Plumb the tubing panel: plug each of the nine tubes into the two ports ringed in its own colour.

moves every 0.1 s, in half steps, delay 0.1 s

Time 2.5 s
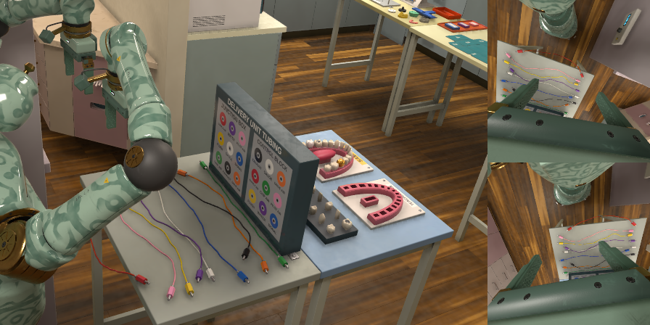C531 R452665529500600500441500581110e475639467 L412667596501600500441500581110e351641621

hold
L506504504502498500500
L529522520504490498500
L567554544510478495500
L600588569516468491500e555526515
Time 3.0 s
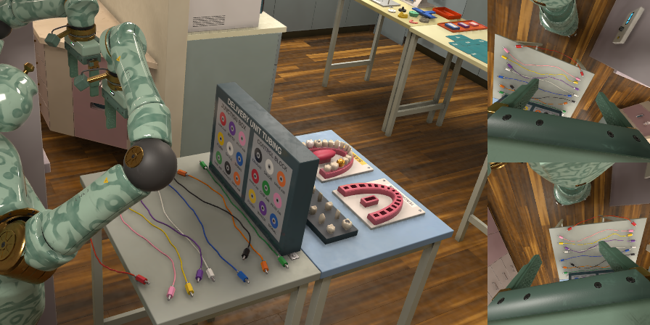C531 R452665529500600500441500581110e476639467 L419672601502600504435498576110e355644623

L619618582519462487500e567536516
L620634578519462485500e573548518
R498498498 L608636566517466483500e569554516
L583618550513474483500e553550513
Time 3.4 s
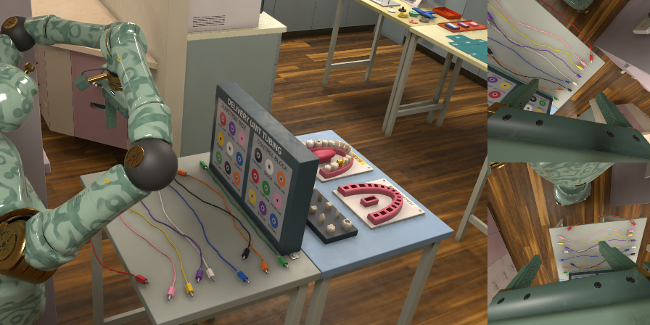C531 R452665529500600500441500581110e475639467 L444700617508598518417497555110e370653626

L552582529509484487500e533538510
L523538511506494492500e514518505
L506510502
L500500500500500498500
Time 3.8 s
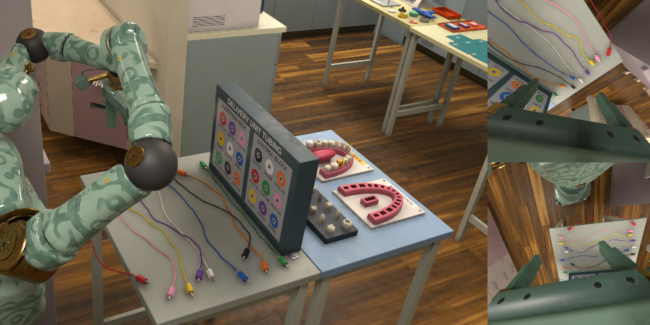C531 R452665529500600500441500581110e475638467 L452711621512597523413500549110e375658627

hold
L500498500
B501502499
B505506497
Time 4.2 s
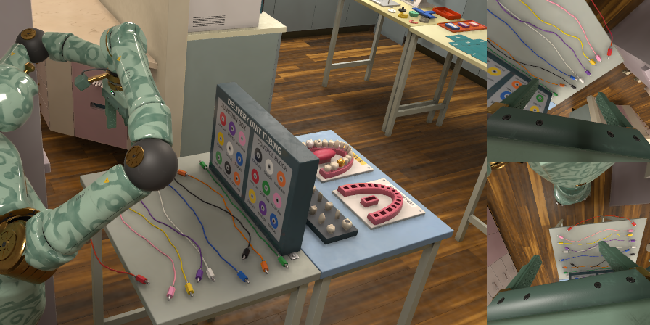C531 R452665529500600500441500581110e475638467 L452711621512597522413500549110e375658627

B510511494
B514516491
B518520488
B521524487
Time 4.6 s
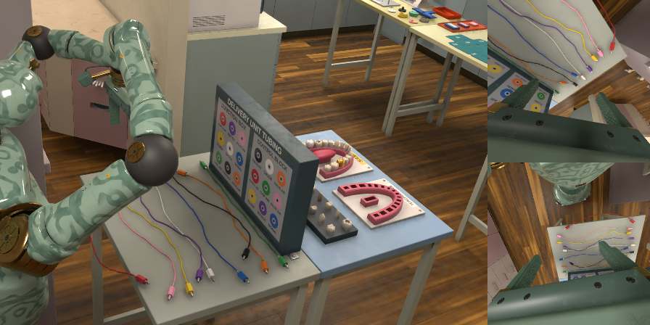C531 R453665534500600500442500582110e475638471 L455711626513597522414500551110e377658633

B523527485
B524528484
B524528485
B523527486
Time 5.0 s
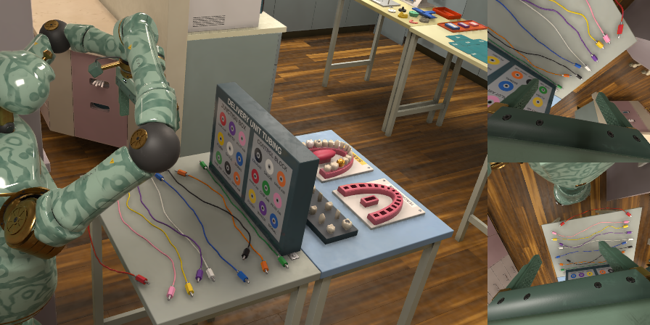C531 R456665546500600500446500584110e475638481 L462711638514597522416500555110e385658647

B521524486
B518521488
B515517490
B511513493
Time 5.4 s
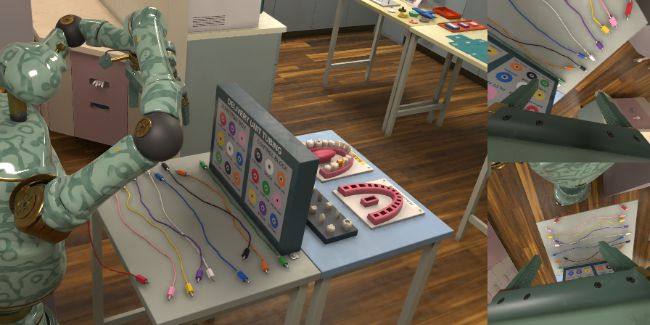C531 R459665557500600500450500587110e476638492 L469711648515597521419500558110e393658662

B506507496
hold
hold
hold
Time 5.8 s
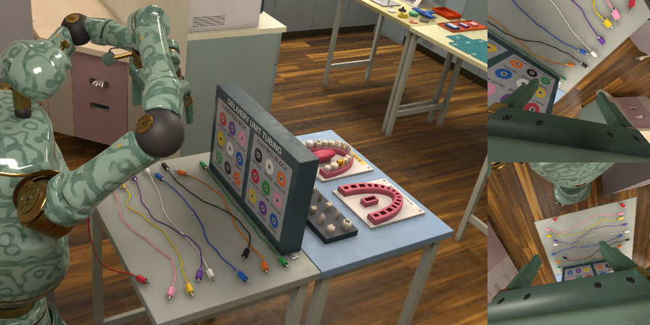C531 R460665558500600500450500587110e476638494 L470711649515597521419500559110e394658665

hold
hold
R512518497502508498460 L500498504502492500460
R528540492504518494460 L502498506502482498460
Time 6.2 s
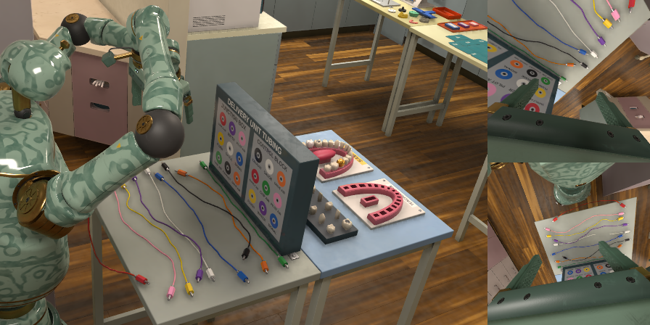C531 R461667558500600500452500588091e477639493 L470711650514597522418500557103e395658664

R546564492503526490460 L507500512504466498460
R560580491505534488460 L509500520508452498460
R568592490505540486478 L511500523510444497465
R571600488503544484500 L511502525510440497500
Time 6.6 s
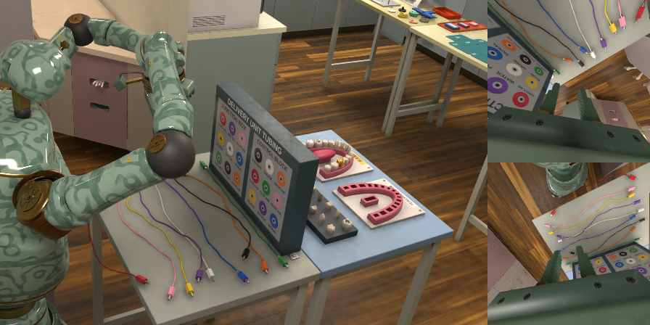C531 R471681557508600503472500596028e482646489 L472711653509595528405500532028e397657662

R573602488503544482500 L509510526510438497500
R573602488501544480500 L509516526510438499500
R573602488499544482500 L509524524510440501500
R573604488499544482500 L509534524510440501500
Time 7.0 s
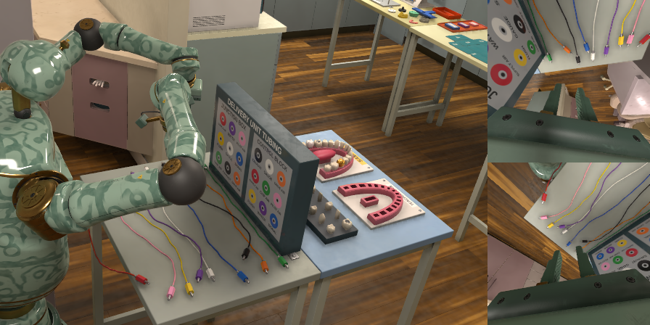C531 R489706554522597498509501600028e490660485 L474714659492593536402500481028e408658655

R573604488497544482500 L509554524510440503500
R573602488495544482500 L509572522510444503500
R576602490495544482500 L507588516508454504500
R576604490493544482500 L503596510506464504500
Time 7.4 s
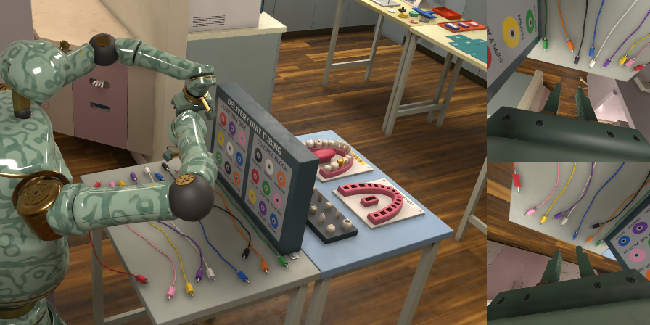C531 R505729551531594485541501591028e494671488 L477729664475590535418499442028e419669650

R573602488491544482500e518562539 L500600506504472502500
R571600488489544483500e515560547 L500600504504478502500
R568596490489540485500e511560549 L500598502502480502500
R564586491491536486500e507556550 L500592502502482500500
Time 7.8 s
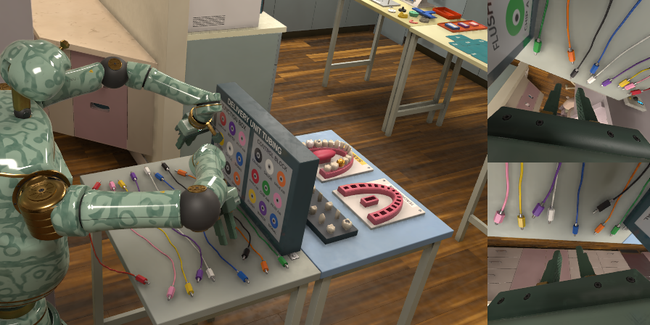C531 R519749549534589469565501576028e497681495 L477749665467589532429499429028e424681648

R552568491491530490500 L500570502502486500500
R536546496494522494500 L500542500502492500500
R518524497498512496500 L498518500502496500500
L498506500
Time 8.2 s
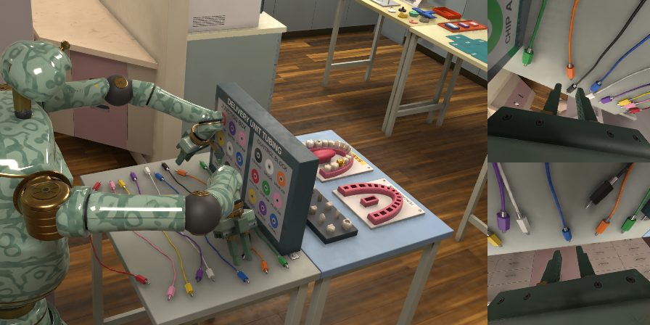C531 R529762548531585457579501561028e498691504 L477762665463588530437500423028e427693644

hold
hold
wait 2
R498496500 L500496498
hold
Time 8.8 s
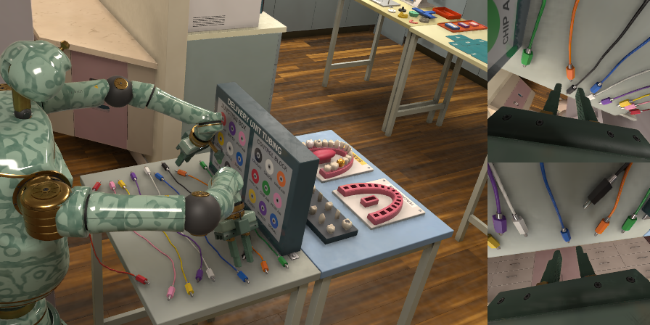C531 R529763548532585458580500560028e498691505 L477763665464588530437500423028e428694644

hold
L498498500
hold
hold
R500516500 L502516500500502500503
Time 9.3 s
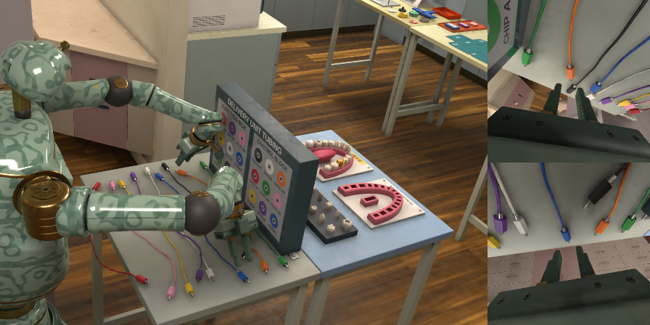C531 R529762548532585458580500560028e498691505 L477762665464588530437500423028e428694644

R500534498500498500500 L504534500
R500546498 L504544500500502500500
R500546498 L502544498500504500500
R498538498 L500536498
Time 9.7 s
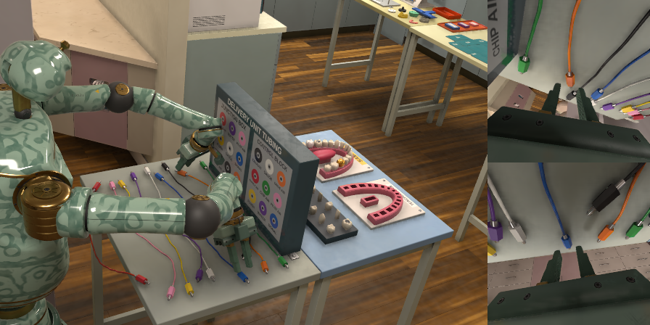C531 R529770548532585458579500561028e497697506 L478770665464588530435500424031e429700641

R498522500 L500522500
R500510500 L500510500
hold
hold
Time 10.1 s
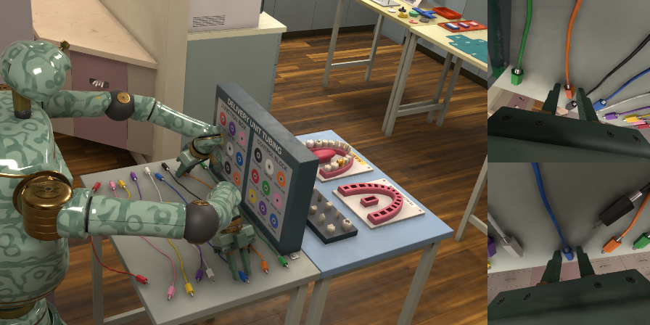C531 R529774548532585458579500561029e497699506 L478774665464588531435500424032e429703639

R500498500 L500500498
R500496500500500500471 L500498498498500500468
hold
hold
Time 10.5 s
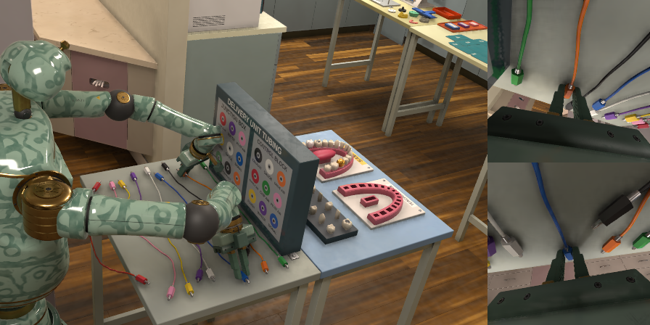C531 R529774548532585458579500561016e497698506 L478774665464588530435500424016e429703639

L498498500
R498496500 L498496500
R498488500500496500500 L498482500500506500500
R500474500500490500500 L500464498500518500500
R500454504500480500500 L505446490500536500500
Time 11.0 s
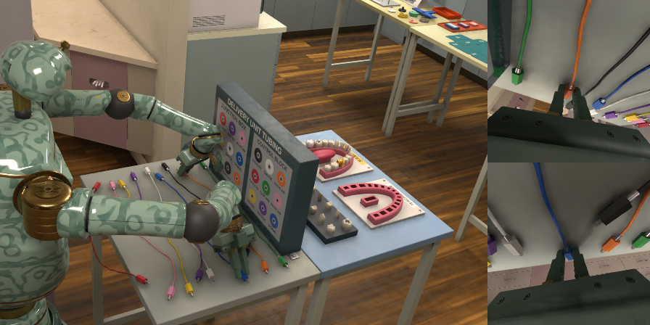C531 R529773548533585458579500562016e497698506 L478772665465588531433499426016e429701641

R499440510500468500500 L513438477500550500500
R499444520500458500500 L520448467500558500500
R500456530500452500500 L524462461498562500500
R500470536500448500500 L528474456498564500500e489470511
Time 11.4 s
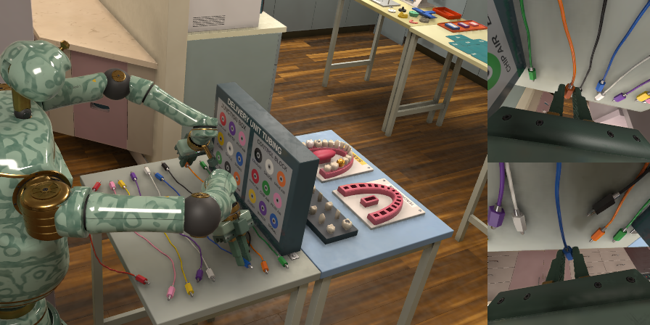C531 R529761551543585469559500581016e498688501 L482760659480588543409500458016e425686647

R500476538500448500500 L530482454500564500500e490482509
R500482540500448500500 L531488450500564500500
R500486542500448500500 L533490448498564500500
R500490542500448500500 L533492448498564500500
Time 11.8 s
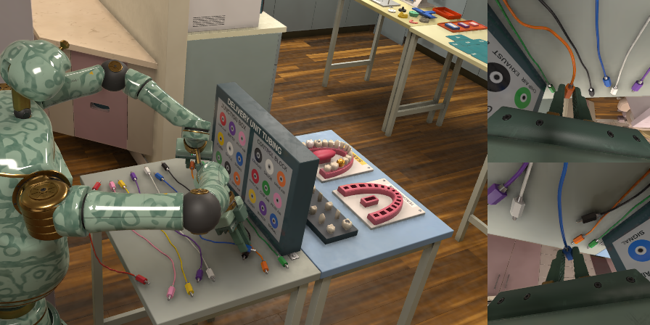C531 R530757560552585488523500597016e498685499 L488756649502588547400500506016e424682648

R500492542500448500500 L533492450498564498500
R502492542500446500500 L533492448500564498500
R502494544500446500500 L533492448500564500500
R508496546500450502500 L535494450498566500500
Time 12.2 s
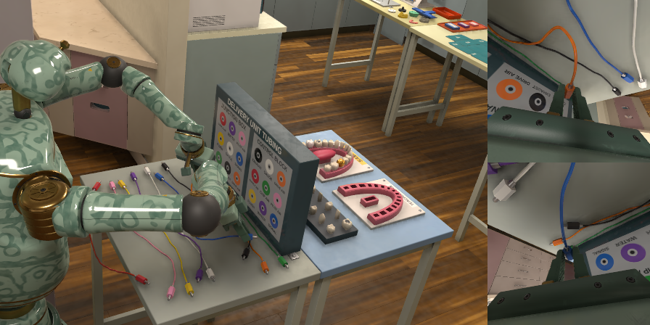C531 R530755569552585508483501599016e498686496 L495755638524588540415500552016e423680649

R517496547500454502500 L540494458498564500500
R524498543502464500500 L549498471498554500500
R530500534502476500500 L555500485500542498500
R529500524 L548502499500524498500
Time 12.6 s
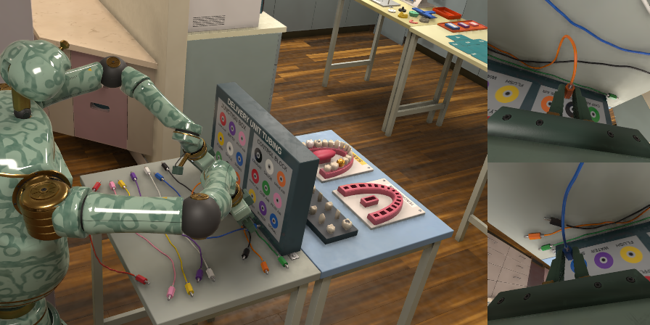C531 R534755578547585523456500590016e498687497 L504754630538589527442500581016e423682649

R523502517500496500500 L533504510
R512500507 L517502509500502500500
hold
hold
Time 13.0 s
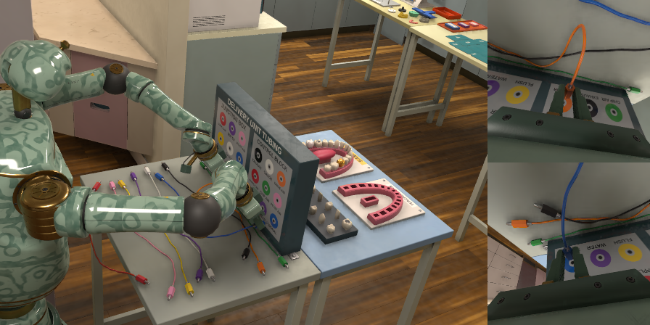C531 R539755582546585526451500587016e498689500 L512755631541588523451500587016e425685646

L498498500
R500498500 L500498502
R508500506 L510496505
R517500511498500502500 L519496509500500498500
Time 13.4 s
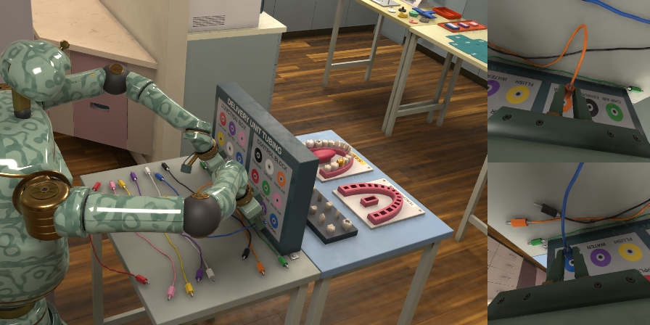C531 R539755582546585526451500587016e498689501 L512755631541588523451500587016e426685646

R519500511498500504500 L521498509
R517500509 L521498511
R517500509 L519498511502500498500
R517500509500500498500 L519498509
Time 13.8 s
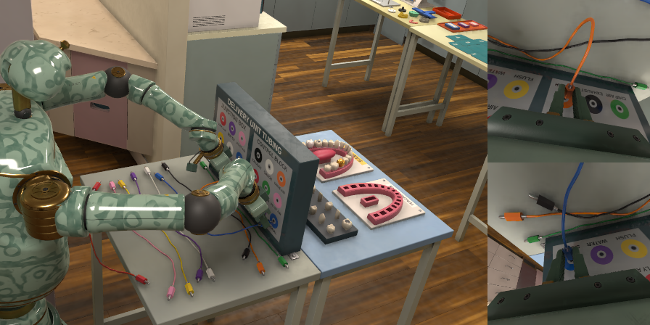C531 R543755584544586525451499587016e497690504 L517754633541588522452501588016e428687643

R514500507 L513498511
L506498508
hold
L502498506502498498500
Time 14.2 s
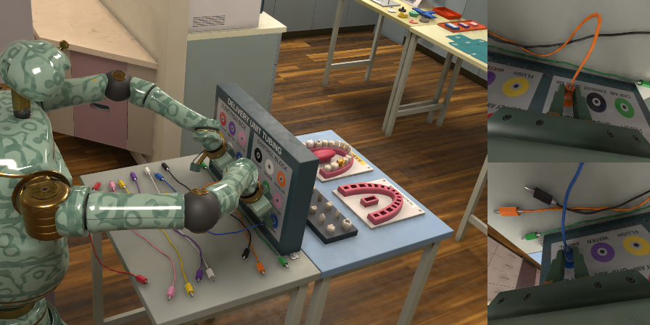C531 R545755585545586525451500587016e497690506 L518755634542588523452500588016e428688642

hold
hold
R510500505502500498500 L511498509502500496500
R519500511502500496500 L519498515
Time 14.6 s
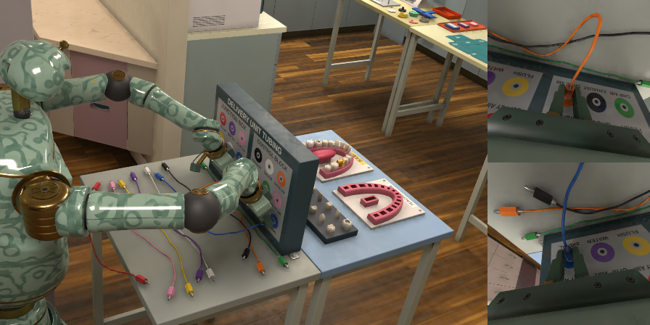C531 R545755585545586525451500587016e497690506 L519755634543588523452501588016e428689642

R525500513502500494500 L525500519504498496500
R525500515 L525500519504498494500
R527500515 L525500519
R523500513
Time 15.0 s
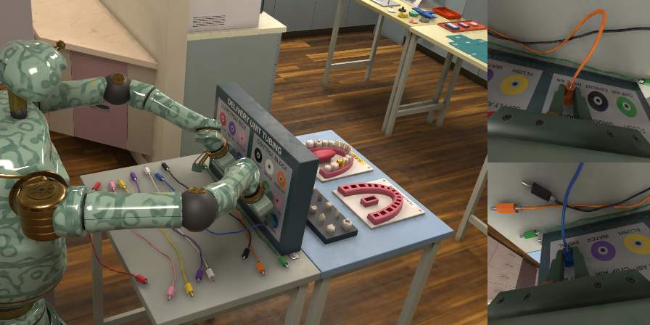C531 R547755586545586525451500587018e497691508 L520755635543587523451501587017e429690640

R510500505 L511500511502500498500
R500500500502500500500 L500498506
R492498494500500502500 L492498500500498500500
R485498491498500502500 L486496497498498502500
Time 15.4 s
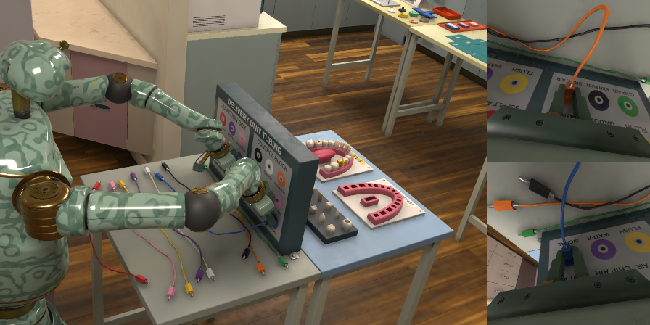C531 R547755587545585526451500587016e497691507 L521755635543587523452501588016e429689641

R483498491 L486496497
L486496497
hold
hold
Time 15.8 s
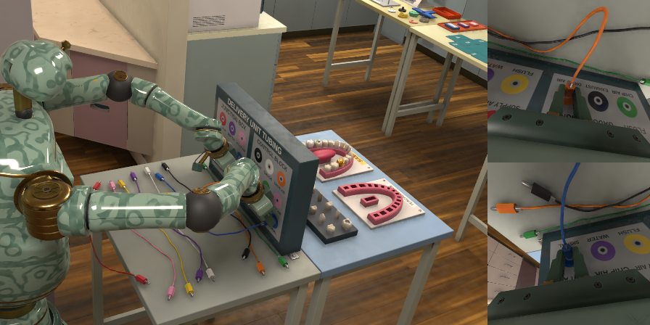C531 R546755586545586525451500587016e497690506 L520755635543588522452501587016e429688642

R496498496500500502500
hold
R496498498 L498496502
R496498498498500500510 L502496506500500500510
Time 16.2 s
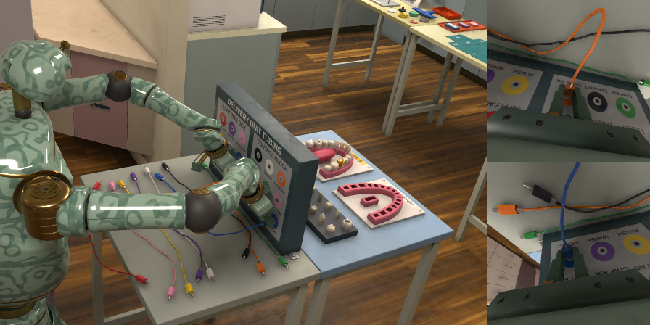C531 R546755586544586525451500587016e497690506 L519755634542588522451501587016e428688642

R496498498498500500506 L502496506500500498506
hold
hold
hold
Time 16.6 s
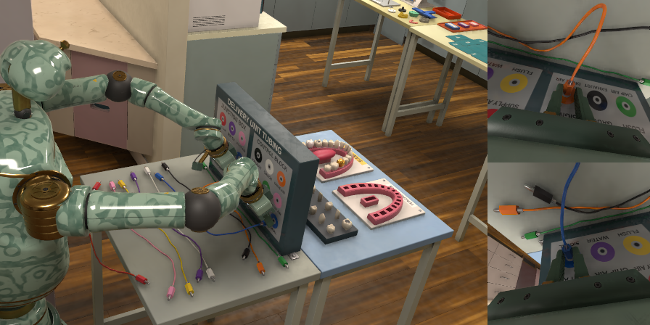C531 R545755585545586525451500587016e497690506 L520754635543588522452502587022e428689642

hold
R498498498 L496500498
R488500493 L483500491502500496500
R475500485502500498500 L471500484504500494500
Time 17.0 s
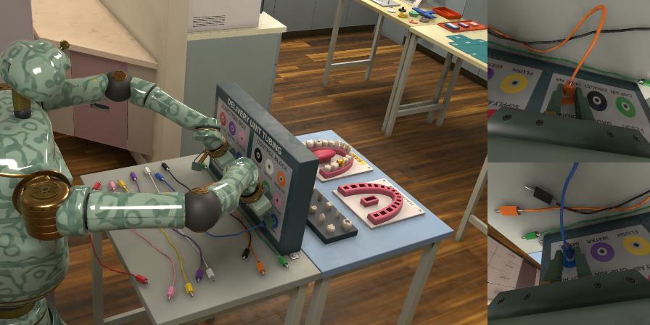C531 R544755585544586525451500587022e497690505 L519755634544587522451502587022e428688643

R467502484 L463500480504498494500
R471504484 L465502480504498496500
R481504491 L479502487502500498500
R494500496
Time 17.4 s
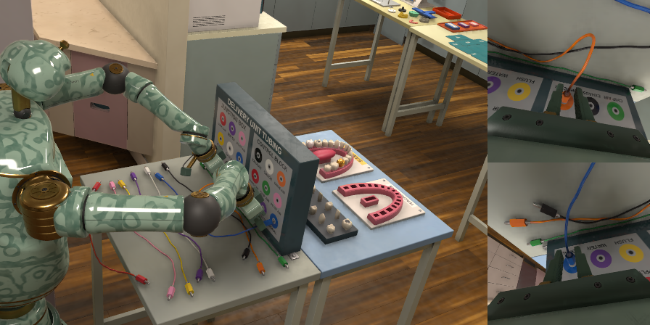C531 R539756582545585525451500587022e498689500 L512755631547585525451501587022e425685647

hold
R500498500500500500487 L498500500500500500487
hold
hold
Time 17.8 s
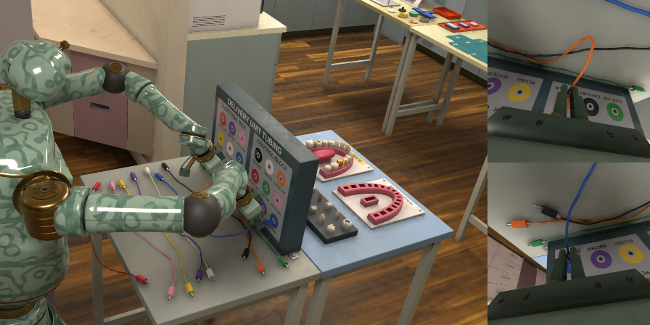C531 R539756582545586525451500587009e498689500 L512755631547585525451501587008e425685647

hold
R500500500 L502498500
R512500507500500498500 L512498507
R523500513 L521500513502500498500
R519498511502500498500 L517500511
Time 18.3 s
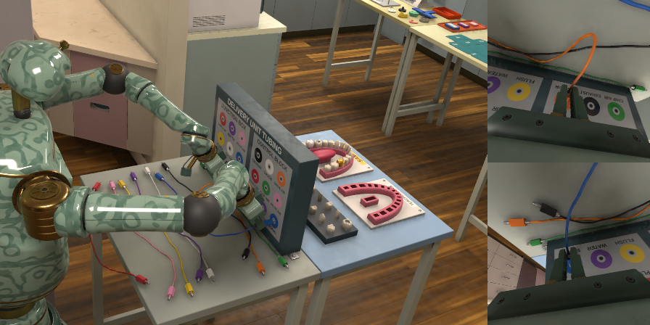C531 R541756583546585525451501587009e498689502 L514755632547585525451501587008e426686646

hold
R508500504
hold
R508500504500500498519 L506500506500500498520
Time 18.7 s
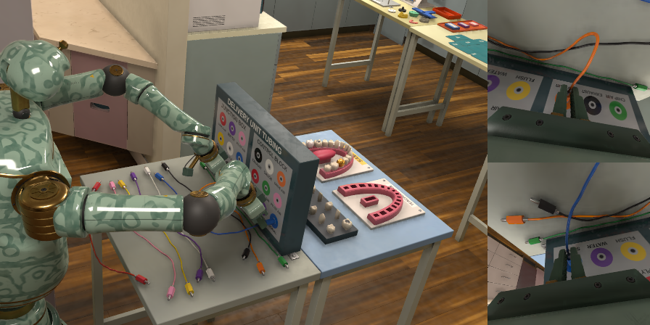C531 R541756583546585526451500587009e498690502 L514755632547585525451501587008e426686646

hold
hold
hold
R494494496 L496496496502500500512
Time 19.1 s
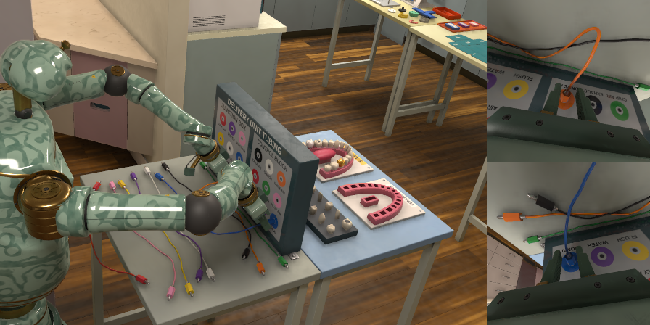C531 R543756584546585525451501587028e498690503 L516755633547584525451502587028e426686646

R485484491 L492490494
R473474481500506500500 L488486495
R454468460500524500500 L474474497
R437470443500544500500 L460466506
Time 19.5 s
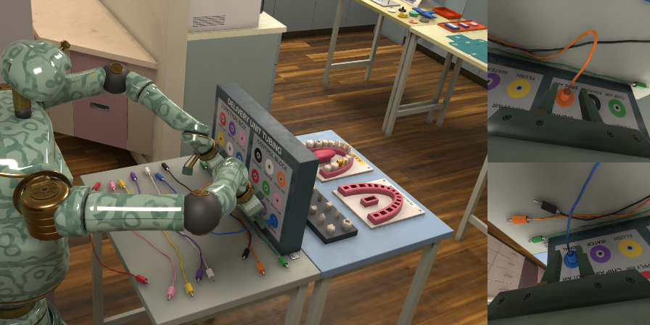C531 R537752579548585522458501591028e498685499 L513752632548584526451501587040e424683648

R434478435502560500500 L456472534
R438490431500568500500 L459486562
R442496433500570500500 L466494578498502502500
R444498433500572500500 L468496582
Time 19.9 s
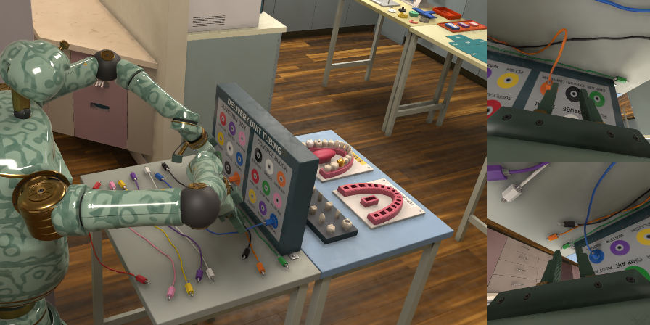C531 R523749565553585499503500600028e497679497 L504748644547584525452501587040e415679658

R442496431500572500500e499492510 L468498580
R442496429500572500500 L466500580
R442500431500572502500 L468504580502500502500
R442502431498572502500 L470508580
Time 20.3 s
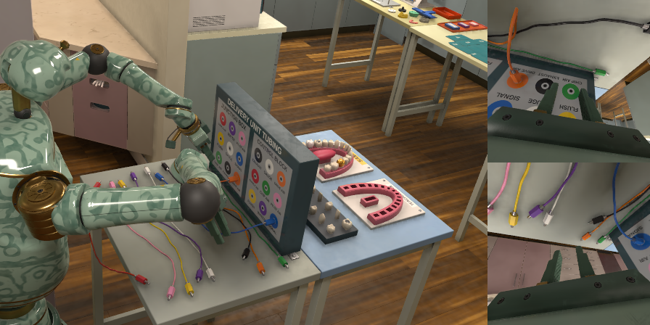C531 R511748550545585473553499585028e496678498 L497749661547585525452501588040e405680666

R442510431498572500500 L472518576500502500500
R444520433500572500500 L472530568500502500500
R446538437500570502500 L479542551
R453554442498564502500 L486548533
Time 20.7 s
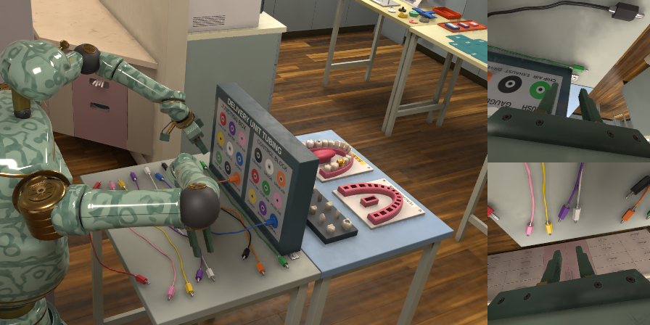C531 R499753536525585454589499546028e497683494 L492755676547585524453501588040e398684671

R470556462498544500500 L493538516
R485546481500524500500e501546490 L496524508
R494526494500510500500 L496512502
L498502498
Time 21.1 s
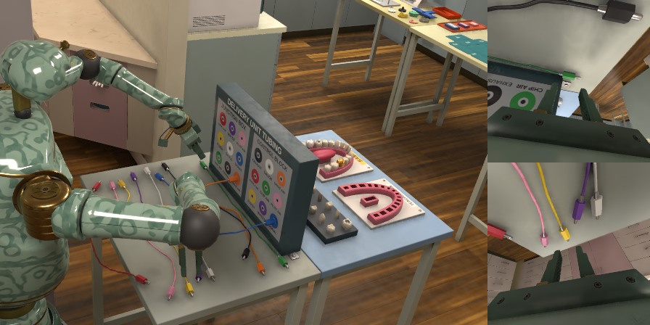C531 R495762531514585449597500525028e498691492 L491761678547585525453500588040e398688672

hold
hold
R498516500500490500500 L508512502500498500500
R496534500500482500500 L514528505500496500500
R498546502500484500500 L516540507500494500500
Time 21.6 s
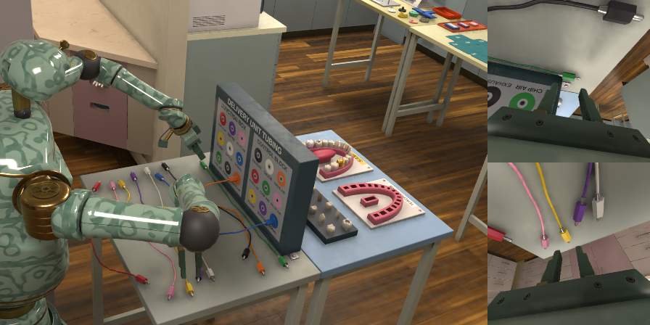C531 R495765531516585449596500529028e498694493 L492763678547585525452500588040e400690670

R498546502502488500500 L514542507502494500500
R498536500 L506536504
R500522498 L500524500
R500508500500500500500 L500512500500500500500
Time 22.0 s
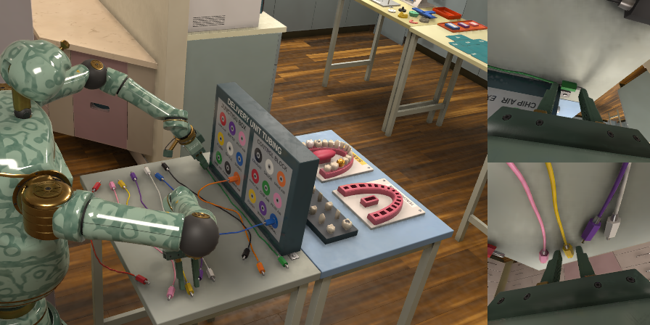C531 R495774531519585451593500536028e498698494 L495771680546585527449500586040e404694669

hold
R500504500
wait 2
R498502502 L498502500
R498498502500500500472 L498500500500500502460
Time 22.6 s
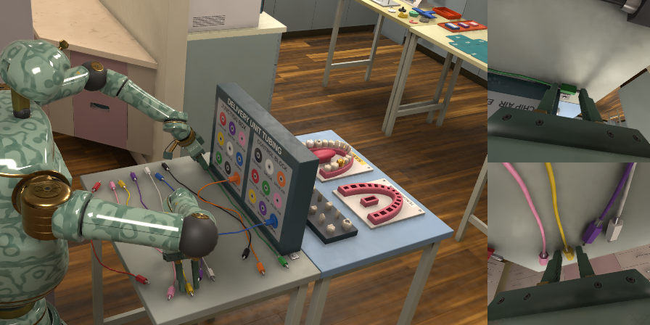C531 R495774531519585450593500536028e498698494 L495772680546585527449500586040e404695668

hold
R498498502 L498500502
hold
R498496500 L498500502500500500500
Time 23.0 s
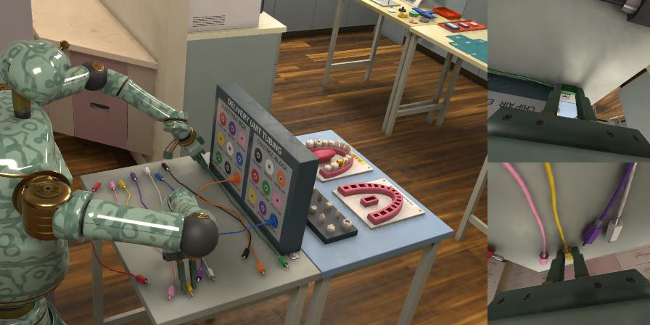C531 R494774532519585450593500536016e498698495 L495772680546585527449500586027e404695668

R500480500502494500500 L498496500
R500460504500486500500 L498490500
R503434516500472500500 L500480498
R508416532500458500500 L500472496500502500500
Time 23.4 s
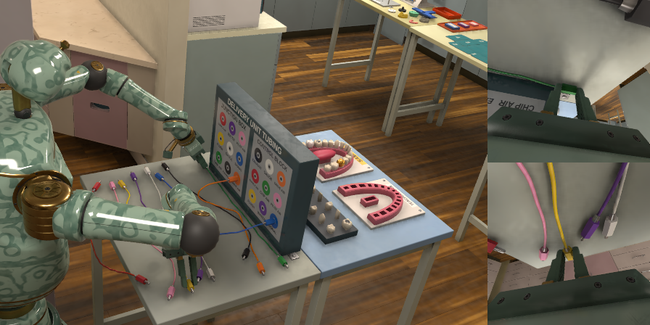C531 R495770532522585452591500541016e498695494 L495771680545585527449500586027e404694669

R515426557498446500500 L495468486500504500500
R523446583498438500500e495456548 L491472474500508500500
R527466601500434500500e495474550 L486484467500510500500
R530480607500434500500e495486548 L486492463500510500500
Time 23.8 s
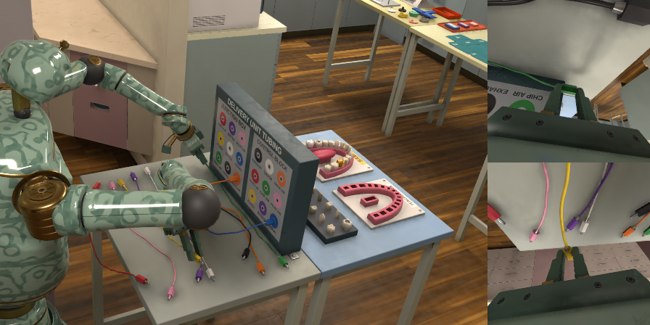C531 R499754547540585466564500577016e497681503 L493765676547585525453500588027e401690670

R530486609500434500500 L486498459500512500500
R530486611502434500500 L486498459498512500500
R530488611502434500500 L486500459498512500500
R530488613502434500500 L486502461500510500500
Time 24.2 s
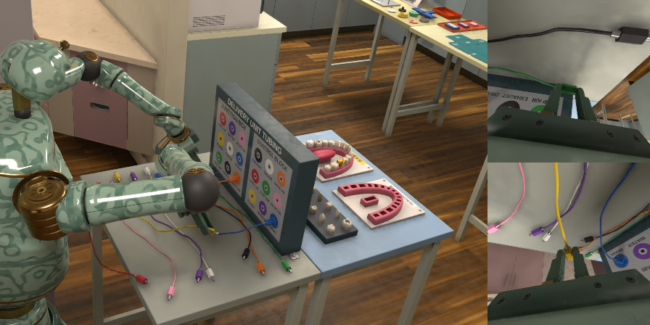C531 R505751571552585489520501598016e495680513 L490764667549585521461500592027e399688671

R530488611502434500500 L488508469500508500500
R532490610502434500500 L491514474500508500500
R533498600502442500500 L493518484
R537506590502452500500 L495520490
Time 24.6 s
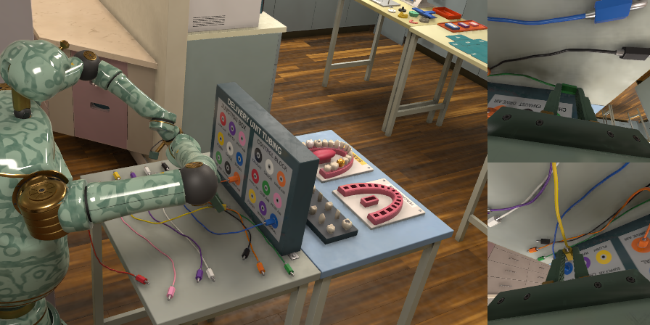C531 R512749595551585514472501596016e494682519 L488767661550585518467500594027e398689672

R542518570502466500500 L498518496500502500500
R543524548502480500500 L500516498
R536526528 L500514498
R527524517 L498510498
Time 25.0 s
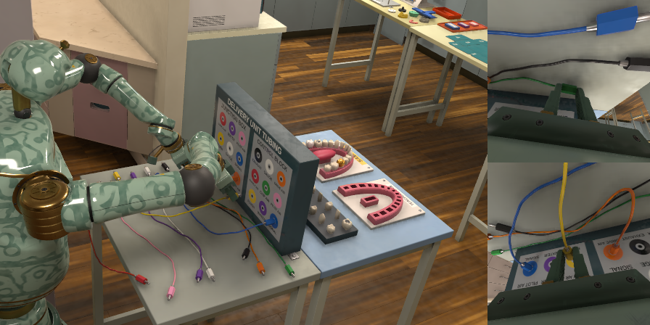C531 R521753608546585525451500587016e493688525 L488771660550585517467500595027e399692671

R514514507
hold
R500500498
hold
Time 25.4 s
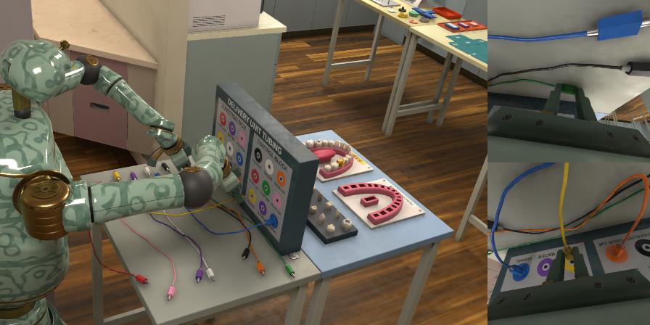C531 R524755610546585526451500587016e492690526 L488772660550585517467500595027e399692671

hold
hold
R498500498
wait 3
R508498504502498498500
R519496509
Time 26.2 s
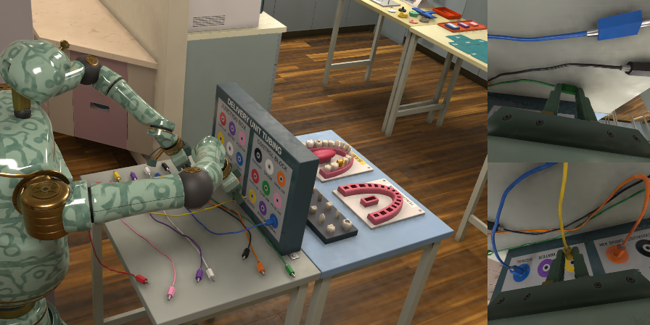C531 R524755610546585526452500588016e492690526 L488772660550585517467500595027e399692671

R519496511
R517498511500500498500 L500500500
R519498509502500496500
R519498509
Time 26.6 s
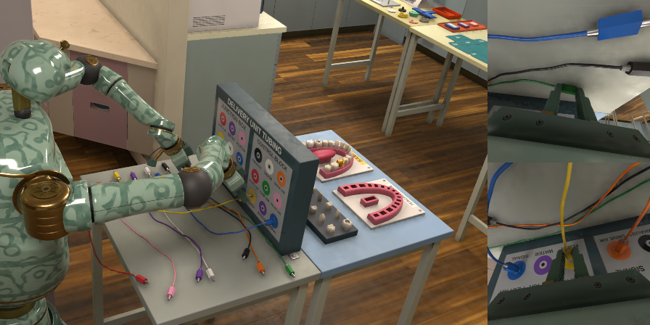C531 R528755612547584527451500587016e491692529 L488772660550585517467500595027e399692671

hold
hold
R504496502502500496500
hold
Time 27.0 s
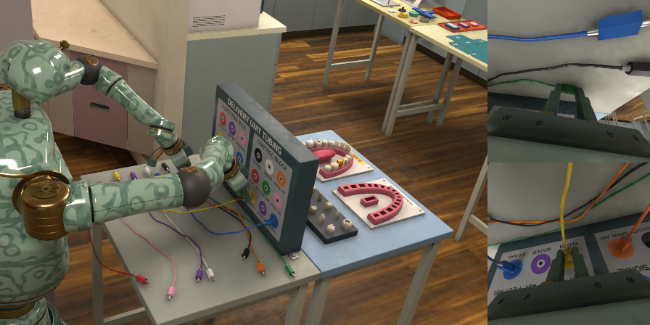C531 R530755613548584527451500587016e491692529 L488772660550585517467500595027e399692671

R504496500502500498500
hold
R504496502
R510498505
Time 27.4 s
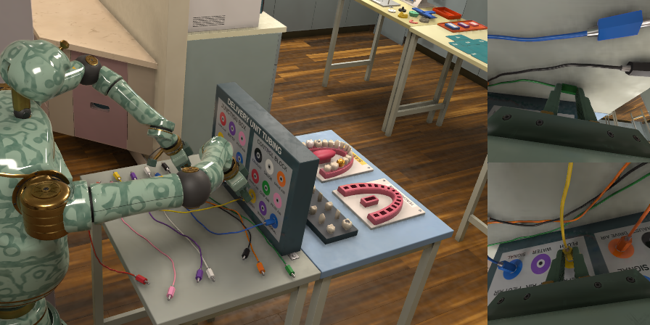C531 R530755613548583527451500587016e491692529 L488772660550585517467500595027e399692671

R519498509502500496500
R516498507
hold
R508498502
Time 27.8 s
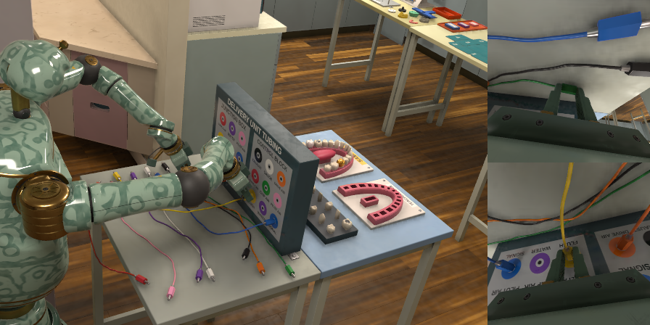C531 R531755614548583527451500587016e491693530 L487772660550585518467500595027e399692671

R504498500502500498500
hold
hold
R504498502500500498512 L500498500500500500512
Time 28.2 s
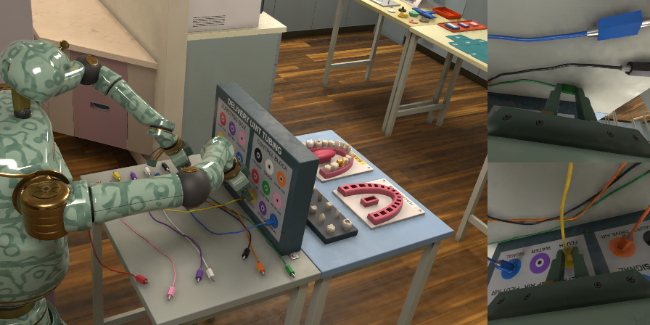C531 R531755614548583527451500587016e491693530 L488772660550585517467500595027e399692671

hold
R500500500
hold
R496496496500500500512 L498496498
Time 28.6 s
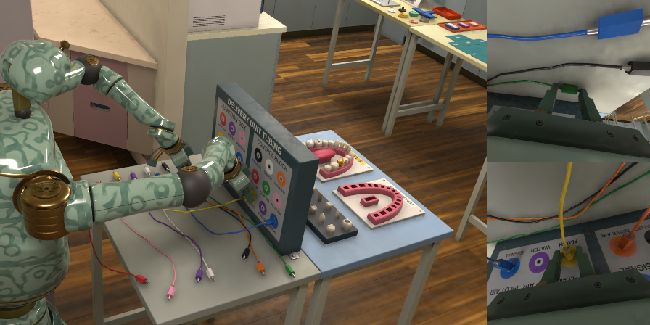C531 R531755614549583527451500587028e491693530 L488772660550585517467500595039e399692671

R490488493e505498488 L500480500
R483478485 L500456500500498500500
R488470461500502500500 L500422498500492500500
R500466434 L500398500500482500500
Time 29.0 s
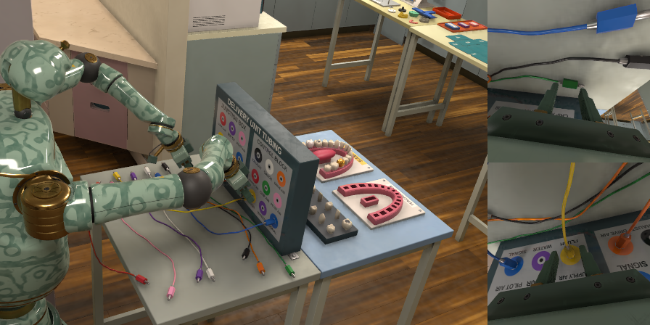C531 R529752612548583527451500587040e493690525 L488765660550585518466500594039e398687672

R525478414500504502500 L502410500500462500500
R549492403500506502500 L502436500500440500500
R561498403498506502500 L504466500500430500500
R561498403498506502500 L504484500502428500500
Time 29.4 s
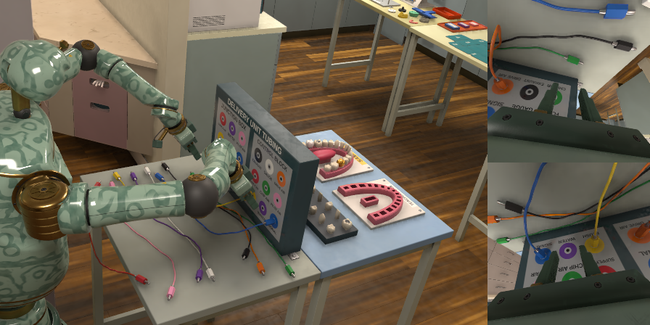C531 R536748593549583526454500589040e497687507 L488748661541585533437500578039e403677667

R557500403498508502500 L500496500502428500500
R557502405498508502500 L500500500502430500500
R557510407 L500508500500430500500
R555520411500506500500 L500518500500430500500
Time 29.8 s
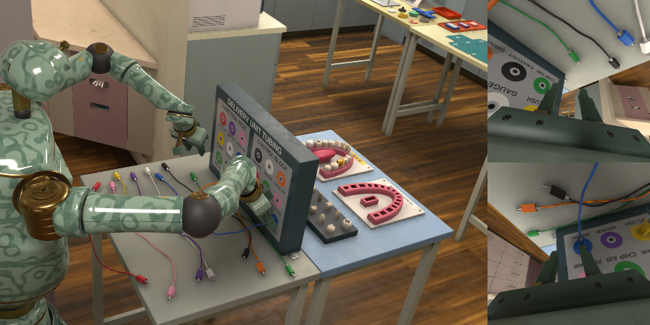C531 R547749575549584523458500591040e498687496 L488748661522585548409500541039e413677659

R544540424500506500500 L502536500502432500500
R535554440498504502500 L500554500502436500500
R522550465 L500556500500456500500
R509536485500502500500 L500546500500478500500
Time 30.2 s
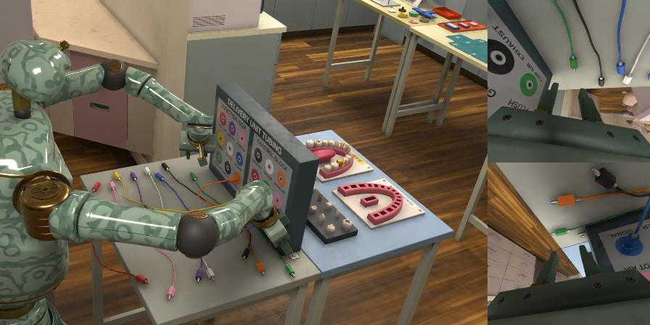C531 R558758557548585521461500592040e497693485 L489757661493585552401500486039e426688645

R500518496 L498526502
hold
hold
hold
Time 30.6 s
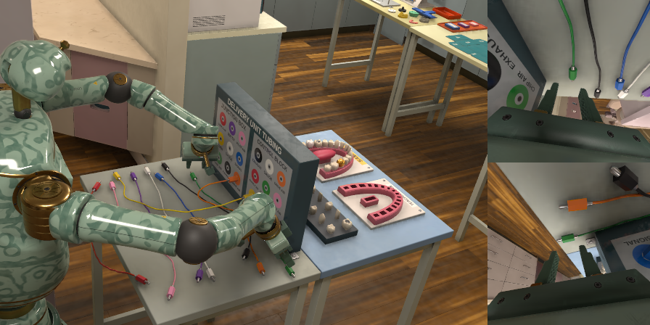C531 R559762556549585521462500592040e497694485 L489762661490585552402500480039e428690644

R504512504 L496516502500496500493
R508528508 L492534502500492500500
R510540507500502500500 L494546500500492500500
R510544505 L496546500
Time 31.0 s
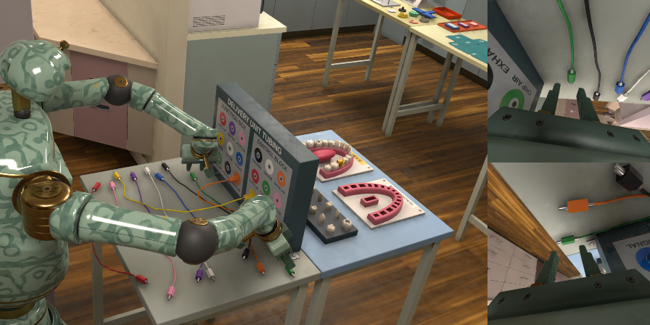C531 R560765557549585521462500592040e497696487 L488766661488585551403500478032e428693643

R504534504 L498534500
R500522500 L498520500
R498510498 L498510500
hold
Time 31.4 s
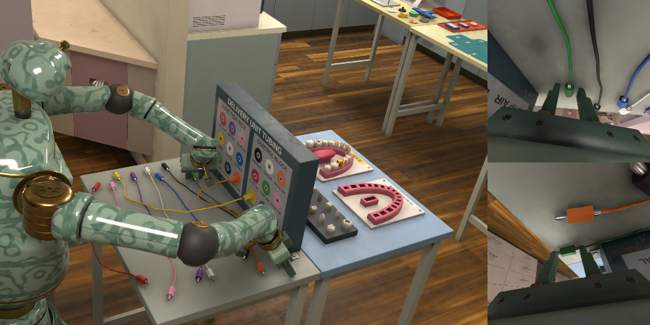C531 R561773558549585520463500593040e497701490 L488774661487585551403500476032e429699641

R500500500
hold
hold
hold
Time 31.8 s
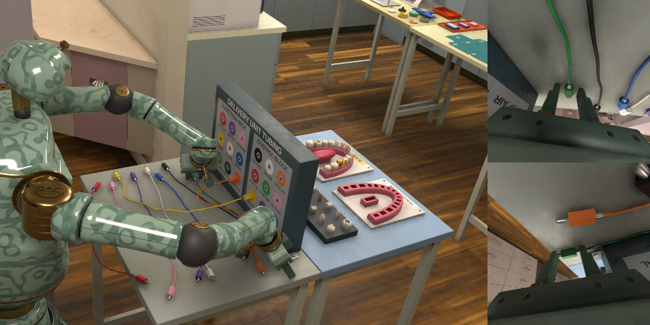C531 R561773558549585520463500593040e497701490 L488774661488585552403501476032e429699642

L498500500
R500498500500500500460 L498498500500500502468
hold
hold
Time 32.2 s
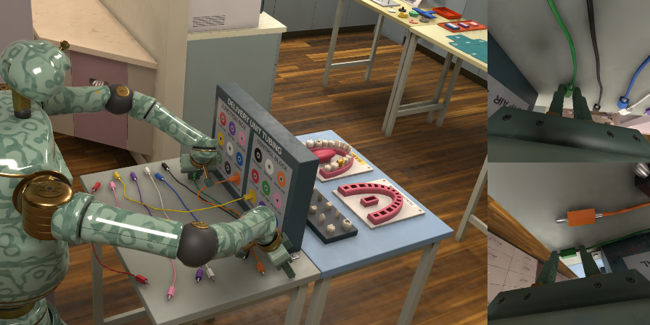C531 R561773558549585520463500593028e497701490 L488774661487585552403500476017e429699641

hold
R498496500 L498494500
R498484500 L498482500500504500500
R496468498 L500464500500510498500
R480454495500496500500 L500438496498526500500e476450537
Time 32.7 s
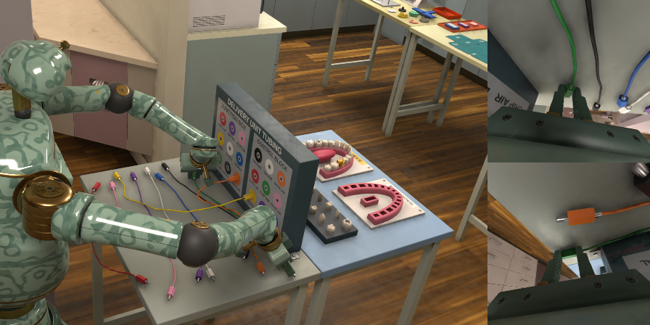C531 R561772558549585520463500593028e497700490 L488772662487585552403500477016e428697642

R458448494500492500500 L500418494498542500500
R431464492500488500500 L500424492500554500500
R413486489500486500500 L499446488500560500500
R405498487500484500500 L499464486500562500500
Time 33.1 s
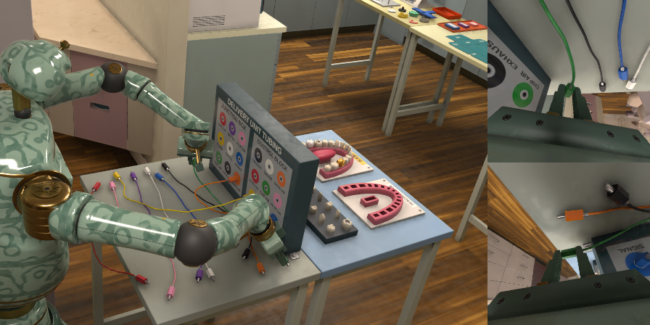C531 R552763557548585523458500591028e496694482 L488757660503585553400500506016e422684651

R403500487498484500500 L499474486498562500500
R403500487500484502500 L501480486498562500500
R405502487500484502500 L501484488500564500500
R417512488500486502500 L505490490500564500500
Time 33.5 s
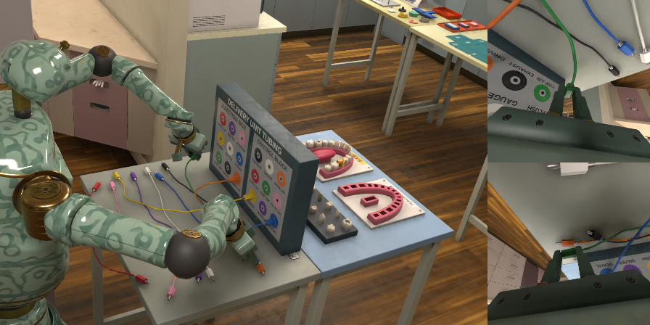C531 R532762554546584528447500585028e493693472 L488751657527585545414500551016e412678660

R431524492500488500500 L514496493500560500500
R456534494500492500500 L526508503498550500500
R480538497500496502500 L535520512498536500500
R494536498 L533522514500520500500
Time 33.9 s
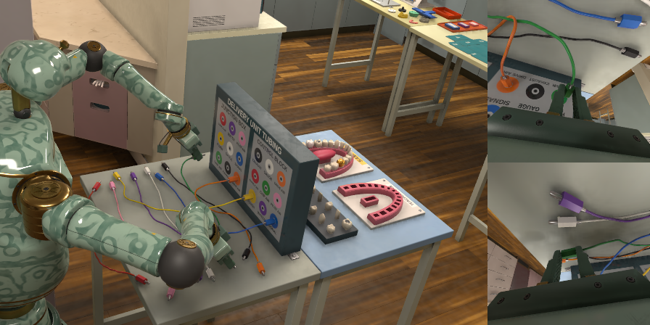C531 R517768552543585532440500580028e492696467 L492751657545585528447500584016e405680667

R498528500 L525520513
R498514498 L512510507
R498504500 L504502502
hold
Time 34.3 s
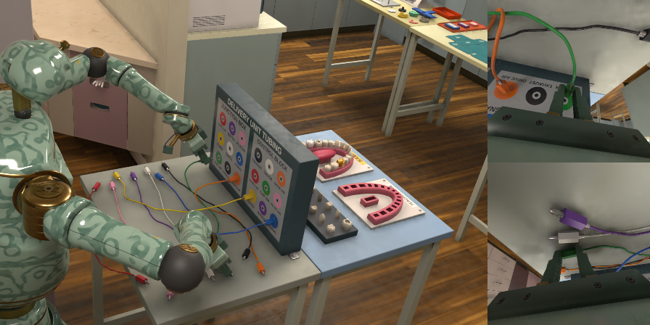C531 R517773552542585532440500580028e492698468 L497755659546585526451500587016e407683666

hold
hold
hold
L508498506
L517496511
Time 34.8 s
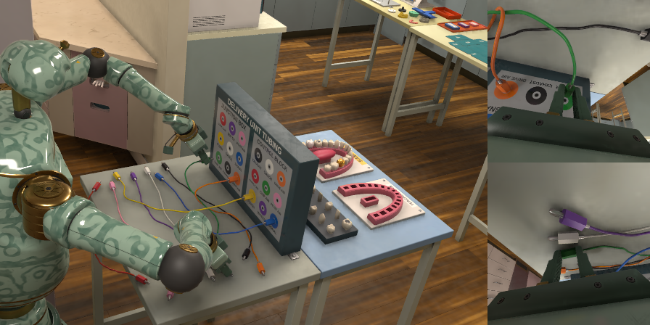C531 R517773552542585532440500580028e492698468 L497755659546585526451500587016e407683666

L521496513
L519498511
L519498511502500498500
L517498511502500496500
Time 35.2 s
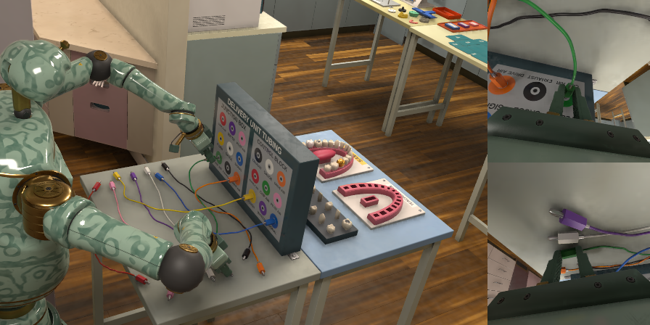C531 R517773552542585532440500580028e492698468 L502754662546585526451500587016e410685663

L510498507
hold
hold
L510498507502500498500
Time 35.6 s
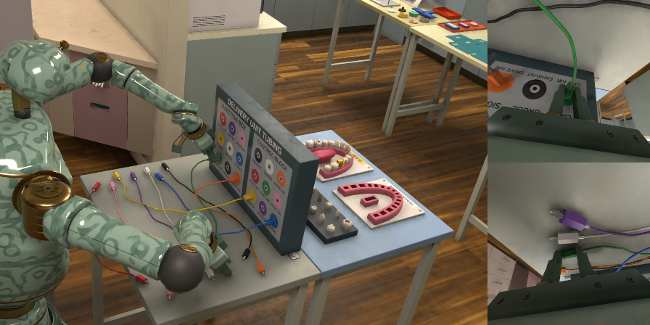C531 R517773552542585532440500580028e492698468 L503754662547584526451500587016e410685663

L517498513
L515498511502500496500
hold
L504498506502500498500
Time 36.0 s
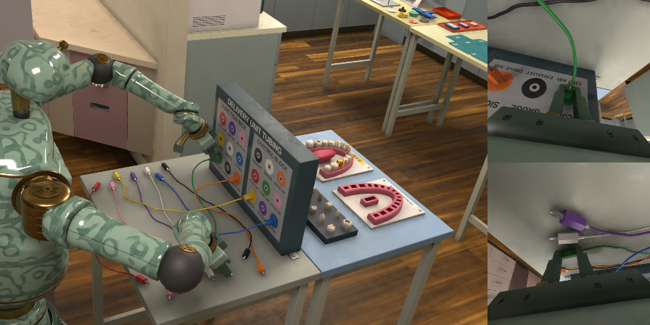C531 R517773552542585532440500580028e492698468 L505754663547584526451501587016e411686662

L500498504
hold
L500498502500500500500
hold
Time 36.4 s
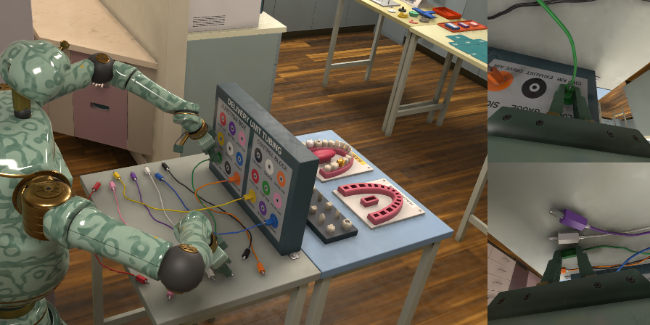C531 R517773552542585532440500580028e492698468 L505754663547584526452501588016e411686663

hold
R500500500500500500512 L500498504502500498512
hold
L500498500500498500500
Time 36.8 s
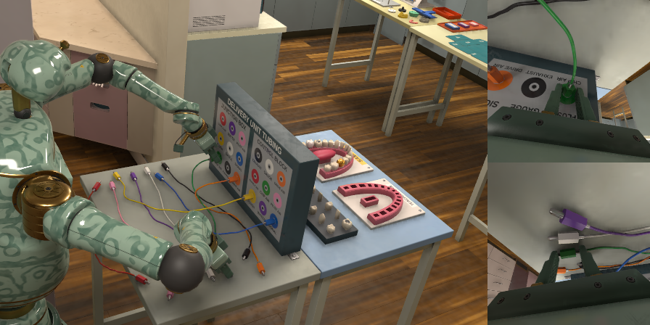C531 R517773552542585532440500580040e492698468 L505754663548584526452500588028e411686663

hold
R498496498 L498498498500500500500
R500480500 L492494496
R500460500 L486486495
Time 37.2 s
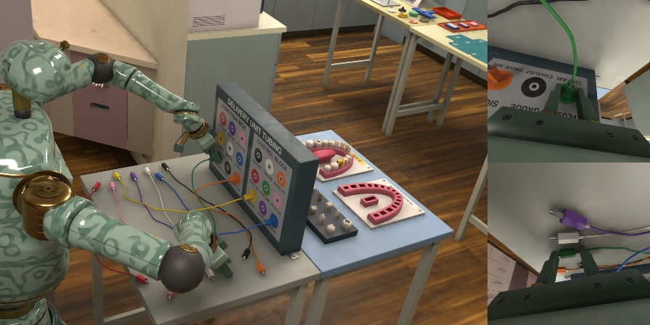C531 R517773552542585532440500580040e492698468 L505754663547584526451500587028e411685663

R498430498500502498500 L471474490500492500500
R496406498500510500500 L457468488500482500500
R492406498500530500500 L452474495500468500500
R486424497500552500500 L454484502500458500500
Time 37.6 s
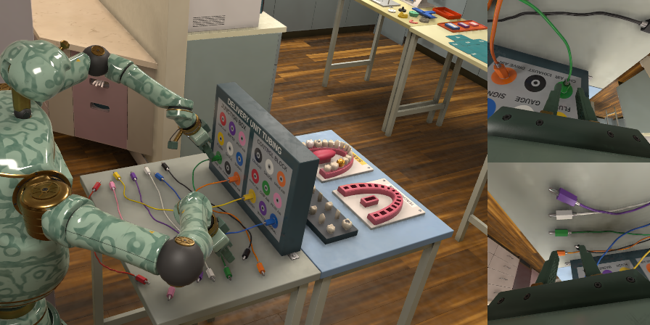C531 R516754552545585528448500586040e491689467 L496748661544584532440501580028e407679665

R484454495500562500500 L458494508500454502500
R484478495500566500500 L462498510500452502500
R482490495500568500500 L462498510500452500500
R482496493500568500500 L462498510500452500500
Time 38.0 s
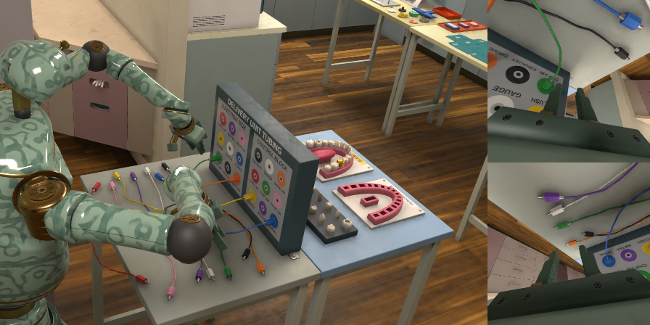C531 R513748550553585504494499600040e495684479 L488748663530584545416501554028e408676663

R482498493500566498500e508472578 L463498512500452502500
R482500493500566498500e506474570 L463498512500452502500
R482498493500566500500 L462500510500454500500
R482500493500566502500 L462502510500454500500
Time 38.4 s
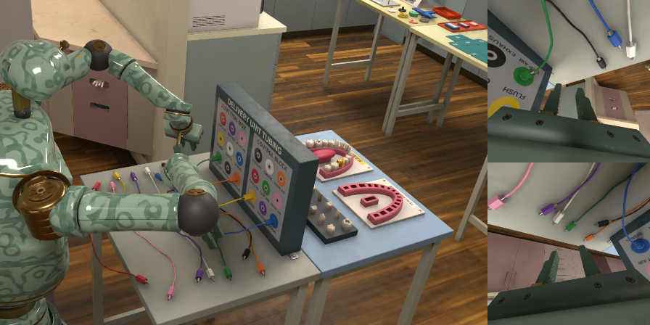C531 R509748549550585481537499593040e497680491 L481748666514584552403501525028e410675661

R482500493500566500500e500498546 L462502510500452502500
R484502493500566500500e498496542 L464504510500452502500
R484506493500566500500 L464510510500454500500
R482510493500566500500 L462514510500454500500
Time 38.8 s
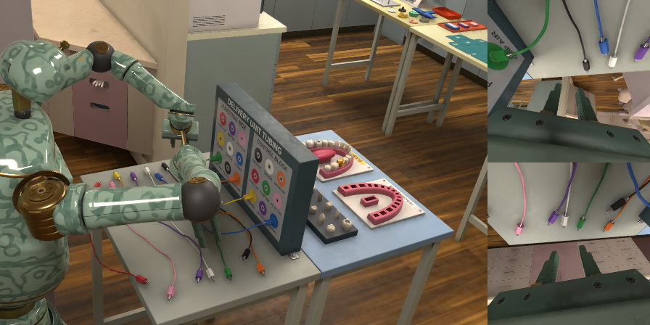C531 R505748547531585457581500558040e497680503 L472749668493585553401500485028e412675660

R482516493500566500500 L462520510500452500500
R484522493500566500500 L466528510500454500500e504530504
R486538493500564500500 L472540508500460502500
R486550493500558500500 L478548505500470502500
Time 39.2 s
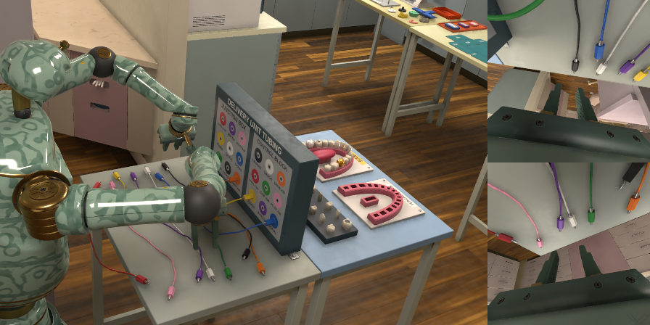C531 R502754546506585447599500512040e497688506 L465756671475585547412500453028e413681660

R490550495502542500500 L488540503500482500500
R494542496502524500500 L494526500500490498500
R496524498500510500500
L498502498500500500500
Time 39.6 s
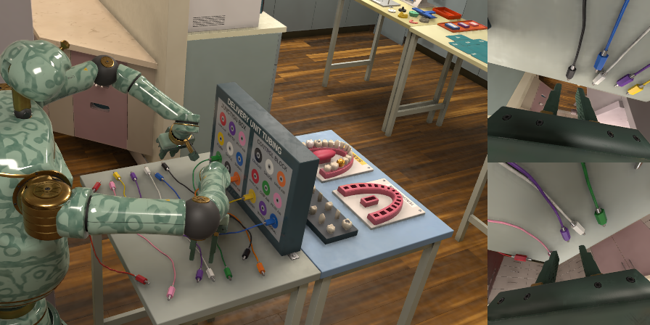C531 R500762545494585447599500490040e497695505 L463762671471585544417500445028e414686660

L500500500
hold
R500500498500498500479 L498502500
R500508498 L498516502500502500500
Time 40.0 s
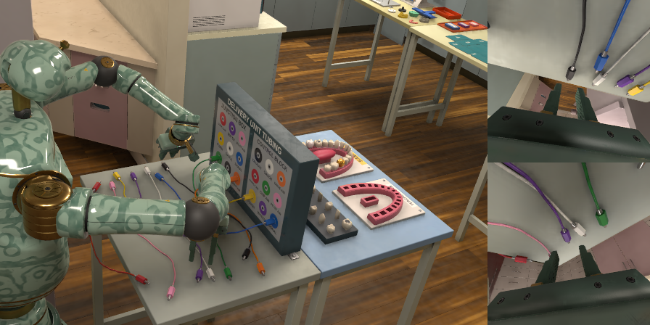C531 R500763545495585447600500490023e497696506 L463762671471585544416500445028e414686660

R500518500502496500500 L496532504500504500500
R500530500 L498544502500504500500
R500534500500496498500 L498546502500504500500
R500530500 L498536500
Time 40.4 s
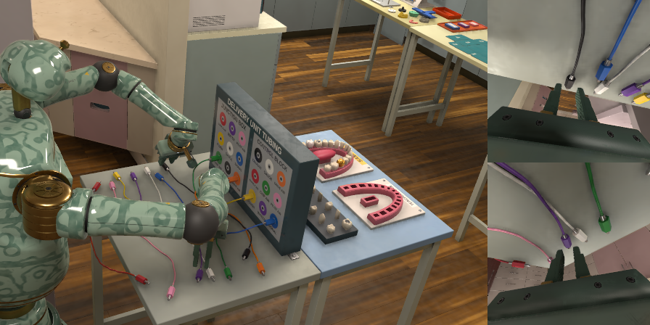C531 R500769545496585447600500493019e497700506 L463771672472585545415499447028e415692659

R500518500 L498522500
R498508498
R498502498500500500525
L500504500
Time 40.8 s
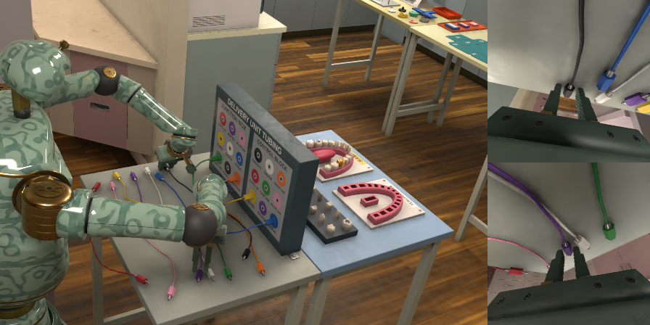C531 R500771545497585447600499493020e497701507 L463774672472585545415500448028e415693659

hold
hold
R500500500500500500482
R498504500
R496510498
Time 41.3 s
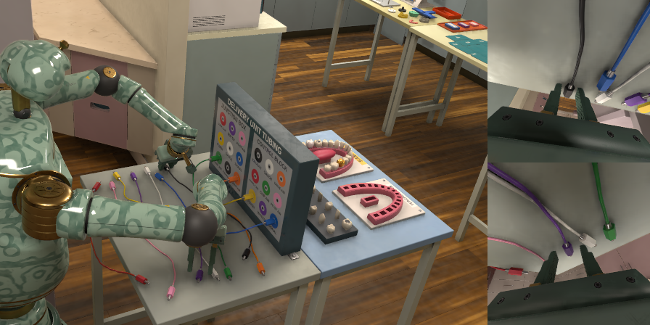C531 R500772545497585447600499493025e497701507 L463774672472585545415500447028e415693659

R496514498
R498516498
hold
hold
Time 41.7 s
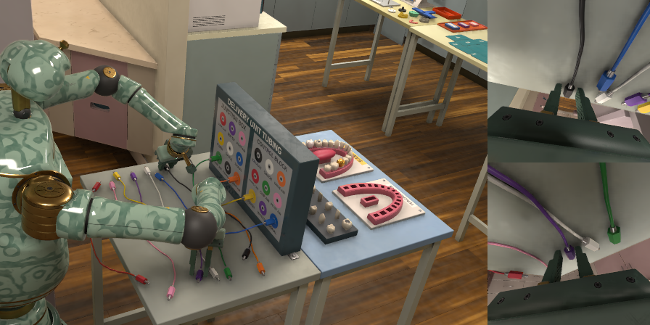C531 R500774545497585447600499493026e497703507 L463774672472585545415500447028e416694659

R500498500 L498502500
R500492502 L498498500
L498498500500500500500
R498496500502500500474 L498498500500500500472
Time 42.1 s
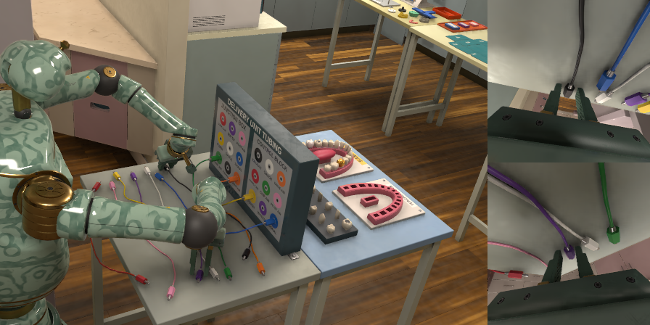C531 R500773545497585447600500493026e497702507 L463774672472585545415500448028e415693659

hold
R500498498500500500500
hold
R500496500500498500500 L500498500
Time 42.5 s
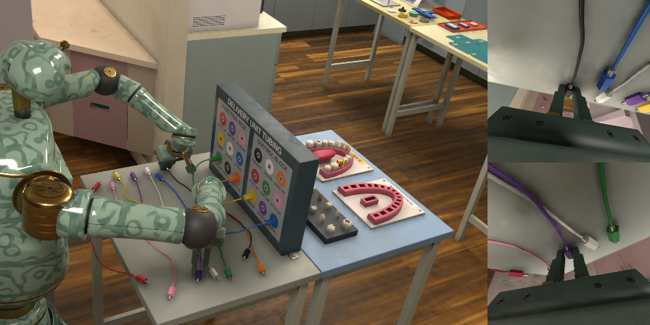C531 R500773545497585447600500493016e497702506 L463774672472585545415500448016e415693659

R498482500500492500500 L500486498500504500500
R500462502500484500500e502478498 L500472498500508500500
R505440510500466500500 L502450496500520500500
R509430520500448500500 L509434489500532500500
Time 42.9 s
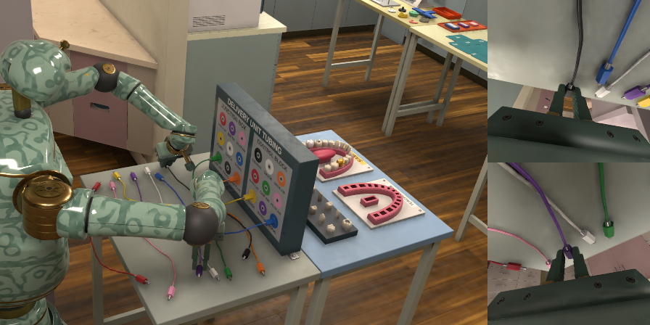C531 R500766546504585448600500508016e497697506 L463768672476585547411500455016e414688661

R514436531498438500500 L519434481500542500500
R520452541498434500500 L529444472500548500500
R525468549498434500500 L536460466498552500500
R525476553500434500500 L540470462498554500500
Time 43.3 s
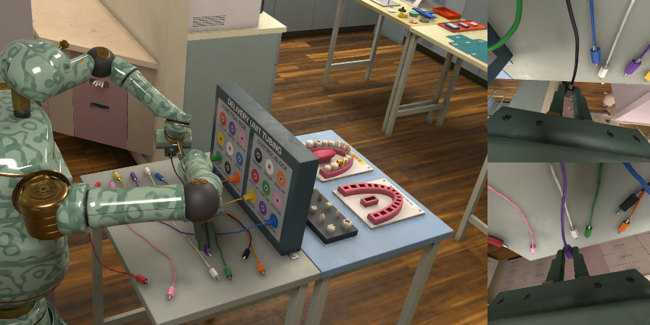C531 R504755553526585453588500548016e497687510 L468756667491585552401500483016e412680661

R525482553500434500500e497484510 L540478462500554500500
R527486555502434500500 L542482460500554500500
R527488557502434500500 L544486458500554500500
R527488557500434500500 L544488458500554500500
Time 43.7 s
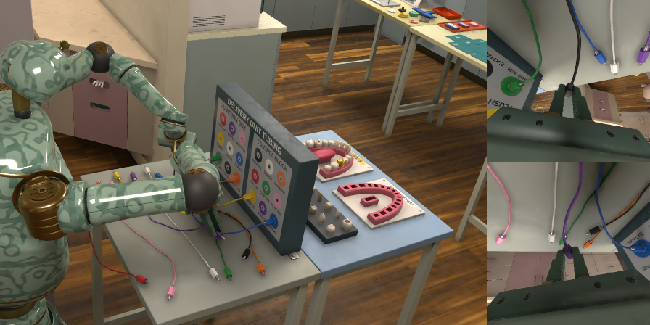C531 R510752565545585472554500584016e496682513 L477752658512585552403499524016e411676660

R527490555500434500500 L544490458498554498500e496504504
R527490555500434500500 L544490460498554498500e496510506
R527490555500434500500 L546490459500554500500
R529492557502434500500 L546494461500552500500
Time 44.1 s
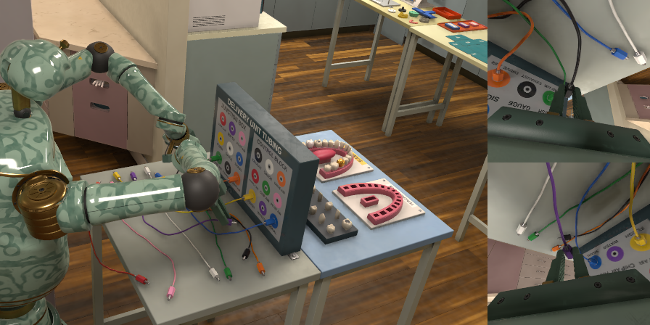C531 R517750579553585499500501600016e496681511 L488750648534585541424499565016e412676660

R535496558502434500500 L552500467498550500500
R539502558500440500500 L555506477498544500500
R543512552500454500500 L552514491500532498500
R546520544502468500500 L544520504500518498500
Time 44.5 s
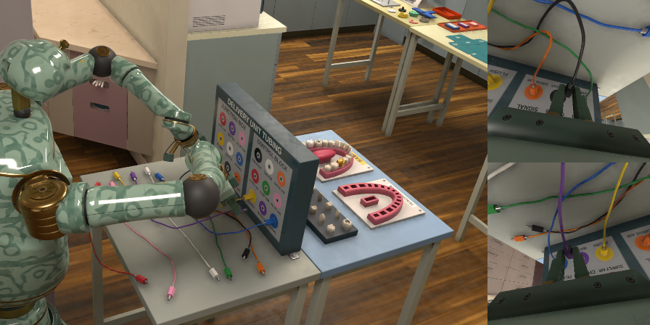C531 R524750590549585520461501592016e496683509 L498750643544585528447500585016e413678659

R540524530502484500500 L533520510
R529520516 L521516511
R514512507 L508508508
R502504502500500500500
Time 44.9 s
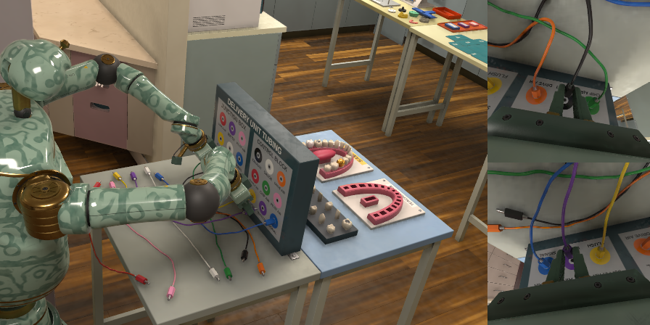C531 R532754596547585526451500587016e496689512 L505755645546585526451500587016e416683657

L498498498500500500500
hold
R502498500 L500498500
R508496504 L508498506
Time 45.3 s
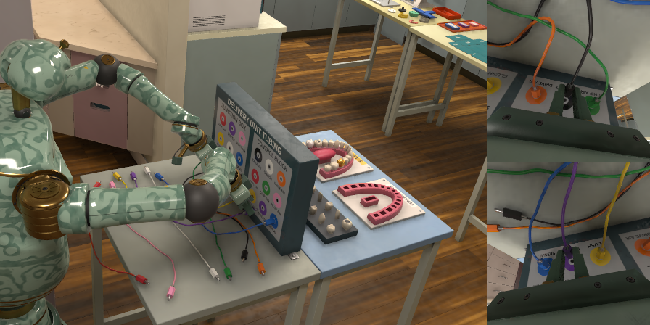C531 R532754596547585526451500587016e496689513 L505754645546585526451500587016e417684657

R515496509 L517498509502502498500
R519496509 L521498511
R519498509502498498500 L521498511
R517498511 L519500511500500498500
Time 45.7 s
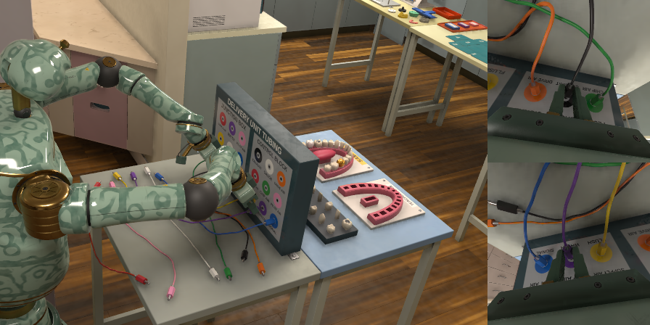C531 R535754598546585526451500587016e496690515 L509754647547584526452500588016e418685656

R517498509502500496500e499512510 L517500509502500496500
R512498507 L512500507
hold
L504498504
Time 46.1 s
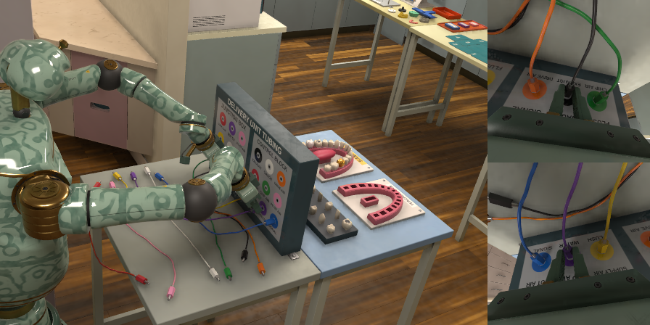C531 R537754599547584526451500587016e495691516 L511755648548584527452500588016e419686654

hold
R506498504
R514498507 L512500507
R521500511502500496500 L519500511502500496500
R519500509 L517500511
R512498505
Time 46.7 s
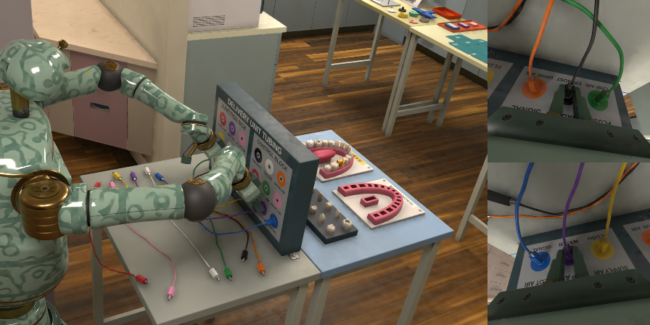C531 R538754600548584526451500587016e495692518 L512755649548584526452500588016e420687654

R508498504 L506500506502500498500
R502496500502500498500 L502498502
L500498502
hold
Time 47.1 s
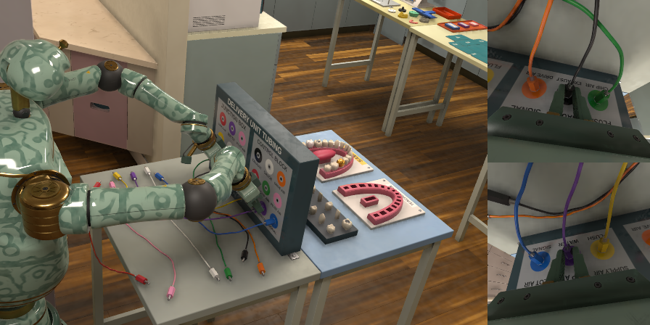C531 R538754600548584526451500587016e495692517 L512755649548584526452500588016e420686654

hold
R502496500500500500512 L502498502500500500512
hold
hold
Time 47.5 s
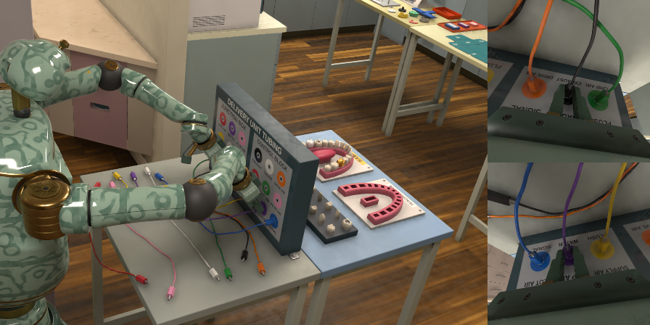C531 R539754600547584527451500587028e495691517 L513754649548584526452500588028e420686654

R500500500
R496496498 L496498498
R485486491 L488488495
R475474483500506500500 L475478489500496500500
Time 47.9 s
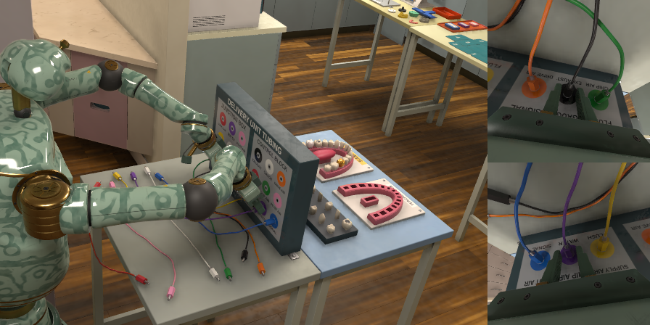C531 R538753599547584527451500587028e496690516 L512754649548584526452500588028e419686655

R470468470498528506500 L453468489500478500500
R472470461495550512500 L435468491500460500500
R482484463495564518500 L434478500500448500500
R492494466497568520472 L438492507500440502500
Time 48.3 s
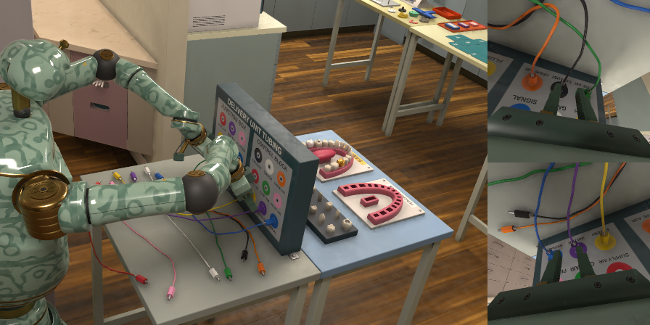C531 R532748593547587513474500597028e495685516 L501748647542583535436500576028e416679656

R496500468499568520500 L445498511500436502500
R498500468501570518500 L445498511500436502500
R496498468503570518500 L443496511500436502500
R494498468505568518500 L441498511500436500500
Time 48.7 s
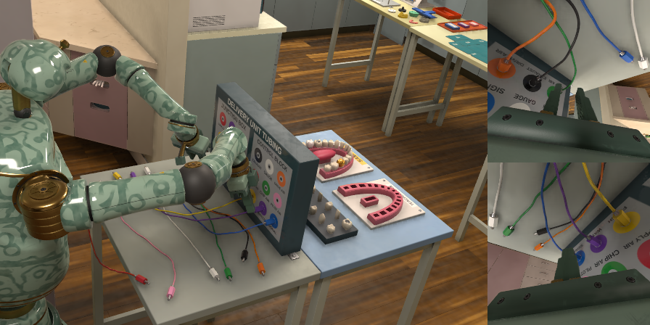C531 R532748585532594489533500595000e493684523 L488748650518584551406500534028e418675653

R496500468509568516500 L441500511500434500500
R496502468511568515500 L443502511500436502500
R498506468513566513500 L445504511500436502500
R498510468515566511500e512524469 L445508511500436500500
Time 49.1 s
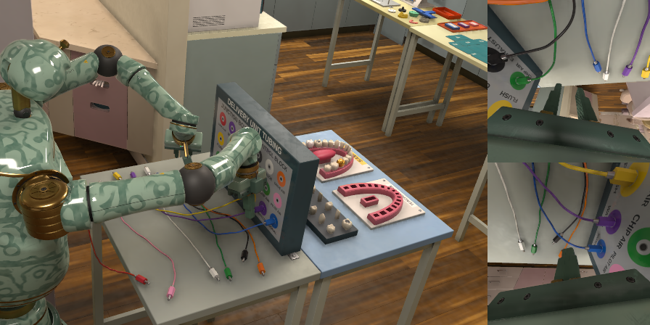C531 R531748579514598485575500566000e494686522 L476749653493584553401500486028e419674652

R496516468517566509500 L444514509498438500500
R496524468516566507500 L444522509498438500500
R498540472518566507500 L448536509500440500500
R497556476516562505528 L456550508500448500500
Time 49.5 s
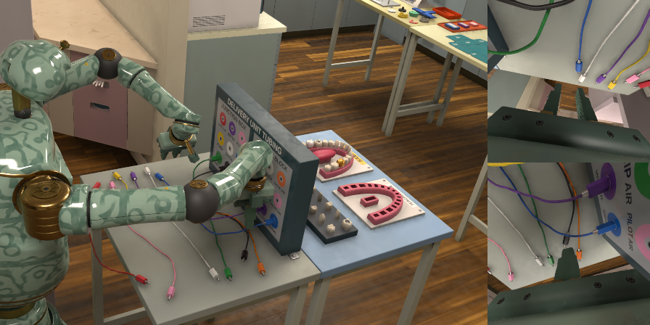C531 R531754572502600494598500522000e497693512 L464754655470585544418500443028e418679654

R497556482512544501500 L472550506500464500500
R499546490508526500500 L486538503500480500500
R500526496504512500500 L494520500
hold
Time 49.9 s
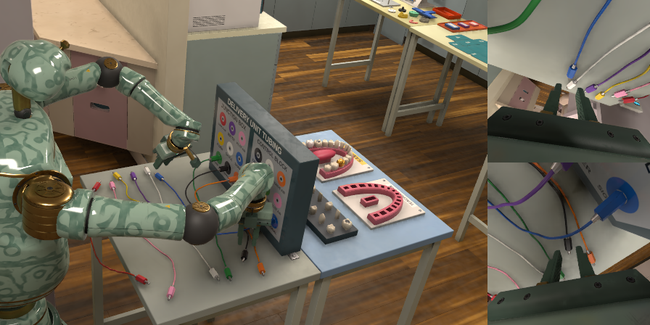C531 R531764570500600500600500498028e497700506 L460762656462585537430500429028e418685656

L498500500500500500500
hold
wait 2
R498516500500496500505 L500516498500504500500
R496536498500494500500 L498534498500508500500e502528502
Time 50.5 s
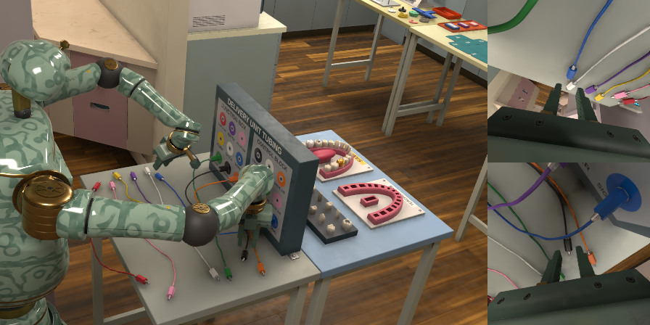C531 R531765570500600500600500499033e497701506 L460764656463585537429500429028e418686656

R498546498500494500500 L498544500500508500500
R500544500 L498544500
R498534500 L498534498
R498522500 L498522498
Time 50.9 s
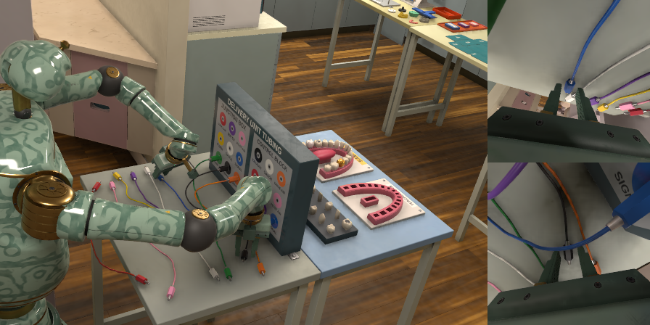C531 R531774570500600500600500502033e496705507 L460772656464585539427500432028e419692656

R498510500 L498510500
L500504500
hold
hold
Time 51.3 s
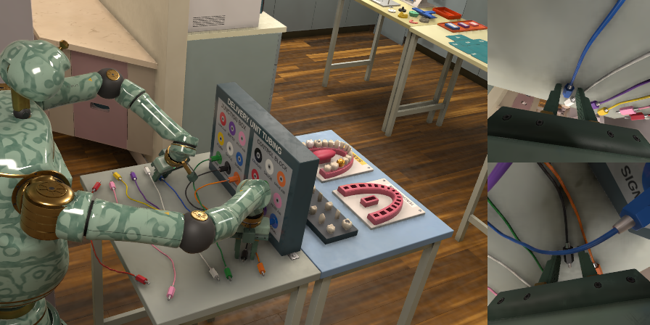C531 R531775569500600501600500502033e496707508 L460774656464585539427500432028e419694655

R498498500 L500500500
R498492500 L498498500
R500492500
R500494498500500498467 L498498500500500500472
hold
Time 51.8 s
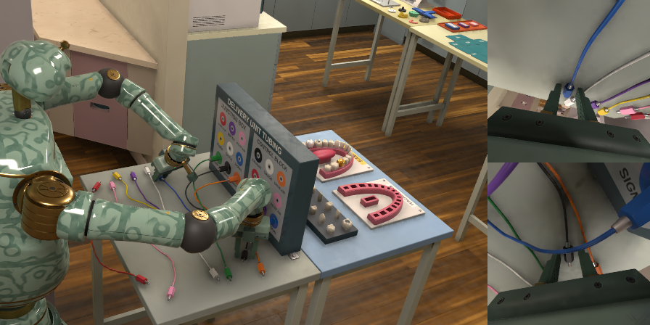C531 R530775570500600500600500502033e496706507 L460774656464585539427500432028e419693655

hold
hold
L500496498
R498494500 L500480498500504500500
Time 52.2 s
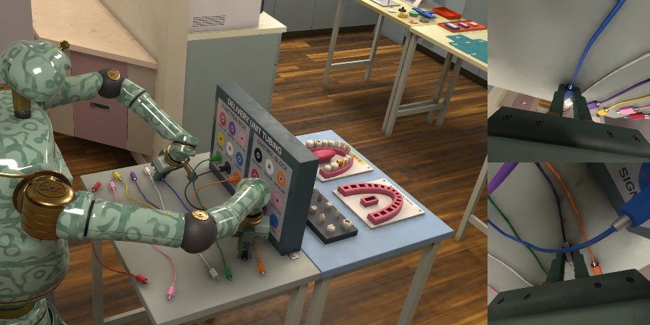C531 R531774569500600500600500502016e496706507 L460774656464585539427500432016e419693655

R500490500 L500458500500508500500
R500486498 L500426500500516500500
R498482496500496500500 L504400496500526500500
R497480490500490500500 L519394485500540500500
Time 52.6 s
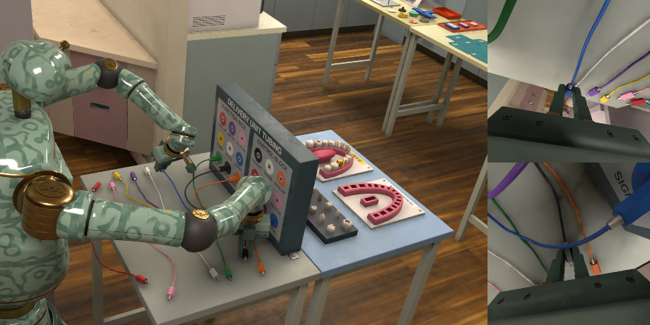C531 R530772569500600500600500503016e497704506 L460759655470585543419500442016e416682657

R499480482500484500500 L535402476500554500500
R499488474500478502500 L548426467500562502500
R496496470500474502500 L558448461500566502500
R496500470500474500500 L562468459500568500500e507482484
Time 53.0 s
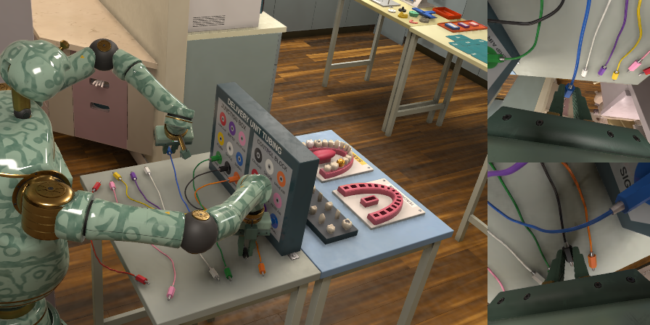C531 R530769564500600500598500519016e497702501 L470742649491585553401500483016e416669653

R498498470500474500500 L564478458498568498500e505492490
R498498472500474500500 L564486458498568498500e506496492
R498500472498474500500 L564488456500568500500e508500492
R497502474498476500500 L564488454500568500500
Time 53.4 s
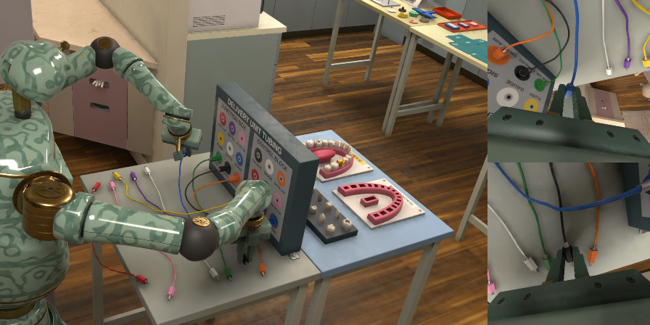C531 R530769559500600500593500536016e497702496 L483739641515585551404500528016e417668651

R497506478500480500500 L566488456498568498500
R497510484500486500500 L568490458498568498500
R499514490500492500500 L572492464498566500500
R500514496500496500500 L575494476500556500500
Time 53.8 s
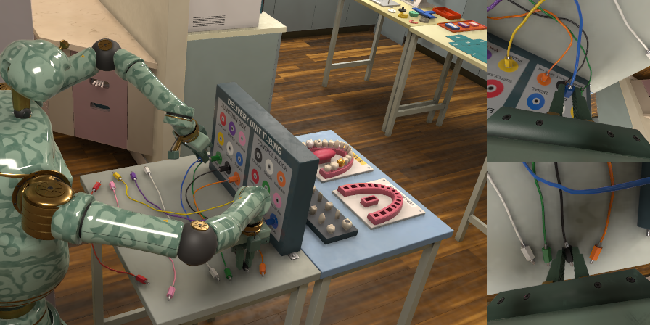C531 R529772555500600500588500548016e497702492 L499736630539585535435499576016e419670650

R500512498 L572498492500542498500
R498510500 L556502505498524498500
R498508500 L539504514
L521500513
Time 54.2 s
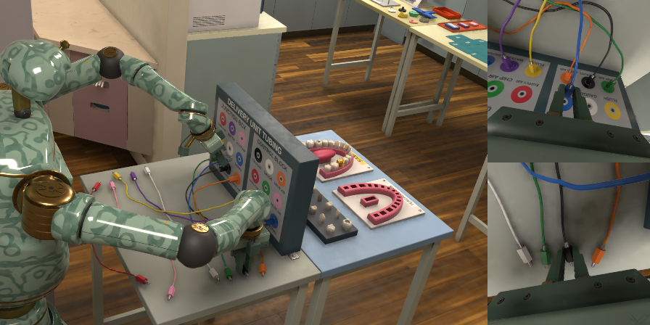C531 R529774554500600500587500549016e497703492 L512736630546585526452500587016e423674647

hold
hold
L498500500
L498500500500500500500
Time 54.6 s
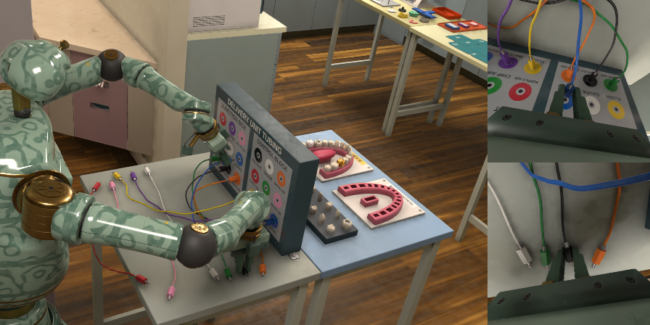C531 R529774554500600500587500548016e497703492 L513736631546585526451500587016e423675647

hold
L504498504
L513498509
L519498513
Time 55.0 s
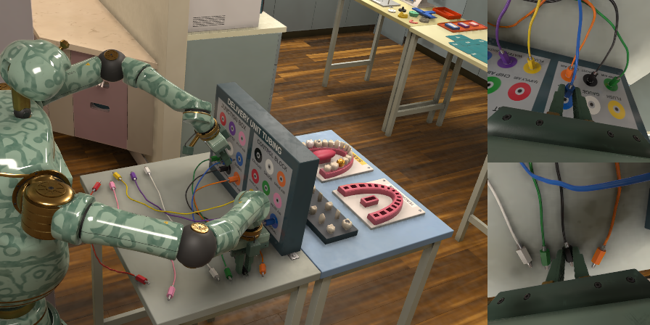C531 R529774554500600500587500548016e497703492 L514736632546585526451500587016e424676646

L519498513
L521498511502500498500
L527498515502500496500
L525498517
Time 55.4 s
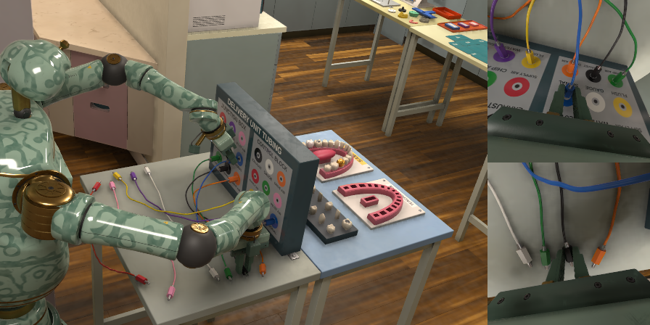C531 R529774554500600500587500548016e497703492 L519736634547585526451500587016e426678644

hold
L506498506
L502498504502500498500
L500498502
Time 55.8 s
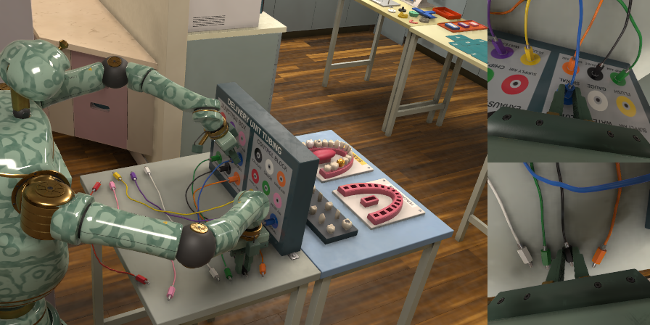C531 R529774554500600500587500548016e497703492 L520736635547585526452500587016e426678643

hold
hold
R500500500500498500512 L500498502500500500512
hold
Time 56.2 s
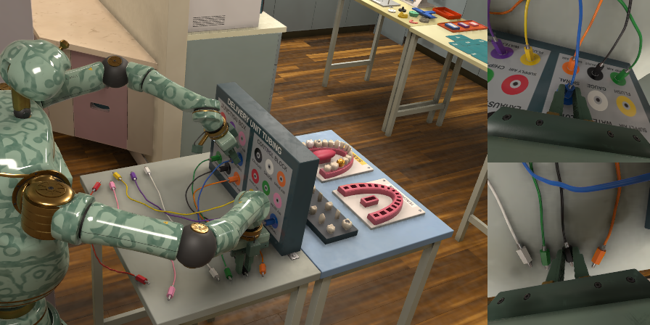C531 R530774554500600500587500549029e497703492 L520736635547585526452500588026e426678643

R498500500500500500500
R498498498
L496496498
R500496500 L486486493
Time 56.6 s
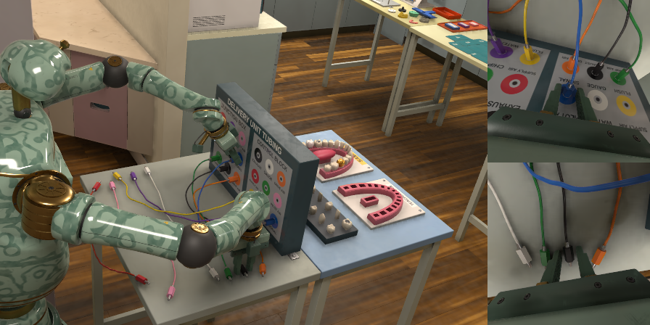C531 R530774554500600500587500549028e497703492 L520736635547585526452500588028e426678644

R500494500 L469474490500496500500
R498492500 L437468491502480498500
R498488500 L408470499502464498500
R498484500 L388480510502448498500
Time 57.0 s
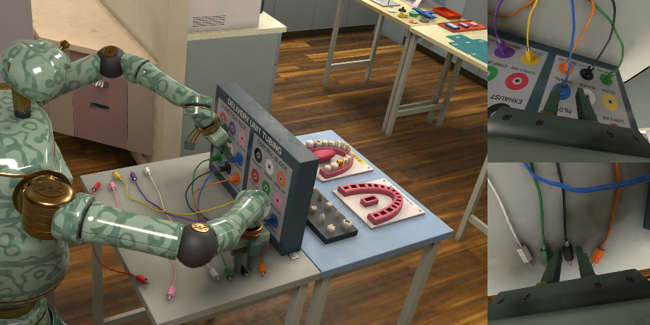C531 R530773554500600500587500549028e497702492 L507730633544584533440500580028e420669648

R498482498500500500472 L379492521502438500500e463460522
R498478498 L375498527502432500500
R498474500 L373500527502430500500
R496470498500504500500 L373498527502430500500
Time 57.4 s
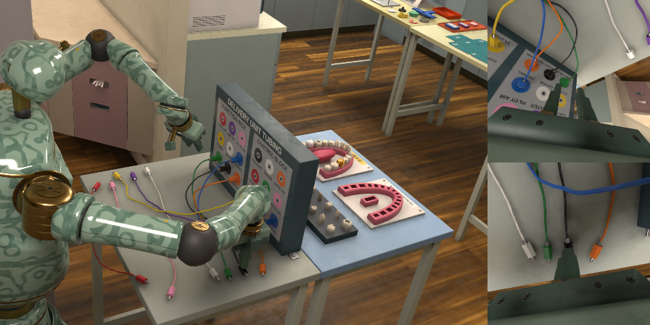C531 R529768554500600500587500549000e497700491 L481730639525583550410501543028e412661653

R490470495500506500500 L371498527504430502500
R481476491500510500500 L373504525504430502500
R477484487500514500500 L377510525504430502500
R477490487500514500500 L383528524502432502500
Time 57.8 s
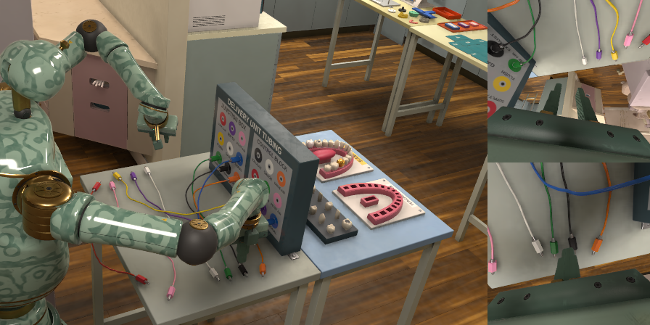C531 R526763552500600500591500542000e497697487 L454731645497582558400501494028e406658657

R477494489500514500500 L391546522502434502500
R479498489500512500500 L405568519502440504500
R481498491500510500500 L421584514502446504500e494568536
R486500493500508502500e500502494 L441594511502454504500e502580530
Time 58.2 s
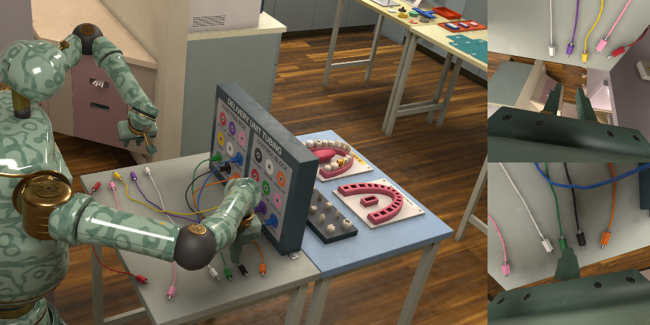C531 R522763550501600500594499534000e496697483 L434745649471581552413500451028e402668664

R490500495500506502528e498506492 L456596508502462502500
R492500494500504500500 L470576506502474500500
R494500496500504500500 L480550503500484500500
R498498498500502500500 L490524501500492500500
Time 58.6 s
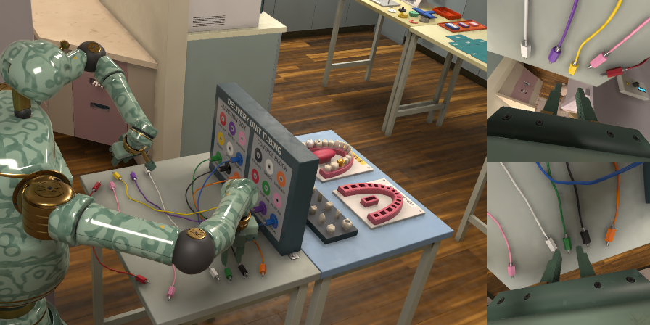C531 R520763549500600500595500531028e496698482 L428760651461580546425500434028e403679668

hold
hold
hold
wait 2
R498502500492500496500 L498506500
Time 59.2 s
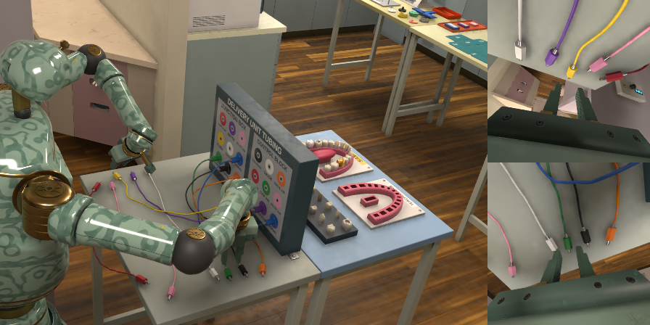C531 R520763549500600500595500530028e496698482 L427762651460580545426500433028e403682668

R498506500482502493500 L498514500500502500500
R498514502465504490500 L498526502500504500500
R498520502451504485500 L498534502500504500500
R498520502445504483500 L498534502
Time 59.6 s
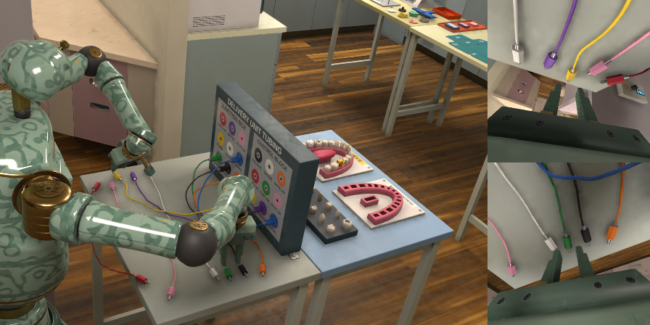C531 R520765549505598481596500528028e498696495 L427766651460580545425500434028e404685668

R498520502447504485500 L498530500500502500500
R498526500463502488500 L498522498
R498530500480502493500 L498516498
R498528498 L500512498
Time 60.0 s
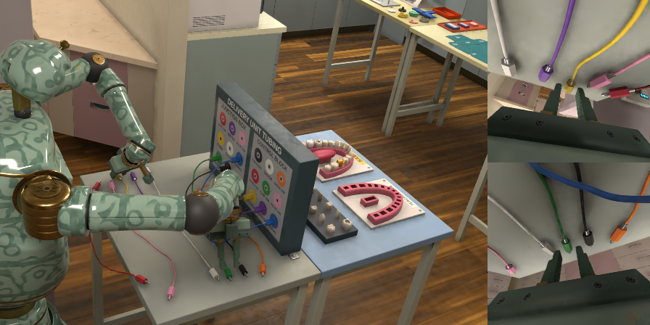C531 R520771550513586451597500526028e496697513 L427772651461580546424500435028e405689668

R500520500 L500510500
R500510500
hold
hold
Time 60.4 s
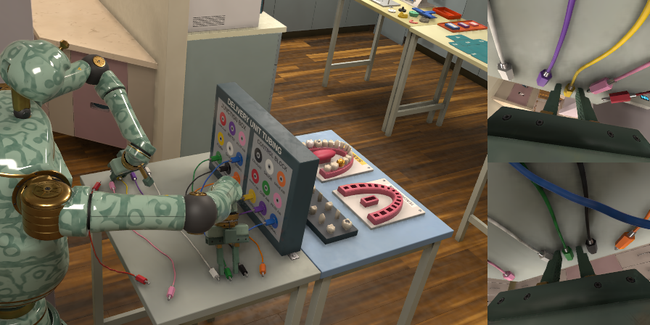C531 R520774549514585449597500526028e496698514 L427774651461580546424500435028e405689667

R498500500 L498500500
R500498498500500500472 L498500500498500500472
L498498500
hold
R498498500
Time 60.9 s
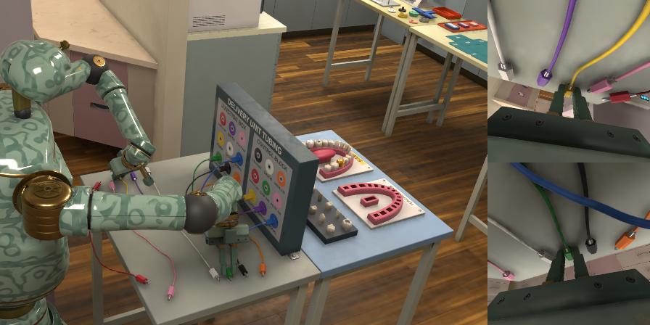C531 R520774549514585448597500526016e496698514 L427774651461580546424500435016e405689668

R498496500 L500496500
R498482500500496500500 L500482500500504500500
R500460500500492500500 L498460500500508500500
R500428498500488500500 L498428498500512500500
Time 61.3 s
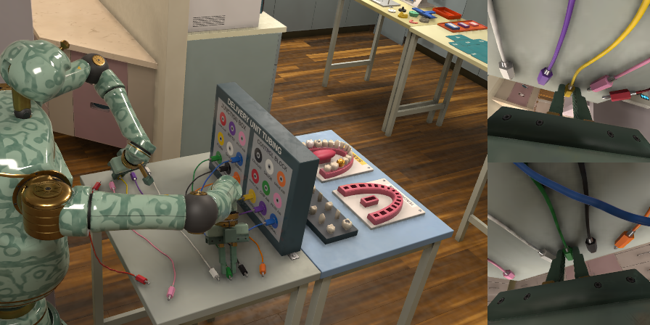C531 R520772550515585449596500528016e496695513 L427771651462580546423500436016e404686668

R500404500500484500500 L502402498500516500500
R498390506500476500500 L510390499500524500500
R499390516500464500500e493428486 L522390501500534500500e475418489
R502406530498450500500 L544404504500548502500e485426481
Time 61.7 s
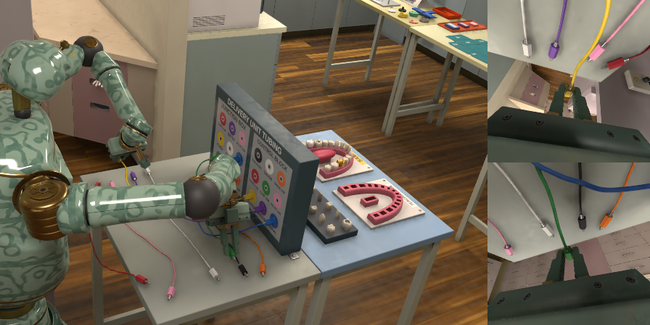C531 R520751550523585453590499543016e496679509 L428750651470580551414500449016e399669667

R504426544498440500500 L566424504502558502500e497442476
R505448552500436500500 L580448504502564500500e501456478
R503462556500436500500 L588468505500566498500e499474486
R503474558500434500500 L590480505500568498500e498492496
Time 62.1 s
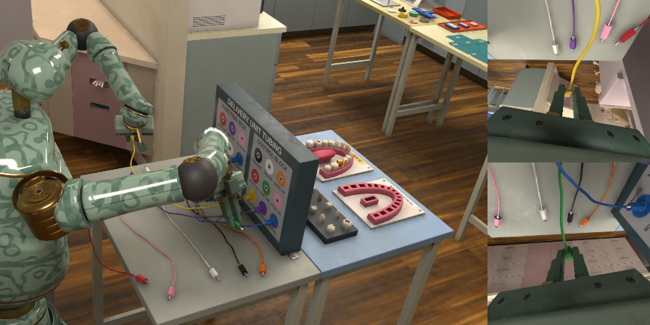C531 R521736560541585467563500578016e494670509 L443735652495580560400500491016e398659663

R503482560500434500500 L590488505500568500500e496502504
R505486560500434500500 L592490505498568500500e492506508
R505488558500436500500 L590490505498566498500
R503490558500436500500 L590490505498566498500
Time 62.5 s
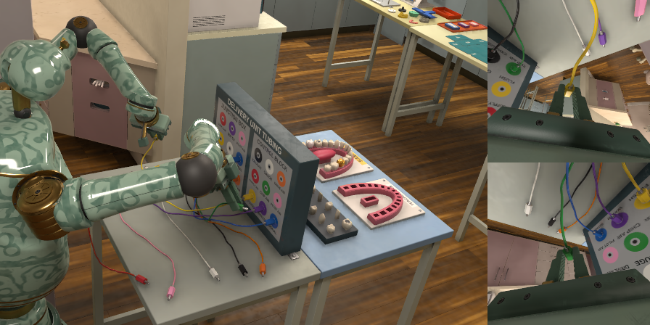C531 R522733573552585490518500598016e494670508 L463732653523580555409499540016e397660664

R505490560500434500500 L592492505500566498500
R511496561500436500500 L593496509500564498500
R517502561500440502500 L591504511498558498500
R527514555502454502500 L579514518498540498500
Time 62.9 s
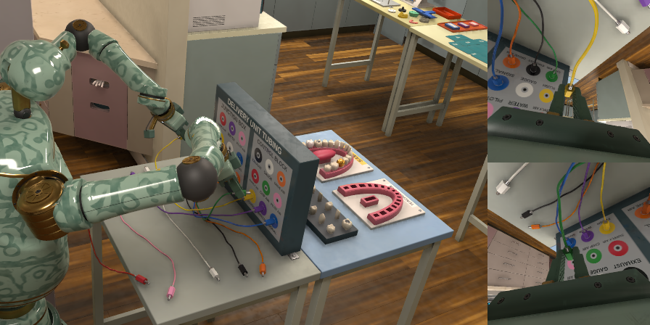C531 R523731585552585513475501597016e494671507 L480731654544580540434499575016e397663666

R535524546502468500500 L565522522500524498500
R534526530502484500500 L547524519500512498500
R527522517 L531522514
R514512507500500500500 L515514509
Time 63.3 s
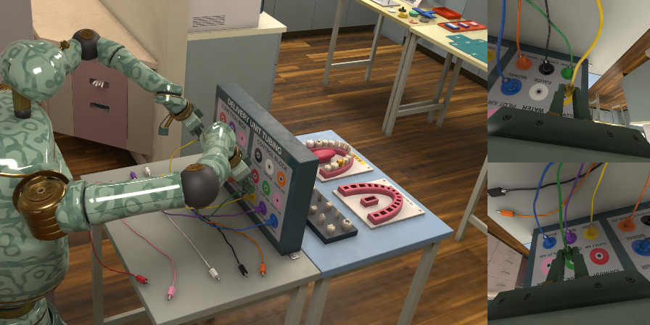C531 R531736595546585526451500587016e495679511 L496735658552580530451500587016e402671666

hold
hold
hold
hold
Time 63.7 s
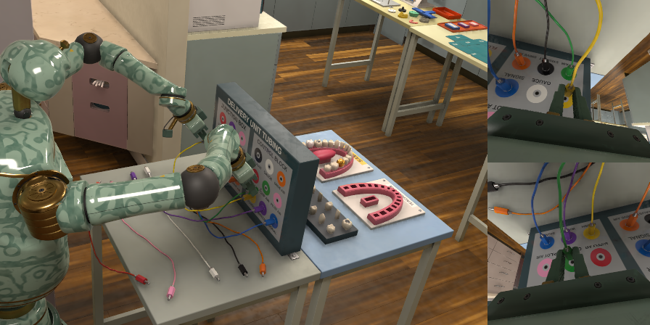C531 R532737596546585526451500587016e495679511 L497736659553580530451500587016e403672666

hold
L498500498
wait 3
R508498504498500502500 L508498506500502500500
R517498509496500506500 L519496511
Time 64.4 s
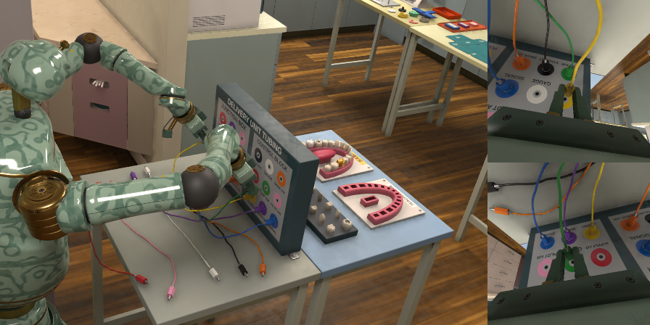C531 R532737596546585526451500587016e495679512 L497737659553580529451500587016e403672666

R517500511 L521496513502500498500
R517500509 L519498511
R517498509 L519498509
R517498509502500498500 L519498509502500498500
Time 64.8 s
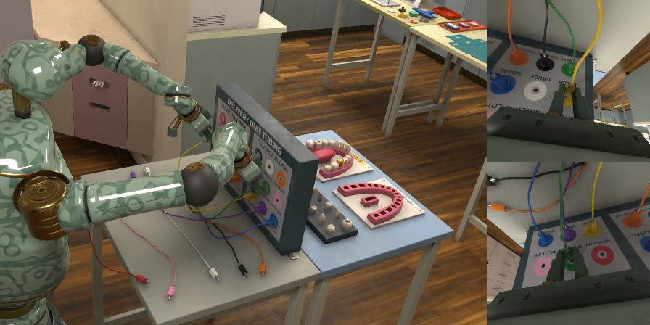C531 R536737598543587525451500587016e495680516 L502736661553579530452500588016e406673664

R512500505 L513500509502500496500
hold
R504500502500502498500
hold
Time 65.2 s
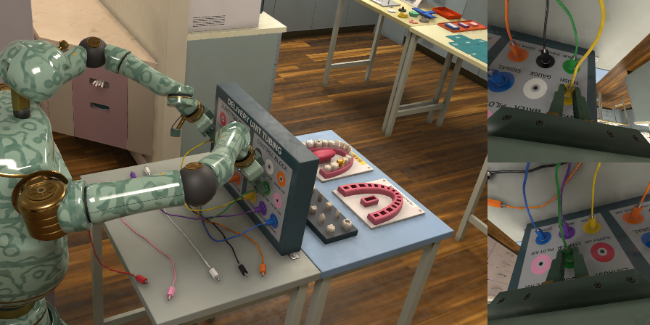C531 R537737599544586525451499587016e494681517 L503736662554578530452500588016e406674664

hold
R512500505502500498500 L510500507502500498500
R519500509 L519502511
R517500509 L517502511502500496500
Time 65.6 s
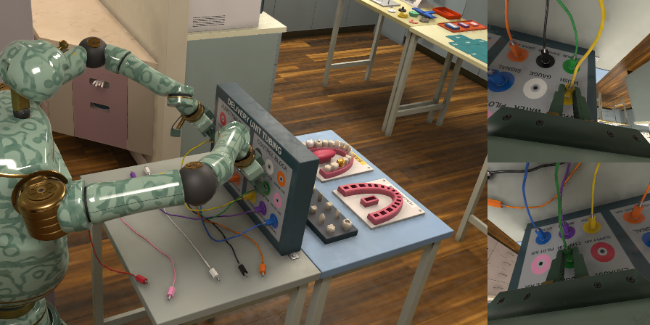C531 R538737599544586525451500587016e494681517 L504736662555578530452500588016e406674664

hold
R506498502 L506500504500500498500
R502498500500500498500 L500500502500500500500
R500496500
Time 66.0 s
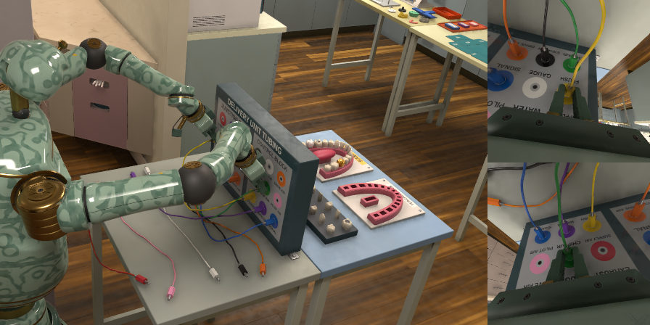C531 R538737600544586525452500587016e494681518 L504736663555578530452500588016e407675664

L500500502
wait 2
R500498500500500500512 L500500502500500500512
hold
R500498500 L500500500
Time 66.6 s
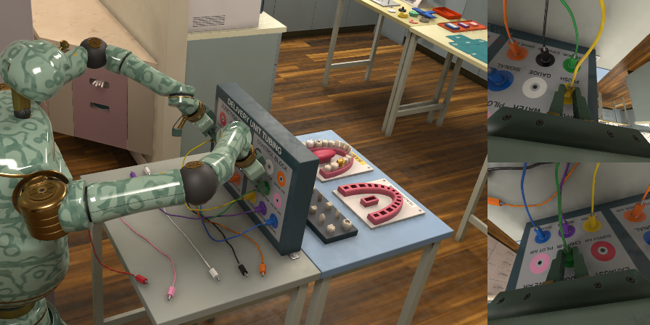C531 R539737600544586525451500587028e494681518 L505736663555578530452500588028e407674664

hold
R492490494 L494494496
R479480487 L485486491
R458470470500508500500 L467474488500492500500
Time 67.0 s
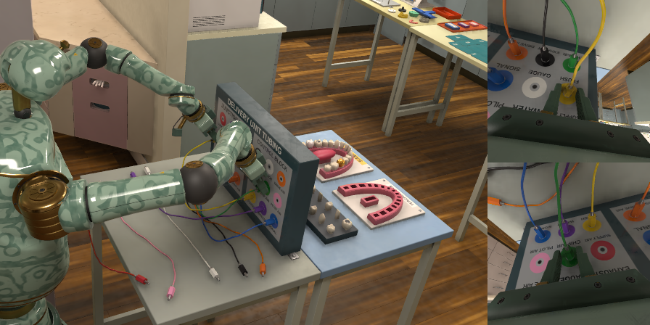C531 R538736599544586525451500587028e494679516 L504736663555578530452500588028e406673664

R431468450502522500500 L443466485500478500500
R412474431502536500500e500462454 L429470486500464502500
R403486419500548500500 L426482494498452504500
R401496415500554500500 L426494500496444504500
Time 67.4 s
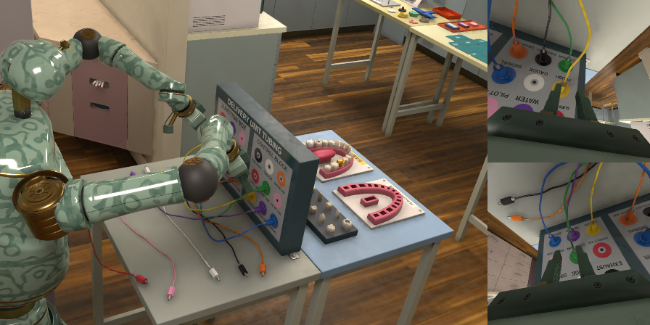C531 R525730590548586519465499594028e494673508 L494730660549579537440500580028e401667665

R401500413500556500500 L426500504496440504500
R399500413500556500500 L426500504496440504500
R399498411498556500500 L426500502496440502500
R399500411498556500500 L426508502496440502500
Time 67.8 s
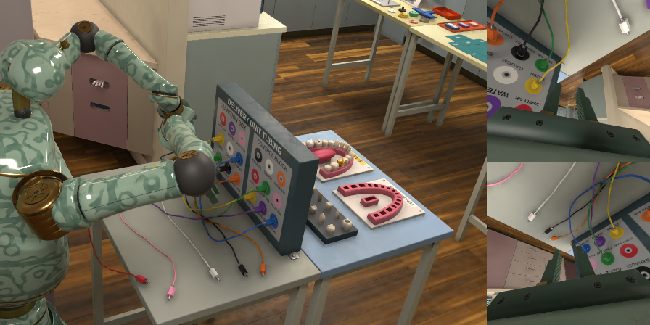C531 R501730569552585496509498600028e492664504 L476730661526581553410501543028e401661662

R399504413498558500500e497496512 L428518502496440502500
R403518417498556502500 L432532502496440502500
R408536421498556502500 L434548504496440502500
R418558428498554500500 L440564503496444502500
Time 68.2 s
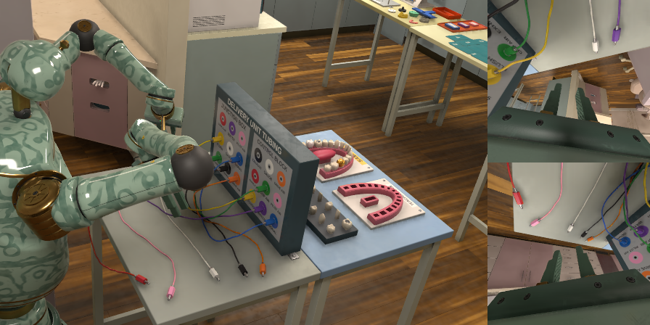C531 R480733551546585476548499588028e492666507 L461735662501583556400501500028e402663663

R429578440498548500500 L450578501496452500500
R443594451498542502500 L462586500498460500500
R458602462500536502500 L474588501498468500500
R468592472500528500500e509594510 L482574499498478500500
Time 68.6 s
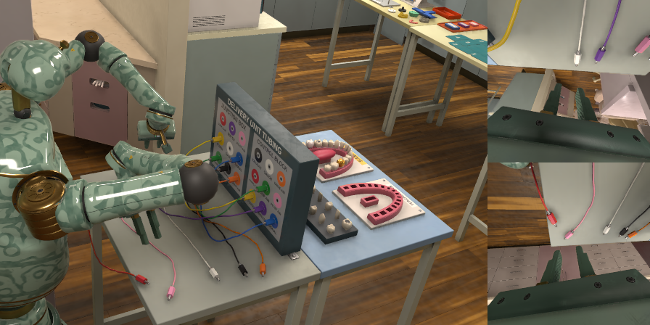C531 R467747540537585462573499569028e495678512 L452750662483584551405500469028e404671664

R479566483500518500500 L488550499498486500500
R487538491500510500500 L494528500
R494514494 L498510500500498500500
R498502498
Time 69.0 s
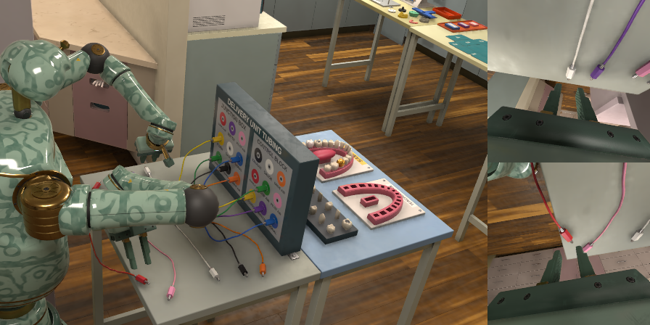C531 R463762536531585456582499557028e496693513 L449762662477585548410499457028e407679665

hold
hold
R502516498500496502503 L498516500
R504534496500494502500 L498536500500502498500
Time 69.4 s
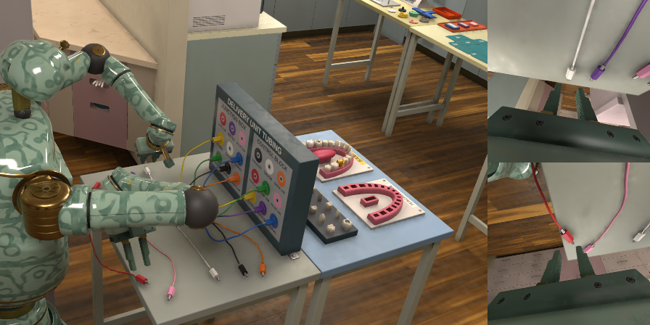C531 R463764535531585457582500557031e496694513 L449764662477585548410500457028e407680665

R504546496500494500500 L498546500
R504546498500494500500 L500544500
R500534498 L500534500
R500520500 L500522500
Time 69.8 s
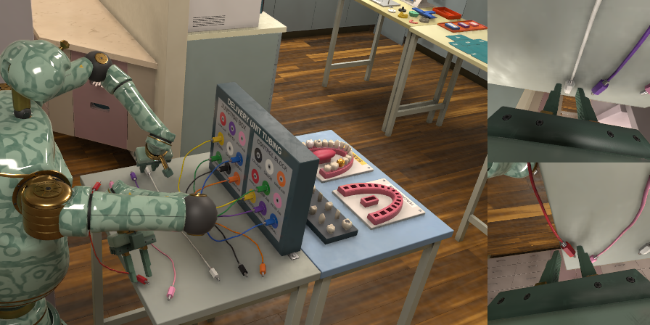C531 R464773535532585458580500560031e496699513 L449773663478585548409500458028e408685665

R498510500 L498510498
hold
hold
R498502502 L498502500
R496500504500500502468 L498500500498500502471
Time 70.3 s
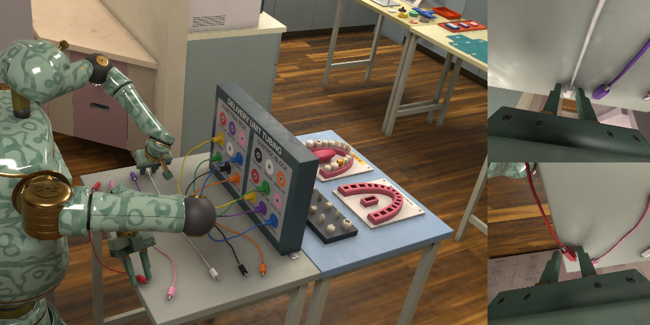C531 R463774535532585458580500560032e496700514 L449774663478585548409501458029e409687665

hold
R496500504 L498500500500500500500
hold
R498496502 L498498500
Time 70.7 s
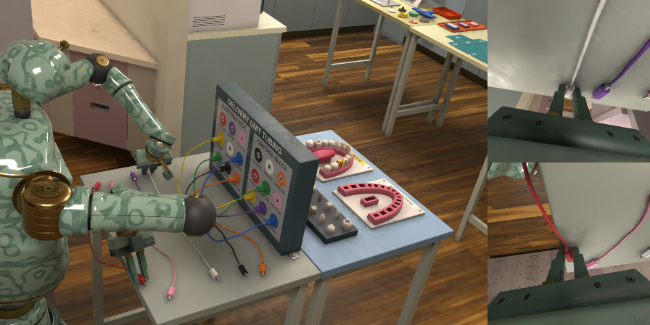C531 R463774535532585457580500560016e496700515 L449774663478585548409501458016e409687665

R498482502502498500500 L498488500498502500500
R500462500502494500500 L498470498500504500500
R500430498500490500500e504454492 L500444498500508500500
R500404500498488500500 L500424500500510500500
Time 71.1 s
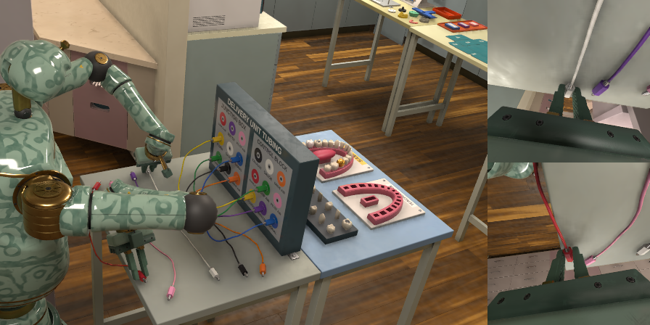C531 R463768535533585459578500563016e496694513 L449769663479585549408500460016e407682666

R504392506498484500500 L502412500500512500500e476448505
R511390515498478500500 L506406498500518500500
R528400535500468498500 L518406493500528502500
R545416556500460498500 L531412486500538502500
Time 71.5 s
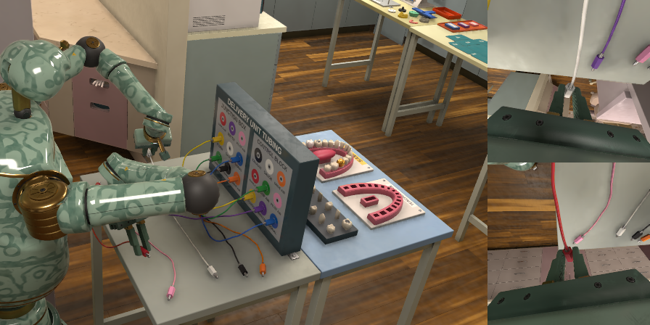C531 R464748537537585463570500572016e496680512 L450753662484585550405501469016e402673666

R560442575498454500500 L545430480500546500500
R571466588500450500500 L557446475500552500500
R575482594500448498500e494484502 L563464473500554500500
R575486596502446498500e498494500 L564476470500556500500
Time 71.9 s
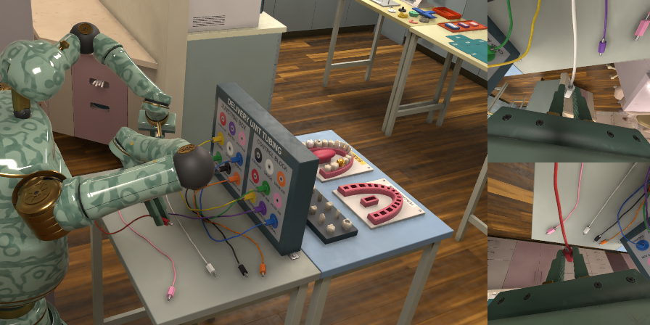C531 R478735555548585479539501592016e492665511 L461736658504585553400500507016e401662662

R575490596502446498500e500502502 L566484470500556498500
R575490594502448498500 L565488472500554498500
R575488596502448500500 L567488472498556498500
R575488596500448500500 L566488470498556500500
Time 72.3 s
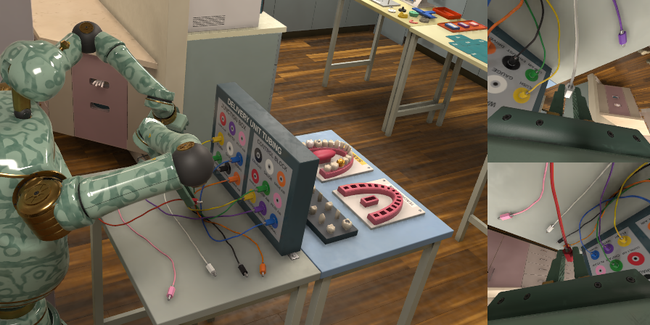C531 R495733575553585499500500600016e492666512 L475733651525585547412500547016e403662661

R575490594500448498500 L568490470500556500500
R573494592502450498500 L569494474500554498500
R567500583502458500500 L569502480498546498500
R560510573502468500500 L567508486500538498500
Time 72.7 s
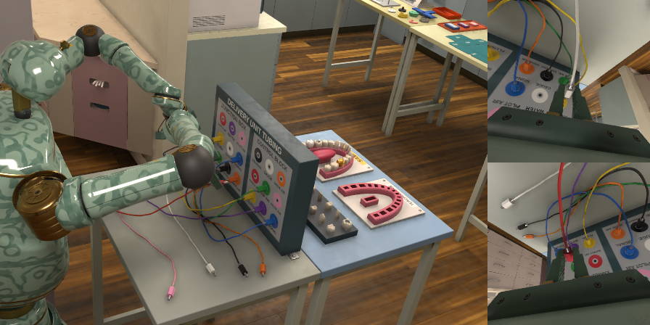C531 R511731595549585518464501593016e492671516 L490731645541585533438500578016e407666660

R551520559502480500500 L560516495500524498500
R543526548502488500500 L548520501500512500500
R530526534 L534520504
R521524523 L522516505
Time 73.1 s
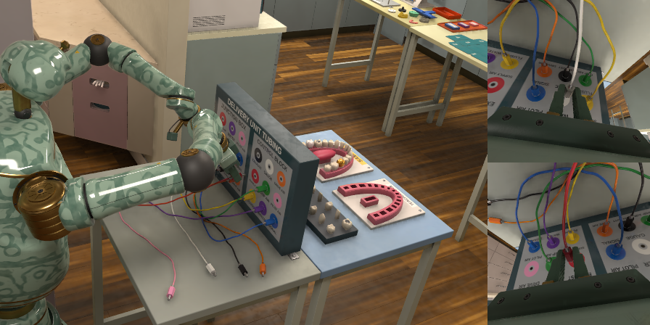C531 R522735608546585525452500587016e492677523 L502735644546585526451500587016e413671657

R511514511 L510508503500500498500
R502504504 L502502502
hold
hold
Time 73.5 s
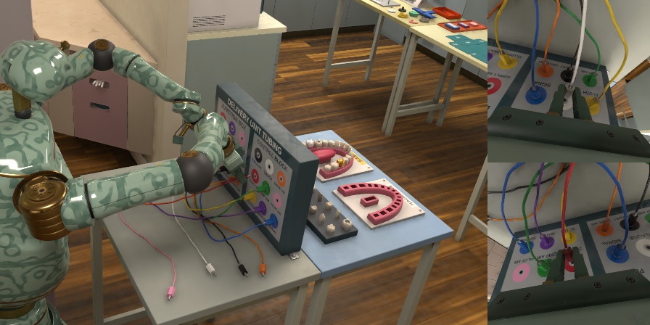C531 R524737610546585526452500588016e492679525 L505736645547585526451500587016e414672657

hold
R504500500496498506500 L506498504
R508500504493498512500 L514498507
R512500507491500515500 L516498507
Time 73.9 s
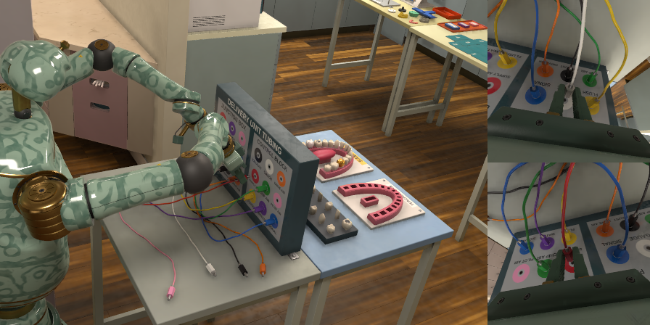C531 R524737610544586525451500587016e491679525 L505736645547585526451500587016e414672657

R512502507493500512500 L514500507
R512500507496498506500 L513500509
R514498507 L514498507500500498500
R514498507 L514498507
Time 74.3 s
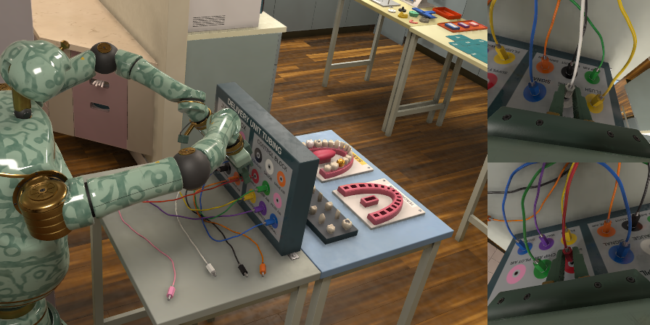C531 R528738612536591521450500587016e489681531 L509736647547585526451500587016e416674655

R515500509502500498500 L513500509502500498500
R512502505 L510500507
L504500504502500498500
hold
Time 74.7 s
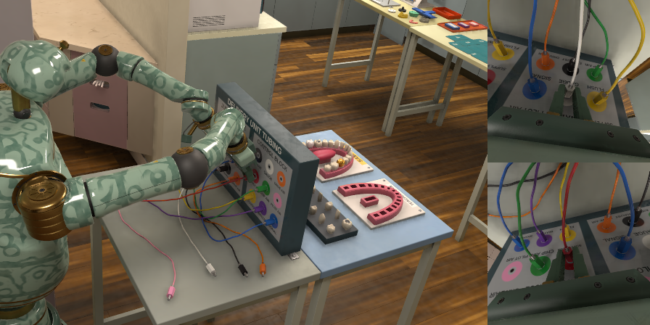C531 R530738613537590522450500587016e489682533 L511736648547584526451500587016e417675654

hold
R512502505 L511500509
R519502509502500498500 L519500513
R516500507 L517500511502500498500
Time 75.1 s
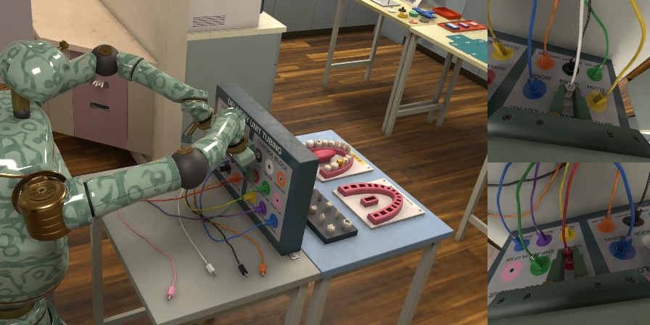C531 R530738614536591521450499587016e488682534 L512736649547584526452500588016e418676654

hold
R504498502500500500500 L504500506
R500498498 L500498502500500498500
R498498498
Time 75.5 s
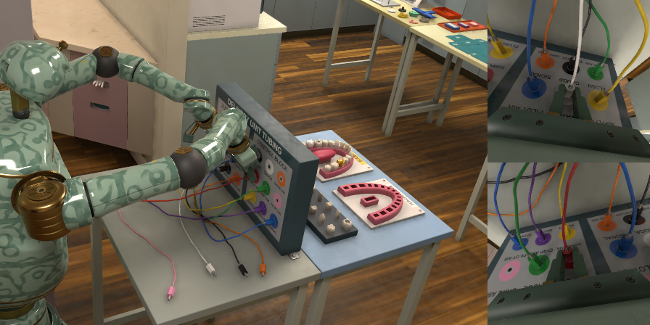C531 R531738614536591522450499587016e488682533 L512736649547584526452500588016e418675654

L500498502
L500498502
hold
R500498498498500500510 L500498502502500500512
R500498498498500500506
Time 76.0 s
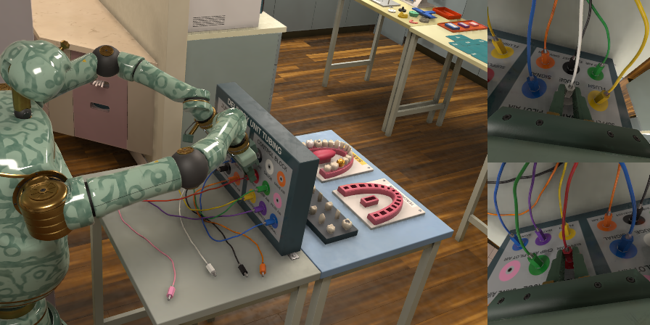C531 R531738614537591522450500586022e488682534 L512736649547584526452500588026e418675654

hold
R498498500
R496498498502500500500 L496498498
R488500493506502494500 L486486493
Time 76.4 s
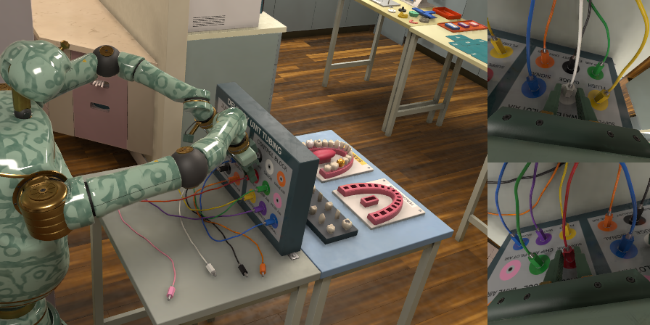C531 R531738614537591522450500587022e488682533 L512736649547584526452500588028e418675654

R477502487507502488500 L477474487
R469500484507500488500 L471468484
R469500484505500490500 L473470483
R481500491504500494500 L483482491
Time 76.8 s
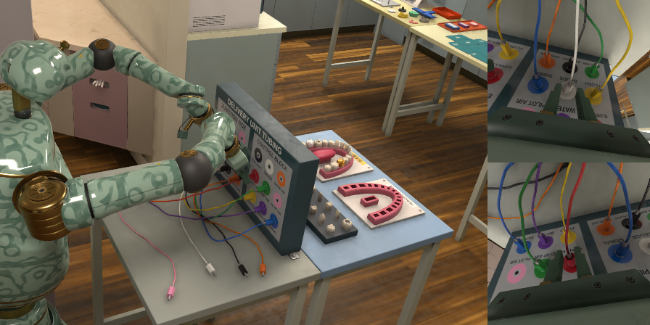C531 R525738611544586526451500587022e491679526 L507730646548584526452500588028e414670656

L494494496498500500500
hold
R500498498500500502487
R498498498
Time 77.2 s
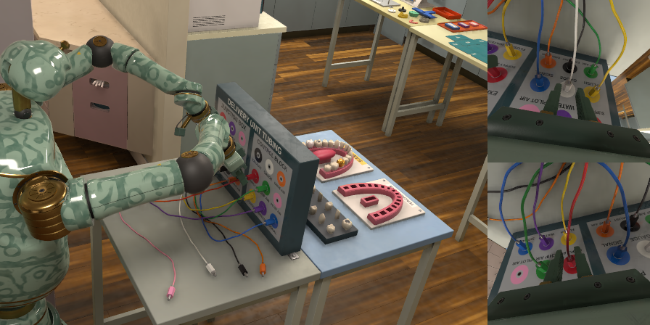C531 R524738610545585526451499587009e492679525 L506730646548584525452501588028e413670656

hold
hold
R500498500
R508498504500500498500
R515500509
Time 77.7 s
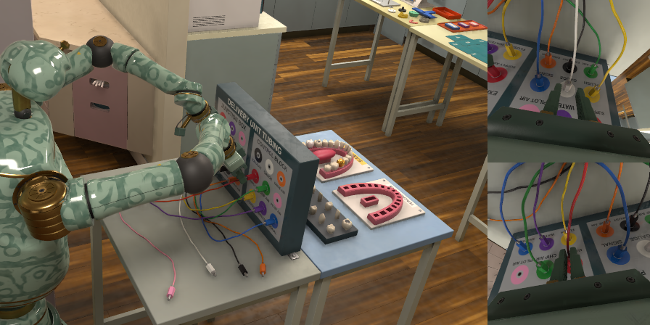C531 R525738610545586526451499587008e492679525 L506730646548584525452501588028e413670656

R512500507
R510498503502500498500
R508500504
hold
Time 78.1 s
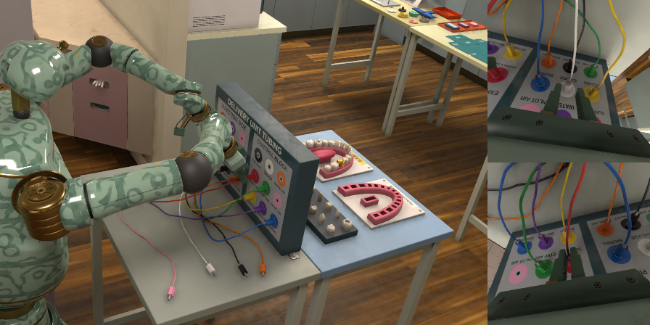C531 R526738611545586526451499587009e491680526 L506730645548584525452501588028e413670656

hold
hold
L502502502
L504502502
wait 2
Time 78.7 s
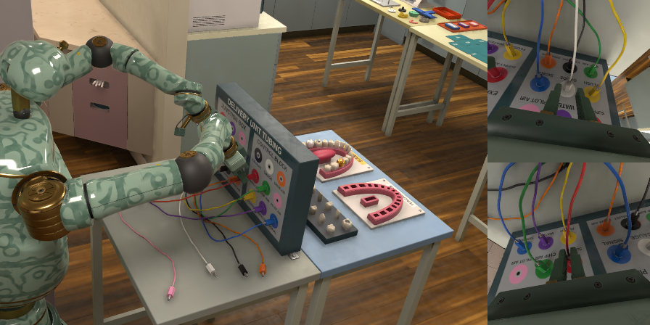C531 R526738611545585526451499587009e491680526 L506730646548584526452501588028e413670656

hold
R508500504500500498519
hold
hold
hold
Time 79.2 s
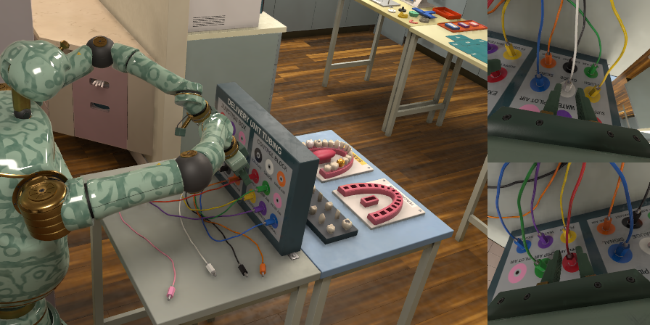C531 R527738612545585526451499587028e491680527 L506730646548584525452501588028e413670656

R494490496 L488496497500494500500
R483480491e503492484 L472496496500486500500
R477472473502510498500 L445498491502470500500
R475468449500528498500 L415498485500452500500
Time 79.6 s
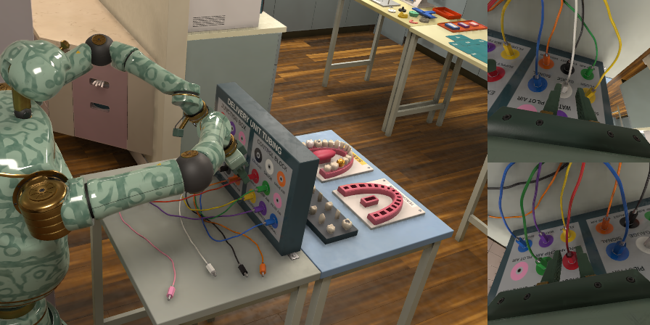C531 R524735609547585525453499588028e492678524 L500730645544584531442500581028e412667657

R482472431500544500500 L393496480500440500500
R496482424500556502500 L383496480500434502500
R508492423500562500500 L381500480500432502500
R510496423498562500500 L381500478500432502500
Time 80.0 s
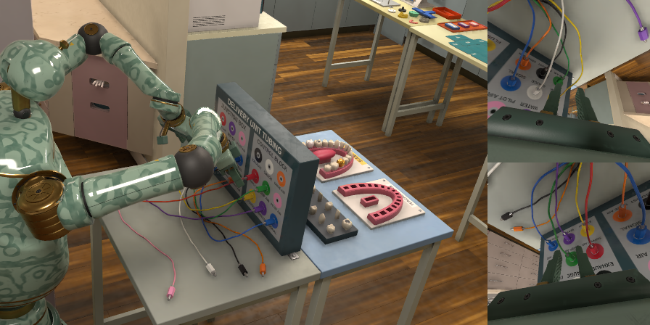C531 R523731594553585506490499599028e491671519 L476730641526584547412501547028e408658656

R510498421498562500500 L379498479500432502500
R508500423500564500500 L379496479500432502500e490488501
R510504423500564500500 L381502478500430502500
R510512425498564500500 L381508478498430504500
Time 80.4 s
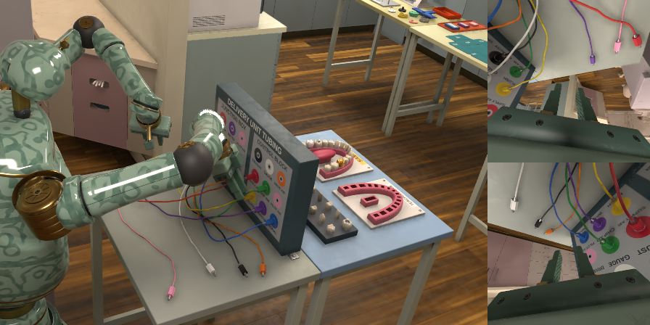C531 R525731577550585482536499593028e491668517 L451730637500584554400501498028e405655656

R508526427498562500500 L385522480498432502500
R508540431500562500500 L391540480500432502500
R507558438500560500500e514544495 L403558481500436502500
R507576444500556500500 L417576484498440502500
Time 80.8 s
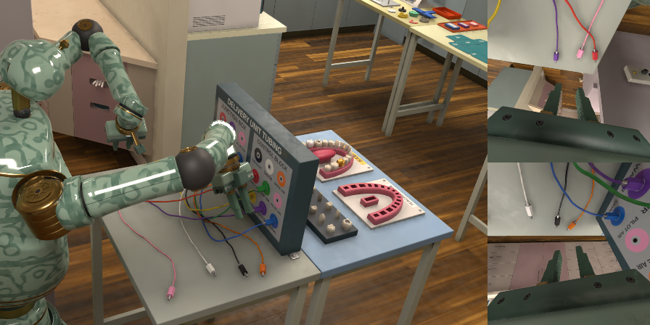C531 R526738564538585463570499571028e492671516 L430736633477585548410501456028e403659660

R506588456500546500500 L433590488498448502500
R504592468500538500500 L447598491500456502500
R501578480500526500500 L462584494500468500500
R499556488500516500500 L476560495500478500500
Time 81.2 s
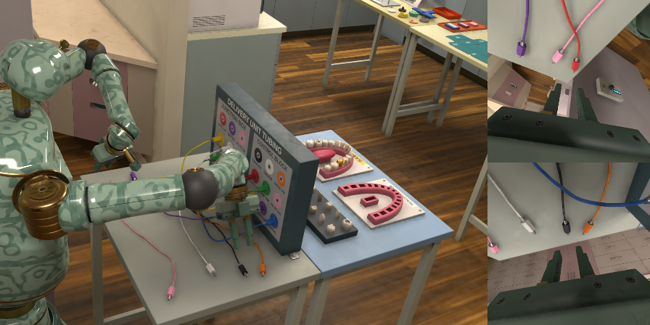C531 R528759555522585452591500542028e495687517 L416758631460585535434500425028e403681668

R500530494500508500500 L486534497500486500500
R500510496 L494514498
hold
hold
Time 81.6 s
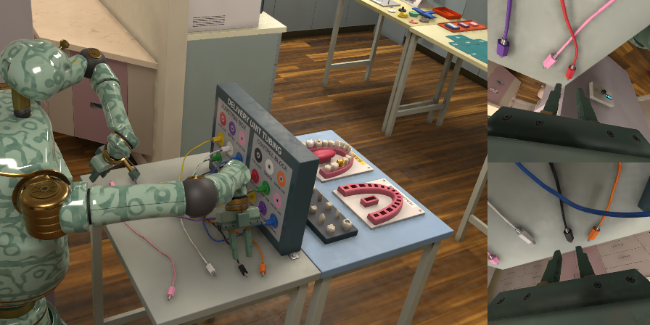C531 R528763554520585451592500539028e495690517 L414763631458585533439500421028e403685668

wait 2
R498500500
L498498498
hold
L498498498
hold
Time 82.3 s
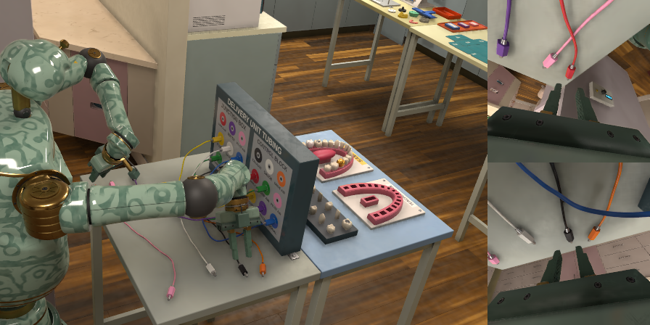C531 R528763554521585451592500539028e495690517 L414762631458585533438500421028e403685668

hold
R504516500 L500516500500502500500
R508534502500496500500 L500534502500504500500
R508544502 L500546502
R504544500 L502546502
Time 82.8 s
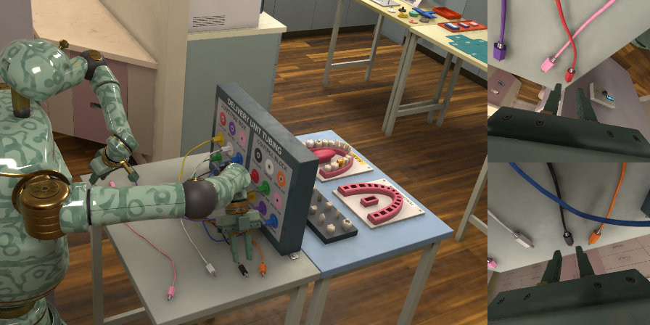C531 R529767554521585452592500540028e495692518 L414766631458585533437500422028e404687668

R502534500500498498500 L500536500
R500522500 L500522500
R498510500 L498510498
L498502498
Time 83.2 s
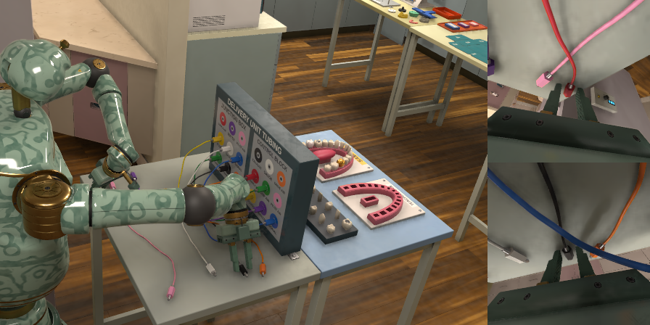C531 R529774554522585452591500541028e494697520 L415774631459585534437500422028e405692667

R500504500500500502503
R498504498500500502503 L498502498498502500500
R498504498
hold
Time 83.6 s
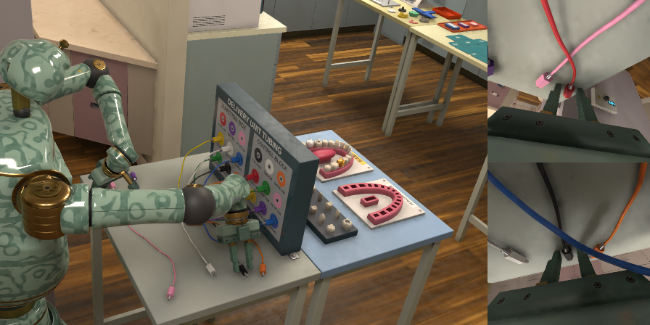C531 R530774554522585452591500542029e494697520 L415774631459585534437500422029e405692667

hold
R498502498 L498500500
R500500500500500500470 L498498500498500500471
hold
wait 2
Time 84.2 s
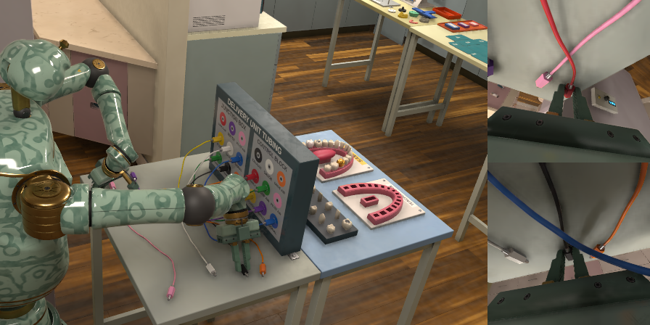C531 R530774554522585452591500542016e494697520 L414774631459585533437500423016e405692668

R500496498 L500494498
R500484498502498500500 L500478500500502500500e496492502
R500466500502496500500 L500456500500506500500
R498436500500494500500 L500424500500510500500
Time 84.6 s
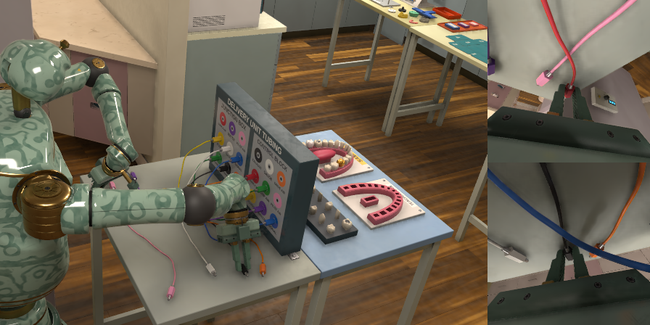C531 R530772554523585453590500543016e495695518 L415771631460585534436500423016e404689668

R498410500498490500500 L498396500500514500500
R498400498500490500500e501434476 L498382498500516502500
R500396498500488500500e499438478 L502380500500518502500
R500394502498484500500 L516382505500526502500
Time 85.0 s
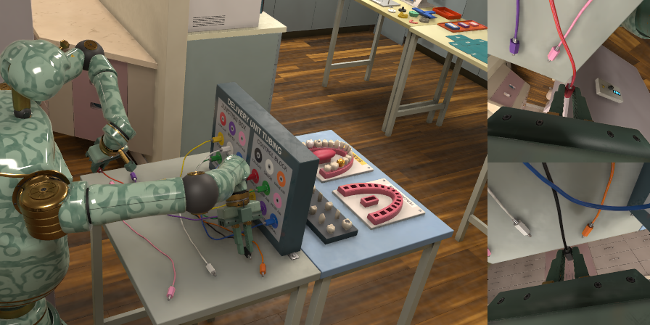C531 R530753554527585455587499549016e495681513 L415748631464585538428500431016e399671668

R497394512498480500500 L531386510502536500500
R490402529500468500500 L557406517502550500500
R485414547500454500500 L582430526500562500500
R483436561498444500500 L596456531500568500500
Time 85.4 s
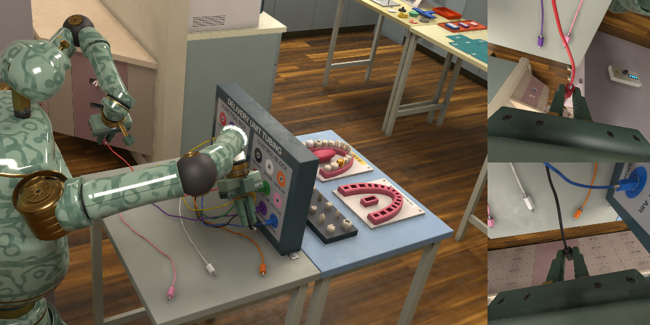C531 R528731559536585461575499566016e492667512 L424727634477585547410500457016e395653661

R480456569498440500500 L602474533500570500500
R478474571500440500500 L604486534500570498500
R478482573502438502500 L606488534500572498500
R478486573500438502500 L604490532500572498500
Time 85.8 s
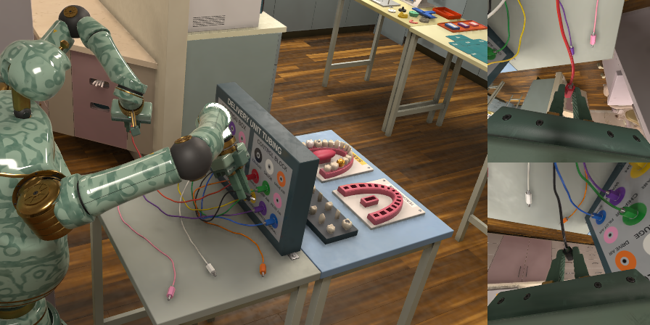C531 R524723574549585480538500592016e490663515 L446721641503585552400499508016e394650659

R478488573500440500500e500506508 L606490532500570498500
R478490575500440500500e503512510 L606490534500572498500
R480490575500438500500 L606492534500572496500
R482490575500438500500 L606492534500568496500
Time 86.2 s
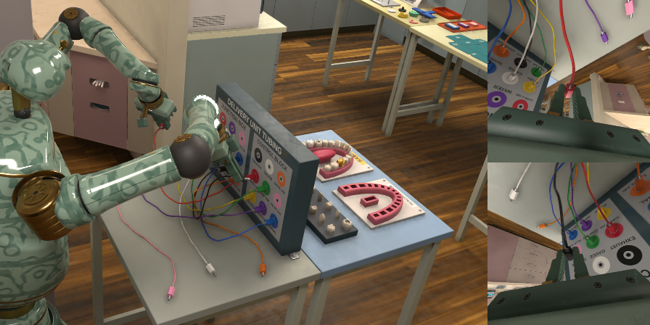C531 R520720588553585500499501600016e490663516 L466719647526585545414499551016e394653662

R490490575502442500500 L602492535500562498500
R508494568502454500500 L590496535500548498500
R523500557502468500500 L578502532500532498500
R528502541500484500500 L560504527500518498500
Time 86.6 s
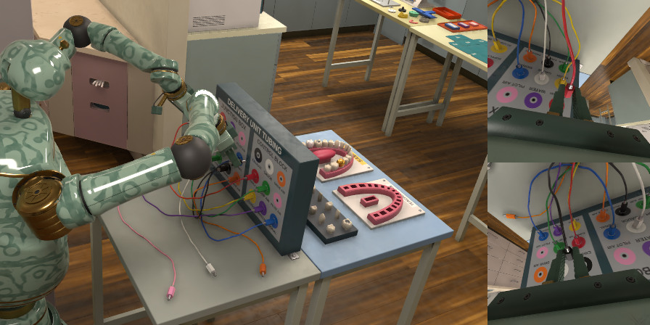C531 R519719604548585522458500591016e490666520 L487717654543585529445500583016e397660664

R527502521500494500500 L541504522
R514500507 L521502511
hold
hold
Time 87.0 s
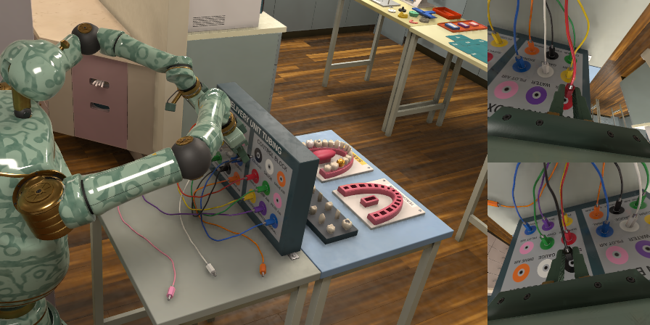C531 R524719610546585526451500587016e489669524 L497718659546585526451500587016e402664663

hold
hold
L500500500
R504498502 L504500502
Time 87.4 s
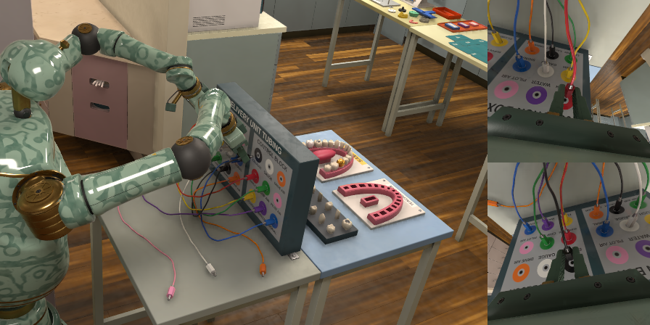C531 R524719610546585526451500587016e489669524 L497718659546585526451500587016e402664663

R510496505 L510498505500502500500
R515496509 L515498509500504500500
R517498509 L517498511500504498500
R517498509502498498500 L517498511
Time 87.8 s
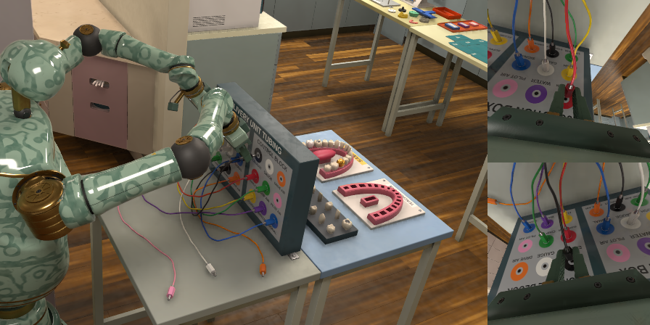C531 R526719611546585526451500587016e489670526 L499718660546585525453500588016e403665663

R519498509 L517498511
R521498511 L521500511502500498500
R525498513502502496500 L525500515
R521500511 L521500513502500498500
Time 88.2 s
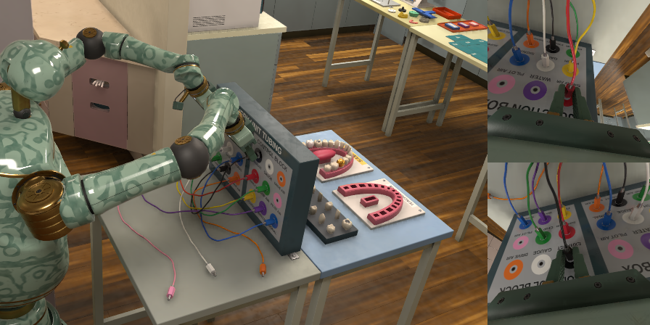C531 R530719613546585526450500587016e488672529 L504718662547584525453500588016e407667661

R517498509
R512498507 L508498506
R508498504502498498500 L504498504
R506496504 L502498502
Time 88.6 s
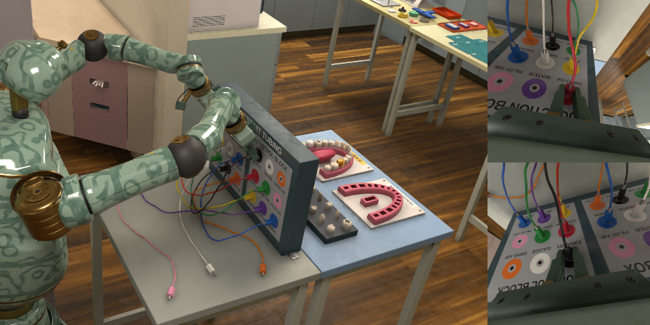C531 R530719614547585526451500587016e488672529 L504718663547585525453500588016e407667660

hold
R506496504
hold
hold
R506496504502500498512 L502498502500500500512
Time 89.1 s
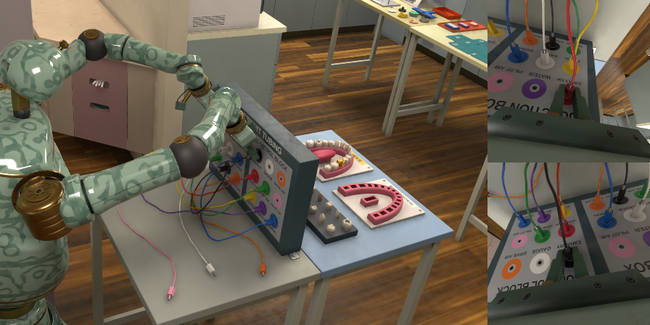C531 R530719614546585526451500587016e488672529 L504718663548584525453500588016e407667661

hold
hold
hold
R492492494 L494492496
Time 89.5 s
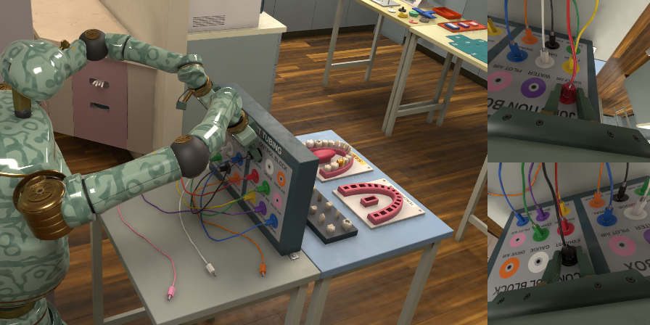C531 R531719614547584527451500587028e488672529 L505718663547584525453500588028e407667661

R483482489 L485484491
R480472469498512502500 L465474486500494500500
R483466443496534508500 L439466479500482500500
R496472424495550512500 L417470478500466500500
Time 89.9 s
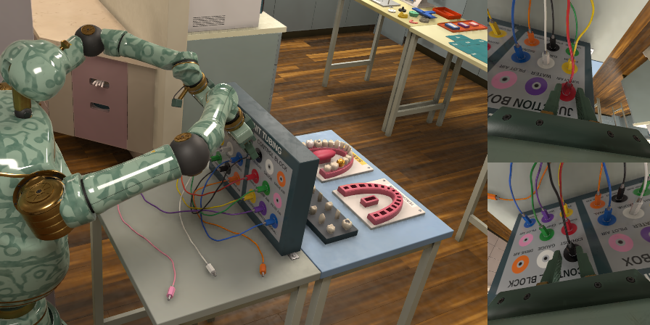C531 R529715610548585523457500590028e488669527 L500714661547584527450500587028e404664662

R514486419495560516500 L405484483500450500500
R524496419497564518500 L401494485500442502500
R526498420499566518500 L399500487500438502500
R526500420501564518500 L399502487500438502500
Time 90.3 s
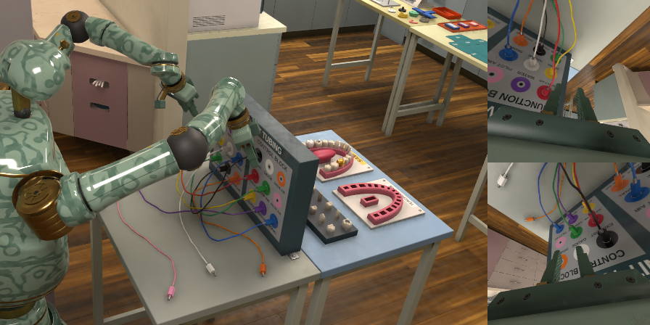C531 R532712590540591498506499600028e487663523 L477712657532584543419501559028e393653662

R524504421503564518500 L399504487500438502500
R524512421505564516500 L403518487498438502500
R526522424507564516500e517522473 L405534489498438502500
R524540429509564516500 L415552491500442502500
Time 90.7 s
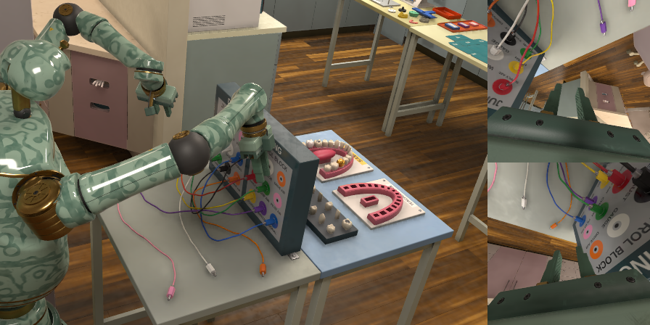C531 R538715574524596486552499586028e490665518 L456716655510585552402501517028e390650662

R522560433511562513500 L429570490500448502500
R517580443511556509500 L445586491500456502500
R512596457508548508500 L462594494500464502500e533558518
R508602471508538506500 L474596497500472502500e533560516
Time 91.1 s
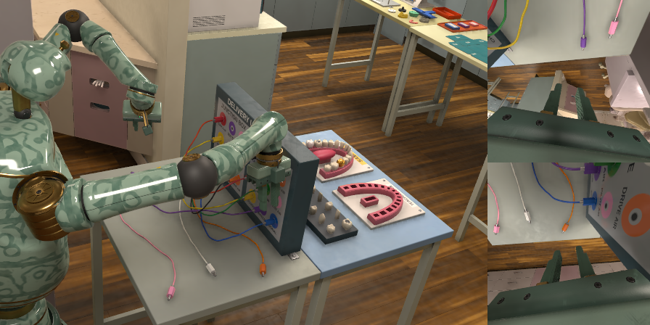C531 R541729562511598486580500560028e494672512 L445731654494585553401501487028e393655663

R507606482506530504500 L480598499500478500500e533564512
R503606486506526504500 L484596497500480500500
R503604486508524502500 L486592497498482500500
R501590488506522502500 L488578497498484500500
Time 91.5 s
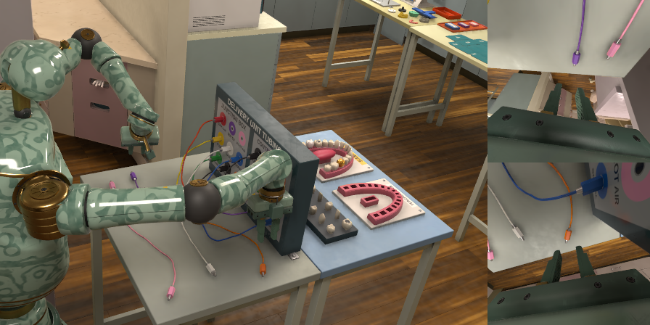C531 R543752558504599489592500539028e497686508 L441752653484585551405500470028e400669666

R502562492504516502500 L492554498500488500500
R500534496502508500500 L494530498
R498514498
L498500500500500498500
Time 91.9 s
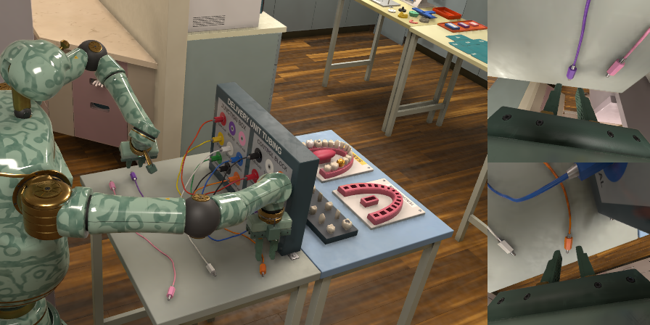C531 R543764557502600491595500530028e497695507 L440762653480585549407500463028e404678666

hold
hold
R500516498502504500503 L498516500
R502534498502506500500 L498536500
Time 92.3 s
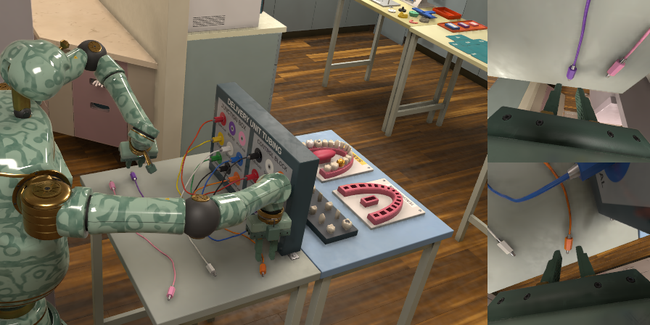C531 R543764557503600492596500530029e497695507 L440763653481585549407500463028e404678667

R502544498500506500500 L498546500
R500544500500504500500 L500546500
R498534500 L500534500
R500522500 L498520498
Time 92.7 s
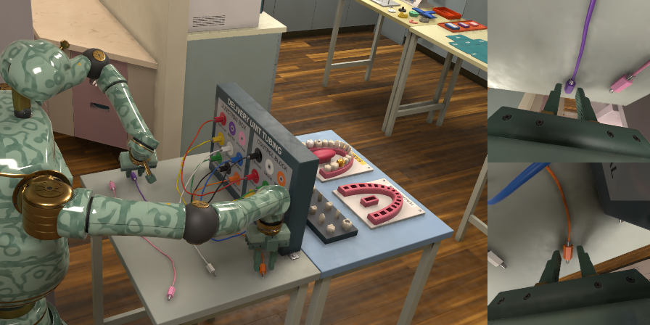C531 R544775557502600492597500526031e497701508 L440773653480585549407500463028e406685666

L498510498
hold
hold
R500502500 L498502500
R500498500500500500469 L498500500498500502472
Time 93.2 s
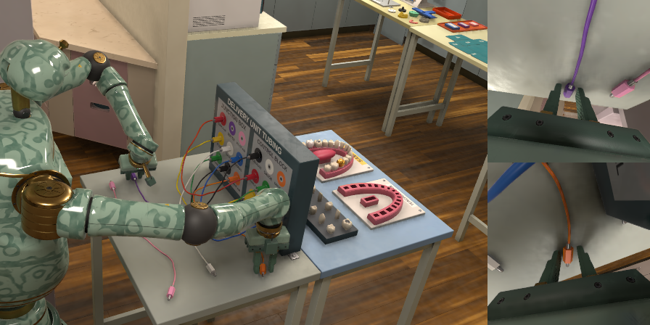C531 R544775557502600492597500526031e496702509 L439774653481585550407501463028e406686666

hold
L498498498
hold
L500496500
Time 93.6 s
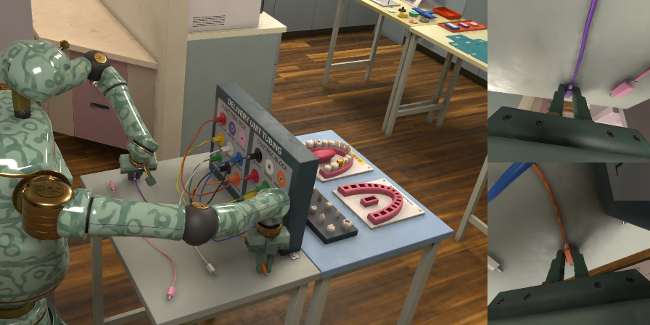C531 R544775557502600492597500526016e496702509 L439774653480585549407500463016e406685666

R498496498 L500480500500502500500
R498492498 L500456500500504500500
R498484498 L498424498500506500500
R498480498 L498398500500508500500
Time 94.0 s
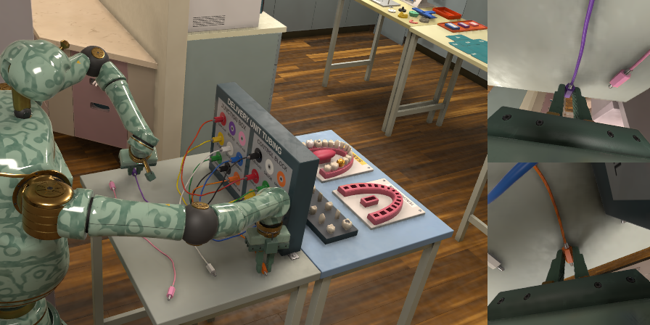C531 R544774557502600492597500526016e497701508 L439767653481585549406500465016e405682667

R492476494500498500500 L500384500500510500500
R481478489500496500500 L500380500500510500500
R473486483500494500500 L504380498500512500500
R467494480500492500500 L512382495500518502500
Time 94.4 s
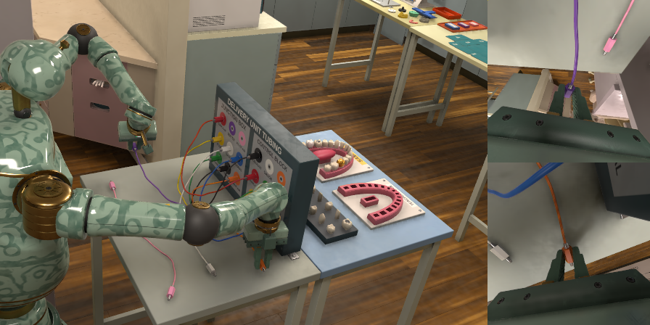C531 R541770555502600492596500528016e497698504 L439742653486585550404500473016e398665667

R465498476500492500500 L536390492500532502500e477440477
R465498476500492500500 L561404487502546500500e491452474
R465500476500492502500 L583430481502558500500
R465500478500492502500 L599454479500566500500
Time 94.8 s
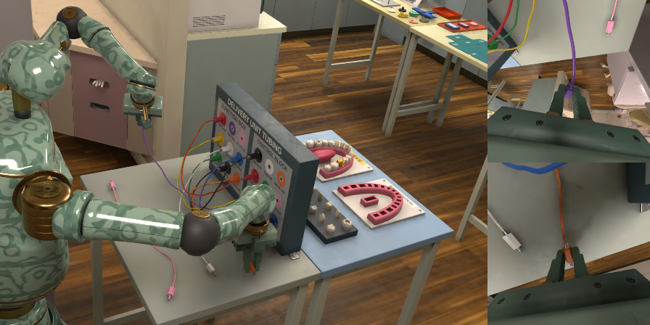C531 R534769550504600492594499534016e498696494 L449720651500585553400500500016e392652662

R465500478500492502500 L605474478500568498500
R467500480500494500500 L607484478500570498500
R471504482500494500500 L607488476500572498500
R477510485 L609488476498570498500
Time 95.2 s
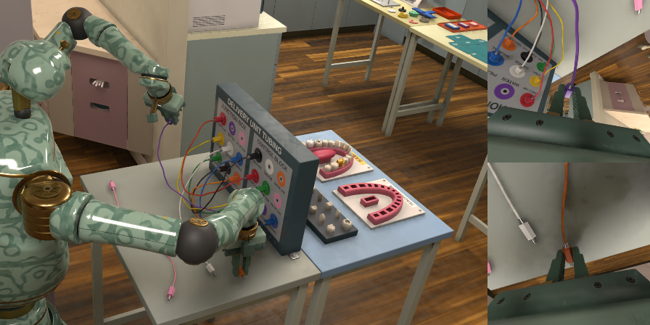C531 R526770545504600493592499539016e497695485 L475714645528585544417499555016e399652658

R485514491498496502500 L607494480498566498500
R494516496 L604500488500558498500
R498514500500500500500 L590512499500542498500
R500512498 L573524510500528498500
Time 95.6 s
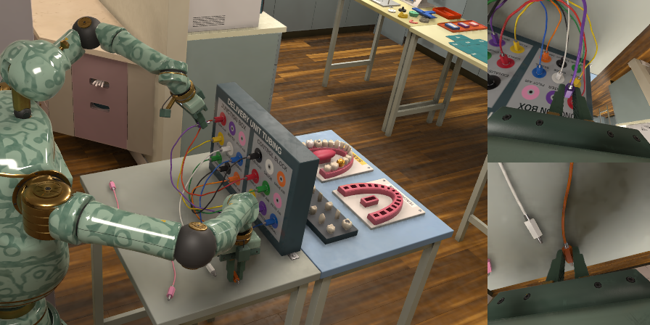C531 R524773544503600492591500541016e497697484 L496713642544585529446499584016e407658656

R498508498 L551528515500514498500
R498506500 L533524516
L517516509
hold
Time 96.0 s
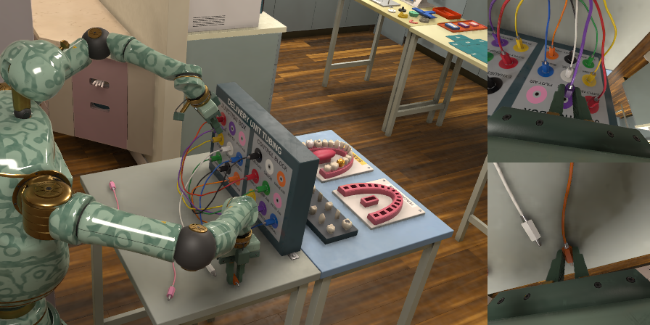C531 R524775544503600492591500541016e497698484 L505718645546585526451500587016e412664655

hold
hold
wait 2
L498500500
hold
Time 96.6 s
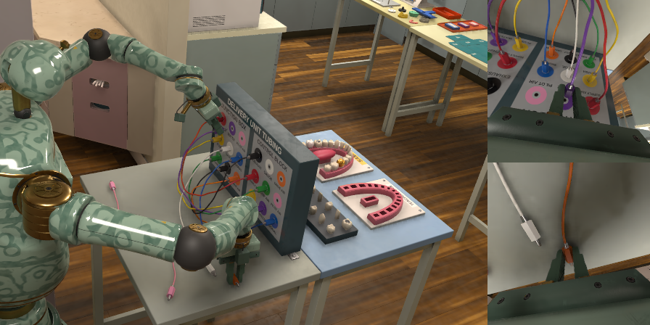C531 R524775544503600492591500541016e497698484 L505718645546585526451500587016e412664655

hold
L508498506
L519498511
L521498513
L521498513500500498500
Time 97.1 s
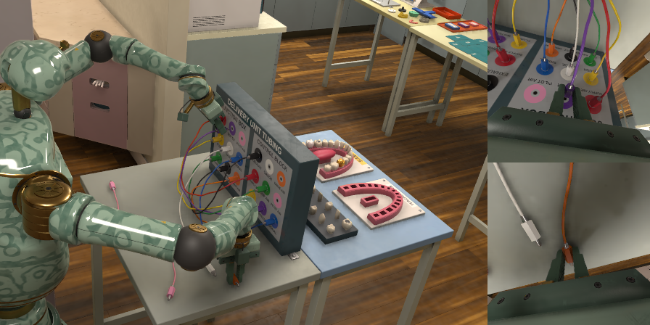C531 R524775544503600492591500541016e497698484 L508718647546585526451500587016e414665654

L523498513
L525498517502500496500
L519500515
hold
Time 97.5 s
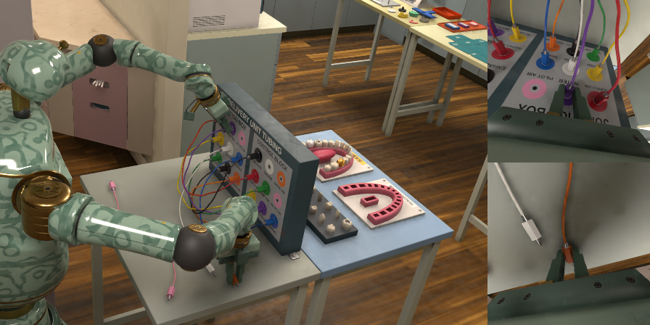C531 R524775544503600492591500541016e497698484 L512718649547585525452501588016e416667652

L504498506
L502498504502498500500
L500498504
hold
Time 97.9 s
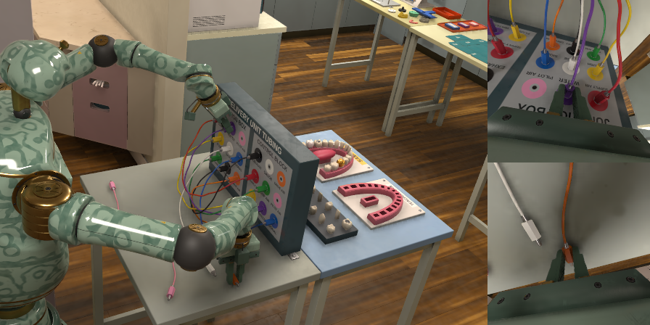C531 R524775544503600492591500541016e497698484 L512718649546585526451500587016e416667652

hold
R500500500500500500512 L502498504500500498512
hold
L500500502
hold
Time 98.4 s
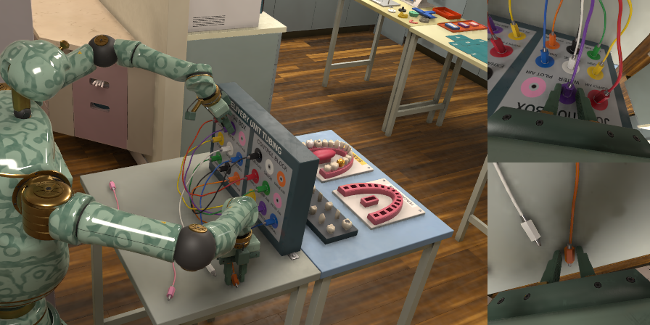C531 R524775544503600492591500541028e497698484 L512718649547584525451501587028e416667652

R498496498 L496496498
R498492500 L486486493
R500484500 L469474488500496500500
R498470500 L441468481500486500500
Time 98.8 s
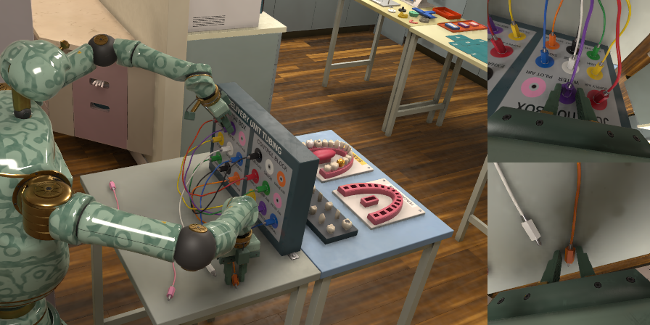C531 R524774544503600492591500541028e497698484 L511717649547584526451500587028e415666653

R498458498 L413470477500474502500
R496450498 L389480478500460502500
R490450497498502498500 L377492483500450502500
R477456491494508496500 L373498487500446502500
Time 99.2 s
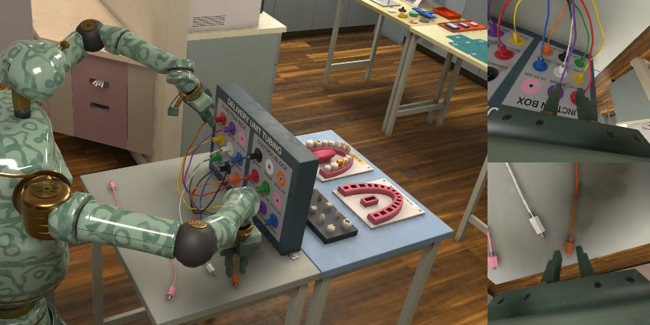C531 R523765544504600492591500540028e496692482 L491711644540584536433500574028e403654656

R465464486488514495500 L373500485500444502500
R455480480486516495500 L373500485500444502500
R451494479484518495500e500496500 L373500485500444502500
R447502477482520495500 L375510485498444502500
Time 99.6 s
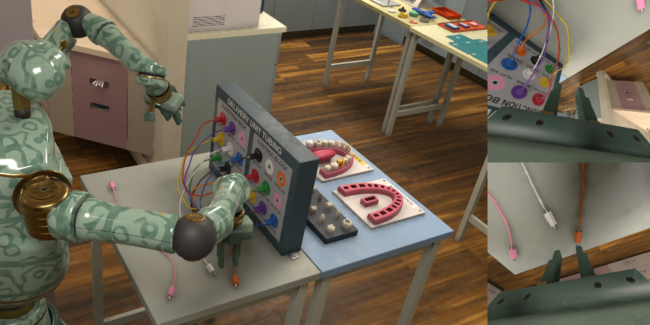C531 R517759541506599485595499533028e496688481 L467712642525584547411501546028e396648657

R445504477482520497500 L379526487498444502500
R445504479482520497500 L391548488500446502500e497516516
R447506479482520497500 L407568489500450502500
R447508477482520499500 L427588492500458502500
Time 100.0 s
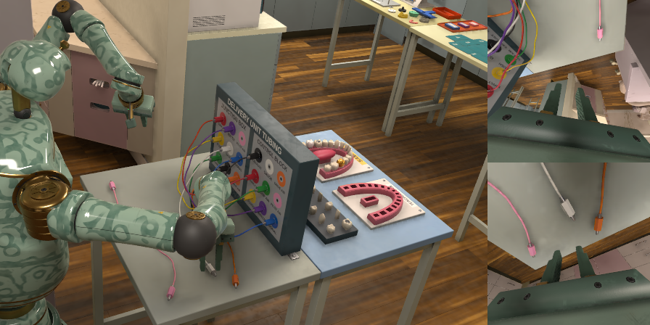C531 R504760535506595469599499516028e496688483 L439719639503585553400501503028e392649660

R447506477482520499500 L448600493500466502500
R447506477482518499500 L464606494498472502500
R447506479482518501500 L474608495498476502500
R451506481484518501500 L476608495500478500500
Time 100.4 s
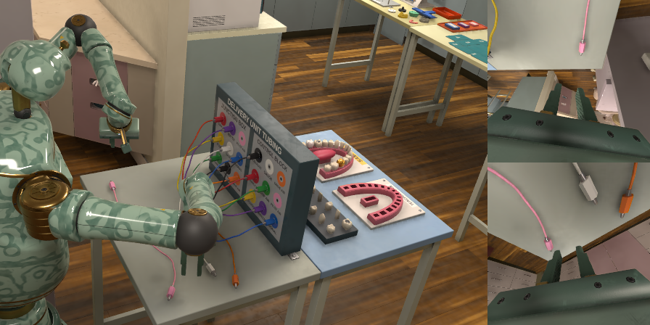C531 R494761531502591458600499504028e497689486 L430738638490585552402500481028e399659663

R459504482486516501500 L480600495500480500500
R469502486490512501500 L484578497500484500500
R479502491494506500500 L488550499500490500500
R488500497 L494524498
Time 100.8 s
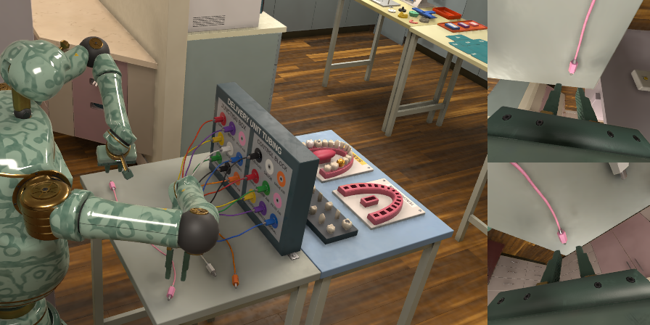C531 R485762527496586449600499492028e497691488 L426760637482585550406500466028e407675664

R496500498498502502500
hold
R500500500500500500500
hold
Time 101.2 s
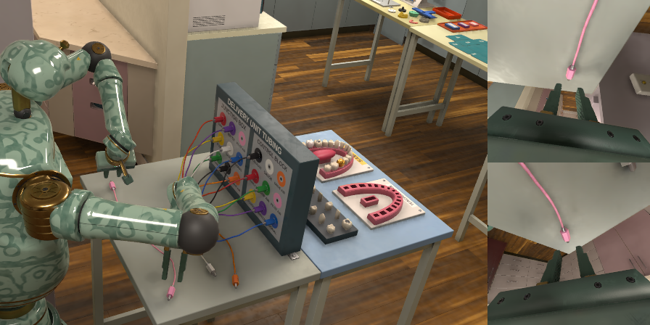C531 R483763527495585447600500491028e497691489 L425763637481585550407500464028e408677664

hold
hold
L500498500
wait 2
R498516500 L498516500500498500500
R498534500500498500500 L500534500
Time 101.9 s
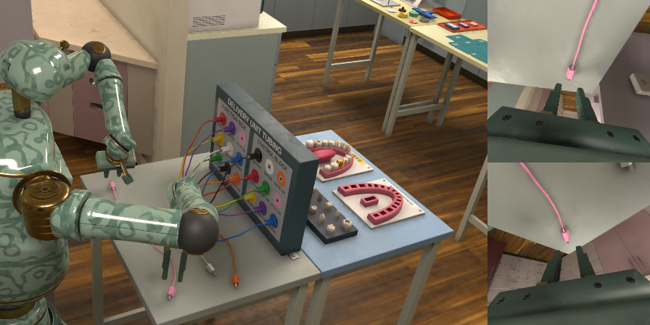C531 R483763527495585447600500491028e497691489 L425763637481585550407500464028e407677664

R498546500 L500546500
R498546500 L500546498
R498536500 L498534498
R498522500 L498520500
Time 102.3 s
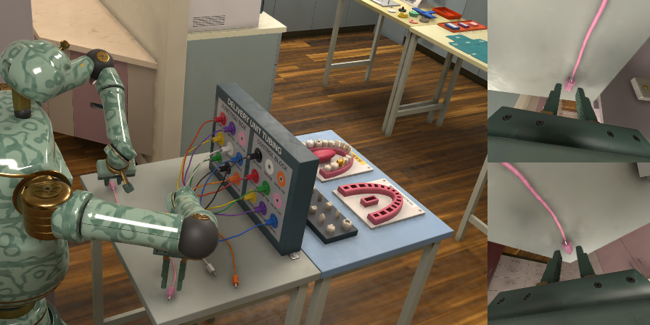C531 R483773527495585447600500492028e497698491 L425772637480585550407500463028e410685663

R500510500 L500510500498500498500
hold
hold
R500502500 L498500500
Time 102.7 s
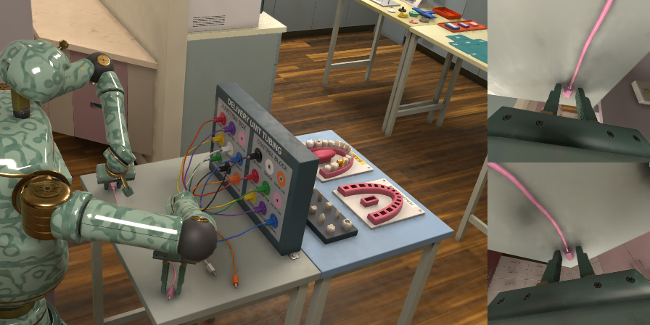C531 R483774527495585447600500492028e497698491 L425774637481585549407500463028e410686663

R500498502502500500472 L498498500500500500472
hold
hold
hold
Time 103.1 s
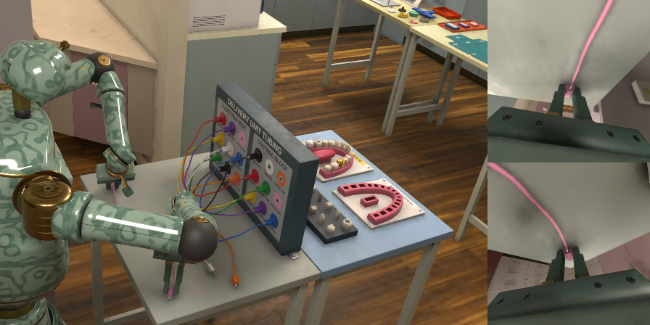C531 R483774527495585447600500492017e497698491 L425774637481585549407500463016e410686663

R498496500
R498482500500498500500 L500488500
R500460500500494500500 L500472500500502500500
R500428498500490500500 L498450498500504500500e486470505
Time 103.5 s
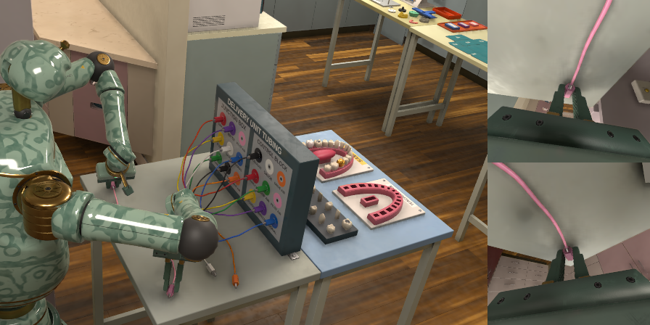C531 R483770527497585448600500494016e498695491 L425771637481585549407500464016e409683664

R498402498500488500500 L498432498500506500500
R498390500498486500500e495432490 L498420500500508500500
R498388500498484500500e491428490 L500414500500508502500
R502386502498484500500 L500410500500506502500
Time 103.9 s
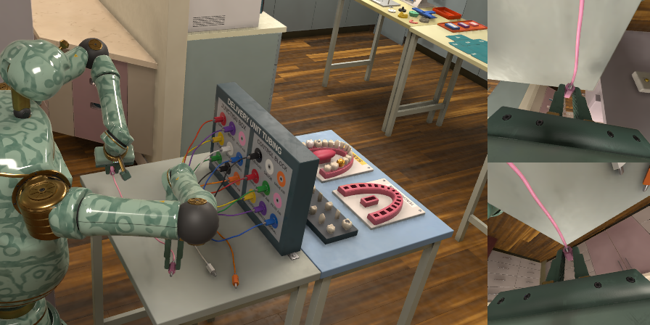C531 R483751527502585448600500503016e497684489 L425757637484585550405501468016e406675665

R504384506498480500500 L500408500500508500500
R515390517498466500500 L500410500500508500500
R530402530498452500500 L504410500500510500500
R542426544498442500500 L518412499500516500500
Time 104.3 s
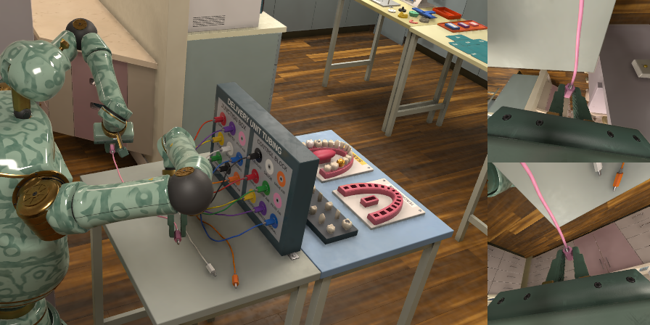C531 R487724531515585450596500529016e491661489 L425735637488585551403501476016e395658664

R551450553500438500500 L534418496502522502500
R555470557500436498500 L554430493502530500500
R555482559500434498500 L572444490500536500500
R555488559500432500500 L584464489500540500500
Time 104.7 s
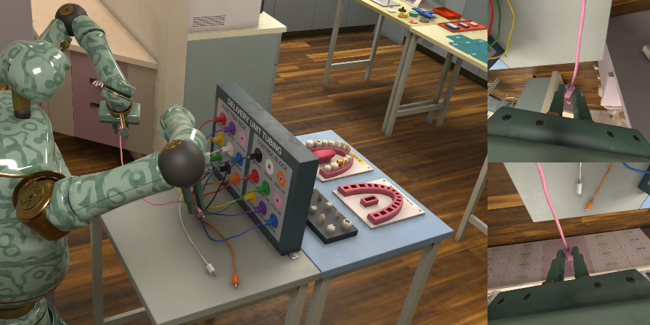C531 R498716543537585462571500570016e487653494 L436719635498585552400500497016e393648658

R557490561500432500500e504506500 L592478489500544498500
R559492561502434500500 L596486489500546498500
R557492559502434500500 L596490489500544498500
R557492559502432500500 L595492487500544498500
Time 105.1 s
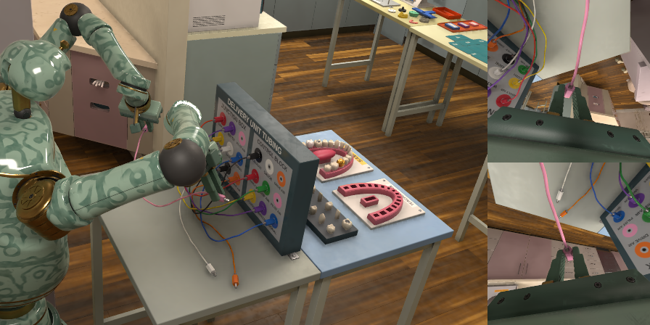C531 R511714556550585484529500596016e488654494 L456715633515585550404500529016e399647654

R557492561502432498500 L595492487500546498500
R557492561502434498500 L595492487500546498500
R557496559500436500500 L596492489500546498500
R559510557500440500500 L596492489500544498500
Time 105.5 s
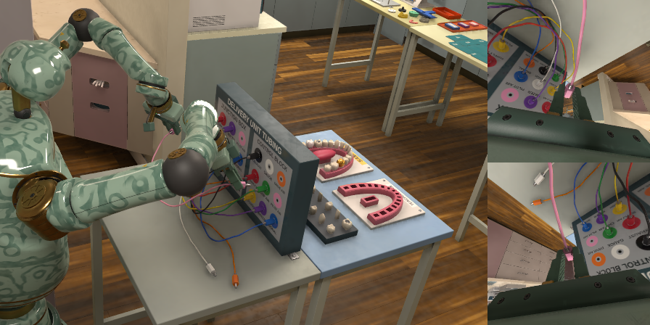C531 R523713569552585510480501598016e490659492 L477713630531585543420500559016e405650651

R557526553502446500500 L596494489500544498500
R546542542502462500500 L594496491500542498500
R534552528502480500500 L586500493500538498500
R525556517502492500500 L576506500500530498500
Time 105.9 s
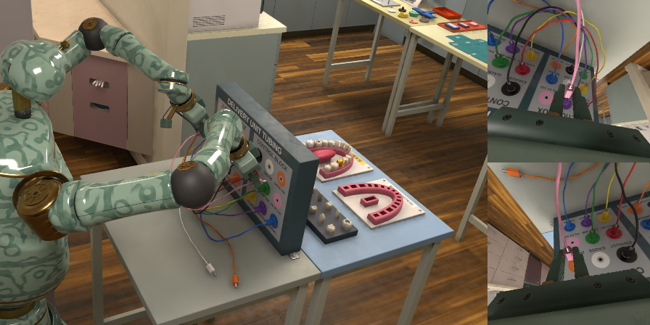C531 R534720579547585525452500588016e494667494 L497712628542585531441500581016e413655648

R519556511 L566514506500522498500
R517556509500500500500 L553520511500514498500
R517552509 L541524514
R512544507 L529522514500502500500
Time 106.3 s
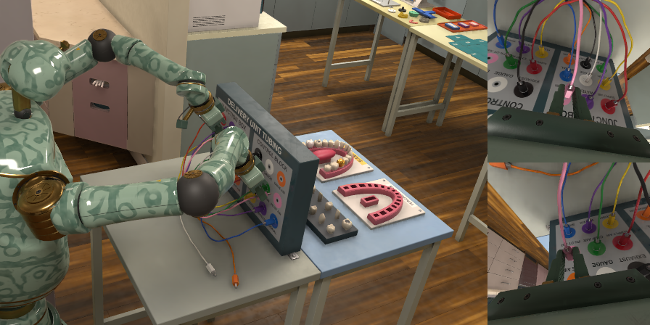C531 R537731581546585526451500587016e495673497 L509715629546585526451500587016e417660646

R510536505 L519516511
R506518504 L508508506
R500504500
L498500500
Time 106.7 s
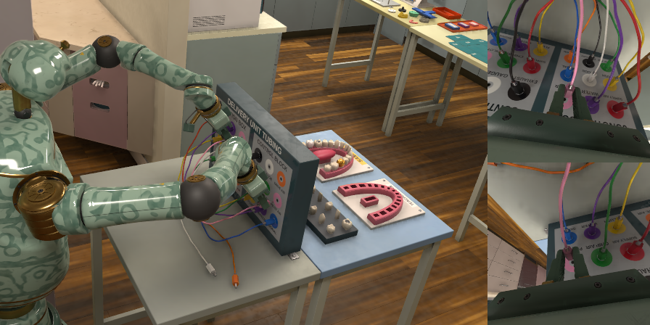C531 R540737582546585526452500587016e496677499 L512718631546585526451500587016e420664645

hold
hold
hold
R504498504 L506498504
R512496507 L514498507500500498500
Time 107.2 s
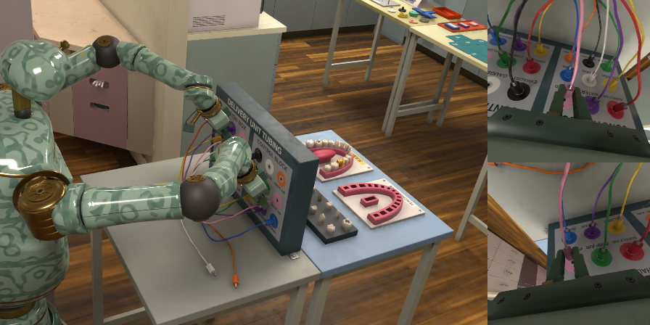C531 R540737582546585526452500587016e496677499 L513718631546585526451500587016e421664645

R517498509 L517498509
R515498509 L517498509
R515498509 L517498509
R519498511502500498500 L519498509502500498500
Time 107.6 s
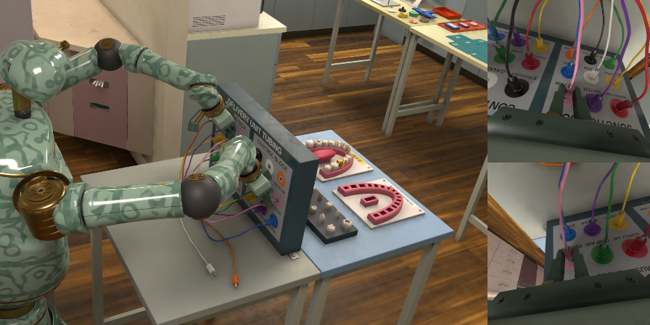C531 R543737584546585526451500587016e496678502 L516718633546585526451500587016e423666643

R523500511 L523498515
R523500511502500496500 L523498517
R519498509 L517498513502500496500
hold
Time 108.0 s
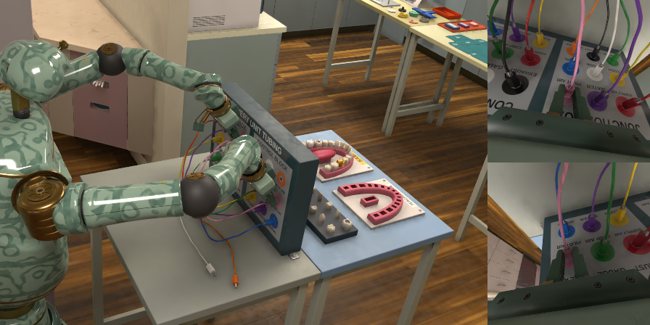C531 R546737586546585526451500587016e496679504 L519718635547585526451500587016e425668641

R506498502 L506498508502500498500
R502496500500500498500 L502496506
hold
L502496506
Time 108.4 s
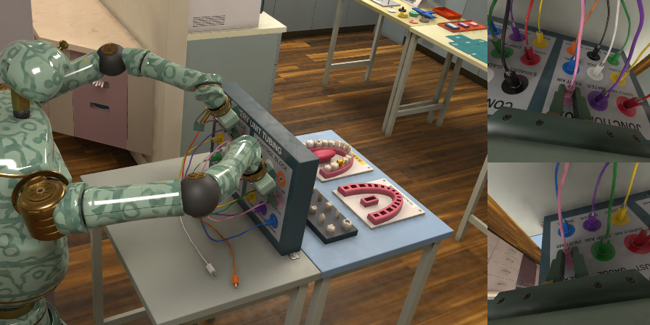C531 R546737586547585526451500587016e496679505 L520718635547585526452500588016e424668641

L502496506
hold
R502496502502500500512 L502496506502500498512
hold
hold
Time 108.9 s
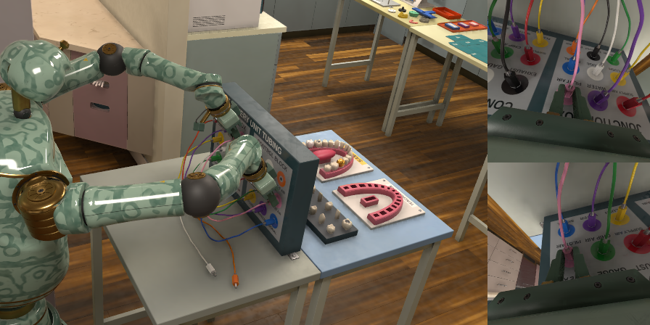C531 R546737586546585527451499587028e496679505 L520718635547584526452500588028e424668641

R500500498 L500500500500498500500
R498498496 L498498498
R488488493 L492492496500500500500
R475474485500504500500 L486486495
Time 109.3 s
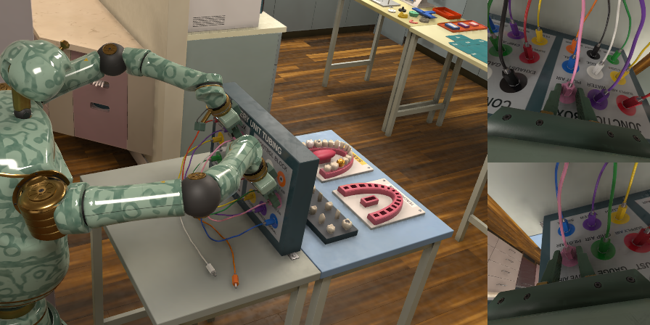C531 R546736585547584527451499587028e496678503 L520718635547584526451500587028e424667641

R454458468500520500500 L471474492498496502500
R439446453500536500500 L457468490496490504500
R435448447500552500500 L444470503494476508500
R439458445498564500500 L437480517491466513500
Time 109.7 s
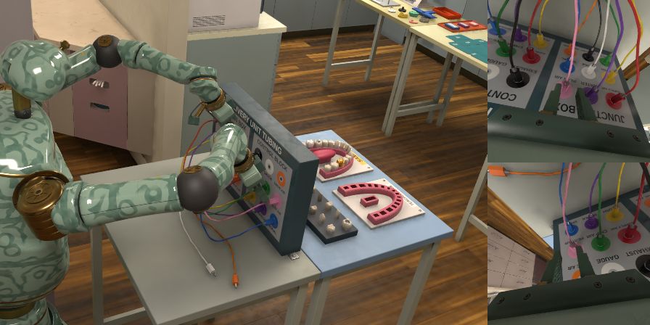C531 R536727578551584518468499595028e495671499 L513713634544586527446501584028e421663643

R441462447498568502500 L439490527489460515500
R443464445500568502500 L442496531487458515500
R443474445500568500500 L444496531485458513500
R443486447500568500500 L444496531485458513500
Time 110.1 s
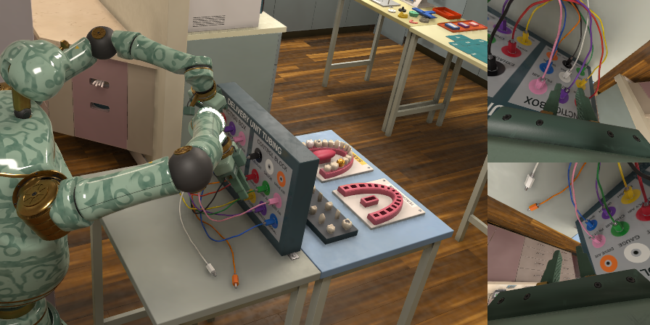C531 R524720567553585492517499599028e491661500 L500711640526592530424501565028e417658645

R443512451498568502500e497496520 L444496533485456513500
R449538453498566502500 L444496531483458511500
R460570462500558502500 L444496531482458509500
R469594474500548502500 L442496531482458507500
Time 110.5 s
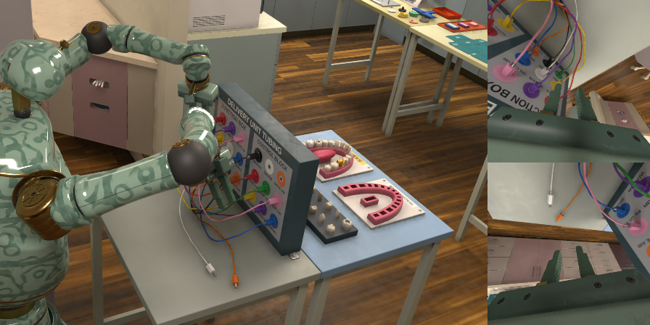C531 R513724556542585468561499579028e490659504 L488710647510597523407501538028e412656649

R479606483500536500500 L444496531482458505500
R487608489500528500500 L446496531482460503500
R489606491500524500500 L451496527484464503500e466512536
R489600491500522500500 L459496520486470503500e470512530
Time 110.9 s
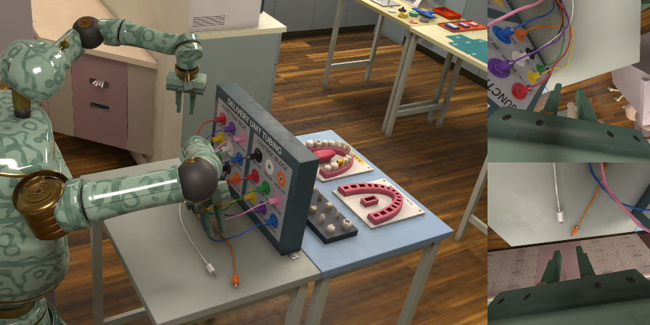C531 R509747553532585458580500560028e494672508 L476709654502599512400501508028e405656657

R494578494500516500500 L471498516490478501500
R496550496502510500500 L480498509494486500500
R496524496 L488498505
R498506498 L496498500
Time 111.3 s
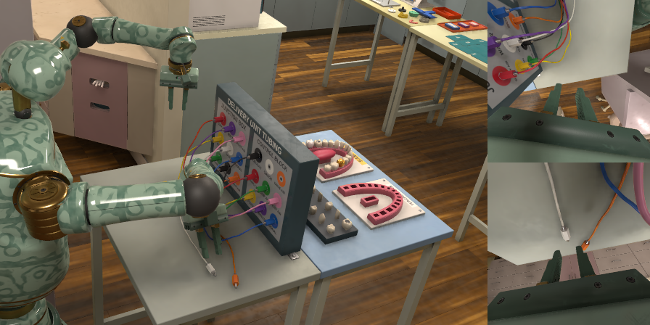C531 R508763552527585454586500551028e496685512 L471709657500600505400500493028e399658662

R500500500500500500500 L500498500500500500500
hold
hold
R498516500
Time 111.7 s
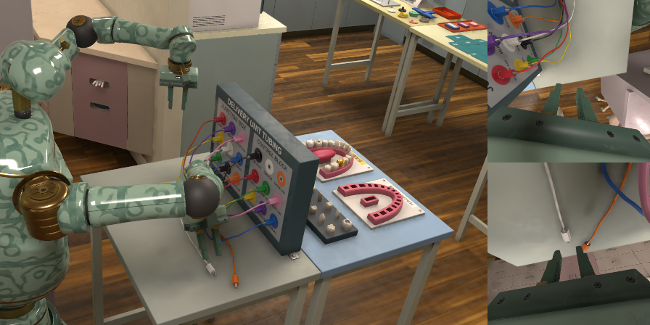C531 R508763552527585454586500551028e496686512 L471709657500600505400500493028e399658662

R498534500500502500500
R498544500
R498544502
R500534500
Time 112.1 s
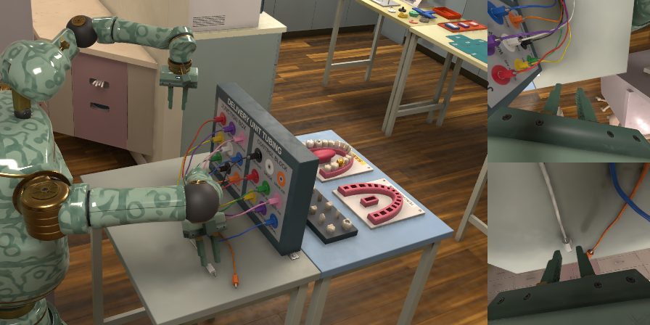C531 R507772552526585454587500550028e496691514 L471709657500600505400500493028e399658662

R498522500
R498510500
hold
hold
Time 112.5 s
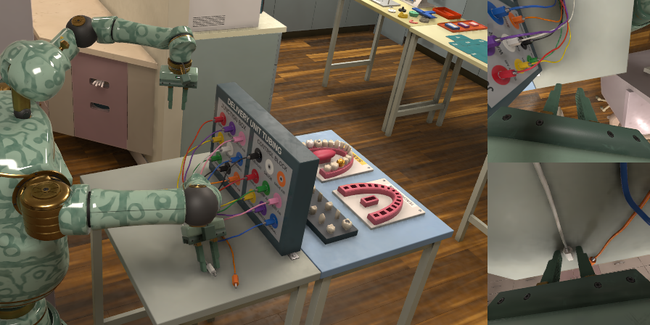C531 R507774552527585454587500550028e496693514 L471709657500600505400500493028e399658662

R500500500
R498498498500500502472
hold
R500498500502500500500
R500498500
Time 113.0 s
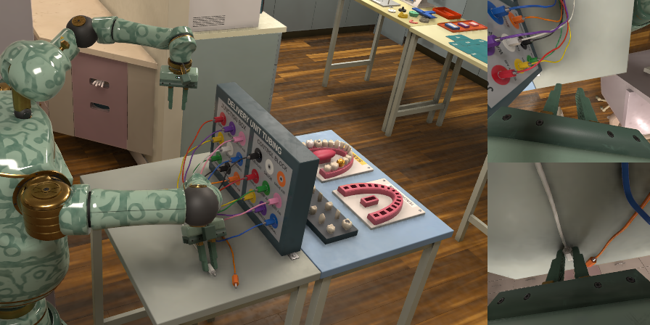C531 R507774552526585454587500550016e496693514 L471709657500600505400500493028e399658662

R500496500
R500480498500498500500
R498456498500496500500e501474490
R498424500500492500500e501454482
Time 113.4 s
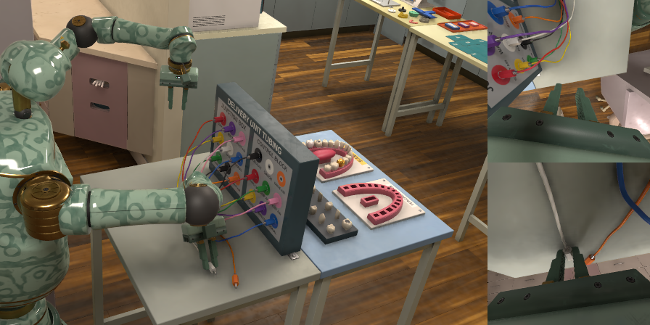C531 R507770552527585455586500551016e496690512 L471709657500600505400500493028e399658662

R500396500500490500500
R500382500498490500500
R500380500498490500500
R500380502498486500500
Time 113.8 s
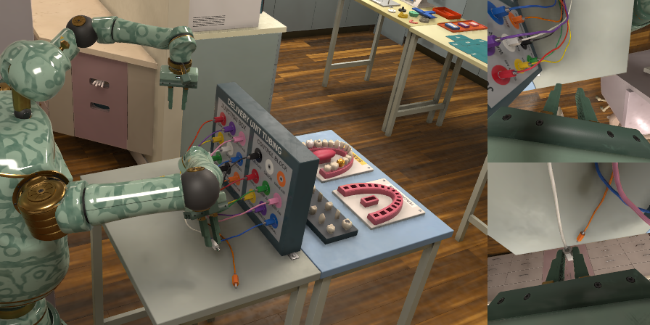C531 R507746552531585458581500558016e495674508 L471709657500600505400500493028e399658662

R504382508498478500500
R510390528500462500500
R517406547500446500500
R521430559500438498500e484468503
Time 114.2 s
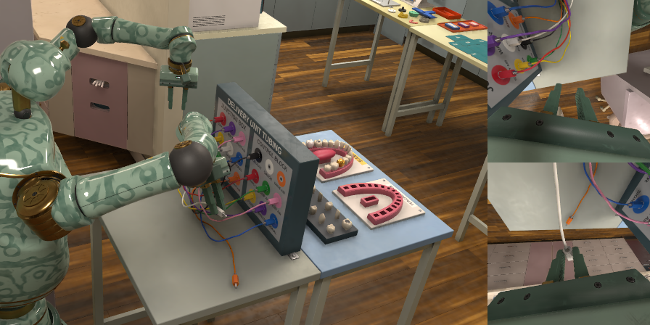C531 R510723558541585467562500578016e489658506 L471709657500600505400500493028e399658662

R526454565500432498500
R528472565500430500500
R526480567500430500500
R526484567500432500500
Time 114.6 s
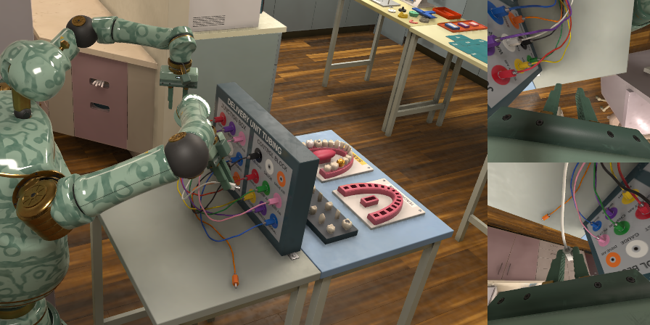C531 R515715570551585488522500598016e488656506 L471709657500600505400500493028e399658662

R528488569500430500500
R532494570502432500500
R538500570502436500500
R543512562502450500500
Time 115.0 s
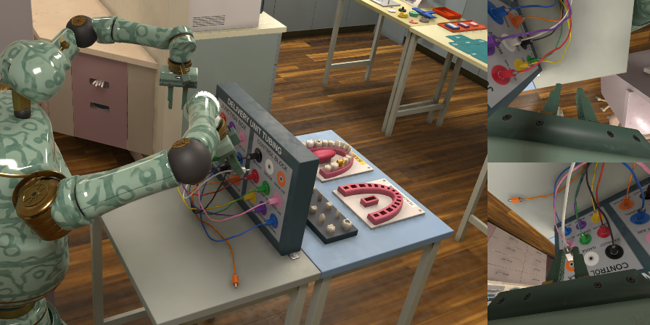C531 R522713587549585518466500594016e491661506 L471709657500600505400500493028e399658662

R545524550502466500500
R538528534502482500500
R529526520
R517516509
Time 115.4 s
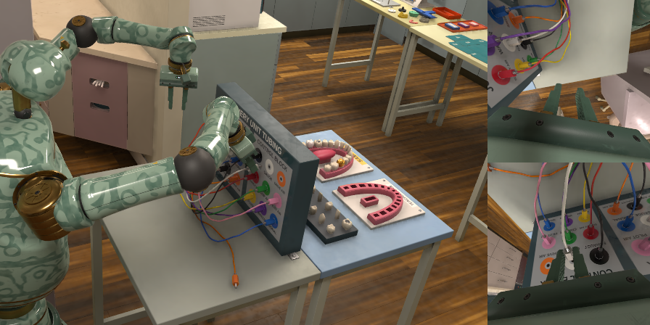C531 R531718595546585526451499587016e493668510 L471709657500600505400500493028e399658662

hold
hold
hold
R508500504
R519500509498500502500
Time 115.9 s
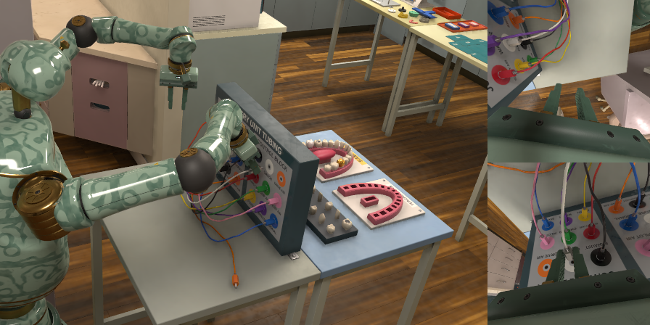C531 R532719596546585526451499587016e493668511 L471709657500600505400500493028e399658662

R521498513
R521498511
R523498513502500498500
R525498513502500496500
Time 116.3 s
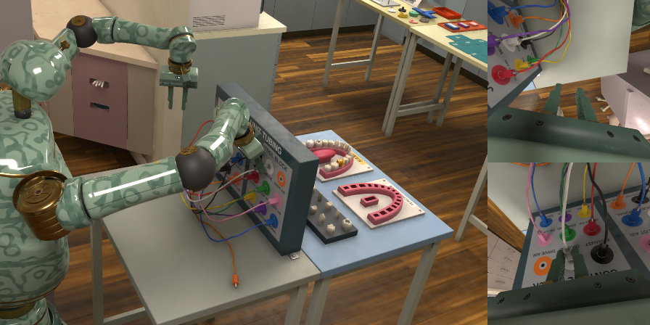C531 R536719598545586526451500587016e492669514 L471709657500600505400500493028e399658662

R519498509502500496500
R512498505 L500500500
R506498502
R504498500500500498500
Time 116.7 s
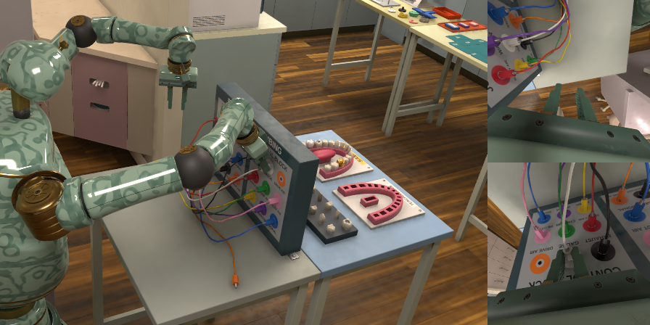C531 R538719600545585526451499587016e492671517 L470709657500600505400500493028e399658662

hold
L500500500
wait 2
R504498502502500500512
hold
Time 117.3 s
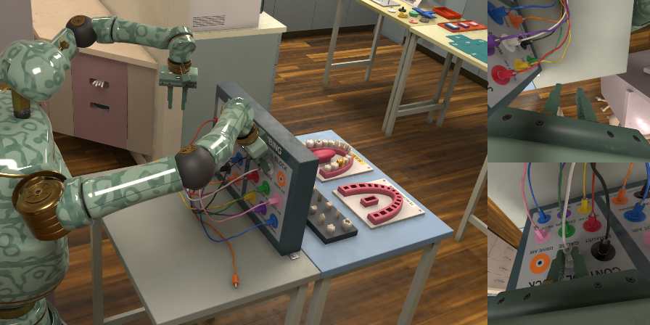C531 R538719600545585526451500587016e492670517 L471709657500600505400500493028e399658662

hold
hold
hold
hold
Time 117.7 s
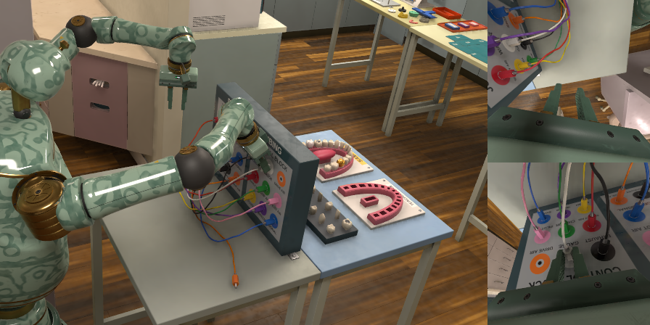C531 R538719600545585526451499587023e492670517 L471709657500600505400500493028e399658662

hold
hold
R492492494
R481480489
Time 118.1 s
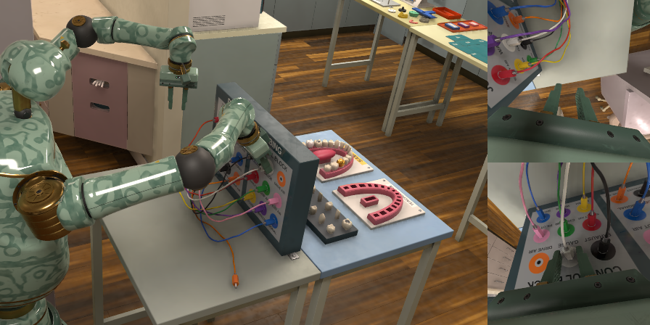C531 R539719600545585527451499587028e492671517 L471709657500600505400500493028e399658662

R472472471500512500500
R465468446500532500500
R466472428500550500500
R476484423500560500500
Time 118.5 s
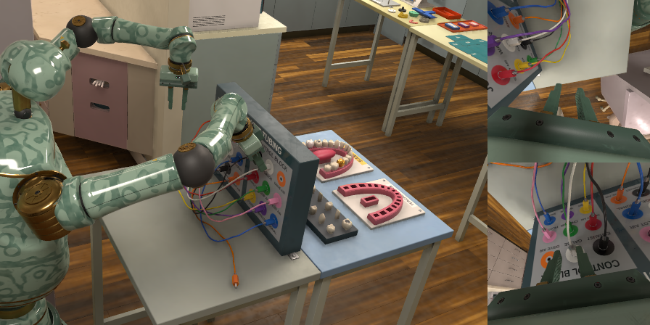C531 R534714594548585522460499592028e491665511 L471709657500600505400500493028e399658662

R486494423498564500500e493480488
R488498423498568500500e492480494
R486500425500568500500e492482496
R486502425500566500500
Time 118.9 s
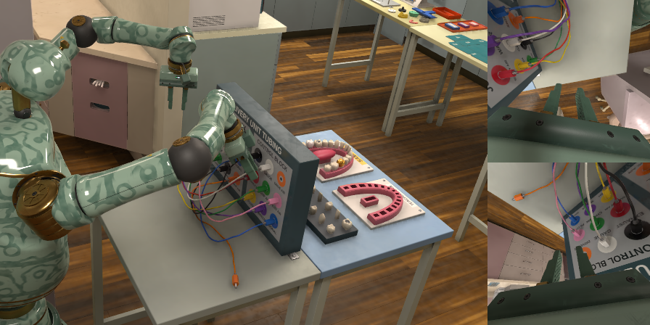C531 R530712577553585497506499600028e490659508 L471709657500600505400500493028e399658662

R488510425498566500500
R488522425498568500500
R488538429500568500500
R488558433500566500500
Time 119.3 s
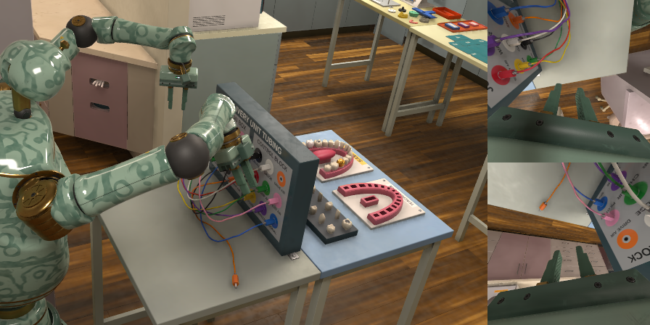C531 R527714561546585473552499585028e489657506 L471709657500600505400500493028e399658662

R491576444500560500500
R492592458500550502500
R494602470500542502500
R495606478498534500500
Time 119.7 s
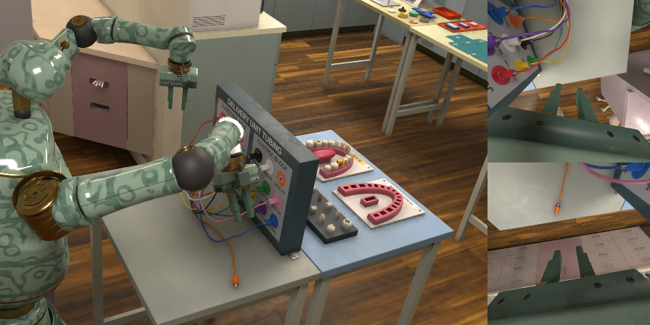C531 R525733549527585455586500551028e494669506 L471709657500600505400500493028e399658662

R495606484500528500500
R497604488500526500500
R497586488500522500500e508566506
R498562492500514498500
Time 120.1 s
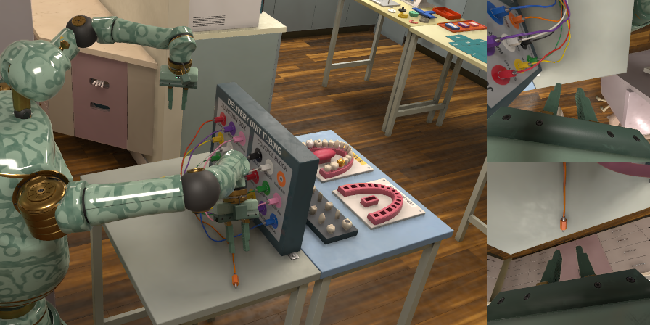C531 R524756545516585449595501530028e497684509 L471709657500600505400500493028e399658662

R498536494502508498500
hold
hold
hold
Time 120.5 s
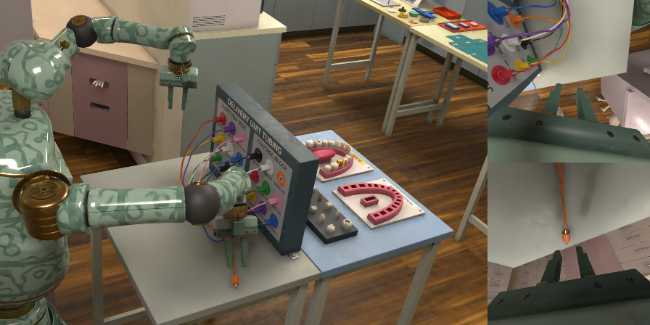C531 R524763544514585449597500525028e497688509 L471709657500600505400500493028e399658662

hold
R500516496500502500504
R500534494500504502500
R502546494500504502500
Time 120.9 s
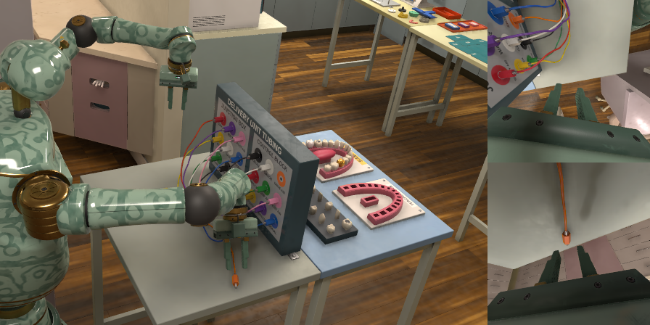C531 R524765544513585448597500524032e497689509 L471709657500600505400500493028e399658662

R500546496500504500500
R500534498
R500522500
R498510500
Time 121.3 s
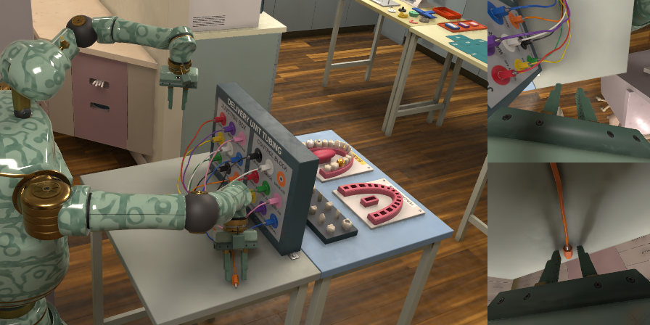C531 R525774543511585448598500522032e497696511 L471709657500600505400500493028e399658662

hold
hold
R500500498
R500498498500500500468
hold
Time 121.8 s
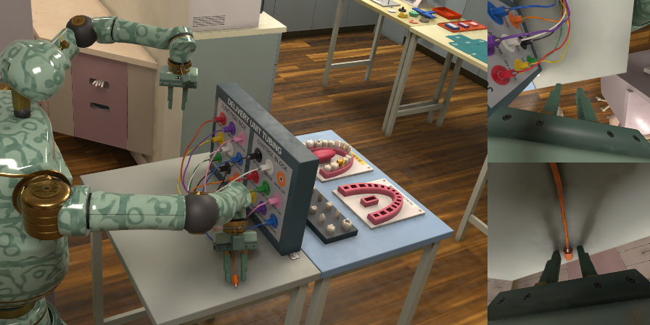C531 R525774543511585448598501522031e497696511 L471709657500600505400500493028e399658662

hold
hold
R498496500
R498480500500498500500
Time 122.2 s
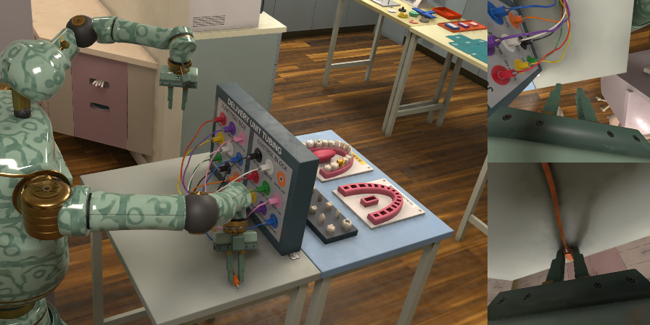C531 R525774543511585448598500522016e497696511 L471709657500600505400500493028e399658662

R500456500500494500500
R500424500500492500500
R498398500500490500500
R498384500500488500500
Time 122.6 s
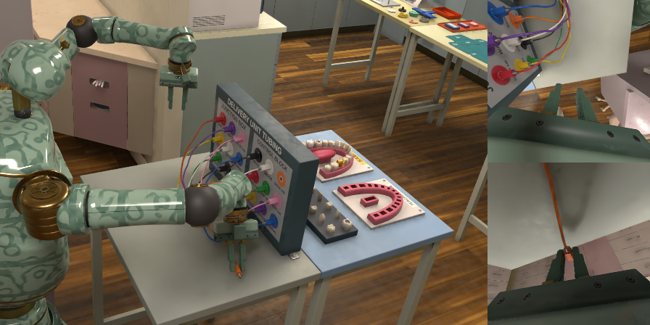C531 R525759543515585449596500528016e497685508 L471709657500600505400500493028e399658662

R500382498500486500500
R500382502498484500500e487430483
R500382508498478500500e481432485
R503392520498460500500e477432489
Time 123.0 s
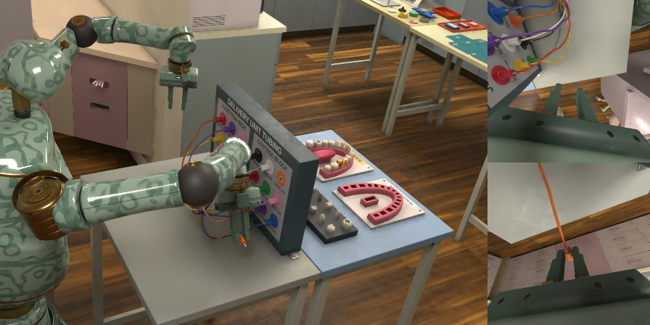C531 R525737544520585451592500538016e495672504 L471709657500600505400500493028e399658662

R506406532498444502500e476436493
R506430542500436500500
R506454546500434500500
R509472548500432500500
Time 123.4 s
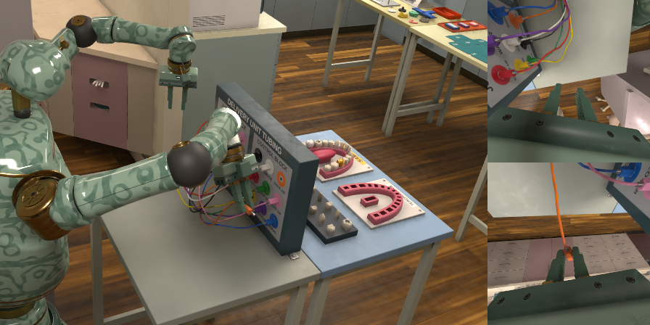C531 R526718552541585466564500577016e490658502 L471709657500600505400500493028e399658662

R509480550500432500500
R507486548500432500500
R507486548500432500500
R509488548502432500500
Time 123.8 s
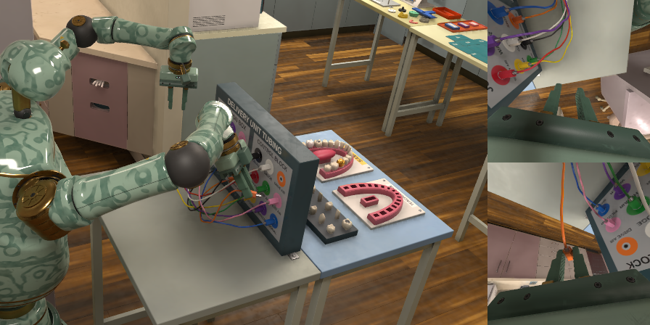C531 R528715562552585487523501597016e489657499 L471709657500600505400500493028e399658662

R509490550502432502500
R515496551500432502500
R521502551500436500500
R529512549502448500500
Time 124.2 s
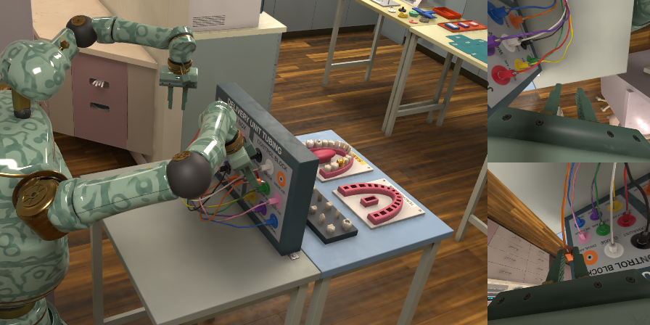C531 R531713574550585517467500594016e491662494 L471709657500600505400500493028e399658662

R536522544502464500500
R536526532500482500500
R529524518500494500500
R515514509
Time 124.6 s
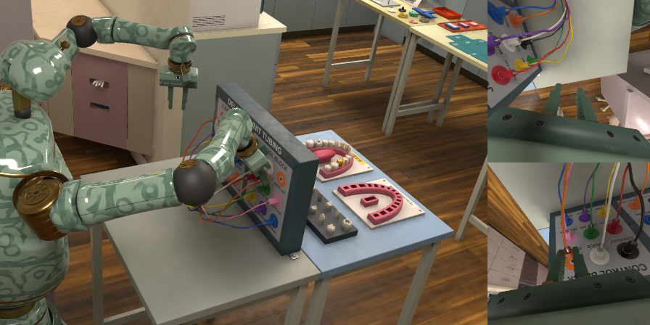C531 R538718581546585526451500587016e493667497 L471709657500600505400500493028e399658662

R502504502
hold
R500500498
hold
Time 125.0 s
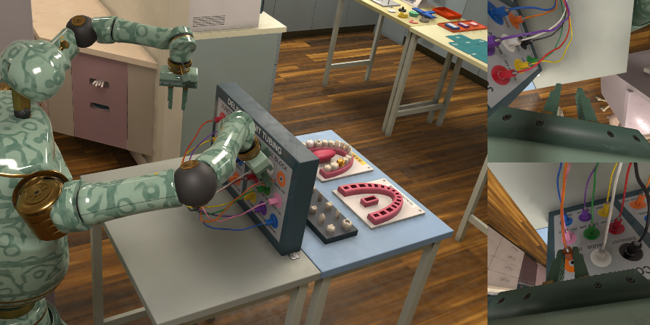C531 R539719582546585526451500587016e494668499 L471709657500600505400500493028e399658662

hold
hold
hold
hold
R508496506
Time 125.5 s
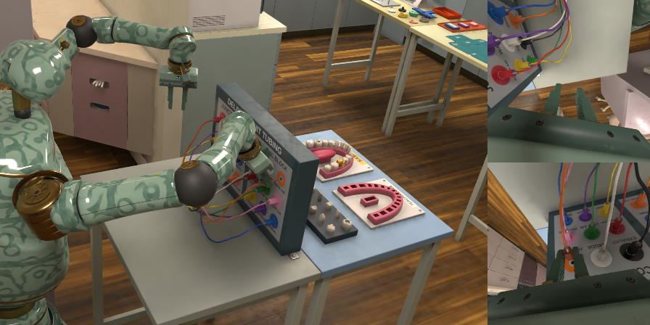C531 R539719582546585526451500587016e494668499 L471709657500600505400500493028e399658662

R517496509
R519496511
R521498511
R523498513502500498500
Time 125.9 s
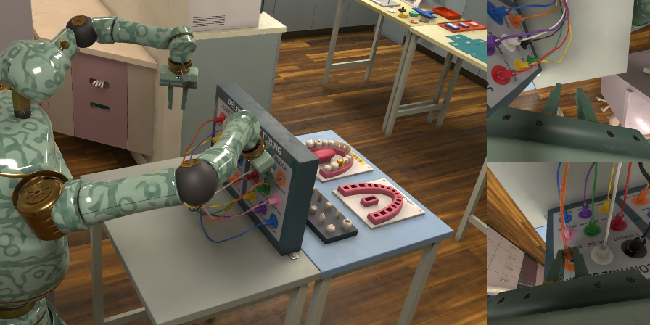C531 R543719584546585526451500587016e494669502 L471709657500600505400500493028e399658662

R527498515502500496500
R519498511
hold
R506496502
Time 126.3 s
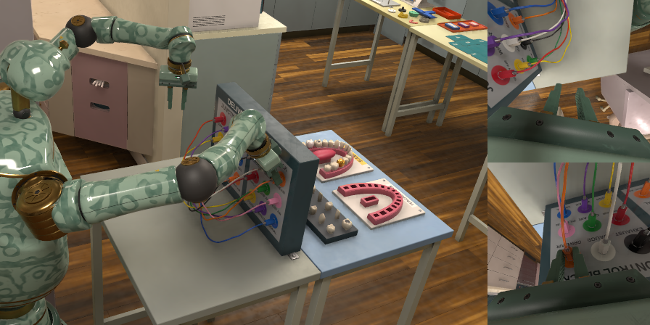C531 R546719586546585526451500587016e494670505 L470709657500600505400500493028e399658662

R504496500
hold
hold
R504496502500500498512
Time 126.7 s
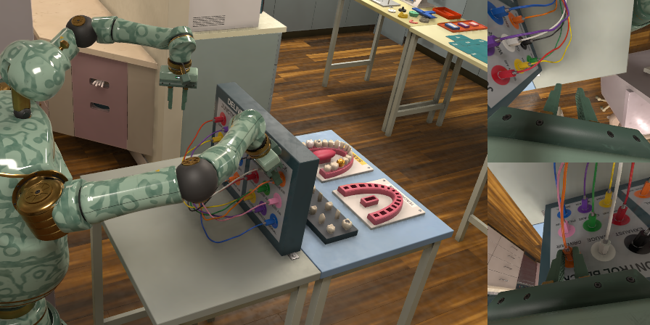C531 R546719586546585526451500587016e494670505 L471709657500600505400500493028e399658662

hold
hold
R498498498502500500500
R496496496
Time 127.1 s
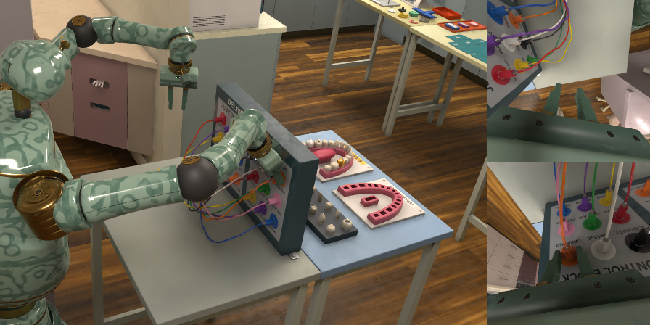C531 R547719586547585526451500587028e494670505 L471709657500600505400500493028e399658662

R485486491
R471470484498502502500
R454454466491508517500
R441444451482516535500
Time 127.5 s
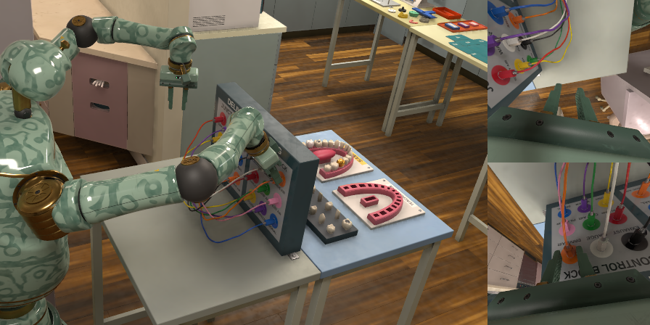C531 R542714583545586525452500588028e493665502 L471709657500600505400500493028e399658662

R441446445477522549500
R445452447477524553540 L500500500500500500540
R456464460482520545540 L500500500500500500540
R469474474488514533540 L500498498500500500540
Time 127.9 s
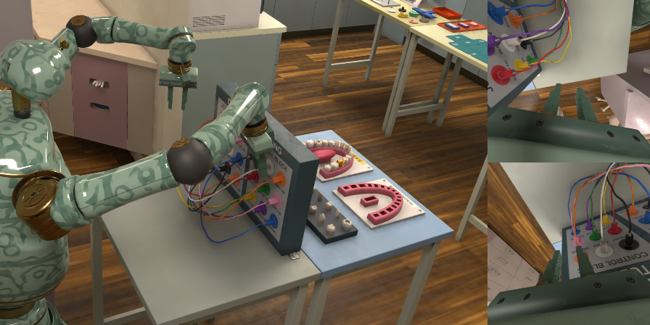C531 R531704572516599506466500594051e489657506 L471709657500600505400500493051e399658662

R483486487493506516540 L498498498500500500540
R494496494498502506535 L498498500500500500535
hold
hold
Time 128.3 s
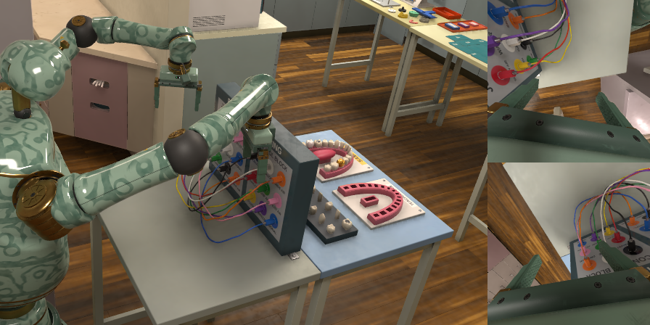C531 R528701570505600502471500596110e488656508 L471709657500600505400500493110e399658662

R500498500
hold
hold
hold
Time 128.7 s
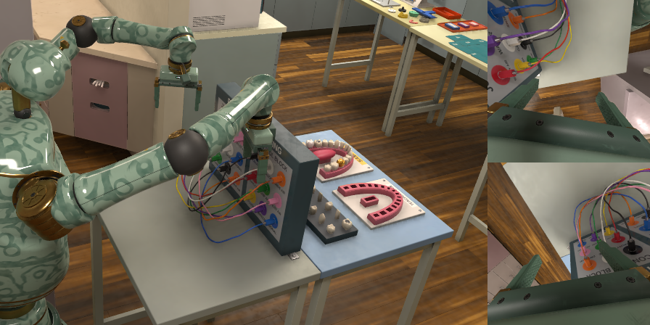C531 R528701570505600502471500596110e488656508 L471709657500600505400500493110e399658662

hold
hold
hold
hold
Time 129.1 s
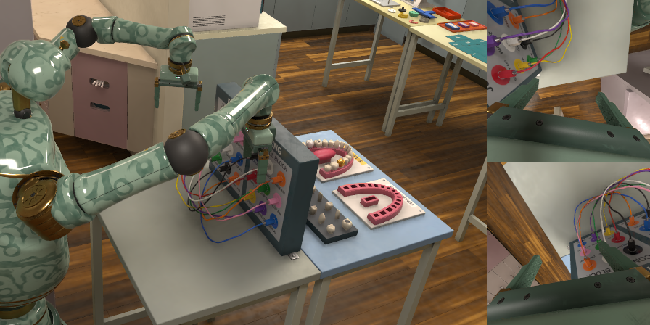C531 R528701570505600502471500596110e488656508 L471709657500600505400500493110e399658662

hold
hold
hold
hold
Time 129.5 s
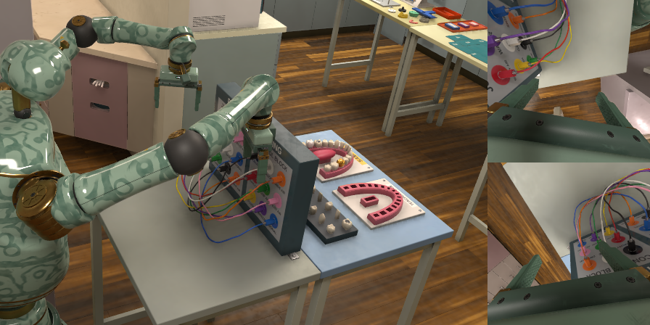C531 R528701570505600502471500596110e488656508 L471709657500600505400500493110e399658662

done
